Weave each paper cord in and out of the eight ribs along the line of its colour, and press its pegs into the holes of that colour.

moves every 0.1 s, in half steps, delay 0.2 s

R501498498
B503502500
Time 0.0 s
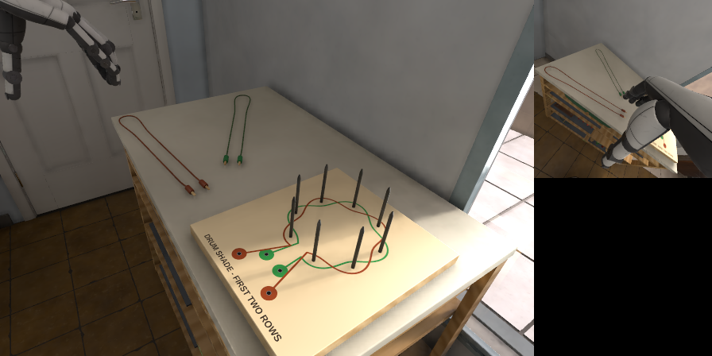C536 R405560407500600500582500558136t521485675i530648677m506649678r482650673l460647646e352481286

B513506500
B525511500
B537516500
B546520500
B553523500
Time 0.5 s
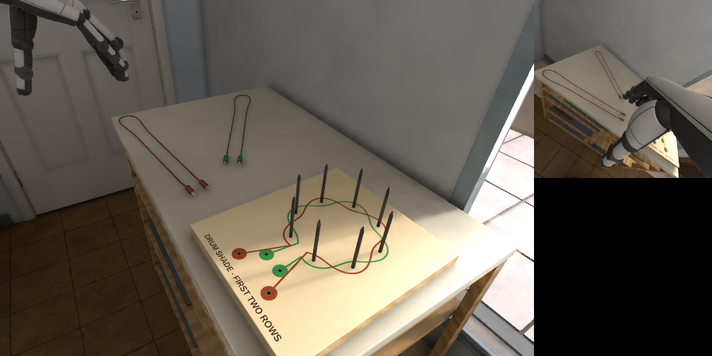C536 R409560413500600500582500558136t521484675i530648677m506649678r482650673l460647646e355481291

B556524500
B557525499
R501500498 B554524499
B550522500
B541518500
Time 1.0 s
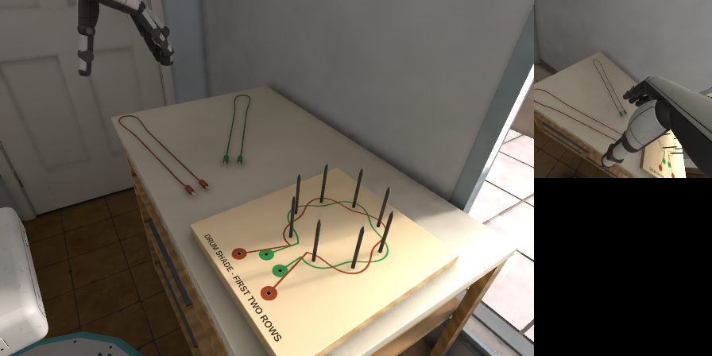C536 R426560441500600500582500558136t521484675i530648677m506649678r482650673l460647646e371481317

B532514500
B519508500
hold
hold
hold
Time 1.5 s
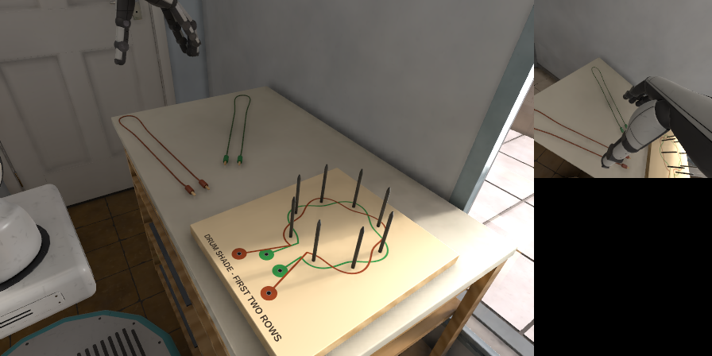C536 R436560458500600499582501558136t521484675i530648677m506649678r482650673l460647646e382481336

hold
hold
hold
hold
hold
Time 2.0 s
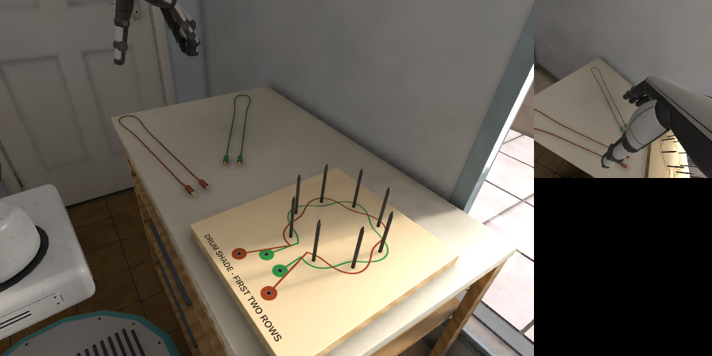C536 R435560457500600499582500558136t521484675i530648677m506649678r482650673l460647646e382481336

Ri498500500m500488500r500497501
Ri496500500m500457491r500465500l501486506
Ri493500499m501425462r501423476l505444506
Ri494500499m503431441r503418439l510413476
Rm506460441r503446429l508429440
Rm504488469r503484452l504466438
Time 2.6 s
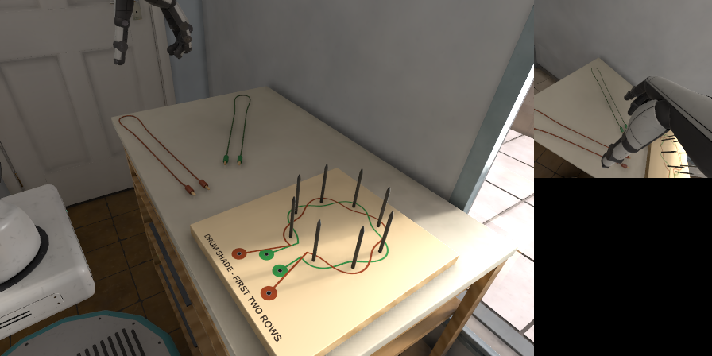C536 R435560457500600499582500558111t521485675i524648677m503585654r482589661l463608655e382481336

Rm500497487l501497463
Rm500500495r501500495l501500491
Rm499500496r500501494l501501495
Rr500501495
Rr500500497l500500498
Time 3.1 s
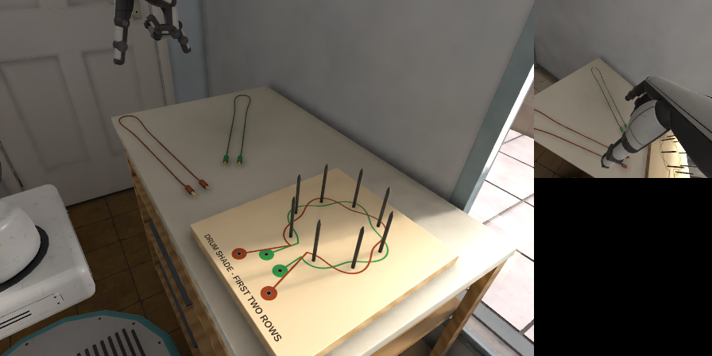C536 R435560457500600500582500558100t521484675i522648676m509562607r486556598l470555588e383481336

Rr500500499l500500499
hold
R501496498t500503501i499490502
R501482498503496495500t500508501i499484502
R503470499507490488500t500511501i500482501
R509478500516478477500t500511500i500487500
R516498500522468466500t500512500i500488500
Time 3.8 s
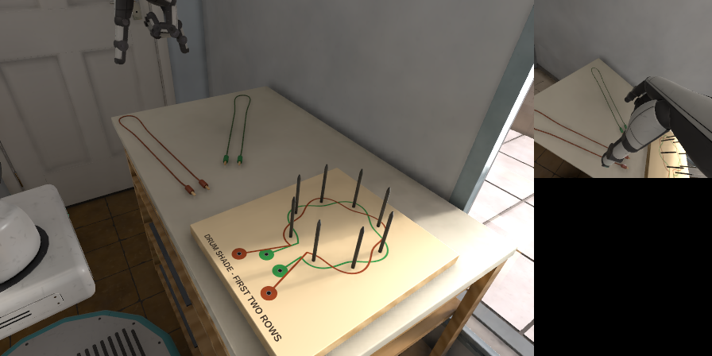C536 R436559457501600500581499559091t522488676i521639678m509562606r486557594l470555584e382481335

R518518501526464466500t500513500i500486500
R520530502526462471500t500513500i500487499
R521538503522462478500t500512500i500487491
R525542505520464486500t500512500i501487482
R531544506518464489500t500510497i502489481
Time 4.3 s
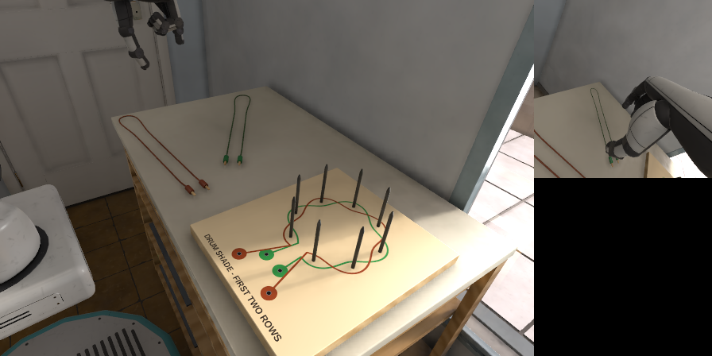C536 R441559460524595522557468576060t522508677i521615678m509562606r486557594l470555584e377484323

R531546506516464496500t500510492i502491488
R531544506513466501500t501510484i502490496
R534544505512464507500t501509483i501494500
R537546507509460512500t501510486i500495500
R535546506507458516500t501511493i500497500
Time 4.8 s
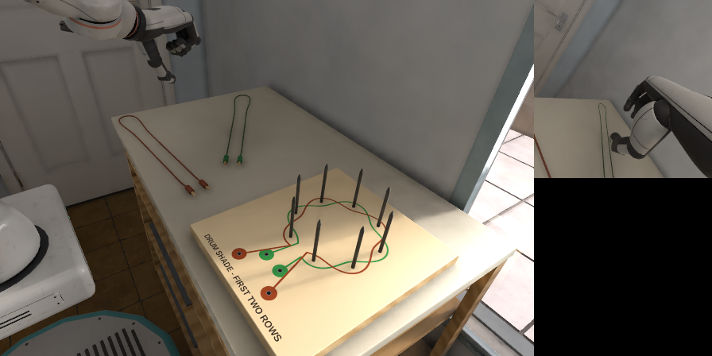C536 R447571463521588543527453584032t522526668i524597657m509562606r486557594l470555584e375482333

R534542505506458517500t501509497
R533540503503456518500t501506499
R531538502503454515500t501504500
R530538501501448514500t500502500
R527536501500444512500t500498500i500498499
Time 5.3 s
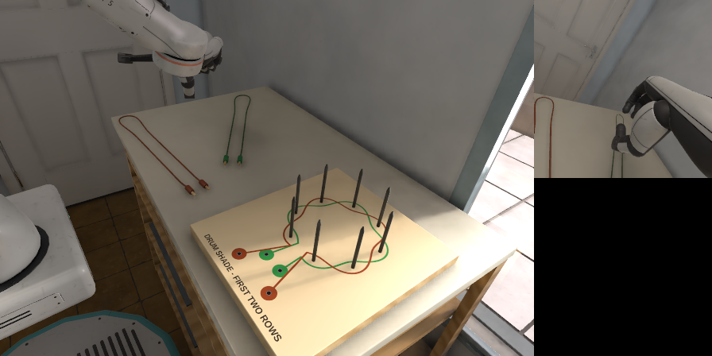C536 R454581466491586551499449586015t524540654i524592657m509562605r486557594l470555584e399482357

R528536500500438504500t500502499i501494498m500500498r500500498l501500498
R526534499497434498500t500499500i500499500m500501500r499500500l501500500
R520530497493434492500t500502500i500501500m500500501r500500501
R515528497492434486500r500500501l500500501
R512524495492434482500
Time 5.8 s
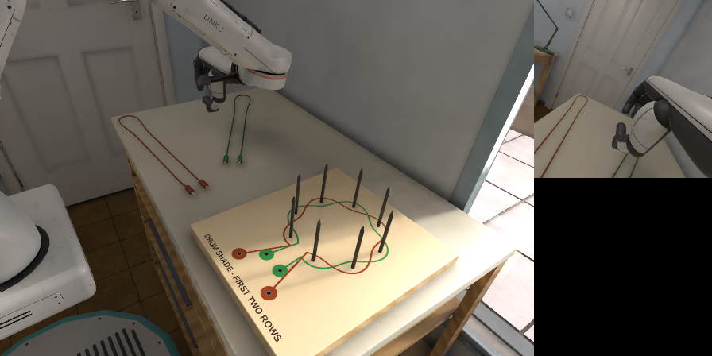C536 R461591465461585536457449574011t524542654i525588656m509562604r486557593l470555583e431498375

R509524496490436478500
R507522495484438475500
R506522494482438471500
R504522493482440471500
R502524492479440472500
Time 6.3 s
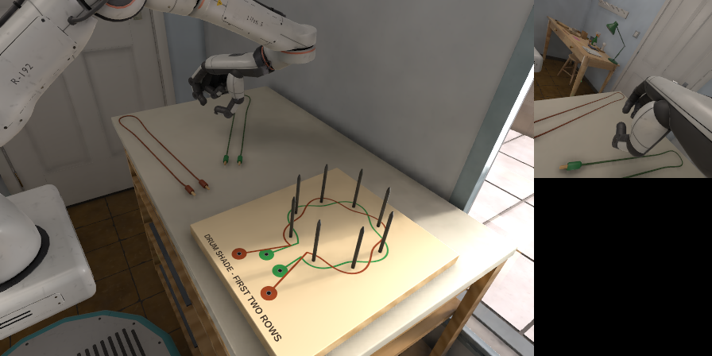C536 R465599462465594503414466538012t524543654i525591656m509562606r486557594l470555584e442516391

R500528491475440472500
R500532488472442473500
R501534487473446475500
R502534485474452481500
R500534484482464487500
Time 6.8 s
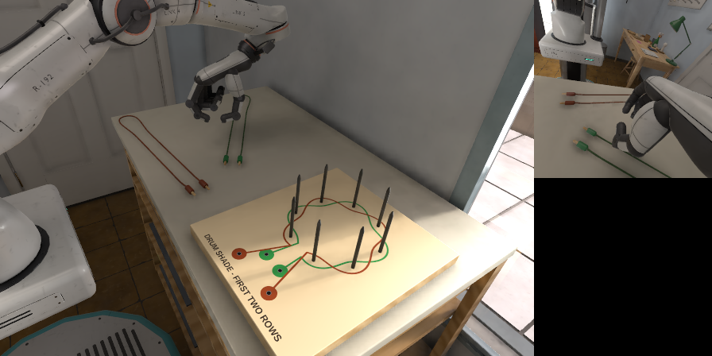C536 R468607457497596471401493489012t524543654i525591656m509562606r486557594l470555584e437529407

R498528487491478492500
R499512493496490495500
hold
hold
R498498496
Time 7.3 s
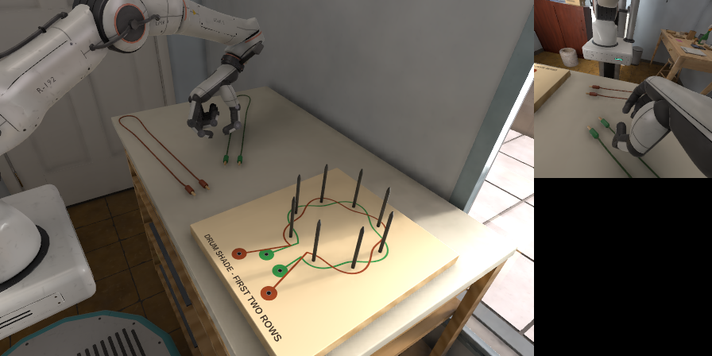C536 R470615453517590459408500461012t524543654i525591656m509562606r486557594l470555584e432534414

hold
R499498497
hold
hold
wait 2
R499498495
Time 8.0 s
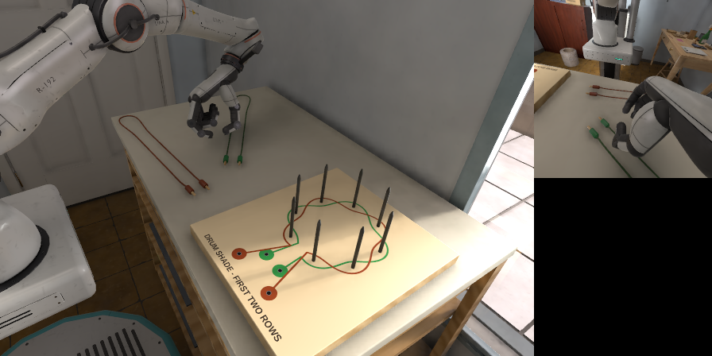C536 R470615453517590460408500461012t524543654i525591656m509562606r486557594l470555584e432533414

hold
hold
hold
R503506490
R507514483
R511524476
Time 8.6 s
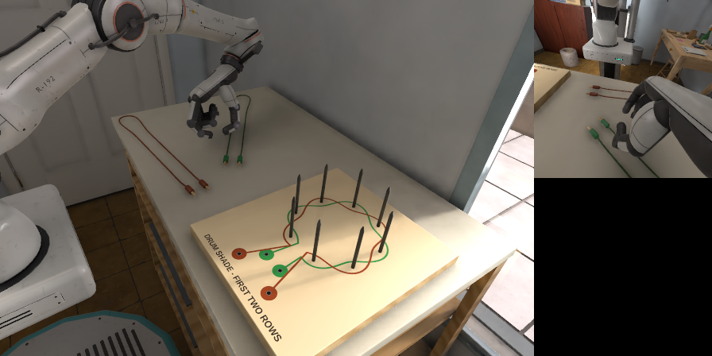C536 R470615453517590460408500461012t524543654i525591656m509562606r486557594l470555584e432533414

R515528474
R514526476
R511518481
R504508489
hold
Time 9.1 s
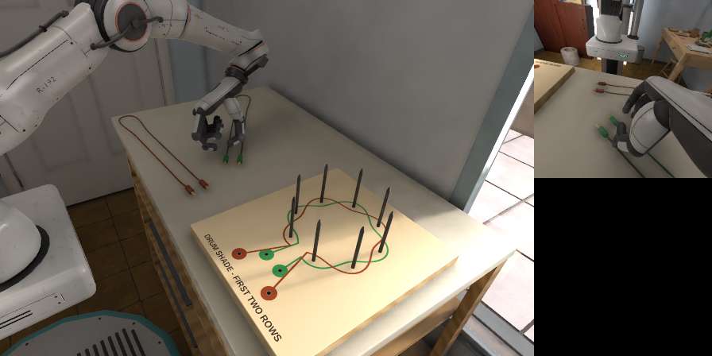C536 R473622447517590459408500461012t524543654i525591656m509562606r486557594l470555584e433533412

hold
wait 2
R500500496
R501504494
R502506492
R503506490
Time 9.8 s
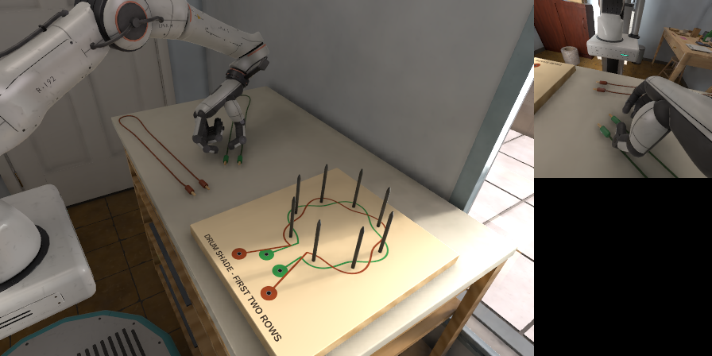C536 R474622447517590460408500461012t524543654i525591656m509562606r486557594l470555584e434532412

R505506491
R504506493
R502506492
R500506491
R501506494
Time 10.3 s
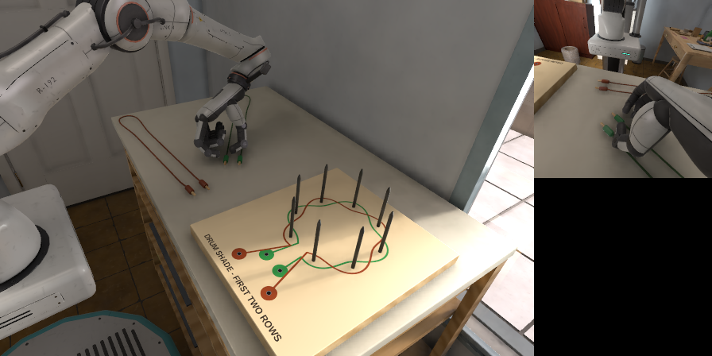C536 R475625445517590460408500461012t524543654i525591656m509562606r486557594l470555584e435532411

R500508496
R499508497
R498508499
R500506500
hold
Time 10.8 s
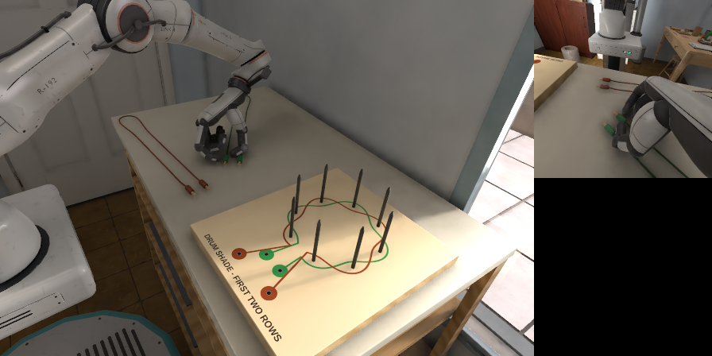C536 R475627444517590459408500461012t524543654i525591656m509562606r486557594l470555584e435533411

hold
Rt500503501i500498501
R499500497t500505501i500496501
hold
R500502496t500503500i500495500
Rt500502500i501495500
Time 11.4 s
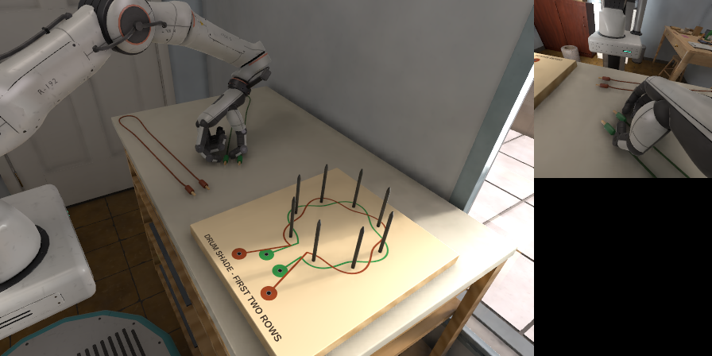C536 R475628444517590460408500461007t525547655i525588657m509561606r486557594l470555584e435533412

Rt500502500i501495500
Rt500502500i501495500
Rt499498500i499500500
Rt500501499i500498499m500500498r500500499l500500499
R499502497t500503499i500496499m500499495r500500496l501500496
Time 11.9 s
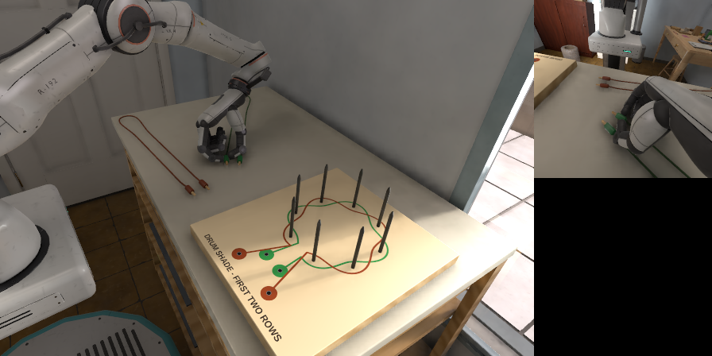C536 R475628444517590460408500461001t525549655i526582657m509561606r486557594l470555584e435533411

Rl501501496
Ri500497499m500500495r500500496l501501496
Rt500503499m500500495r500500496l501501496
Ri501497499r500500496
Rm500500496r500501496l500501497
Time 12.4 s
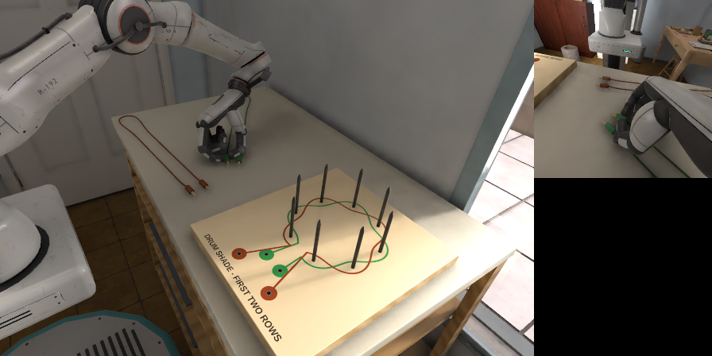C536 R475628444517590460408500461000t525550654i526580656m509561600r486557589l470556580e435533412

Rt500503499m500500496r500501496l500501497
hold
R500490496501502503500t500509497i501492496m500502499r499502499
R500472491502502504500t501517493i502485492
R507452472509504512500t503523488i504479487m500502499r499502499l500501499
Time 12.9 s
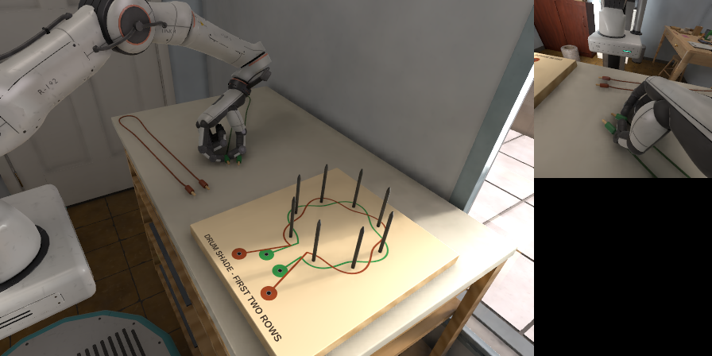C536 R475628444517590460408500462000t525550654i526580656m509561593r486557583l470558575e435533412

R513438441518508524500t503520489i504480488m500501497r500501497l500501498
R520438408533514535500t503521489i504479488m500501497r500501497l500501498
R523452387543522541500t503522488i504478487m500501497r500501497
R523468375547528538500r499502498l500501499
R521476369552532534500t504523488
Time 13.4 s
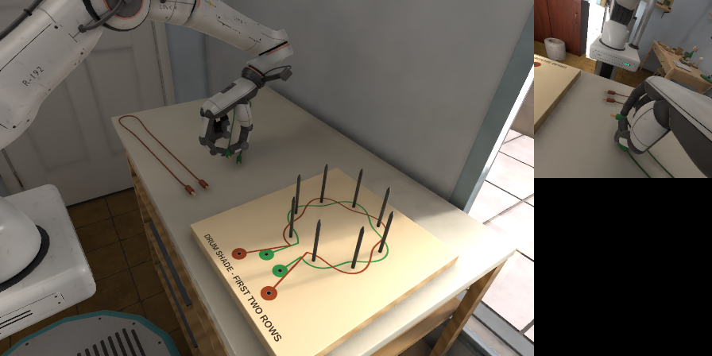C536 R477615431496597477406489467000t524552654i527579656m509564591r486560581l469559573e438521399

R515480373554534526500
R515482373555538517500
R513484376552542509500
R513486383550544501500
R517486385548544493500
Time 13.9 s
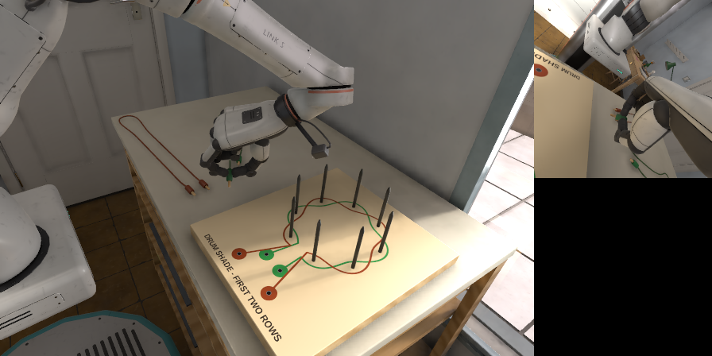C536 R481609401475592532403478489000t524553654i527579657m509564589r485561580l469560572e444505367

R522486393544544484500t503520489i503480488
R531488398542544475500t504522487i504478486
R537490403538542469500
R542494414534538464500
R549502422527536460500
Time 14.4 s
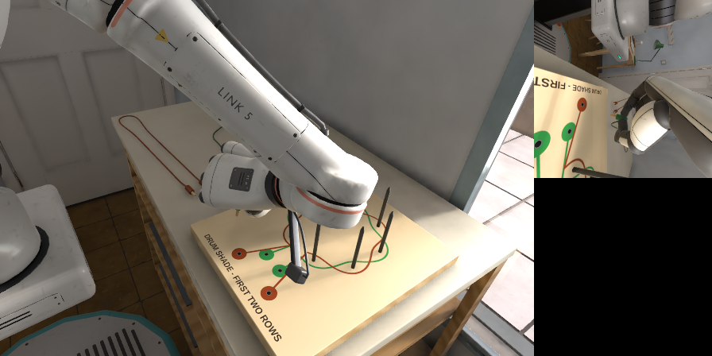C536 R489605374509568573403489523000t524553654i526579656m509564589r485561580l469560572e438498340

R545512438518528464500
R532522461510518474500
R517522482503508486500
hold
R500502500
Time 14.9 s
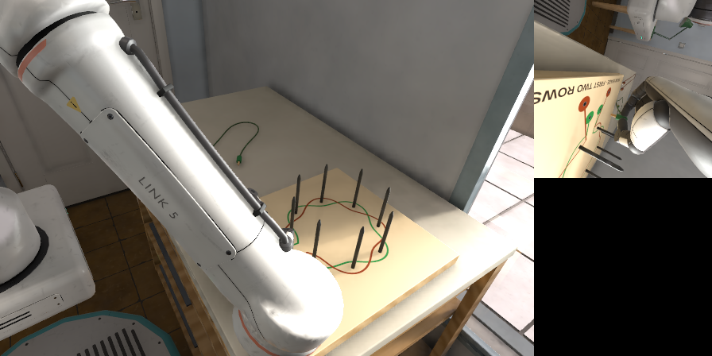C536 R502606358545543578412509546000t524553654i526579656m509564589r485561580l469560572e435499325

R499498502t504519490i504482489m500500499r500501499l500500499
Rt503515493i503486492m500501497r500501497l500501498
Rt502510495i502490494
Ri502490495m500500499r500500499l501500500
Rm500499501r500500501
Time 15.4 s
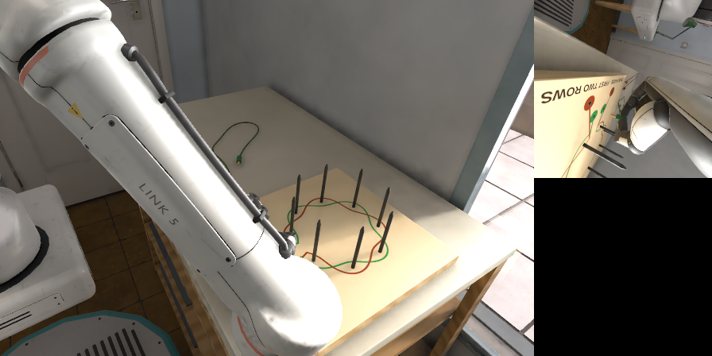C536 R502607357546544577412510546000t524553654i526579656m509565587r485562578l468560571e436499325

hold
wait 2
R498498503
hold
R498500503
hold
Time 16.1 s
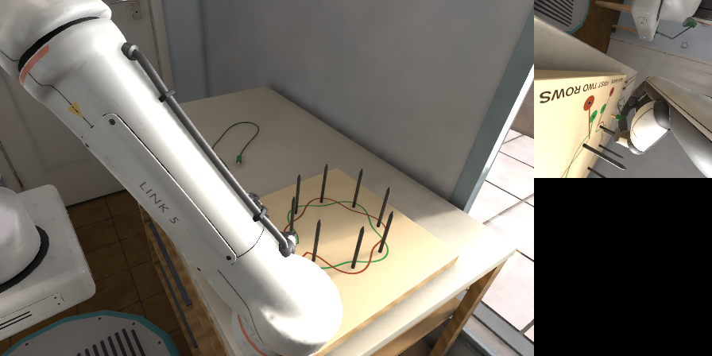C536 R502607358546544577412510546000t524552654i526579657m509564588r486562579l468560571e435499325

hold
hold
R497508501506500506500
R496516502510500510500
R496522502511500513500t502512495i502488494m500500501l501499501
R496520502511500513500
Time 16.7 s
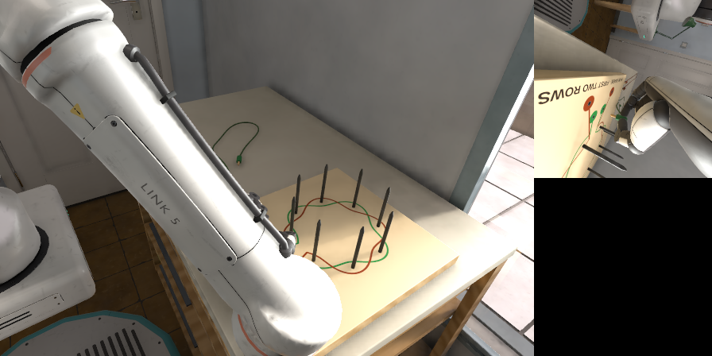C536 R502608358545543578412508547000t524552654i526579657m509564588r486562579l468560571e437500324

R497518501507500508500t502511495i502489494
R500512500
R497510501
R497510501
R497508501
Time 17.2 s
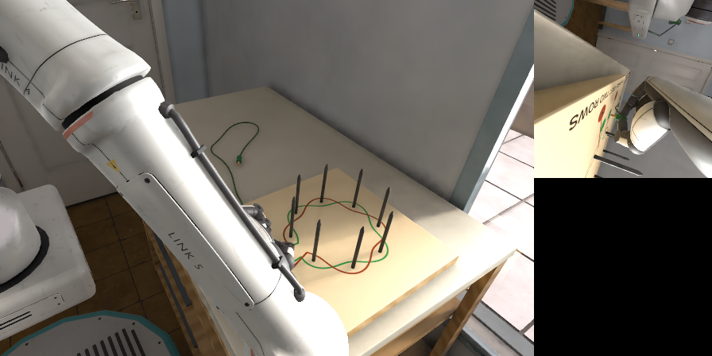C536 R502613358541541581412497547000t524552654i526579657m509564588r486561579l469559572e443506321

R499506502
R499508502
R499510502t503514494i503487493
R499510502t503516493i503484492
R499508502t504518491i504482490
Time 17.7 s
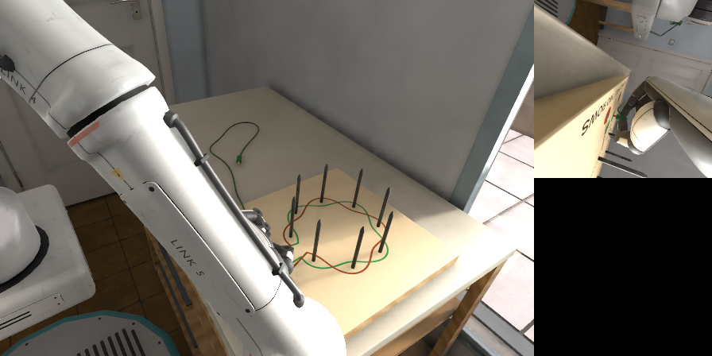C536 R501615358541541581412497547000t523552654i526579656m509564588r486561579l469559572e444507321

R499508502t504520490i503480489
Rt505523488i505478487
Rt505524487i505477486
hold
hold
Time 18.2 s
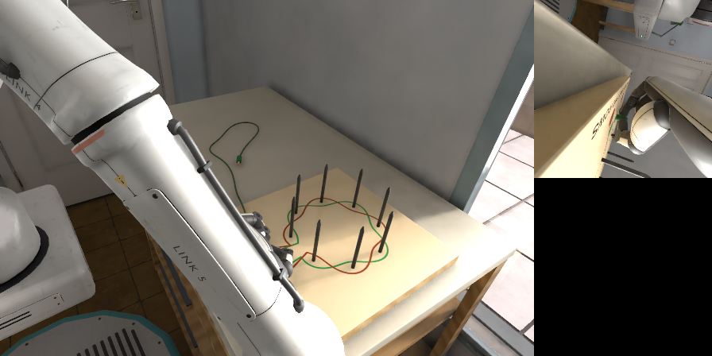C536 R501617358541541581412497547000t523552654i527579657m509564589r486561579l469559572e444508320

R497500501t504521489i504480488m500499502r500499501l500500501
R497498501t503509495i502492494m500498507r500497506l501500504
R497498501502500501500t502495500i499506498m500499508r500497511l501497510
R497494501t501490502i498512500m500498512r500497512l501497506
R496480502t501489502i498513501m500500505l500499504
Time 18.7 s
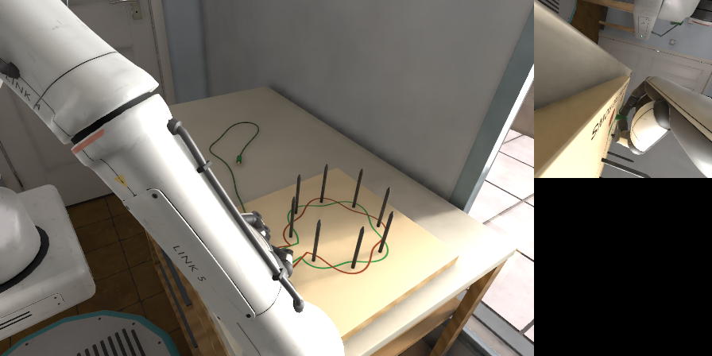C536 R501617358541542581412497547000t523552654i527579656m509562593r486559583l469559574e444508320

R493462508498498503500t500493500i499508501m500500503r500500503l500500502
R484440523494492510500t500498499i500502500m500500503r500500502
R475426541488486516500t500501499i500499500m500500505l500500502
R467420562482478524500l501500502
R461424577476472530500
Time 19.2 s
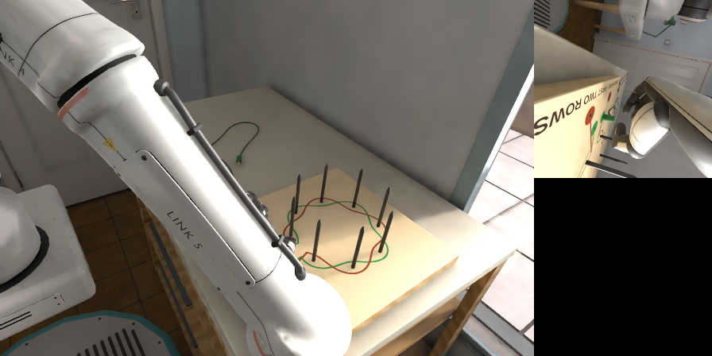C536 R499607362536546581410493544014t524542655i525592656m509561602r486557593l469556582e441504323

R462438591469466531500
R465452602464462530500l500499501
R474474610458460529500
R482492612456462525500l500499501
R488510618454464520500
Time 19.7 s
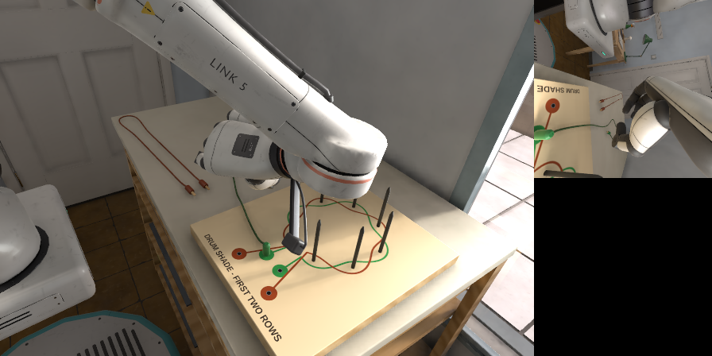C536 R487593384498574568405478522012t524543654i525591656m509562605r486557594l469556584e434495341

R492522620452466516500
R496534620449468508500
R497542623449472501500
R495544622449478492500
R494546616449482485500
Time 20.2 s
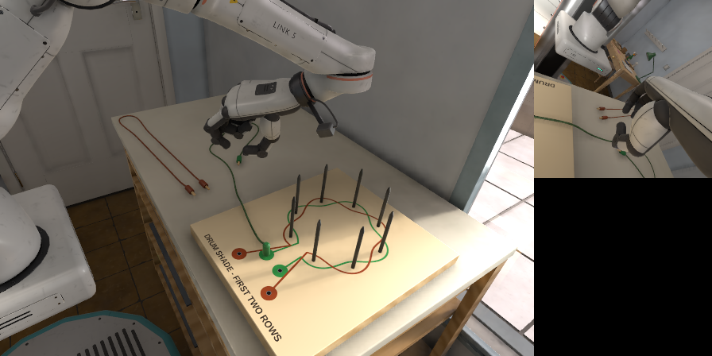C536 R484599412470593521405469503012t524543654i525591656m509562605r486557594l469555584e445507367

R492548615451486477500
R490550610454492472500
R491552596461496468500
R493558581467498470500
R495554550478500478500
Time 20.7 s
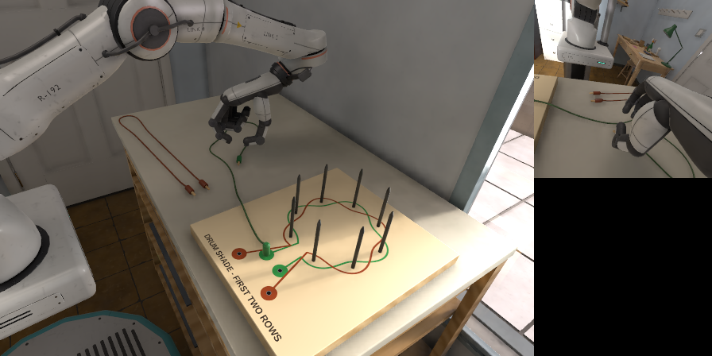C536 R483613440486595471401486501012t524543654i525591656m509562605r486557594l469555584e448531397

R500542521488502489500
R506520501
R504506498
hold
hold
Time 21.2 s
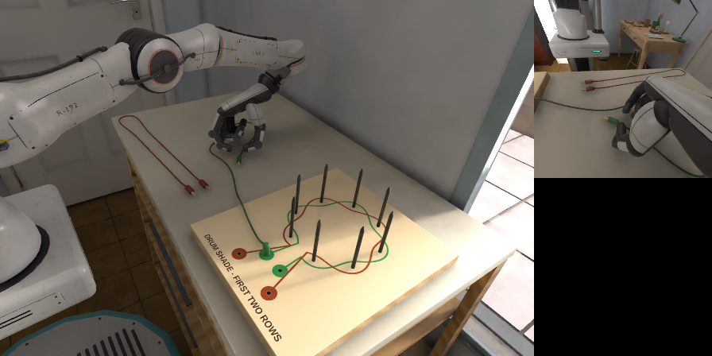C536 R483624449498589455400499502012t524543654i525591656m509562605r486557594l469555584e446550409

hold
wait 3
R500498496
R501498494
hold
R498498496
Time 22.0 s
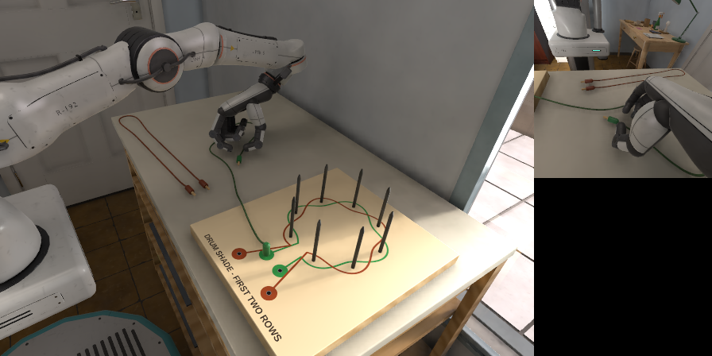C536 R483623449498590456400499502012t524543654i525591656m509562605r486557594l469555584e447549409

hold
hold
R500500496
R499502493501502498500
R500504488
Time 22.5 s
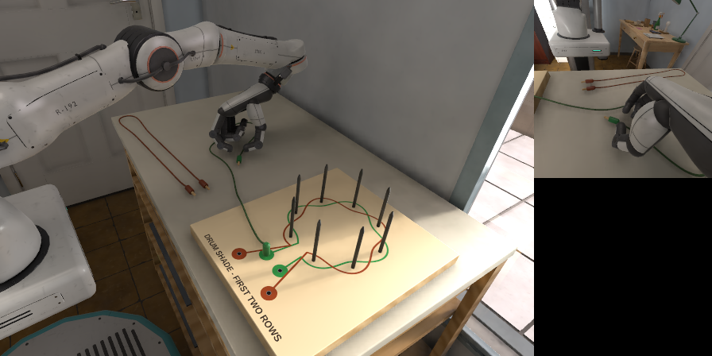C536 R483623448498590456400499502012t524543654i525591656m509562605r486557594l469555584e447548408

R500502488
R501504489
R501504489
R500504488
R500504488
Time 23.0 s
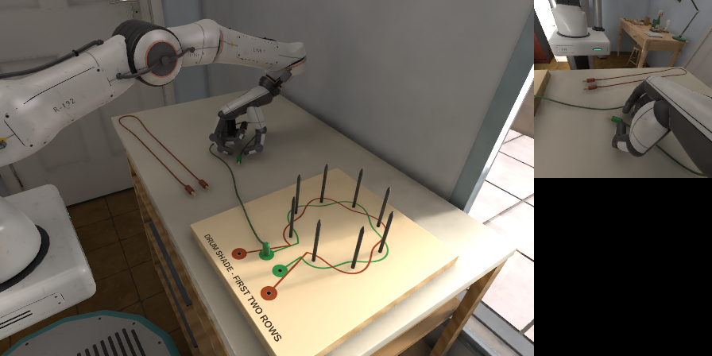C536 R484625446499590456400500503012t524543654i525591656m509562605r486557594l469555584e447546407

R499504490
R500504491
R499504493
R499508495
R499508497
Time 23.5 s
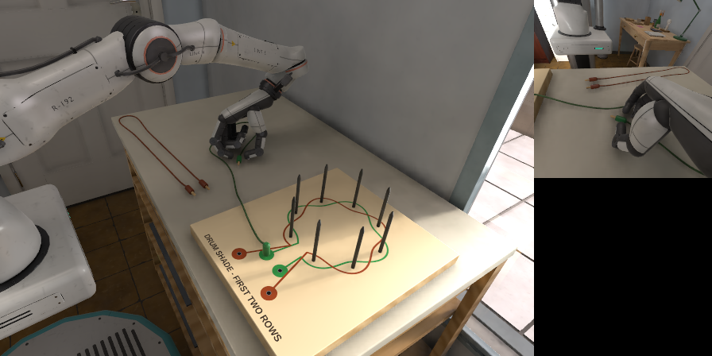C536 R484627444499590456400500503012t524543654i525591656m509562605r486557594l469555584e447544406

R499508497
R499506497
R499498497
Ri500500501
hold
hold
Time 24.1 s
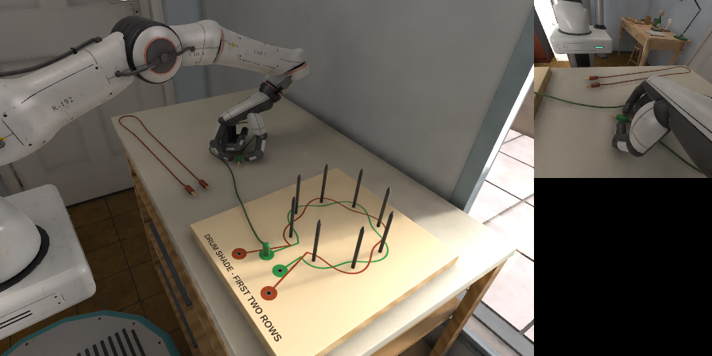C536 R484628444499590457400500503012t525543654i525591656m509562605r486557594l469555584e447544406

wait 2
Rt500502500i500497500
R499500497t500505500i500495500
R499502497
Ri501495500
R498502499t499502500i500496500
Rt499502500i500496500
Rt499502500i500496500
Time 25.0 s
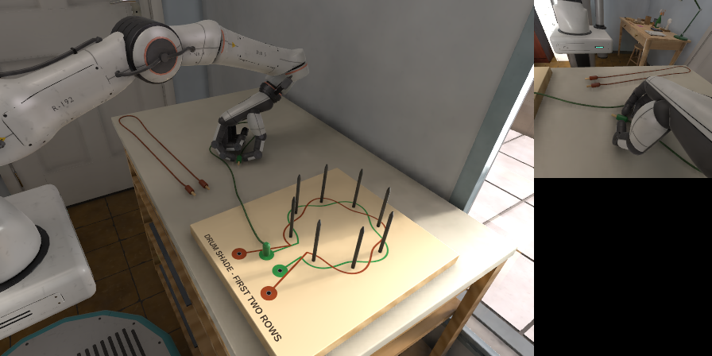C536 R484628444499590457400500503005t525547654i526585656m509562605r486557594l469555584e447544406

R499502497t499503501i500496501
Rt499503501i500496501
Rt499500500i500500499
Rt500501498i501498498m500500498r500500498l501500498
Rt500502498i501497498m500499495r500500496l501501496
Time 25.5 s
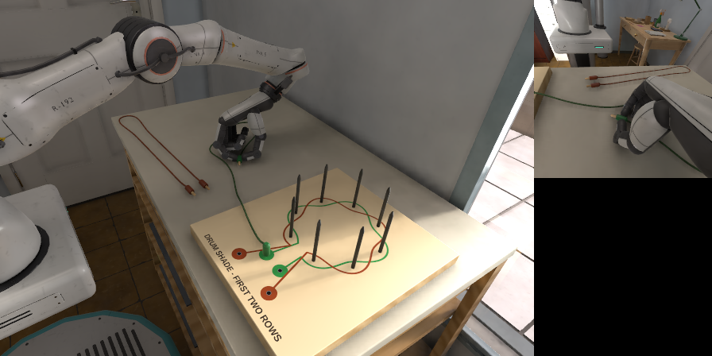C536 R484628444499590457400500503000t525550655i526580657m509562605r486557594l469555584e447544406

Rt500503499r500500496
Rm500500495r500500496l501501496
Rm500500495r500500496l501501497
Ri500497499r500500496l501501497
Rm500500496r500501496l500501497
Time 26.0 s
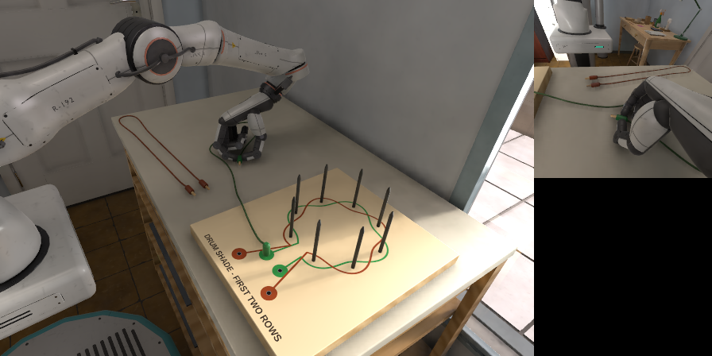C536 R484628444499590457400500503000t525550654i526580656m509561599r486557589l470556579e447544406

R498498496t500505499i500495498m500501497r500501497l500501497
R498484496500498500500t501512495i502489494r499502498l500500499
R499466495t502520491i504482490m500501498r499502498l500500499
R501442478501506498500t502515493i503486492m500501497r500501497l500501498
R505428455501514498500t501511496i502490495m500501496r500501496l500501497
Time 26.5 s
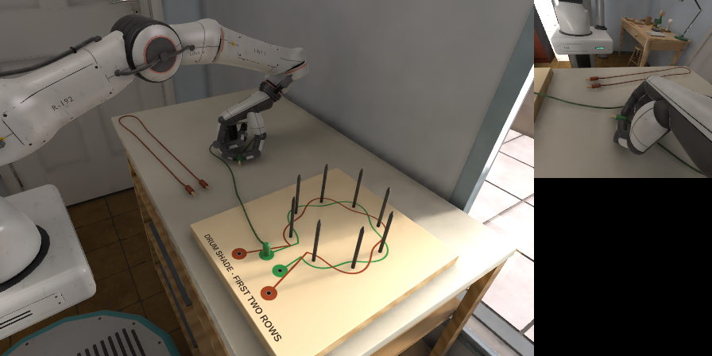C536 R484626444499590456400500502000t525551654i526579656m509562594r486558584l470558576e447544406

R508424429502522501500t501512495i502488494
R510430414502528501500t502515493i503486492m500501498r499502498l500501499
R511438400500530500500t502517492i503484491
R509444395499530502500t503519490i504482489
R509450392499532502500t503521489i504480488r500501499
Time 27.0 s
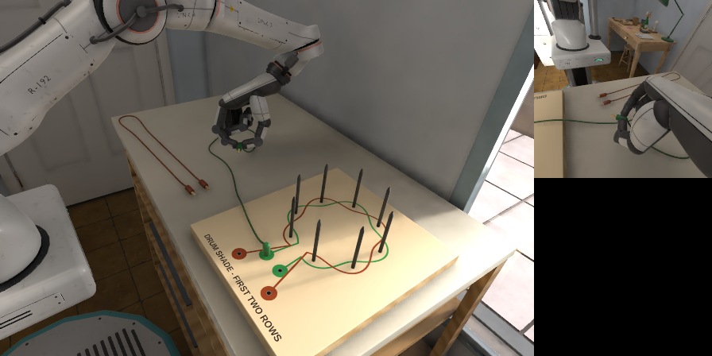C536 R486608428493591458402501519000t525552654i527579656m510564589r486560580l469559572e446524395

R509456392499534502500t503522488i504479487
R506464397499532502500t503523488i505478487
R502474407499528502500
R502482428499522502500
R501490450499516502500
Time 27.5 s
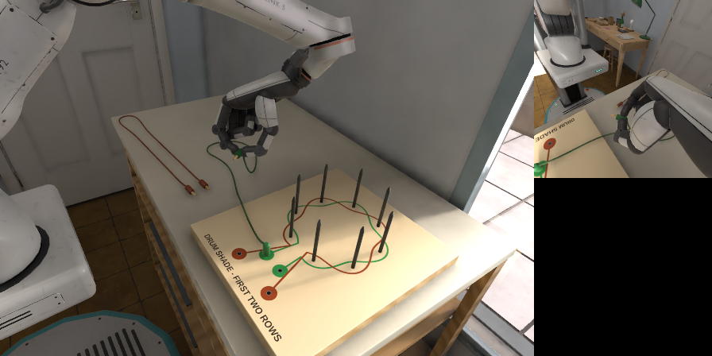C536 R487597401481591463412501547000t525552654i526578656m510564589r486561580l469560572e443507375

R498496478
R497498494
R498498499
Rt503520490i504482490m500500499r500501499l500500499
Rt502516492i503486492m500501498r500501497l500501498
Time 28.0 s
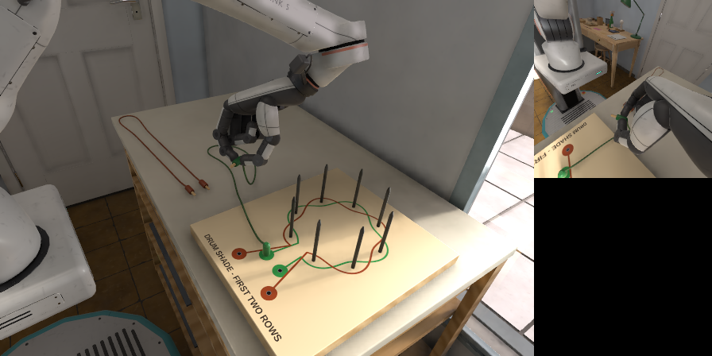C536 R487595392477591465416500555000t525552654i526578656m510564589r486561580l469560572e442503367

Rt502511495i502489495
R497498501i502490495r500500499l501500500
Rm500499501r500500501
R499498502
hold
hold
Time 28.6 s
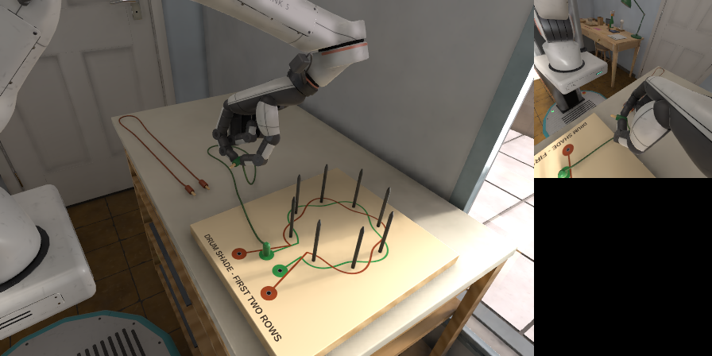C536 R487595392477590464416500555000t525552654i526579657m510565587r486562578l468560571e442503368

hold
R498496478501506498500
R500494456501514498500
R507492428500524500500t502512494i502488493m500500501l501499501
R513496408502532501500t502511495i502489494
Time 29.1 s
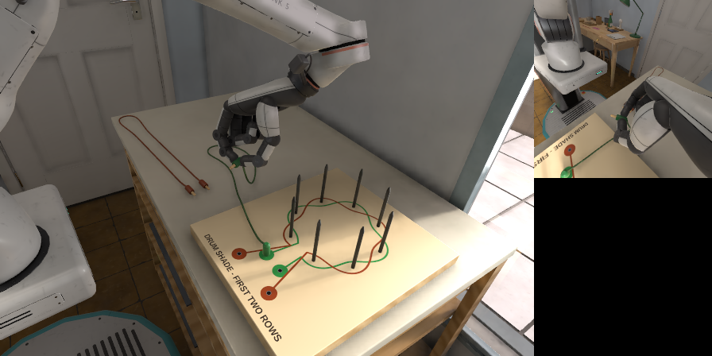C536 R487595390476591465418501557000t525552654i526579657m510564588r486562579l469560571e441503367

R522512404503538499500
R532526415500540500500t502513494i503487493
R545518425498544499500t502516492i503485491
R554502429498550499500t502518491i503483490
R563488434501556498500t503520489i504481488
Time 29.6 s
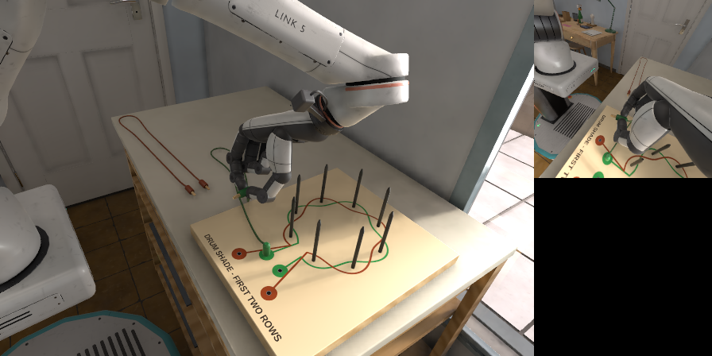C536 R492598368465591476441499581000t525552654i527579657m510564589r486562579l469559572e443501353

R571486437501562498500t503523488i504479487
R582482450499566497500t503524487i502478486
R585482477498562499500t504524487
R582488526498550499500
R570496567499534497500
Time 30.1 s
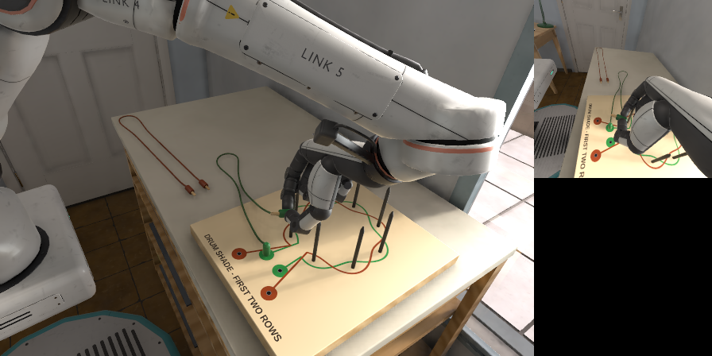C536 R511595354457590498494499600000t525552654i526578656m510564589r486562579l469559572e448507338

R536502594
R496502597499492495500
R446498587500470496500
R414496578501456498500t503522488i504480488
R412504574501458498500t504522488
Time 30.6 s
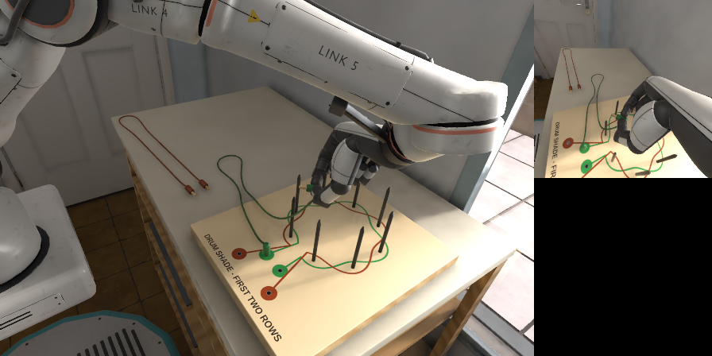C536 R521595372458591504509500600000t525552654i526578656m510564589r486562579l469559572e452510341

R427516580500466500500t504523487i505478486
R453532591500480500500
R482542596502496501500
R509538597502512501500
R531524591502522501500
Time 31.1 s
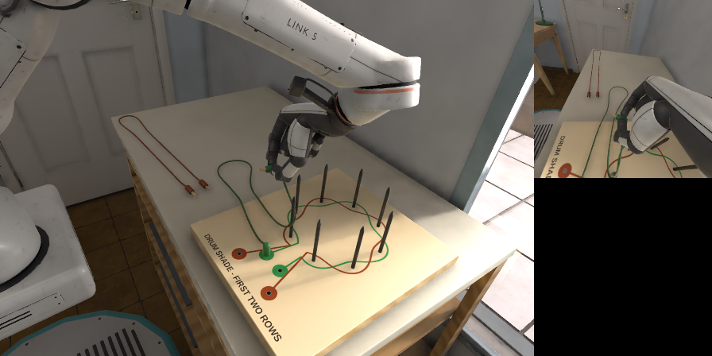C536 R504600393459591491481501598000t525552654i526578656m510564589r486562579l469559572e446504354

R553510565503530499500
R567498531503536499500
R567470488502536497500
R559446453502530497500
R544446419502522497500
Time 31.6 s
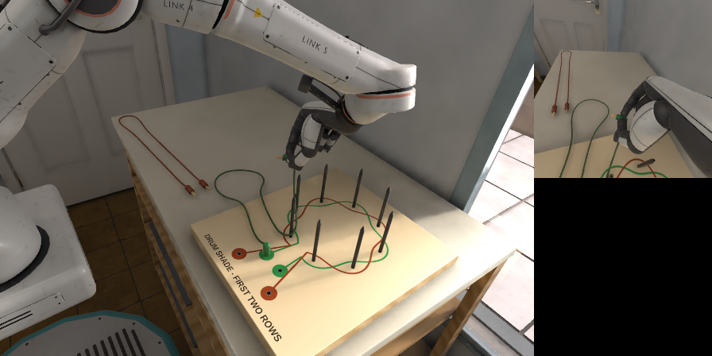C536 R516604410457590501504501600000t525552654i526578656m510564589r486562579l469559572e452511359

R526472398501516498500
R529486392500520500500
R540492410500524500500t503521488i504481488
R549496454500524500500t504524487i505479487
R552496506498522499500
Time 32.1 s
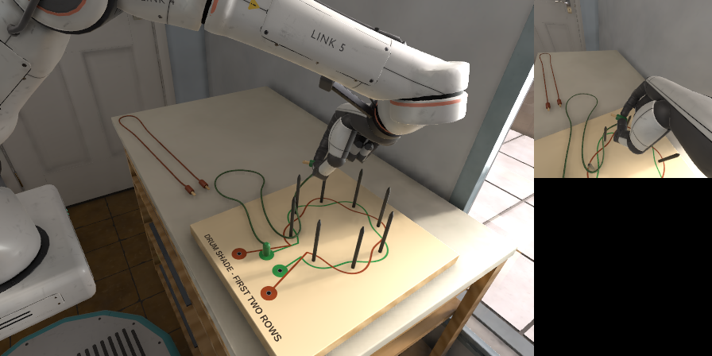C536 R527595387459591511526499597000t525552654i526578656m510564589r486562579l469559572e451509348

R553496556498520499500
R551496584498518499500
R563498587498524499500
R580500569499532497500t503524487i505477486
R597504537502540497500
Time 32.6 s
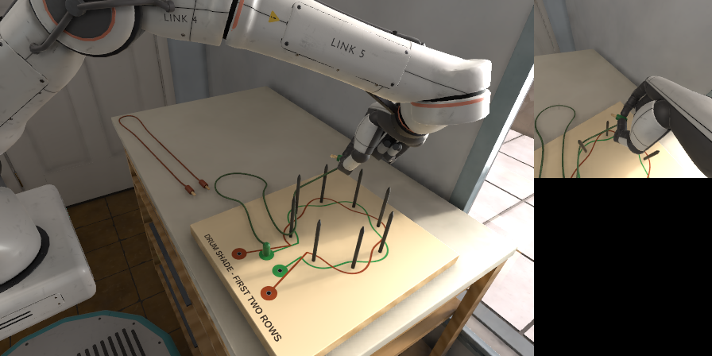C536 R542595396461590519544500590000t525552654i526578656m510564589r486562579l469559572e455514348

R602506507502546497500
R592520483502542497500
R573528468500534496500
R544508451499522497500
R515474437
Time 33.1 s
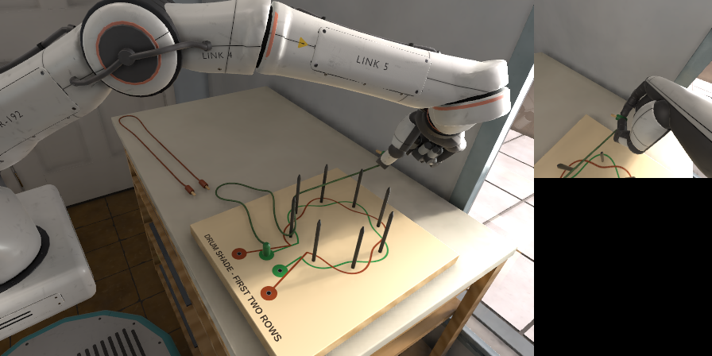C536 R567598399470590531573501569000t525552655i526578657m510564589r486562579l469559572e463526350

R476464433500492496500
R437478441499472497500t502521489i504480488m500500499l500501500
R405494460498458499500t501517492i503484491m500501498r499501499l500501499
R390502474499450502500t502518491i504483490m500500499r499500499
R397504471499452502500t502520490i504481489l501500500
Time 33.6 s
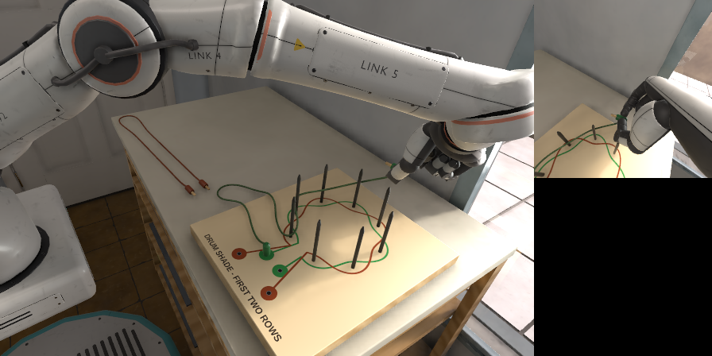C536 R563595383470591529568499573000t525552655i526578657m510564589r486562579l469560572e462523343

R416502457499464502500t503522488i505479487m500500501
R461498448500486504500t503525486i505477485r500500501l501499501
R509496448500508504500
R555496448500530504500
R581492447501544503500
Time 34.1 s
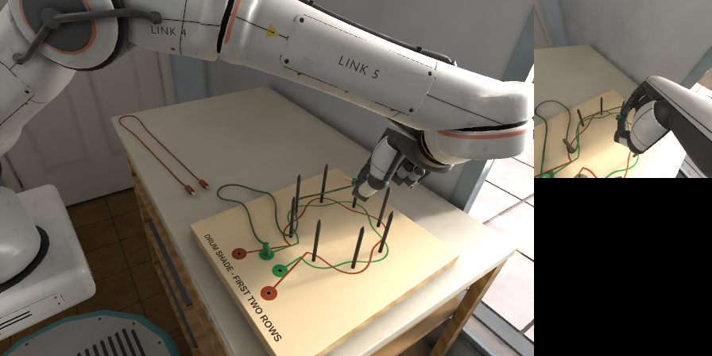C536 R544595372464591520547499588000t524552655i526578657m510564588r485561579l469560572e456515340

R576498428500544500500t503522488i504479487
R560508407499538497500t503524486i505477485
R527522400499526497500
R499536405498514499500
R476546417498504499500
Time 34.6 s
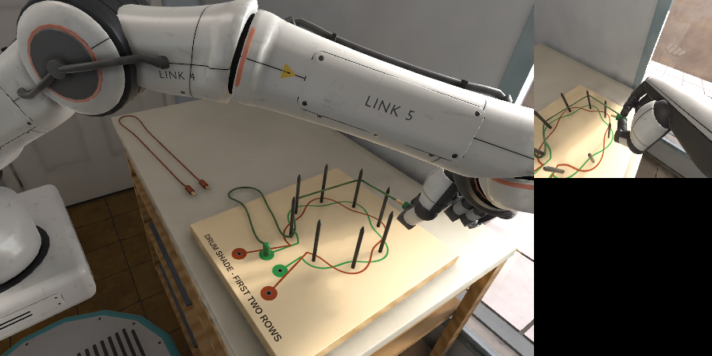C536 R562596353472590532574500567000t524552655i526578657m510565588r485561579l469559572e460523331

R459546431498496499500t503523488i505478487
R442512460498484499500t503519490i504482489r500500499
R431470488498472499500t503521489i504480488
R432442523498466499500t503524487i505478486
R441442551499464502500t503525486i505477485
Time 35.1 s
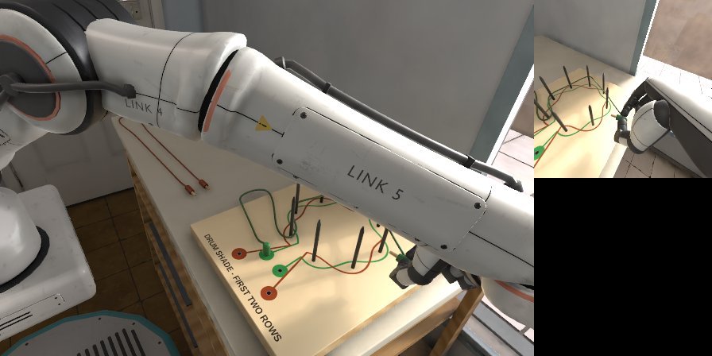C536 R553603336471591531572499570000t524552655i526578657m510565588r486561579l469559572e457523322

R459462585499466502500
R472484606501470503500
R468504608501468503500
R456512590501468503500
R445508547501472503500
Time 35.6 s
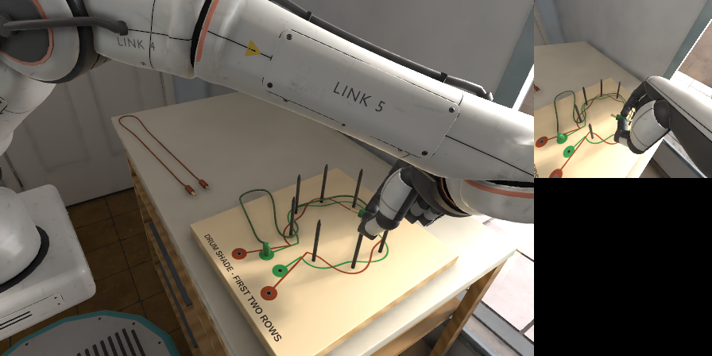C536 R541594354464591520548499588000t524552655i526578657m510565588r486561579l469559572e454515330

R445494496502478501500
R445486448502484501500
R443486419500490500500
R426494416500484500500
R409502434501474503500
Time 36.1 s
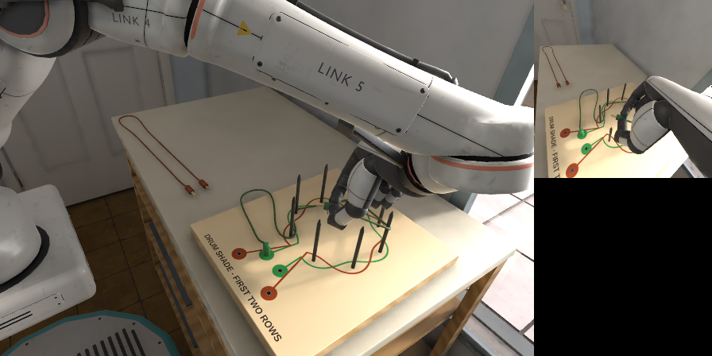C536 R527595355460591512528500596000t524552655i526578657m510565589r486561579l469559572e451511335

R395508463498462503500
R386512486498452503500
R396524501499452502500
R415540504499460502500
R442544504498474503500
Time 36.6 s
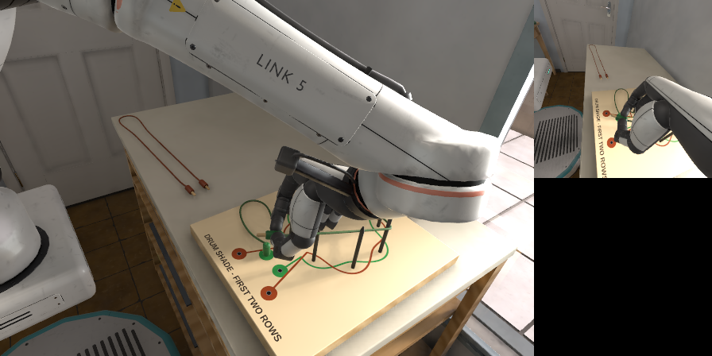C536 R501597343459591500497499600000t524552655i526578657m510565589r486561579l469559572e441502332

R468538500498488503500
R487522499499496502500
hold
hold
Rt503521489i504480488
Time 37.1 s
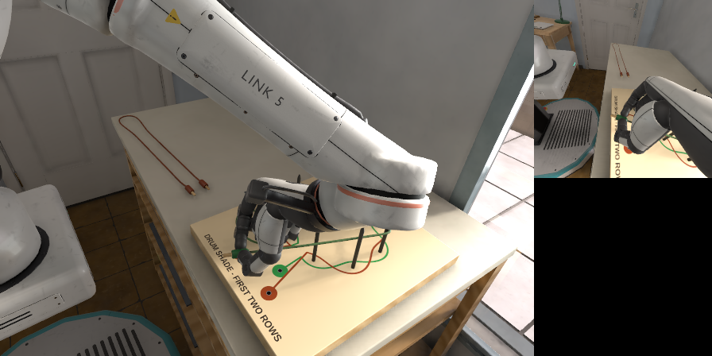C536 R490606342459591492481500598000t524552655i526578657m510565589r486561579l469559572e440500335

Rt502517492i503484491m500500498r500501498l500501499
Rt501512494i502488494
R502498501504498498500m500500499r500501499
R510498503511492493500m500500501
R513498505520486486500t502513494i503487493r500500501l501499501
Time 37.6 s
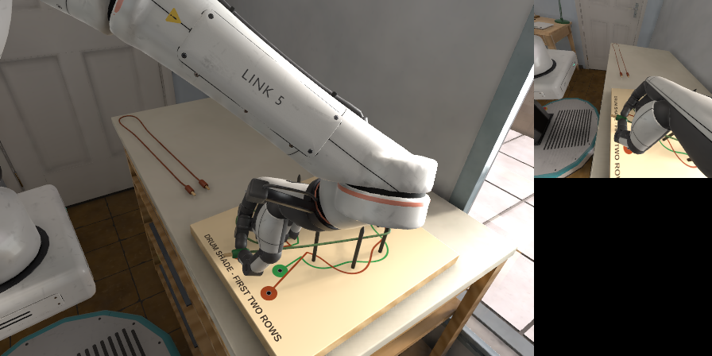C536 R490606343459591492481500598000t524552655i526578657m510565587r486562578l468560571e440500335

R512496502529480477500
R509494500537474471500t502516492i503485491m500500501
R505496499543472465500t502518491i502482490
R504498498545474461500t503520489i503480488
R503498495546476460500t504523488i503478486
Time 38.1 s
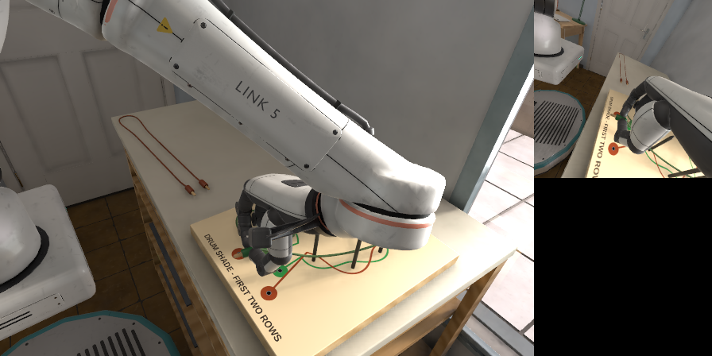C536 R495606344478597511462481590000t524552655i527579657m510565588r486562579l468559572e440500333

R503498495544478459500t505525486i503476484
R503502495544478456500t504525486
R505502499543482453500
R505504499541484452500
R507504499539486451500
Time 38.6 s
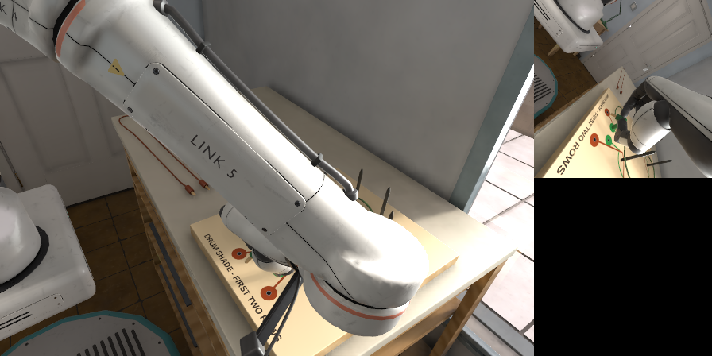C536 R498605345510586549433469568000t524552655i526578658m510565589r486562579l468559572e438500327

R512504502539488448500
R516504504534490448500
R521506507529492452500
R522510510523494460500t504523488i505478486
R518520508513494473500t504525486i505476484
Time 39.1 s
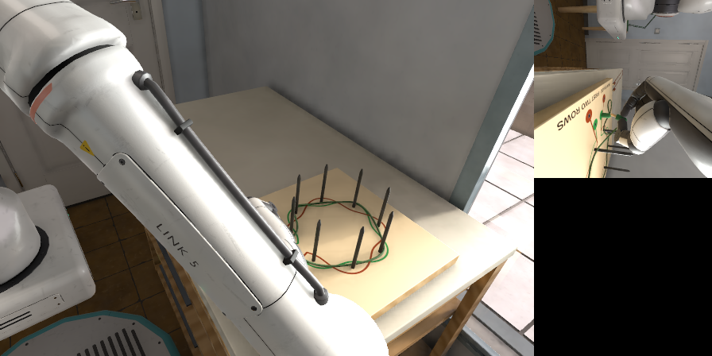C536 R503604347537552577415485551000t524552655i526578658m510565589r486562579l468559572e440504319

R510518506505496487500t504521489i505480487
R502508504500500496500t503517491i503483490m500500499r499500499l500501499
Rt503515492i503485491
Rt502512494i500488493
Rl501500501
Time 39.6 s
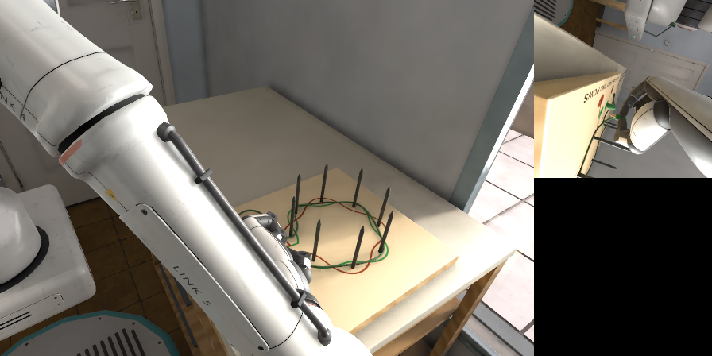C536 R507607349542537583412496547000t524552655i532578658m510565588r486562578l468560571e444509317

R498500499500500500500m500500501r500500501l501499501
hold
hold
hold
hold
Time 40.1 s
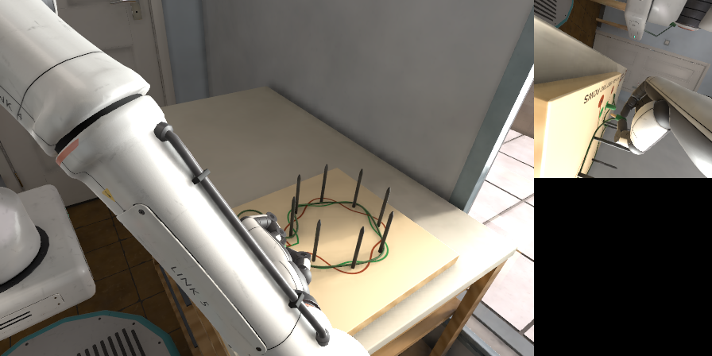C536 R507607349542537583412496547000t523551655i526578658m510565589r485561579l468559572e444509317

hold
R498496503
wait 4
R499508502498500496500
R498516503497498494500
R500518504498498492500
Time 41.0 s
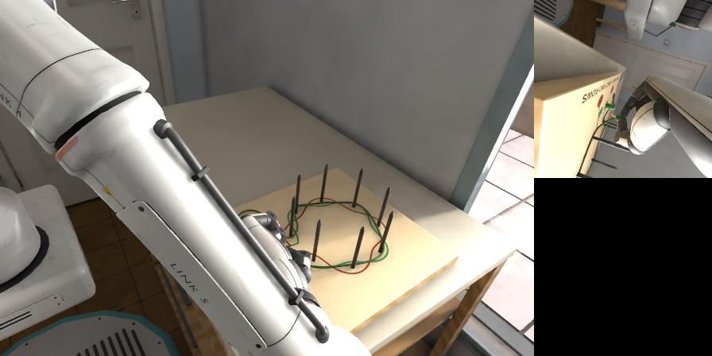C536 R507607349542537582412496547000t523551655i526578658m510565589r485561579l468559572e444509317

R501516503495500493500t504513494
R499510502t504514493i503487492
R497504501t503517492i503484491
R497502501499500497500i503485491
Rt502513493i503488493
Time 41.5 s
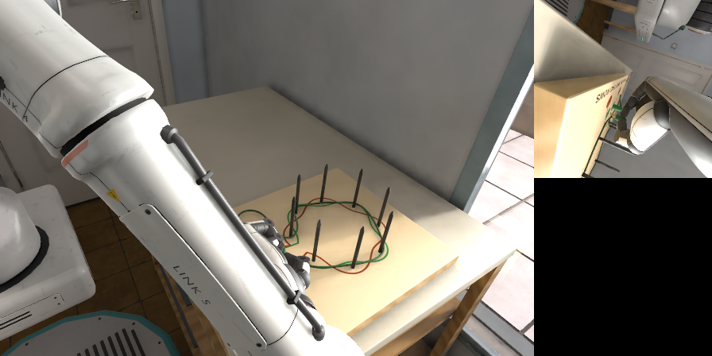C536 R507612350544537582411502546000t524551655i526578657m510565589r485561579l468559572e444510317

Rt502513494
hold
hold
R500500500499500502500
R501502498498500503500
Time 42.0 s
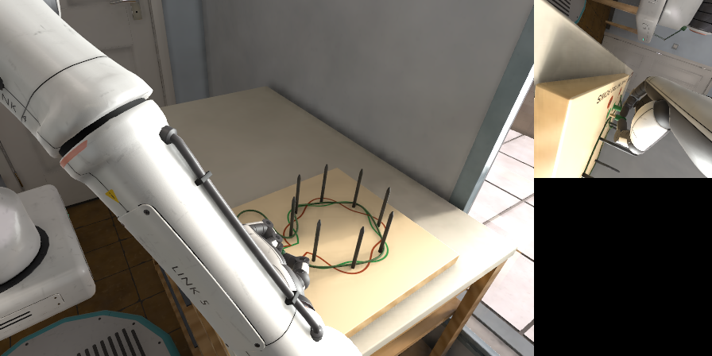C536 R507612350544537582411503546000t524552655i528578658m510565589r485561579l468559572e444509317

hold
R497502501
R497506501
R497510501
hold
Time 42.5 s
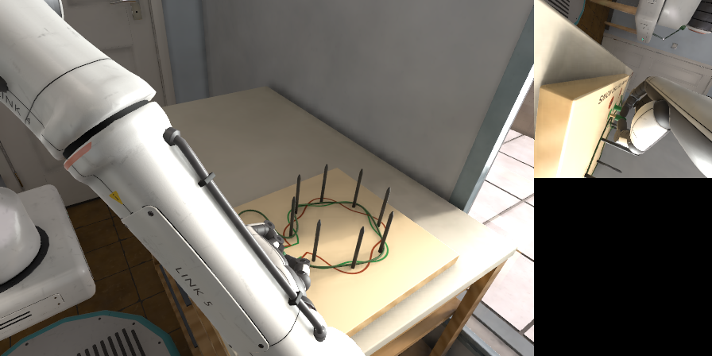C536 R507613349544538581411502546000t524552655i528578658m510565589r485561579l468559572e445510317

R498504499t502515492i501485491
R498506499t503518491i502483490
R498504499t504520489i504481488
R498504499t504523488i505479487
R498506499t504525486i505477484
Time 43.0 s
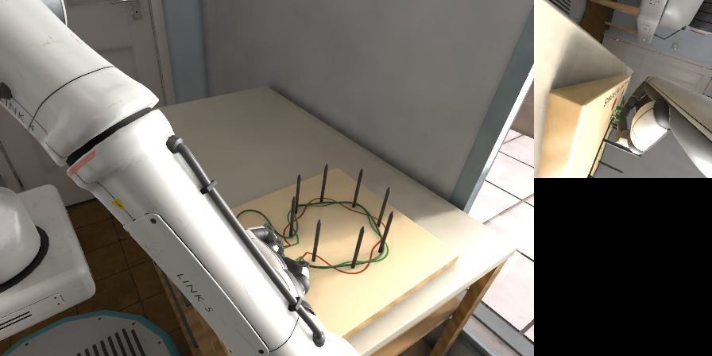C536 R507614349544538581411502546000t523552655i526578658m510565589r485561579l468559572e445511316

R497506501t505526486i506476484
R497506501
R497508501
R499510502
hold
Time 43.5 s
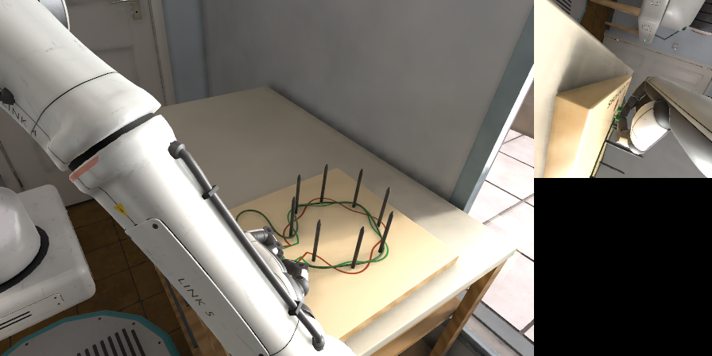C536 R507615349544538581411502546000t523552655i526578658m510565589r485561579l468559572e446511316

hold
hold
R499504502
Rt505525486i505476484
R499500502t504517490i504484489m500498504r500499502l501499502
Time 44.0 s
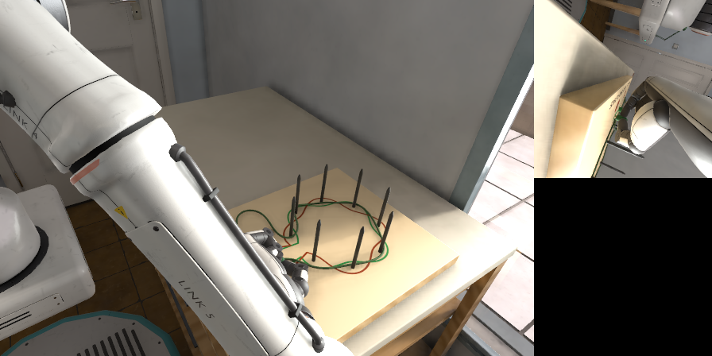C536 R507616349544538581411502546000t523552655i526578658m510565589r485561579l468559572e446512316

R497496501t503502497i501499495m499499508r500498506l502497508
R497496501t501491501i498511498m499497512r501495510l501498508
R498494499t501489501i497512499m499500509r500497511l501498509
R498482499t500489501i497512501m500502505
R499472502t500496499i499504501m500500503r500501504l501499504
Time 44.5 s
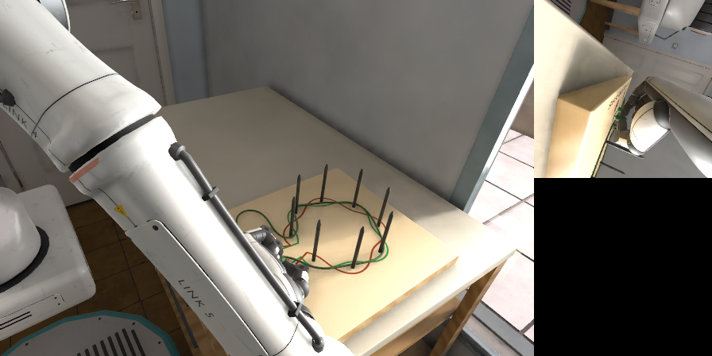C536 R507616349544538581411502546003t524549655i526584655m509562599r486557587l469557579e446512316

R502474501t500500499m500499504r500500502
R507478499499500497500
R521480496496500491500t500501500i500499500
R534480492495500485500
R532488493495500488500
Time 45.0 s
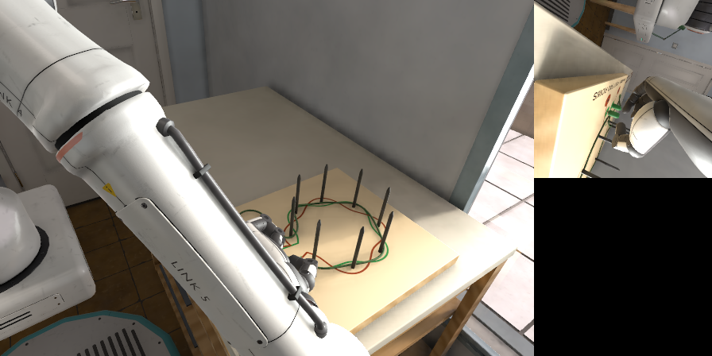C536 R508610348544538581412504546013t524542655i524592657m509562605r486557594l470555585e444509317

R522498494496500491500
R508506498
R502512501
R499518502
R497518501
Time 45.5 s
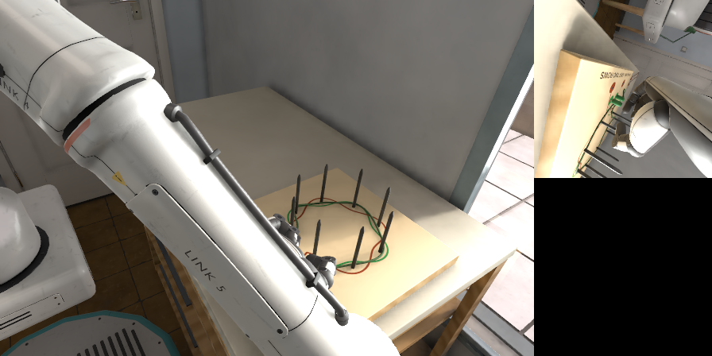C536 R515609347547537580412513546013t524542655i524591657m509561605r486557594l470555585e444509318

R497516501
R496522502
R498522503
R495524504i500500501
R495526504
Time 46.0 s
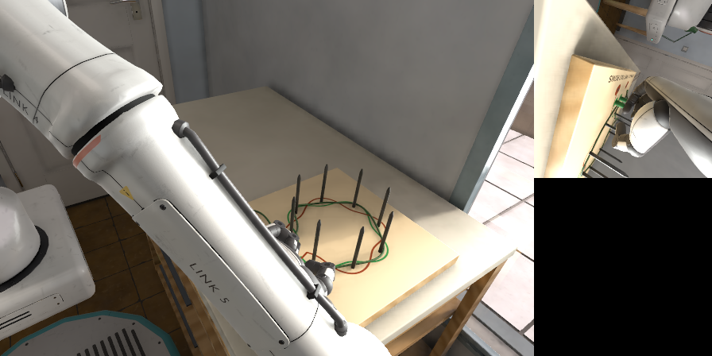C536 R515612347547538580412512546012t524542655i525590656m509561605r486557594l470555585e445511317

R495528504499500497500
Ri500501502
hold
Ri500502502
hold
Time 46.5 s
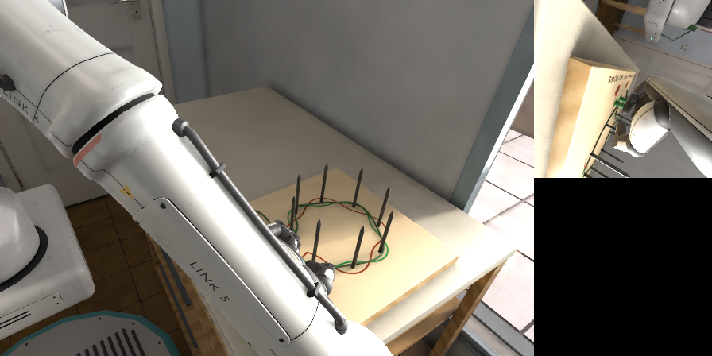C536 R515612347547539579412511547011t524543655i525589655m509561605r486557594l470555585e446511317

R495526504t500497500i499506503
R491510504499498495500t499492500i498513502
R483492506496496500500t498487506i497521508
R459468511487492511500t495485514i495531518
R440444516477490524500t498487519i497529521
R427438523465486533500i500506511
R421450529458482538500i501492502
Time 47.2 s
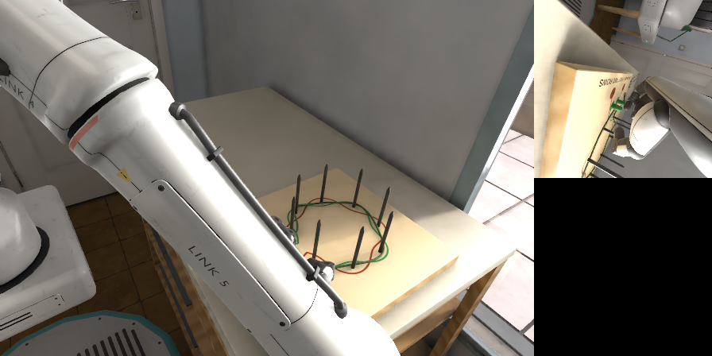C536 R511610347543545578411508544035t522530661i521610666m509562605r486557594l470555585e443507319

R424460537453480538500t500497502i501489499
R430470543450478536500t500499500
R436478551448476530500t500501500i500498500
R441486559447472528500t501500500
R449492570447470520500t500499500
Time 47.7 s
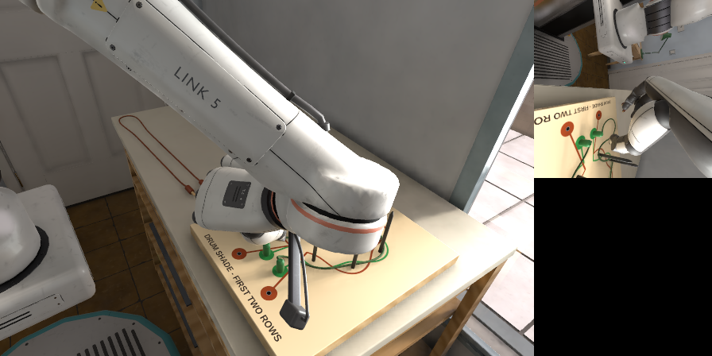C536 R490600354511582556405493530045t521521675i521613676m509562605r486557594l470555585e430494335

R457496579447466516500
R463500589448464510500
R469508600451462505500
R473514609454460497500
R477516613459460491500
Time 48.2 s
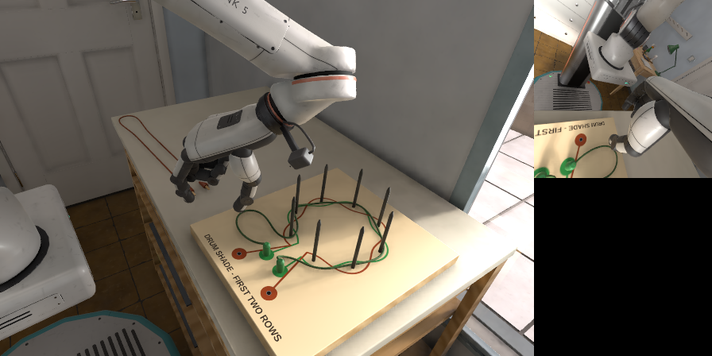C536 R476599371487599509401486507045t521521675i521612676m509562605r486557594l470555585e428491354

R477518618466464487500
R477520618471466486500
R477524618478468483500
R477526613485470482500
R478530600493476484500
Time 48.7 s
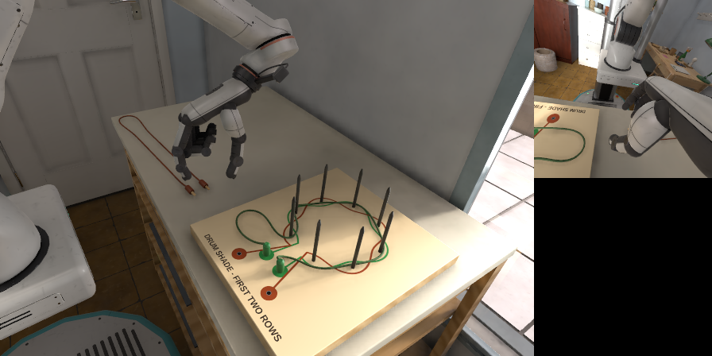C536 R470603399499594467403491476045t521521675i521612676m509562605r486557594l470555585e429499379

R479538585498480487500
R487540555500488491500
R494536527502494497500
R499520506
hold
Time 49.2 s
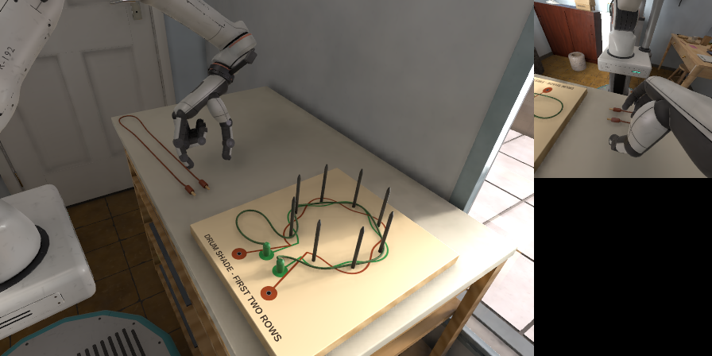C536 R466612424519589459410500457045t521521675i521612676m509562605r486557594l470555585e426508398

hold
R502498497
hold
hold
hold
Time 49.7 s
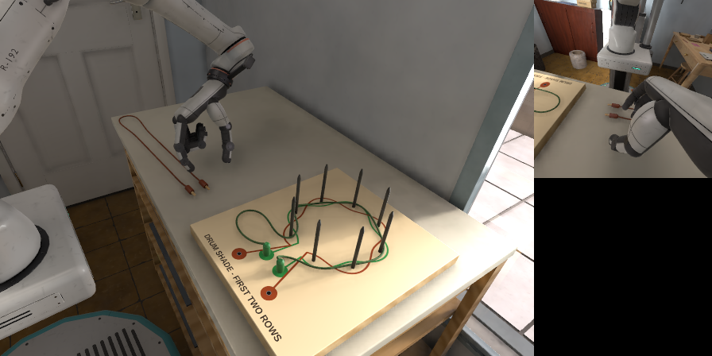C536 R466615425520590460410500456045t521521675i521612676m509562605r486557594l470555585e426509399

hold
hold
R500500496
hold
R500498496
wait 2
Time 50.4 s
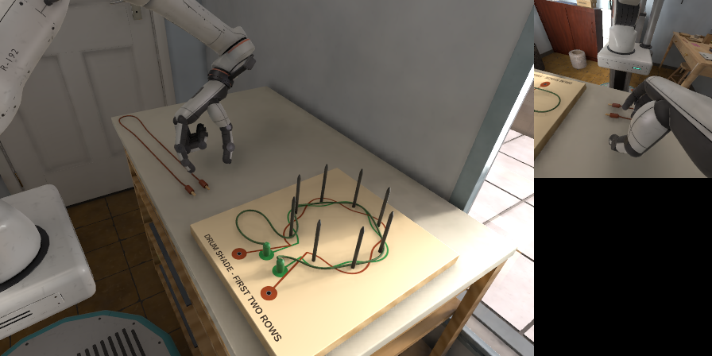C536 R466615425519590460410500456045t521521675i521612676m509562605r486557594l470555585e426509398

R501502494
R503506490
R506508485
R507512483
R508514482
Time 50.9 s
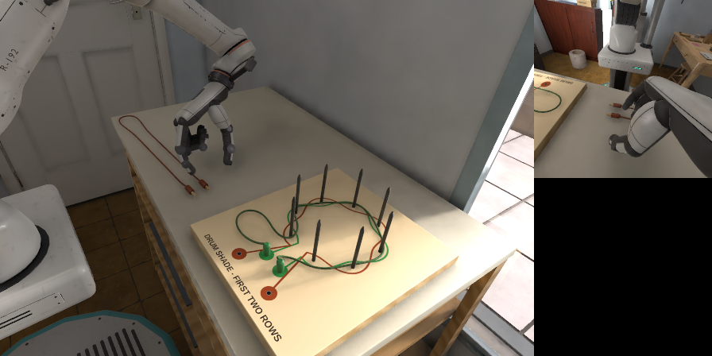C536 R467616423519590460410500456045t521521675i521612676m509562605r486557594l470555585e427509398

R508512482
R507508483
R504506489
hold
hold
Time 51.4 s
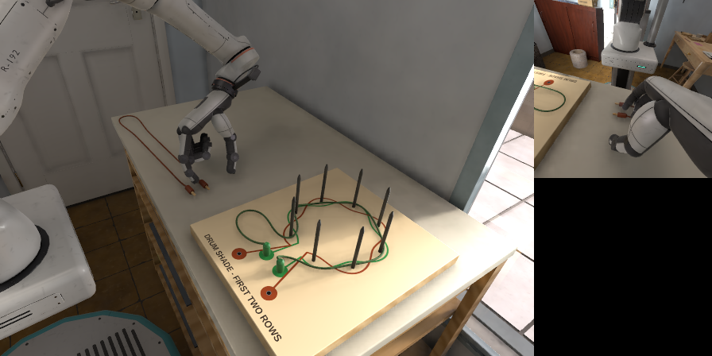C536 R469620419519590460410500456045t521521675i521612676m509562605r486557594l470555585e428509397

hold
R499500497
R499506497
R499508497
R499510497
R498508499
R498508499
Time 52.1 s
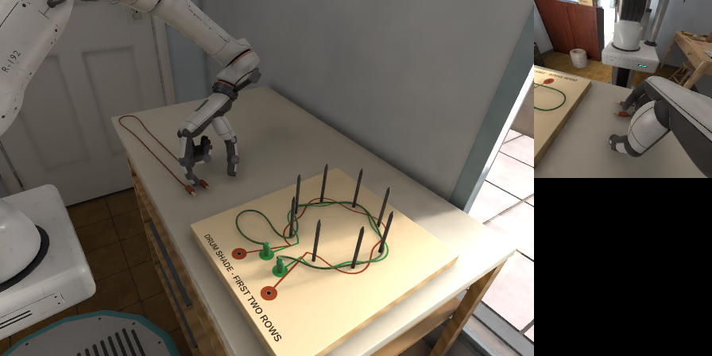C536 R469621419519590460410500456045t521521675i521612676m509562605r486557594l470555585e429510397

R499508497
R499512497t498501500
R499498497
Rt497501500
hold
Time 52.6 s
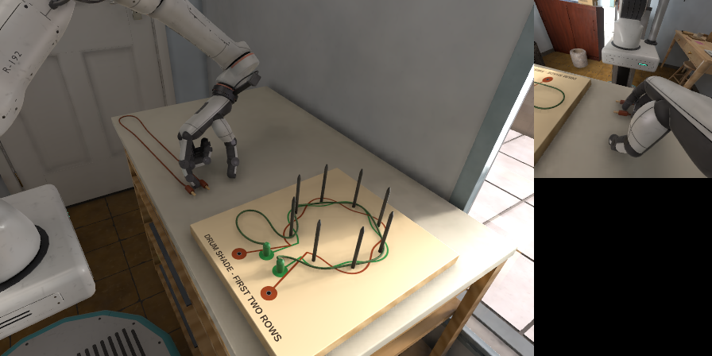C536 R469623419520590460410500456045t522521675i522613676m509562605r486557594l470555585e429511398

Rt497500500
hold
hold
R503498499502502501500
R505494503t498501499
R510494506t499502499
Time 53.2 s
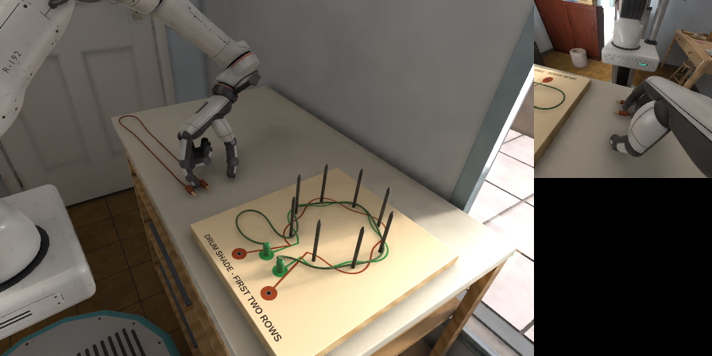C536 R469622419520590461410501456044t519522675i521612676m509562605r486557594l470555585e429510398

R513498510499500502500t504500500
R516500509t504498501
R516498509
R510496506
R507494504
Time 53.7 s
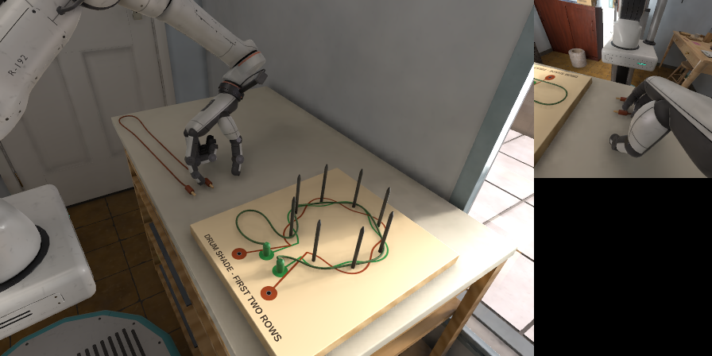C536 R473622422518590460410499457044t521521675i521612676m509562605r486557594l470555585e431513399

R501486498
R496480495
R496484495
hold
hold
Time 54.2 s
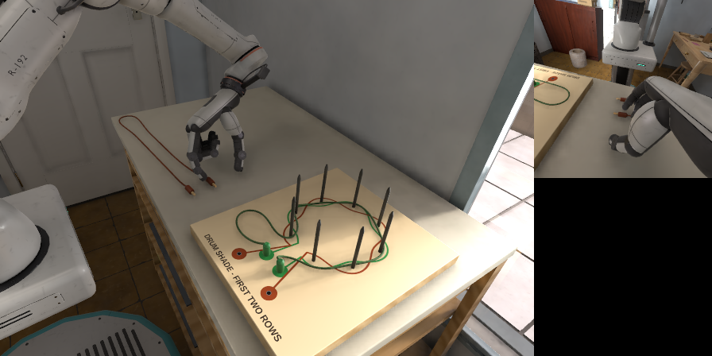C536 R473619422519590461410500457045t521521675i521612676m509562605r486557594l470555585e431513399

R492504498500502500500t500501499i500497495
R485508498500506500500t500505493i501491485
R476512498500508500500t501510484i502489481
R471514498500508500500t501509481i502490486
R475512500500508500500t501503490i502490494
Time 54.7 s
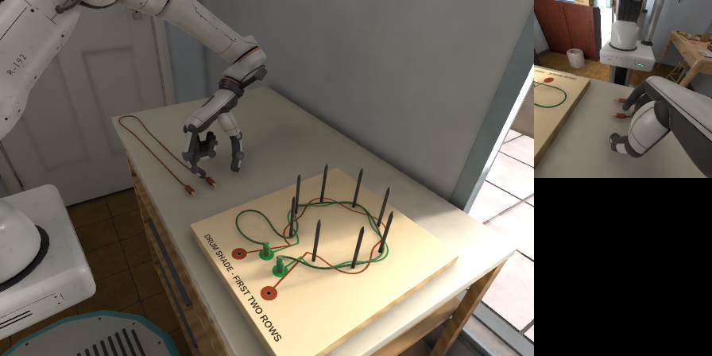C536 R471620422517590460409500459037t522525671i522604666m509562605r486557594l470555585e430513399

R480510498500506500500t501505494i501494499
R489506499t502510498i501495500
R497500498502502501500i500496500
Rt501507499i500497500
Rt499498499i500495499
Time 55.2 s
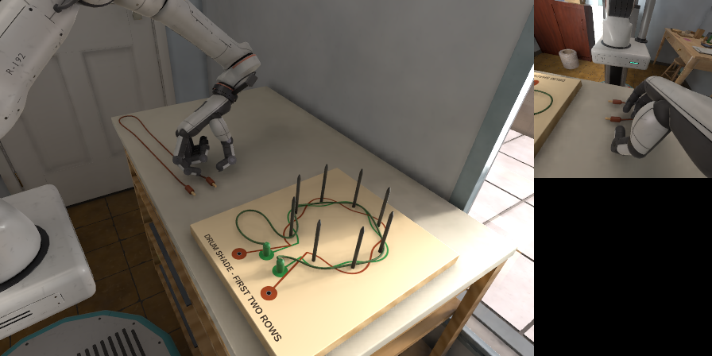C536 R466623422516590459407500464018t524538655i525593656m509562605r486557594l470555585e430512399

Rt500504497i502489496m500500497r500501497l500500497
Rt500501500i500499500m500500501r500501500l501500500
Rt501505499i501497499m500501500r500500499l500500499
Rt500500502i499506502m500500502r500500502l500500502
Rm500500501l500500501
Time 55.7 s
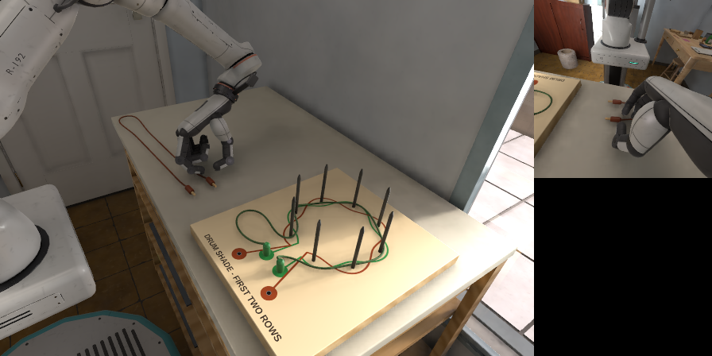C536 R466623422515590459406500465010t524543653i525586655m509561604r486557592l470555583e430512399

R500502496500510500500
R502504492500520500500
R503506490
R501506489500506500500
R499506490
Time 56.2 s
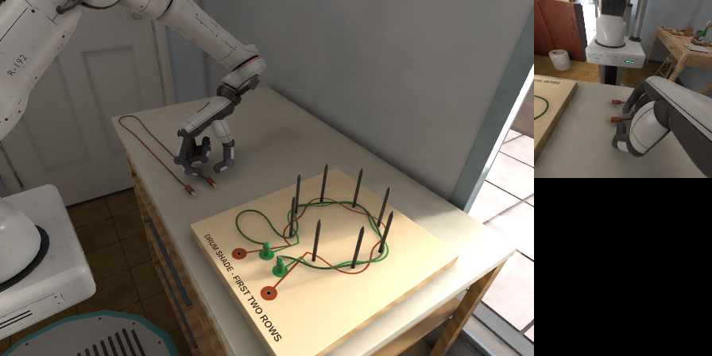C536 R466624421512590458404500473012t524543655i525591656m509562606r486557594l470555585e431513398

R500506491
R500506491
R500506491
R500506491
R499506493
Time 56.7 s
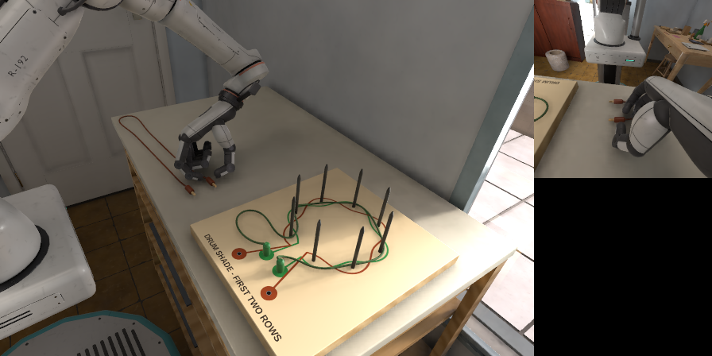C536 R467626419511590457403499474012t524543655i525591656m509562606r486557594l470555585e432513397

R500506496
R499508497
R499508497
R499508497
R499498497
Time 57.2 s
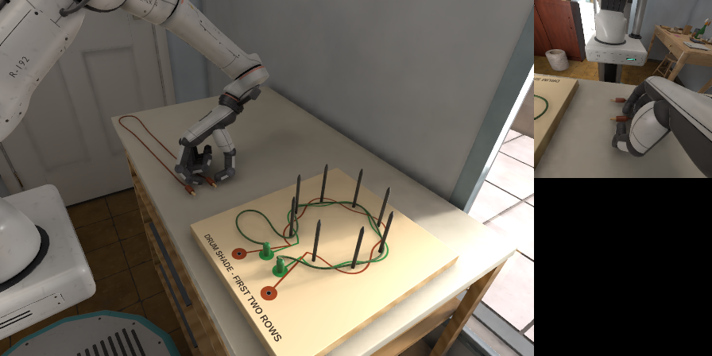C536 R467628418511590457403500474012t525543654i525591656m509562606r486557594l470555585e433514397

hold
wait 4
Rt500506500i500495500
hold
R498500499
R498502499i501495500
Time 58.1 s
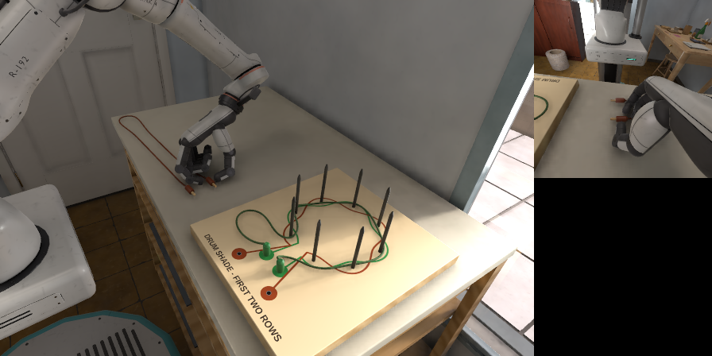C536 R467628418511590458403500474008t525546655i525589656m509562605r486557594l470555585e433513397

Rt500501500
R501502498t499502500i500495500
Rt499503500i500495500
R499502497t499503500i500499500
Rt499500499i500499499m500500499r500500499
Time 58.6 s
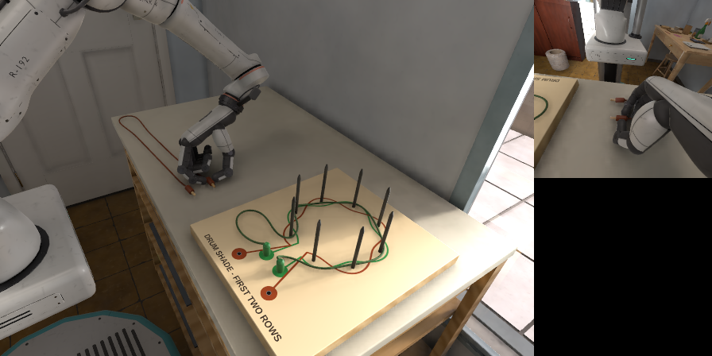C536 R467628419511590458403500474001t525550654i526583656m509561605r486557594l470555585e433514397

Rt500502498i501498498m500500496r500500496l501501497
Rm500499495l501501496
Ri500497499m500500495r500500496
Rt500502500m500500495r500500496l501501496
Rm500500495r500500496
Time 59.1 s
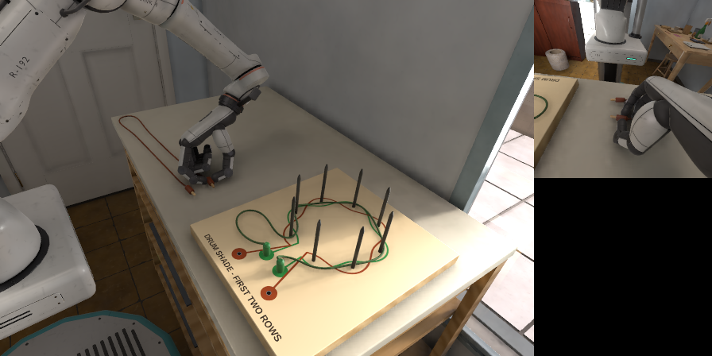C536 R467628419511590458403500474000t525550653i526581655m509561601r486557590l470556581e433514398

Rm500500496r500501496l500501497
R500490496502500501500t500508497i501493497m500501497r499501497l500501497
R501472494t501516493i503486492
R509452480511506509500t502519491i504483491m500501497r499501497l500501497
R519438458524516518500t502516493i503485492m500501497r500501497l500501497
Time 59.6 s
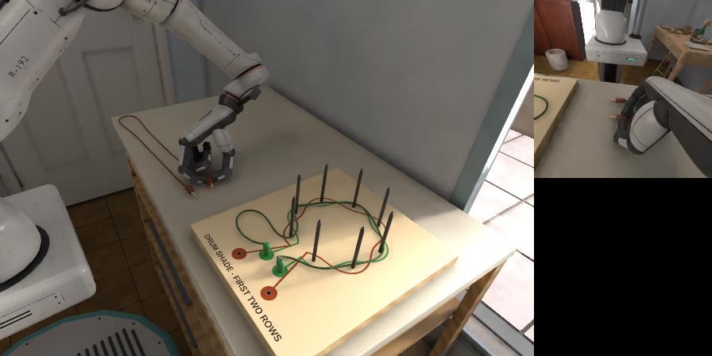C536 R467627418511590458404499474000t525552653i526580655m509562595r486558585l470558576e433513397

R528440435536524525500t502517491i500483490m500501496r500501497
R533454422547528527500t504520489i496482488m500501497r500502498l500500498
R535468414552532525500t505521488i502480487r500502498l500500499
R534478411553534521500i504480488
R531482414552536514500
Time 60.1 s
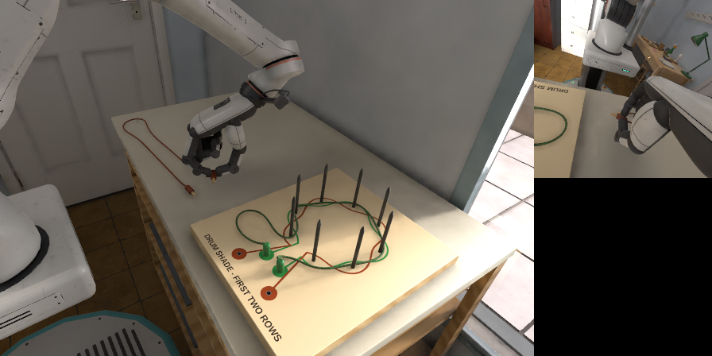C536 R472614406489599488401488489000t524553654i526580656m509564590r486560581l469559573e435503380

R526484414553538507500
R523484414552538502500t504518490i504482489m500500499r499501499
R522486413552540497500t504521489i504480488
R519488419549542491500
R517488422546542487500
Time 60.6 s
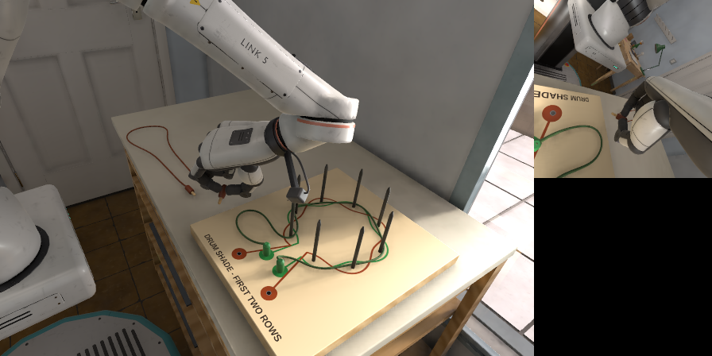C536 R479609386486589543404478515000t524553654i526580656m509564589r486561580l469559573e438498354

R516488424544544484500t505521488
R513492429541544480500
R511496433538544478500
R510502439533542475500
R509512452524534479500
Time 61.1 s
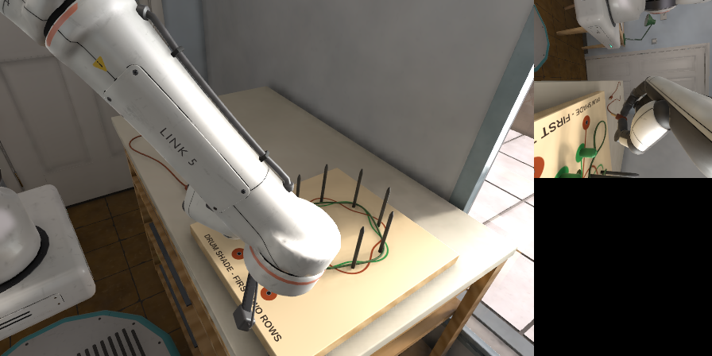C536 R486604368524562575413479545000t524553654i527579656m509564589r485561580l468559573e433496333

R505522471515522486500
R503522486507512492500
hold
hold
Rt505517491i502484490m500501500l501501499
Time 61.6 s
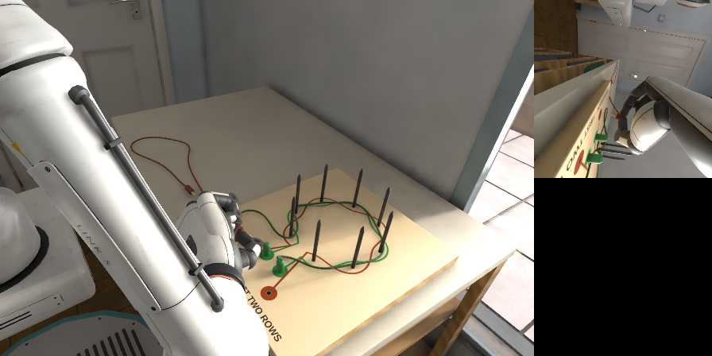C536 R490607358549543576423481561000t524553654i527579656m509564589r485561580l468559573e433499321

Rt504513493i501488493m500501498r500501498l500501498
Rt504509495i501492495
Rt503508496i501493496m500500499
Rm500500501l501500501
hold
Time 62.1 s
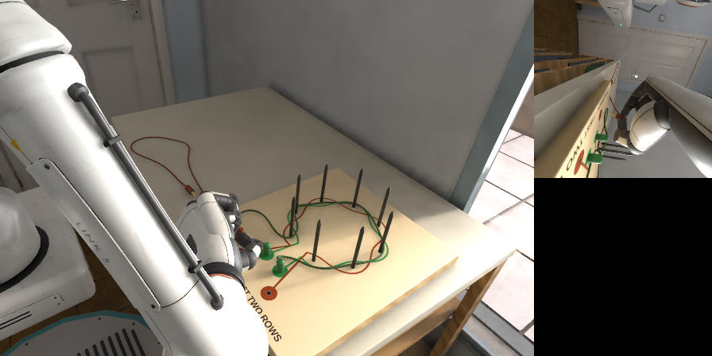C536 R489607358549544576423482561000t526552654i526579656m509565587r485562578l468560571e432498321

Rr500500501l501499501
R499500502
R498500503
hold
hold
hold
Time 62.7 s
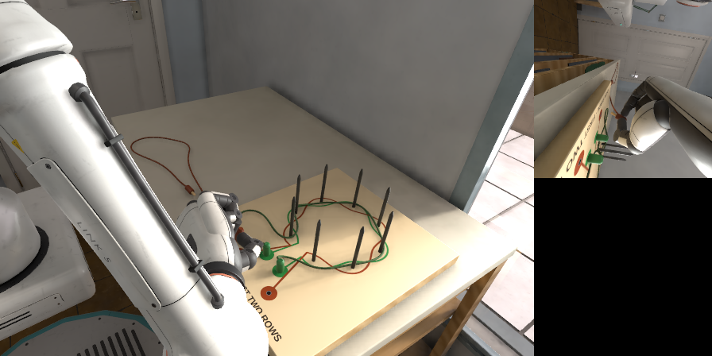C536 R489607359549544576423482560000t526552654i526580656m509565588r486562579l468559572e432498321

R498506503497500489500
R499514506492498477500
R499516506491498472500t502510495i501492496m500499501
R497516505490498473500t502512493i502489494
R498510503492498482500t503515492i503487493
R498506503494498490500t503517491i503485492
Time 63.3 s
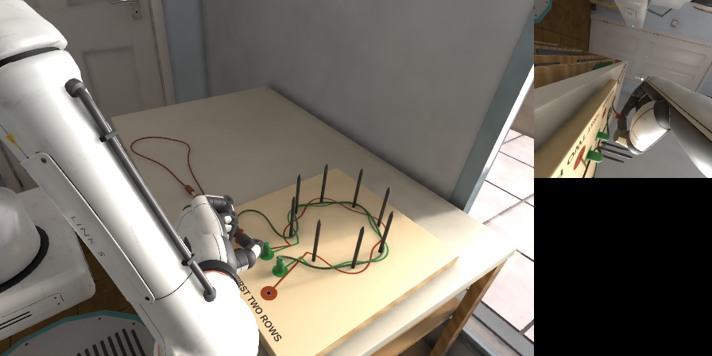C536 R490610360554540574420495560000t526552654i526580656m509564588r486562579l468559572e431497322

R499502502496500495500t503519489i503483490
Rt503515492i502486493m500501499
R499500502500500500500t502511494i499490494m500501498r500501498l500501499
Rt502509496i495491495m500501499r500500499
Ri499492496l501500500
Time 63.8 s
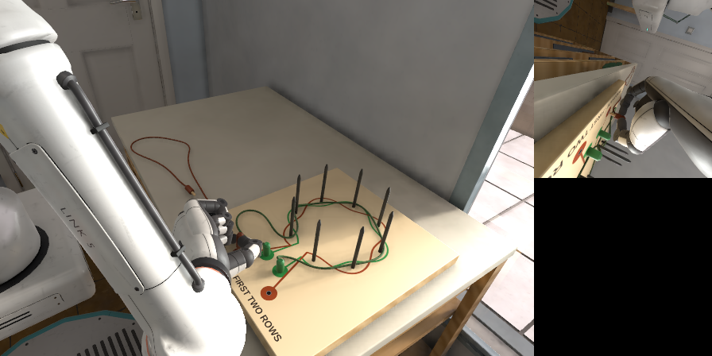C536 R490612360557537573420506560000t526552654i533579656m509564589r486562579l468559572e430496323

R498498499i501493496m500500501r500500501
Rt502509495
hold
hold
hold
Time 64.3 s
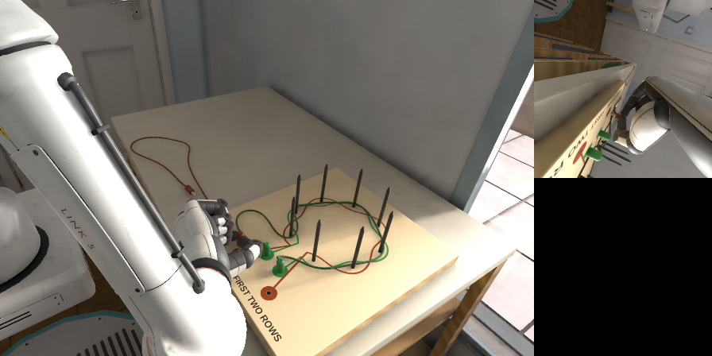C536 R490612360557537573420506560000t526552654i526579656m509565588r486562579l469560571e430496323

R499502502
R499506502501500503500
R500506500
R500504500
R498506499
R498508499
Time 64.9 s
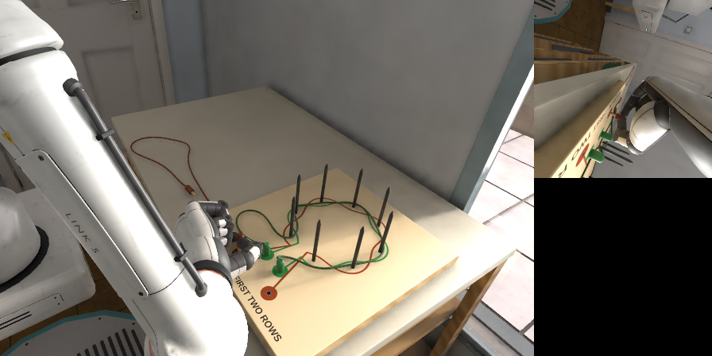C536 R490613360557538573420504559000t526552654i526579656m509565588r486562579l469560571e431497322

R498508499t503512494i502491495m500499501l501500501
R498506499t502514493i502488494
Rt502516492i503486493
R497504501t502518490i503484491
R497504501t502521489i503482490
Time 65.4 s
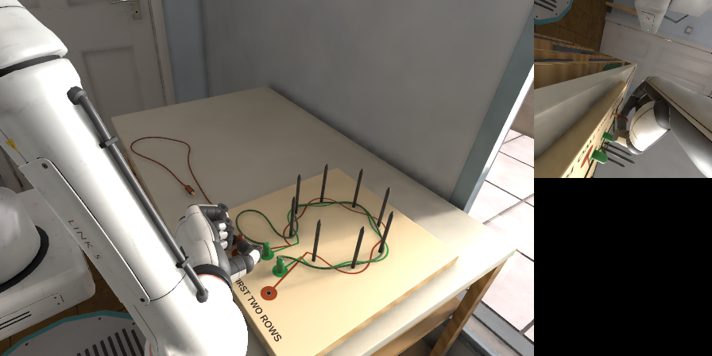C536 R490614360557538573420505560000t527552654i526579655m509564589r486562579l469560572e432498322

R497504501t502518490i503484491
R497506501t502520489i503482490
R498508499t503521487i501480487
R497508501i504481488
R499510502
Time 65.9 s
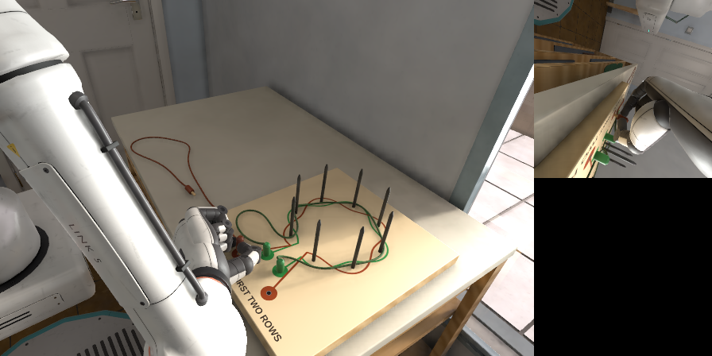C536 R489615359557538573420505560000t525553654i526580656m509564589r486562579l469560572e432498321

Rt505521488
hold
hold
R499502502t504516491i503485491
R499500502t501506497i501495497
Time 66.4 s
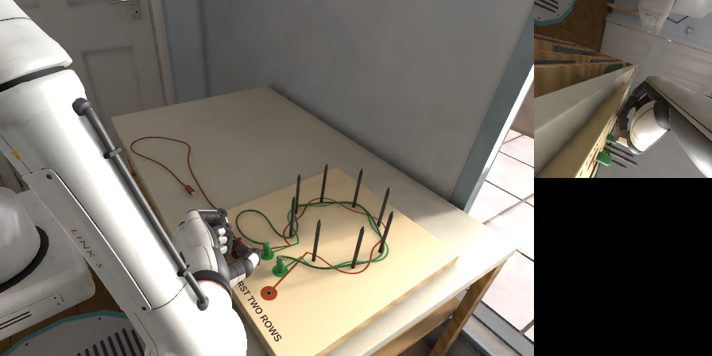C536 R489616359557538573420505559000t525553654i527580656m509564589r486562579l469560572e433499321

R500498500t499499500i499500500
R502496501t499499500i498501500
R501484503t500498500i499502500
R501472503t500497500i500503500
R503468499498500499500t500494501i499507500m500499503r500499502l500499502
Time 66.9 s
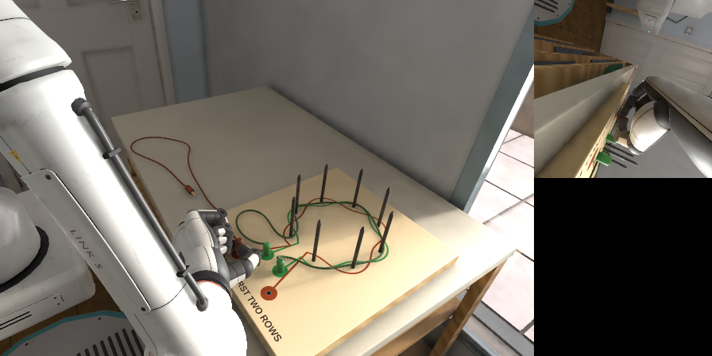C536 R489616359556538573420504560000t525551654i527581656m509564589r486562579l469560572e433499321

R506472497499500497500t500491500i498509500m500499508r500500505
R518476489497500494500t500494500i498506500m500497510r500498506l501497507
R528480484494500490500m500499510r500497509l501498504
R528488484493500492500m500500508r500498505l501498507
R519498490497500494500t500500501l501499506
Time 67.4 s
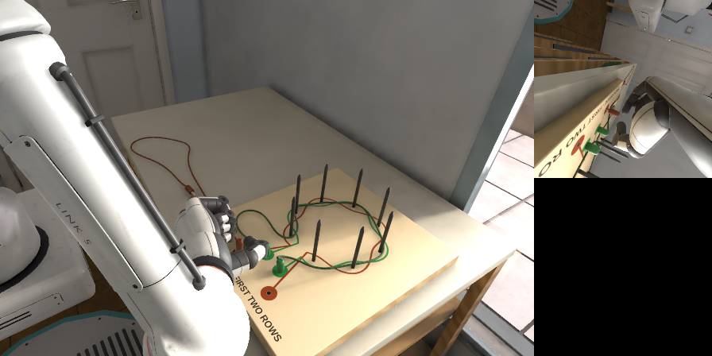C536 R492609358558538573420507560012t525543654i525590656m509562596r486561584l469558575e428495323

R509508496m500500503r500500503
R503514499
R500518500l500500501
R497520501r500499502l500500501
R496522502
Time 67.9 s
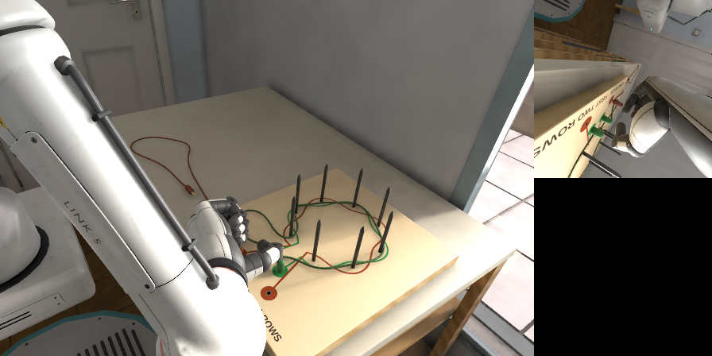C536 R496609355559537572420513559012t525542655i525590656m509561605r486559591l470556584e430496323

R496526502i500501501
R498526503r500499501
R500528504i500502502
R499530506
R499532506498500496500i499503503
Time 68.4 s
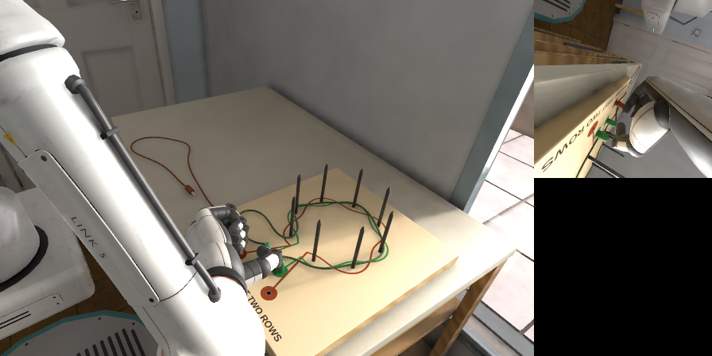C536 R496612355559537572420512559011t525542655i525589655m509561605r486557593l470556585e432498321

hold
Ri499505504
Ri499505505
Ri499506505
R498528508
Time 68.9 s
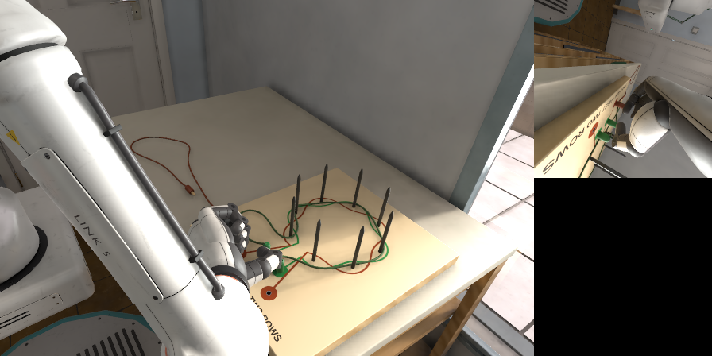C536 R496612355558539571420510559011t525543655i525588654m509561605r486557594l470556585e432498322

R496512511499498493500i499507505
R492494518497494498500
R481478537488484509500
R469466558478474522500i499507503
R463472569471466532500i500499499
R459488576464462535500i501496497
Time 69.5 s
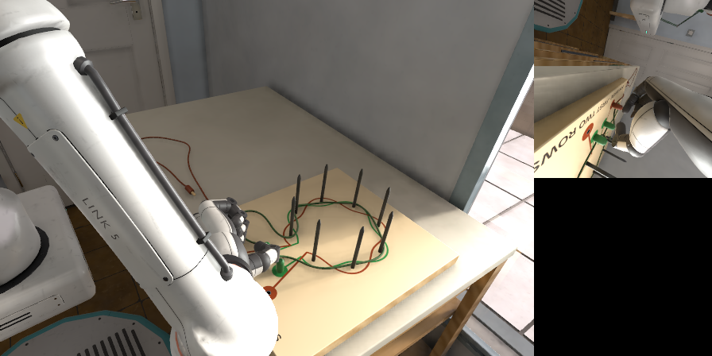C536 R494611359551545573416507554014t525543655i524594660m509561605r486557594l470556585e430496325

R459498580458460534500
R458502582454460529500i500497498
R455504583452460523500
R453506582451462518500
R452506583447462511500
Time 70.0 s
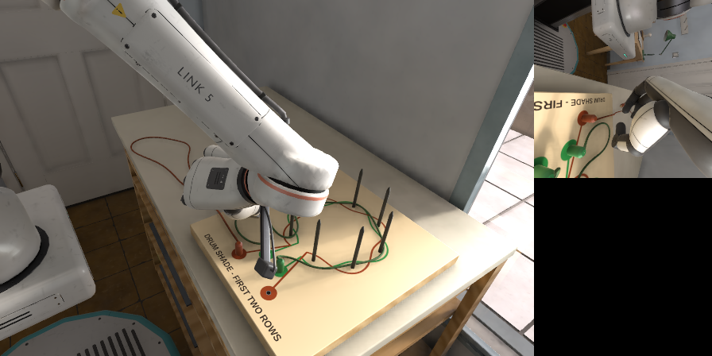C536 R481609378509580560403493523013t525542655i525591657m509561605r486557594l470556585e429492343

R451506585446462506500
R451508582448466498500
R448510583447466493500
R446512579448466486500
R444516578449468480500
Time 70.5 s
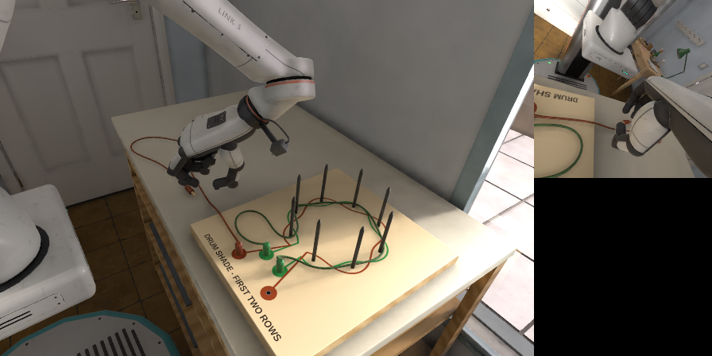C536 R467612398487599512401488492012t525543655i524591657m509561605r486557594l470556585e430494365

R445524568453470473500
R454532552462474474500
R470538529476482482500
R486538508488492489500
R495524497
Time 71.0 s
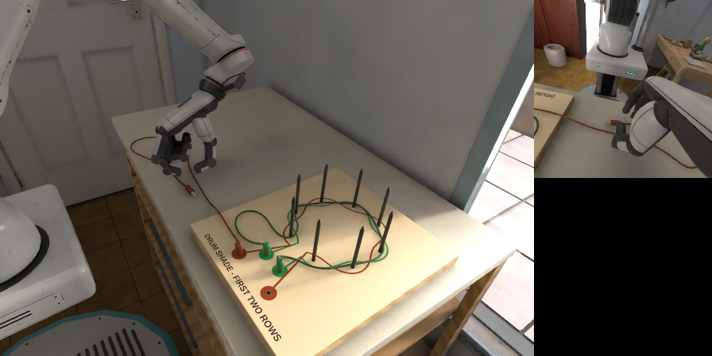C536 R455618414510593464406497467012t525543655i524591657m509561605r486557594l470556585e423501390

hold
hold
R501498498502500501500
hold
hold
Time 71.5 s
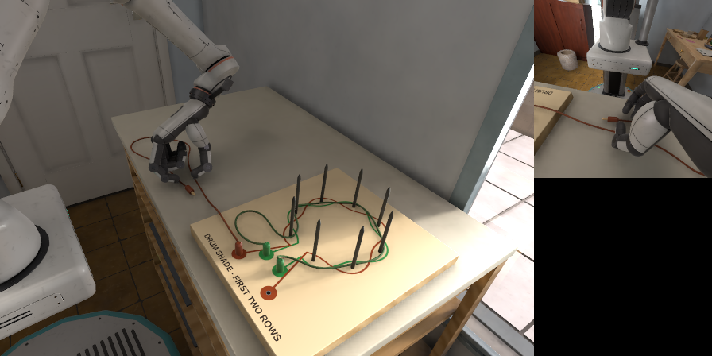C536 R453623415516590459407500463012t525543655i524591657m509561605r486557594l470556585e423504394

hold
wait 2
R499498495
hold
R500498496
hold
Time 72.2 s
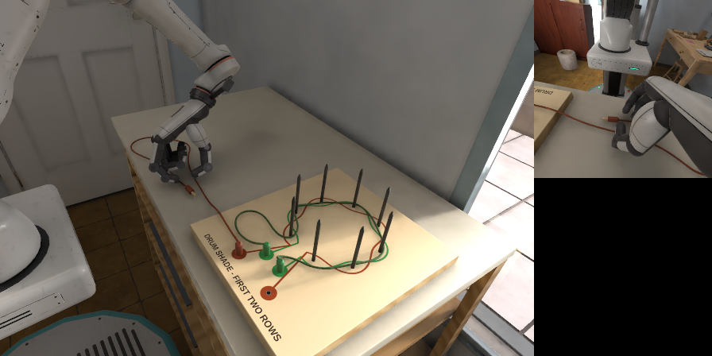C536 R453623415516590459407500463012t525543655i524591657m509561605r486557594l470556585e423504394

hold
R499500497
R501502494
R503504490
R501506489
R501506489
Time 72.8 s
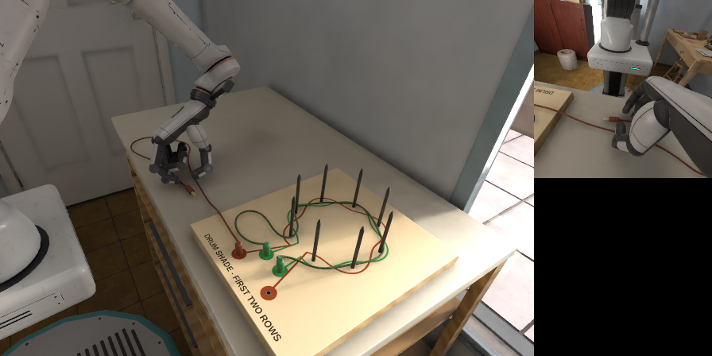C536 R454624414516590459407500463012t525543655i524591657m509561605r486557594l470556585e423504394

R501504489
R503504490
R503504490
R502504488
R502504488
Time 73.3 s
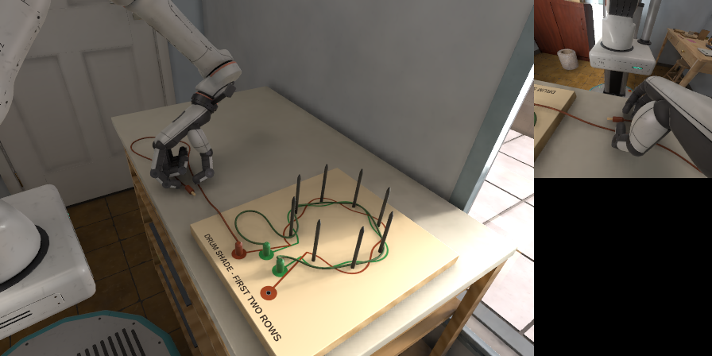C536 R455625412516590460407500463012t525543655i524591657m509561605r486557594l470556585e424504393

R503506490
R501508494
R499510497
R498510499
R499498497t499500500
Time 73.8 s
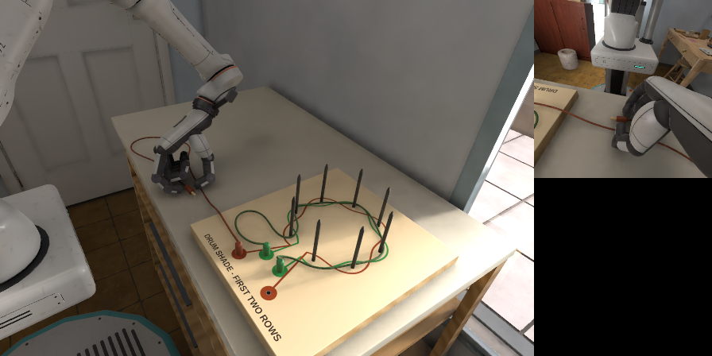C536 R455627410516590460407500463012t525543655i524591657m509561605r486557594l470556585e425504393

hold
Rt498500500
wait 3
Rt499502501i500498500
Rt500504500i501495500
Rt500504500i501495500
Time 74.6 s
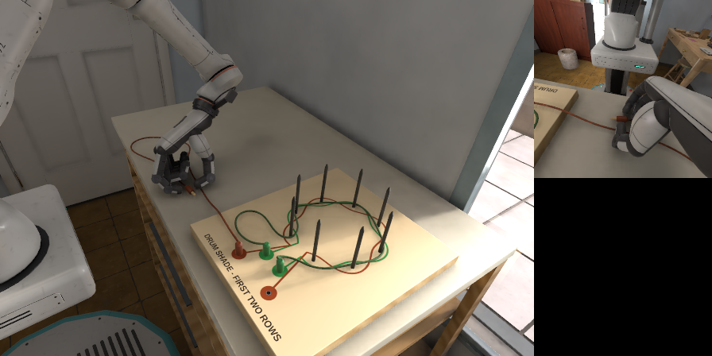C536 R456627410516590460407500463012t524543654i524591657m509561605r486557594l470556585e425504393

Rt500504500i501495500
Ri500495500
Rt499502500i500495500
Rt499503500i500495500
Rt500503500i501495500
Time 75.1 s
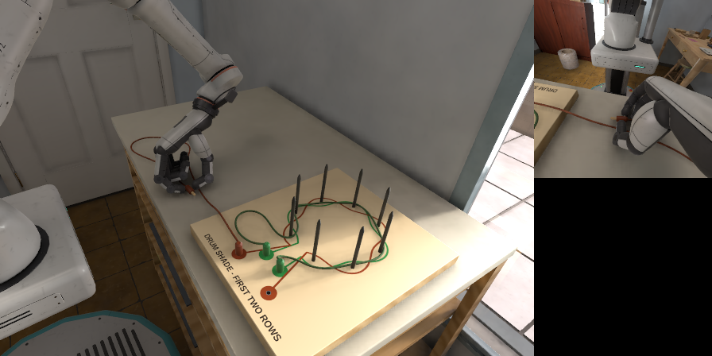C536 R456627410516590460407500463004t525547655i525583657m509561605r486557594l470556585e425504393

Rt500504500i501495500
Rt499500500i500499499
Rt500503499i501496498m500501499r500501498l501500498
R498502499t500504498i501495497m500499495r500500496l501501496
Rm500500495r500500496
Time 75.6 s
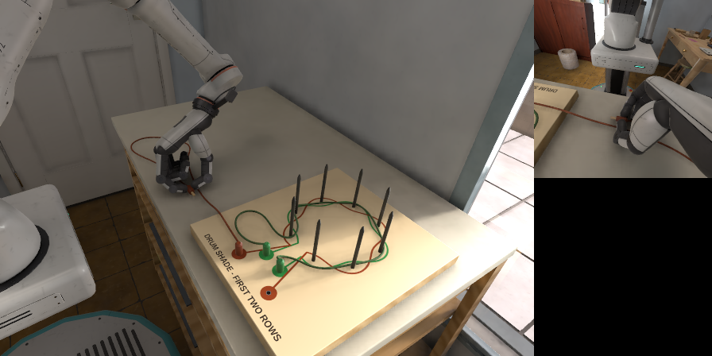C536 R456627410516590460407500463000t525549655i526579657m509561605r486557594l470556585e424504393

Rm500500495r500500496l501501496
Rm500500495r500500496l500501497
Rr500500496l500501497
R499502497m500500496r500501496l500501497
Rm500501496r499501496l500501497
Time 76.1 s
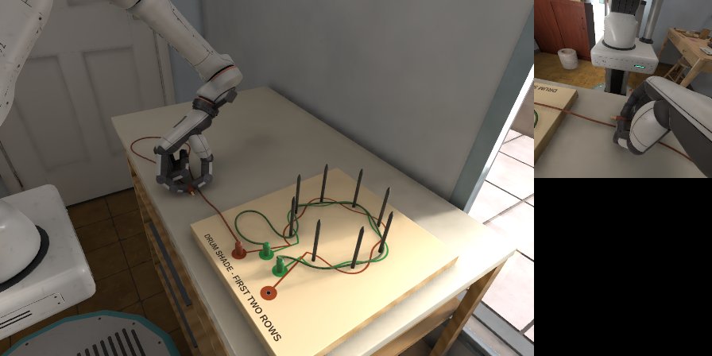C536 R455627410516590460407500463000t525550654i527578656m509561597r486557587l470557579e425504393

hold
Rm500501497r499501498l500501498
hold
Rm500501499r500502498
hold
R499500497t500506498i501495498m500500501r500501500l501499500
R499488497500498500500t500512496i501490495m500500502r500500502l501499501
R500472496t501512495i502489494m500500503l501499502
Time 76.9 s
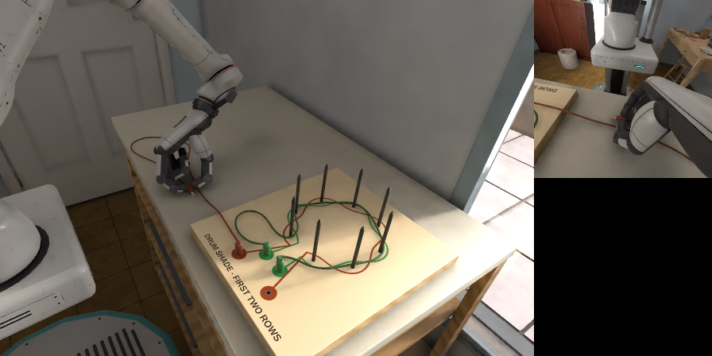C536 R455628410516590460407500463000t525550654i527578656m509563591r486559582l469559574e425504393

R508454491500508500500t501513494i502488493
R518446485502524501500t501513494i503487493
R528446479502542501500t501514494i503486493m500500499l500500499
R531448474502554501500t501514493i503486492r500500499
R534450473500560500500t501515493i501485492
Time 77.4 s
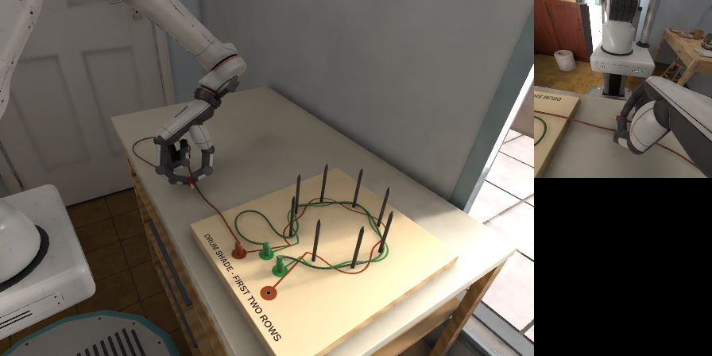C536 R457619408513590459405500470000t525551655i526578657m509563594r486559584l470558576e424501389

R534452473500562500500i500485491l501500500
R531462474499558502500t502516492i502484490
R527468476499550502500
R522476482500538500500
R514484487500526500500t502518491i501483489
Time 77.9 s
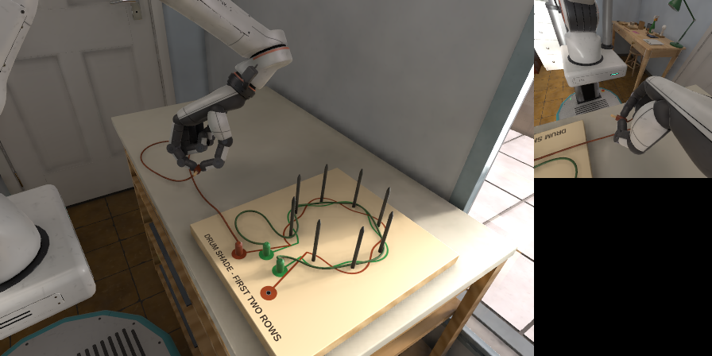C536 R464607402491591459402500522000t525551655i526578657m510563593r486559583l470558575e430498377

R506492494
R502496497498504499500t503519490i501482488m500500499r499501499l500500499
hold
Rt503520490i502481488
hold
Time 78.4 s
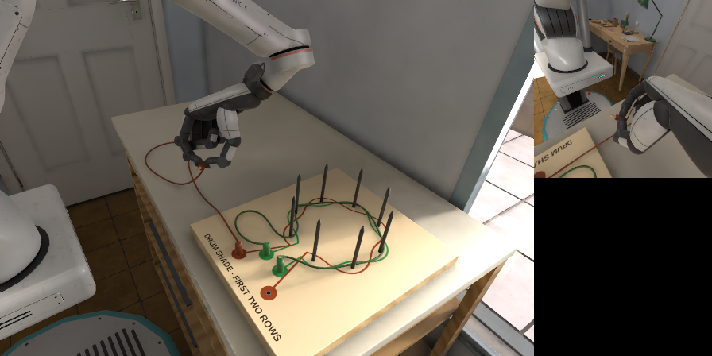C536 R467603400482591461409500542000t525551655i528578657m509563593r486559583l470558575e432498372

Rt503521489i504480487m500500499r500501499l501501499
R502496497500508500500
R509490492500518500500t503522488i504479486m500501499r500501498
R519480483503534499500
R527474476503548499500
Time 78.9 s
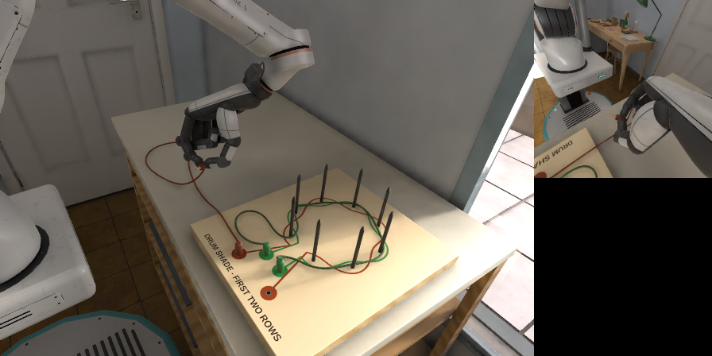C536 R468603400481590461410500544000t525551655i527578657m510563591r486561582l469559574e432498372

R538470466500558500500t504524487i505478485m500500499l500500499
R548470460500564500500
R557474452501568498500
R562480448501566498500
R573494449500566500500
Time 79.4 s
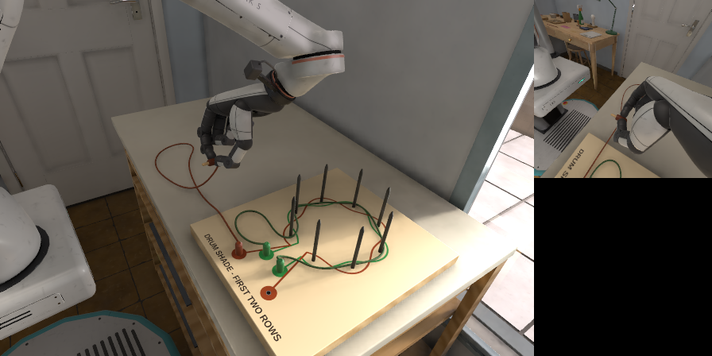C536 R476596394466590474439500579000t525551655i526578657m510564590r486561580l469559573e433495361

R578512457500560500500
R588516463499558497500
R595508474499556497500
R603496476499554497500
R610488477500550496500
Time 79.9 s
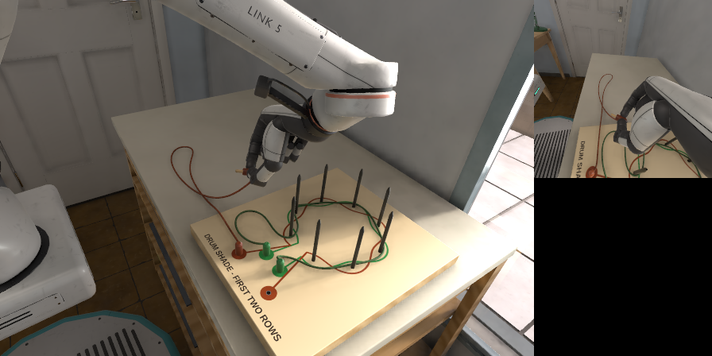C536 R496596383457590498495500600000t525551655i526578657m510564590r486561580l469559573e437497349

R600488481499542495500
R586494491498534496500
R550498522499516497500
R510500559500496496500
R484504592499482495500
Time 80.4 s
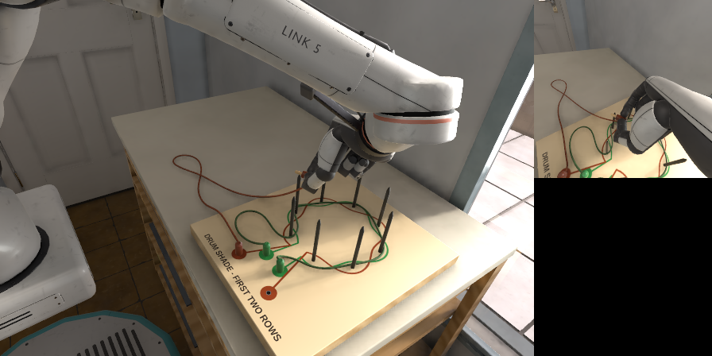C536 R523594379459590516538500593000t525551655i526578657m510564590r486561580l469559573e445503343

R480506613499480497500
R503508612
R535510605501504498500
R564514582501520498500
R582518563501528498500
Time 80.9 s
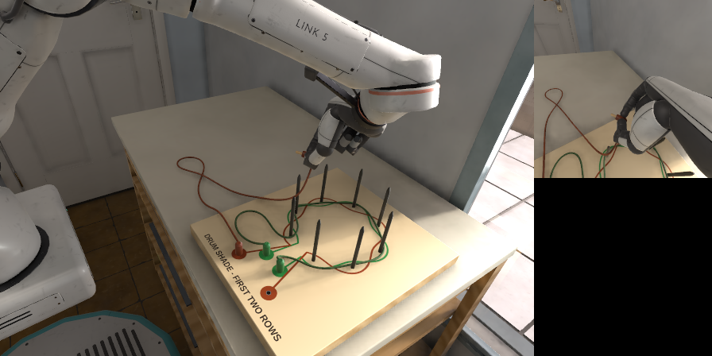C536 R524596402459591512529501596000t525551655i526578657m510564590r486561580l469559573e448507352

R583522529501528498500
R573522500504526498500
R556498470502520497500
R539466444502514497500
R507458423502500497500
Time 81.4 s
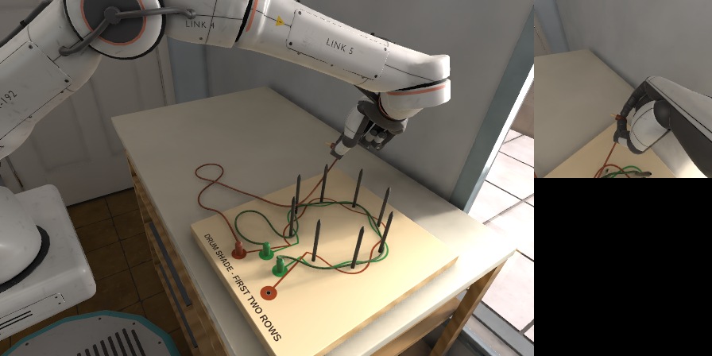C536 R544602415462590520548501588000t525551655i526578657m510564590r486561580l469559573e458519357

R473476413501484498500
R451490408498476499500
R444494401497476501500
R460494408499486502500
R486498419501500503500
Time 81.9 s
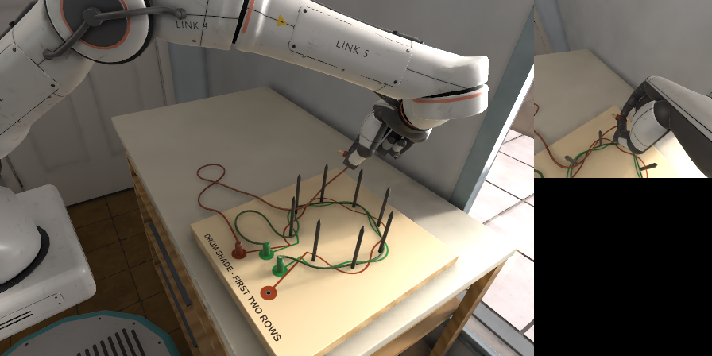C536 R544595396463591519544499590000t525551655i526578657m510564590r486561580l469559573e457516349

R526498455499514502500
R562500492499528502500
R590498516499538502500
R605500518500544500500
R604506495499544497500
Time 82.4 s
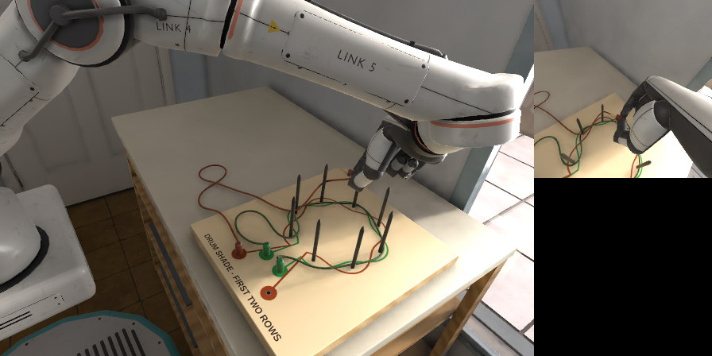C536 R546594381464591521549499587000t525551655i526578657m510564590r486561580l469559573e457516342

R598516461499544497500
R578536436499538497500
R559556425499532497500
R528548422499520497500
R500516419500506496500
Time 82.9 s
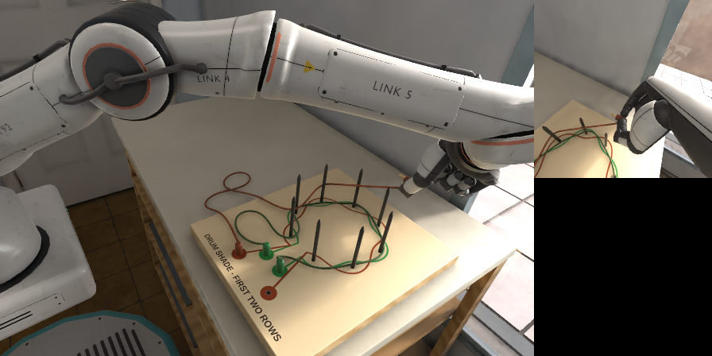C536 R572599375472590533578501563000t525551655i526578657m510564590r486561580l469559573e465530339

R469474434500490496500
R440444459498474499500
R422444495498462499500
R416462526497456501500
R411484548498452503500
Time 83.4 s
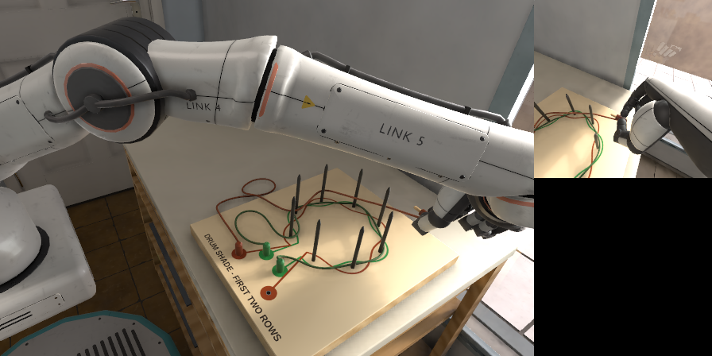C536 R570600358474591533577499563000t525551655i526578657m510564590r486561580l469559573e463529332

R401494556498448503500
R405502538501452503500
R419506509501462503500
R453502469500486504500
R490492432501512505500
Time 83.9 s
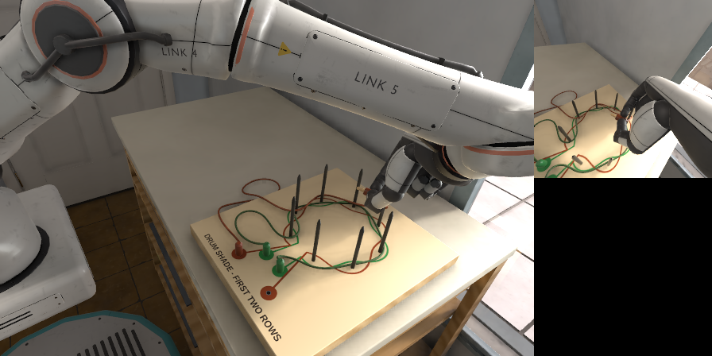C536 R545595367464591518544500590000t525551655i526578657m510564590r486561580l469559573e458519337

R510488402502526504500t503524487i505477485m500500499r500501499
R512490387502530501500t502519490i504481488m500501498r500501498l500501499
R485500393500520500500t502516492i503484491
R450512402498504499500t502513493i503486492
R423528429497490501500t502515492i502485490
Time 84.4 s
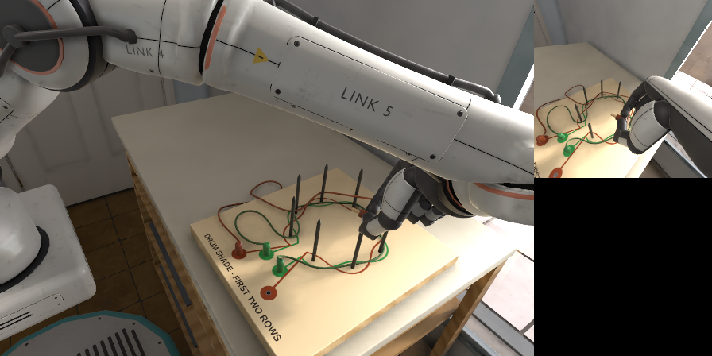C536 R542594348464591522552499586000t525551655i526578657m510564589r486561580l469559572e455516329

R413540451497480501500t502518491i502482489
R419526481499476502500t503520489i504480487m500500501
R426498509499474502500t503523488i505478486
R446472543497476501500t503524486i505477484
R466462572499480502500
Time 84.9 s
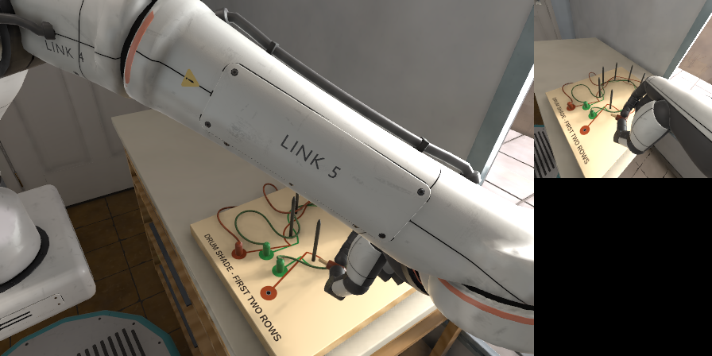C536 R524601330463591520545499589000t525551655i526578657m510565588r486561579l468560571e447510322

R505466593499494502500
R541478597499508502500
R554492600502512501500t503522488i504479486
R546506602502508501500t504524487i505477485
R514506589500498500500i505477484
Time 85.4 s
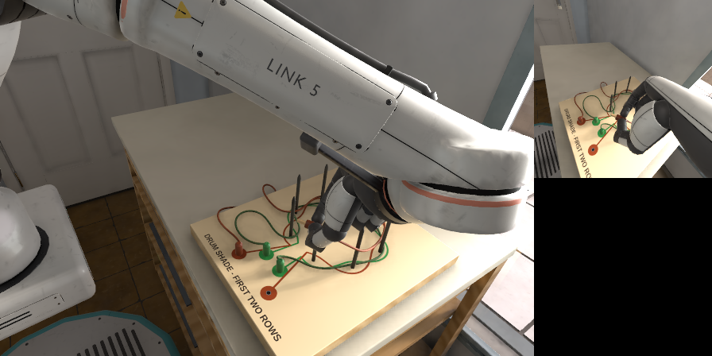C536 R521594348461591515537501593000t525551655i527578657m510565589r486562579l468560571e444504331

R477498565501484498500
R437490531502472497500
R408490500501466498500
R393504494502464501500
R391522502502464501500
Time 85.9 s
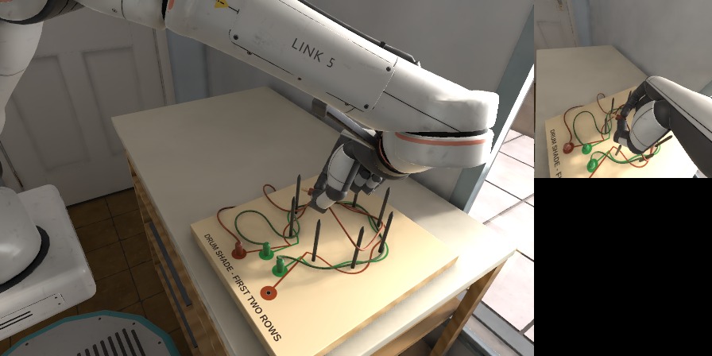C536 R520594366460591512529501596000t525551655i526578657m510565589r486562579l468560571e445504339

R396530517501466503500
R398524525499466502500
R420524512499476502500
R445530487501488503500
R473534471501498503500
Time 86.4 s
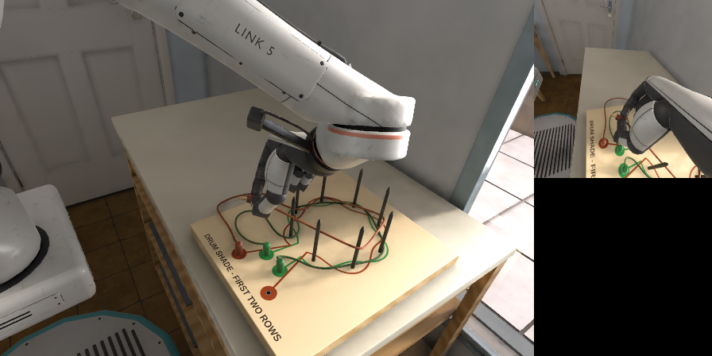C536 R493599367459591499498500600000t525551655i526578657m510565589r486562579l468560571e434495343

R487534470502504501500t503524487i505477485
R496524479500504500500t503523488i505478486
Rt503520489i504480487m500500499
Rt502517492i503484490
Rt502512494i503488493
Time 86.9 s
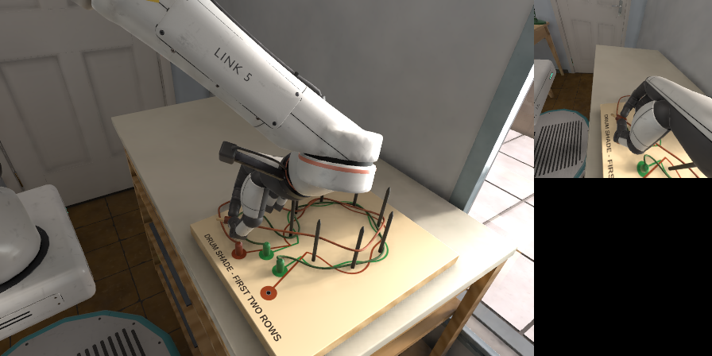C536 R485607362458591498495499600000t525551655i526578657m510565589r486562579l468560571e434495341

Rt501511495i499488493
Rt503512494i495489493
hold
R497498501
Ri502489494m500500501
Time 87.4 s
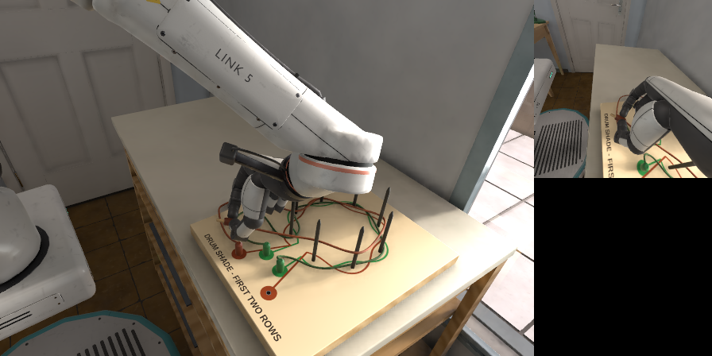C536 R486607362458591498495500600000t524551655i527577657m510565588r486562579l468560571e434495341

hold
R499498502
hold
R500498496501500498500
R504498481507498495500
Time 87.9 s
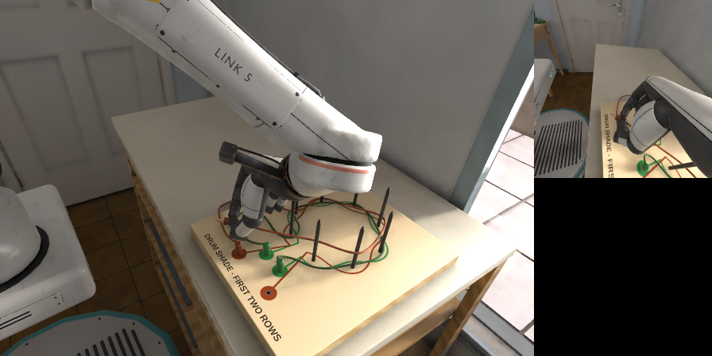C536 R485607362458591498495500600000t525551655i526577657m510565589r486562579l468560571e434495341

R504496468514496487500
R499494458524492474500t502514493i502488492
R490492453532488463500t502512494i502489494
R484494452536488456500t502514493i502488493
R482496455536490449500t502516492i503485491
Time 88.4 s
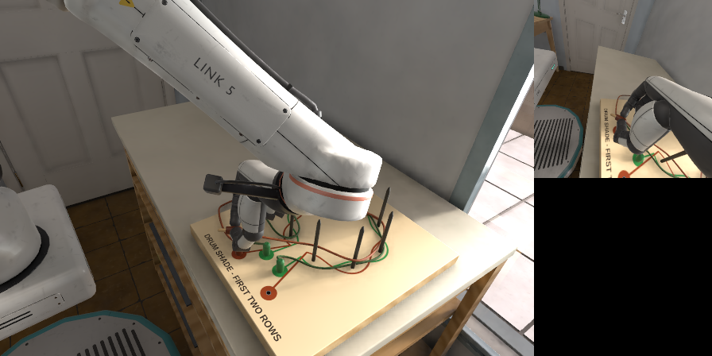C536 R487607356471595509489487599000t525551655i526577657m510565589r486562579l468560571e432494338

R482498460533492445500t503519490i504483489
R484500463527494444500t503517491i503485490
R488500468524496442500t503518491i504484490
R493500473520498440500t502513493i502488493m500500499
R502502476515498437500t502512494i502489494
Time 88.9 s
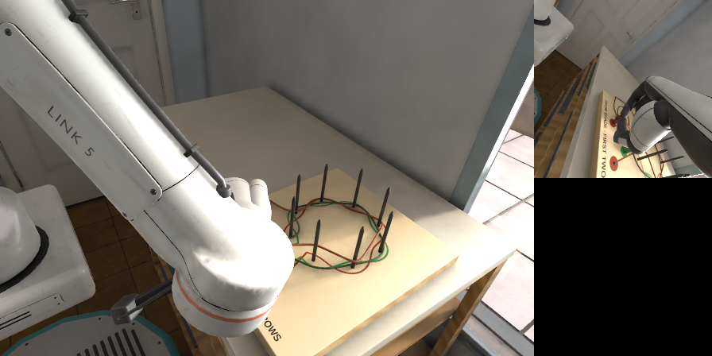C536 R485606346518591538470469590000t525551655i526577657m510565589r486562579l468560571e421490330

R512502479509498436500
R525502484504498436500t502513493i502489493
R536502486499496437500t502512494i502489494m500500501
R546502487496494442500
R549504487494494450500
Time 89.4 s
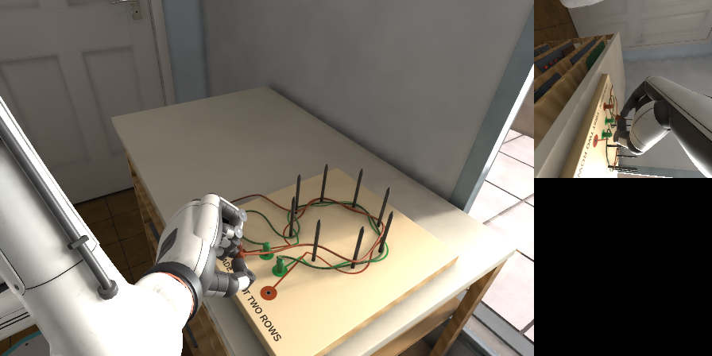C536 R491605341565560547453482587000t525551655i526577657m510565588r486562579l468560571e416489324

R539516488494496467500
R525520493496498484500t502515492i503487492
R511512497497500494500t503518491i504484490r500500501
Rt503519490i504483489
Rt502516492i503485491r499500500
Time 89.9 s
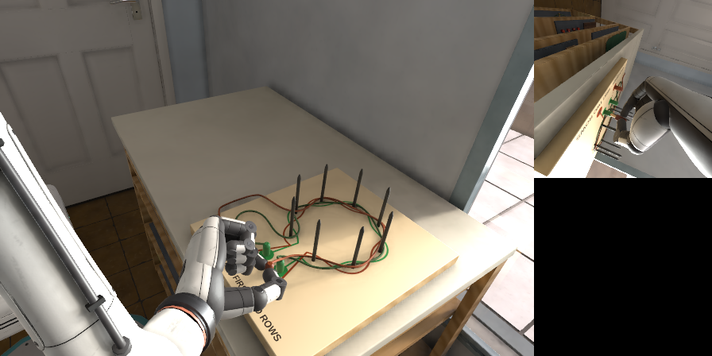C536 R502607338579538548447502585000t525551655i526577657m510565589r486562579l468560571e423494318

Rt502512494i502489494m500500499
Rr500500499
hold
Rm499500500
R499498502501500498500
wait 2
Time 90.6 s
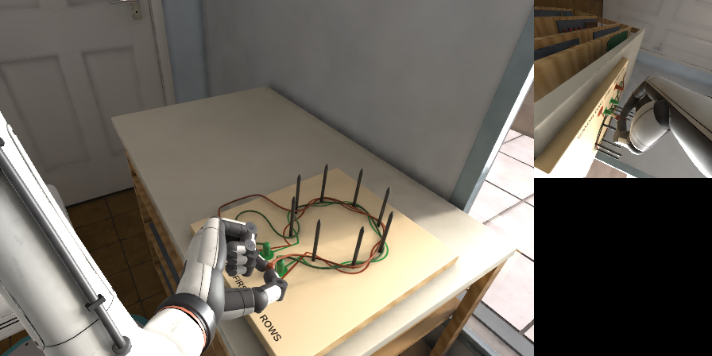C536 R502607338579538548447503585000t525551655i526577657m509565588r486561579l468560571e423494318

R502510501
R502518501
R502520501
R502516501
R502512501
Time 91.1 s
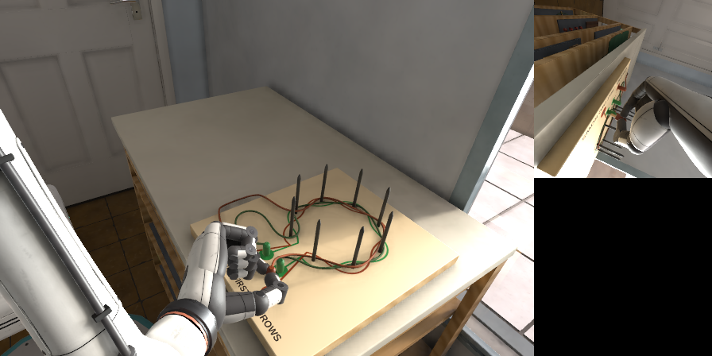C536 R503609338579537548447503585000t525551655i526577657m509565588r486561579l468560571e424495317

R502506501
hold
hold
hold
hold
hold
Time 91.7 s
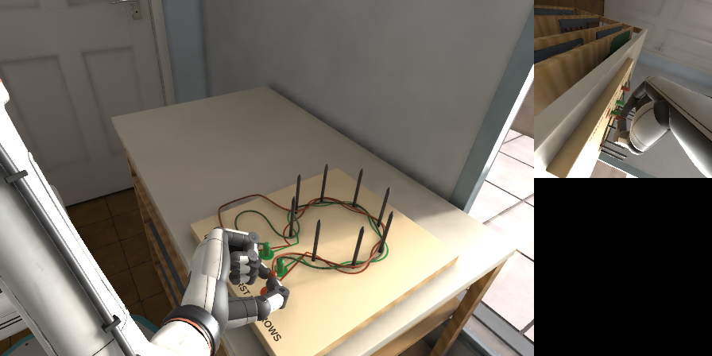C536 R503612338579537548447503585000t525551655i526577657m509565588r486561579l468560571e426497316

R497502501
R497504501
R497504501
R497504501
R497506501
R497508501
R500508500
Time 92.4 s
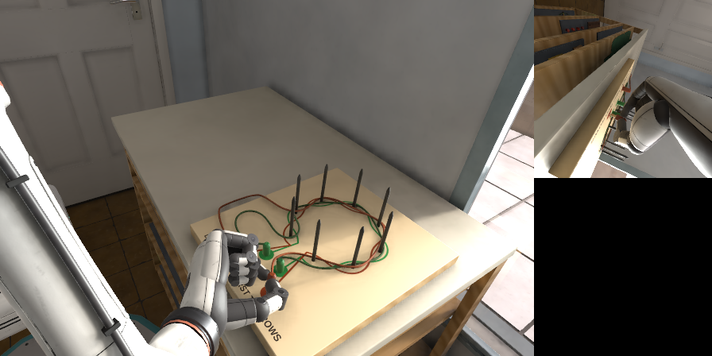C536 R503613338579537548447503585000t525551655i526577657m509565588r486561579l468560571e426497315

hold
R497504501t502515492i503487492m500500501
Rt502517491i503485491
R497504501t503519490i504483489
R497506501t504521488i504481487
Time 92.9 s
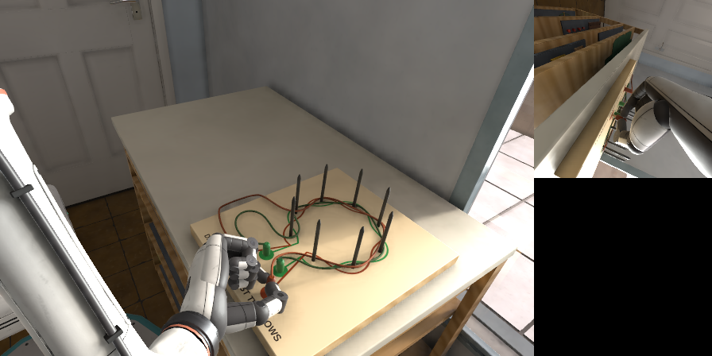C536 R503614338579537548447503585000t525551655i526577657m509565588r486561579l468560571e427498314

R497508501t504524487i505478486
R497508501t504525486i505478485
R497508501
R499510502
hold
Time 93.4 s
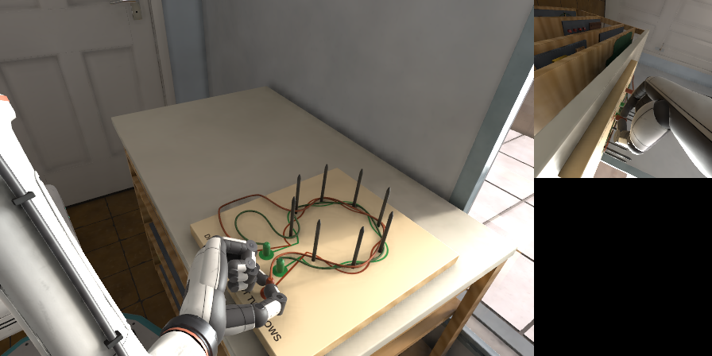C536 R503615337580537548447503585000t525551655i526577657m509564589r486561579l468560571e428499314

hold
R497502501t504519490i504482489
R497498501t501507497i501494497
R497496501t500499500i500501500
R499492502t500499500
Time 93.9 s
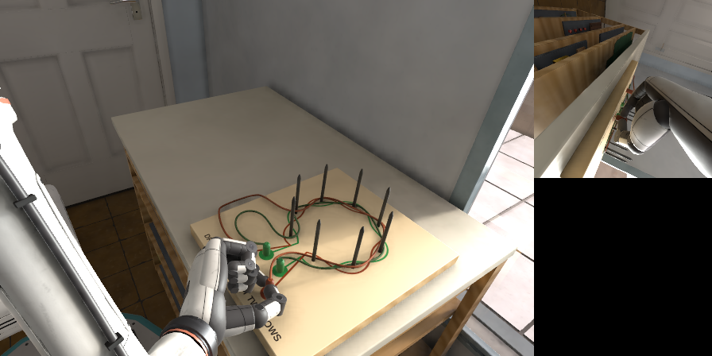C536 R503616337579537548447503585000t524551655i526578657m509564589r486561579l468560571e428499313

R499482502t500498500i500502500
R500472500t500497500i500503500
R501474498498500499500t500494500i499508500m500499502r500499502l500499502
R505480496497500498500t500491499i499511499m500499508l502496504
R516480484493500496500t500495499m500499508r500497509l501498505
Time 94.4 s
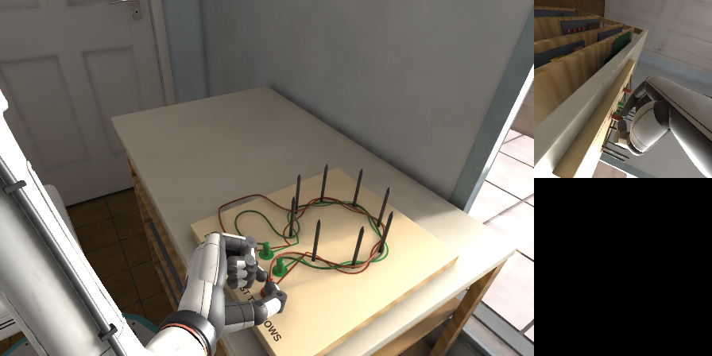C536 R502612337579538548447503585002t524549655i526580658m509565589r486561579l468560571e426497315

R525480473491500492500m500500509r500498505l501498508
R524488474491500492500t500501500m500499508r500498509l501499507
R517498482493500496500m500499507r500499507l500500504
R508508493497500498500m500500503r500499506l501500502
R503514499m500500502l501500502
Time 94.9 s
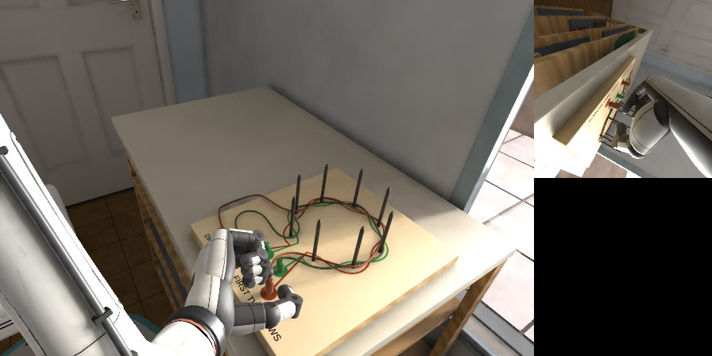C536 R507608332581537546448511585014t524542654i525591657m509563601r486558587l469556580e424495317

R499518502l501500502
R499518502r500500501l500500502
R498518503m500500501l500499502
R498520503
R498520503i500500501
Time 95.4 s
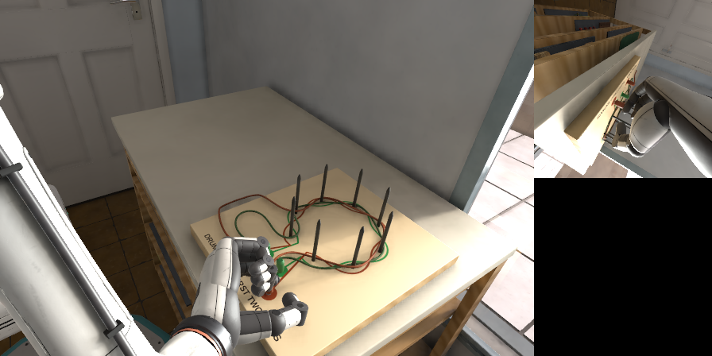C536 R508611331581537545448512584012t524543654i525590656m509562605r486557593l470556584e426497315

R498524503
R500526504
R499526506
R499526506i499501502
R500526504496500495500
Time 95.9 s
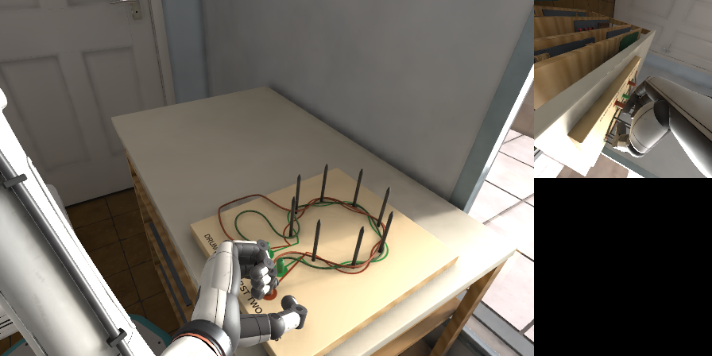C536 R508612331581538545448510585012t524543654i525590655m509562605r486557594l470555585e427498314

R500526504i499503503
hold
R499524506t500497500i499506503
R499508506t499491500i498513503
R499488506496500495500t499488502i497519505
R494452503496498500500t499491502i497520504
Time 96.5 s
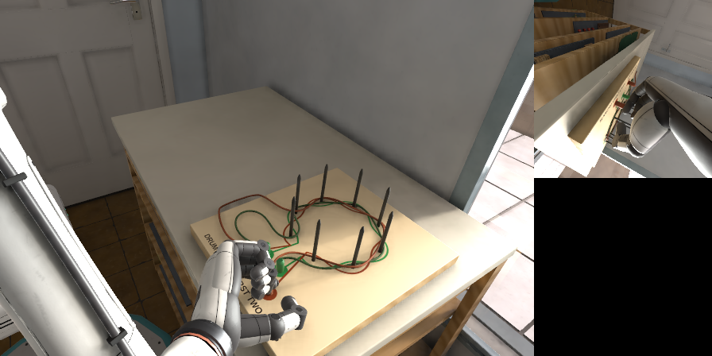C536 R508612331580539545448510585013t524541654i525590655m509562605r486557594l470555585e427498314

R488414498493498508500i498515503
R477390487487498523500i500499499
R468386484481498533500i501493498
R467392481479500532500i501492498
R469404485480500528500
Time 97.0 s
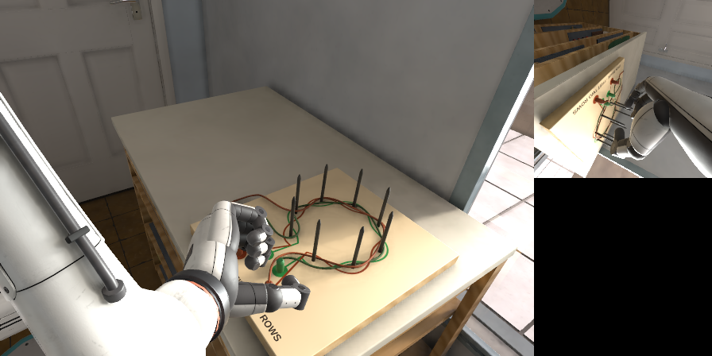C536 R504594329574552543445510583033t523531656i522608659m509562605r486557594l470555585e416489323

R478428490487500518500
R487454495
R493476496
R498492499500500500500
hold
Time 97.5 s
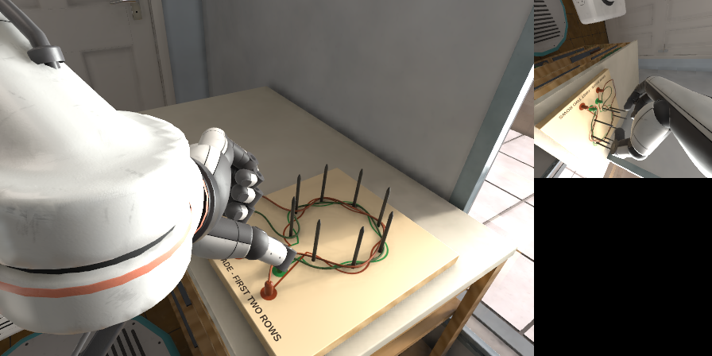C536 R497576326564568535444510582030t523531656i523603658m509562605r486557594l470555585e403483334

hold
hold
hold
hold
hold
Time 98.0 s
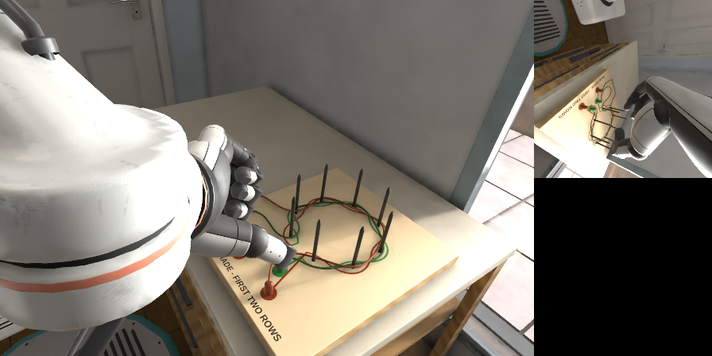C536 R497575326564568535444510582030t523531656i523603658m509562605r486557594l470555585e402483335

hold
hold
hold
hold
hold
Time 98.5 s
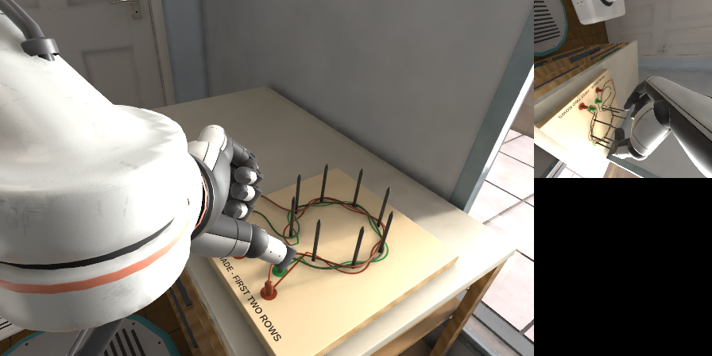C536 R497575326564568535444510582030t523531656i523603658m509562605r486557594l470555585e402483335

done
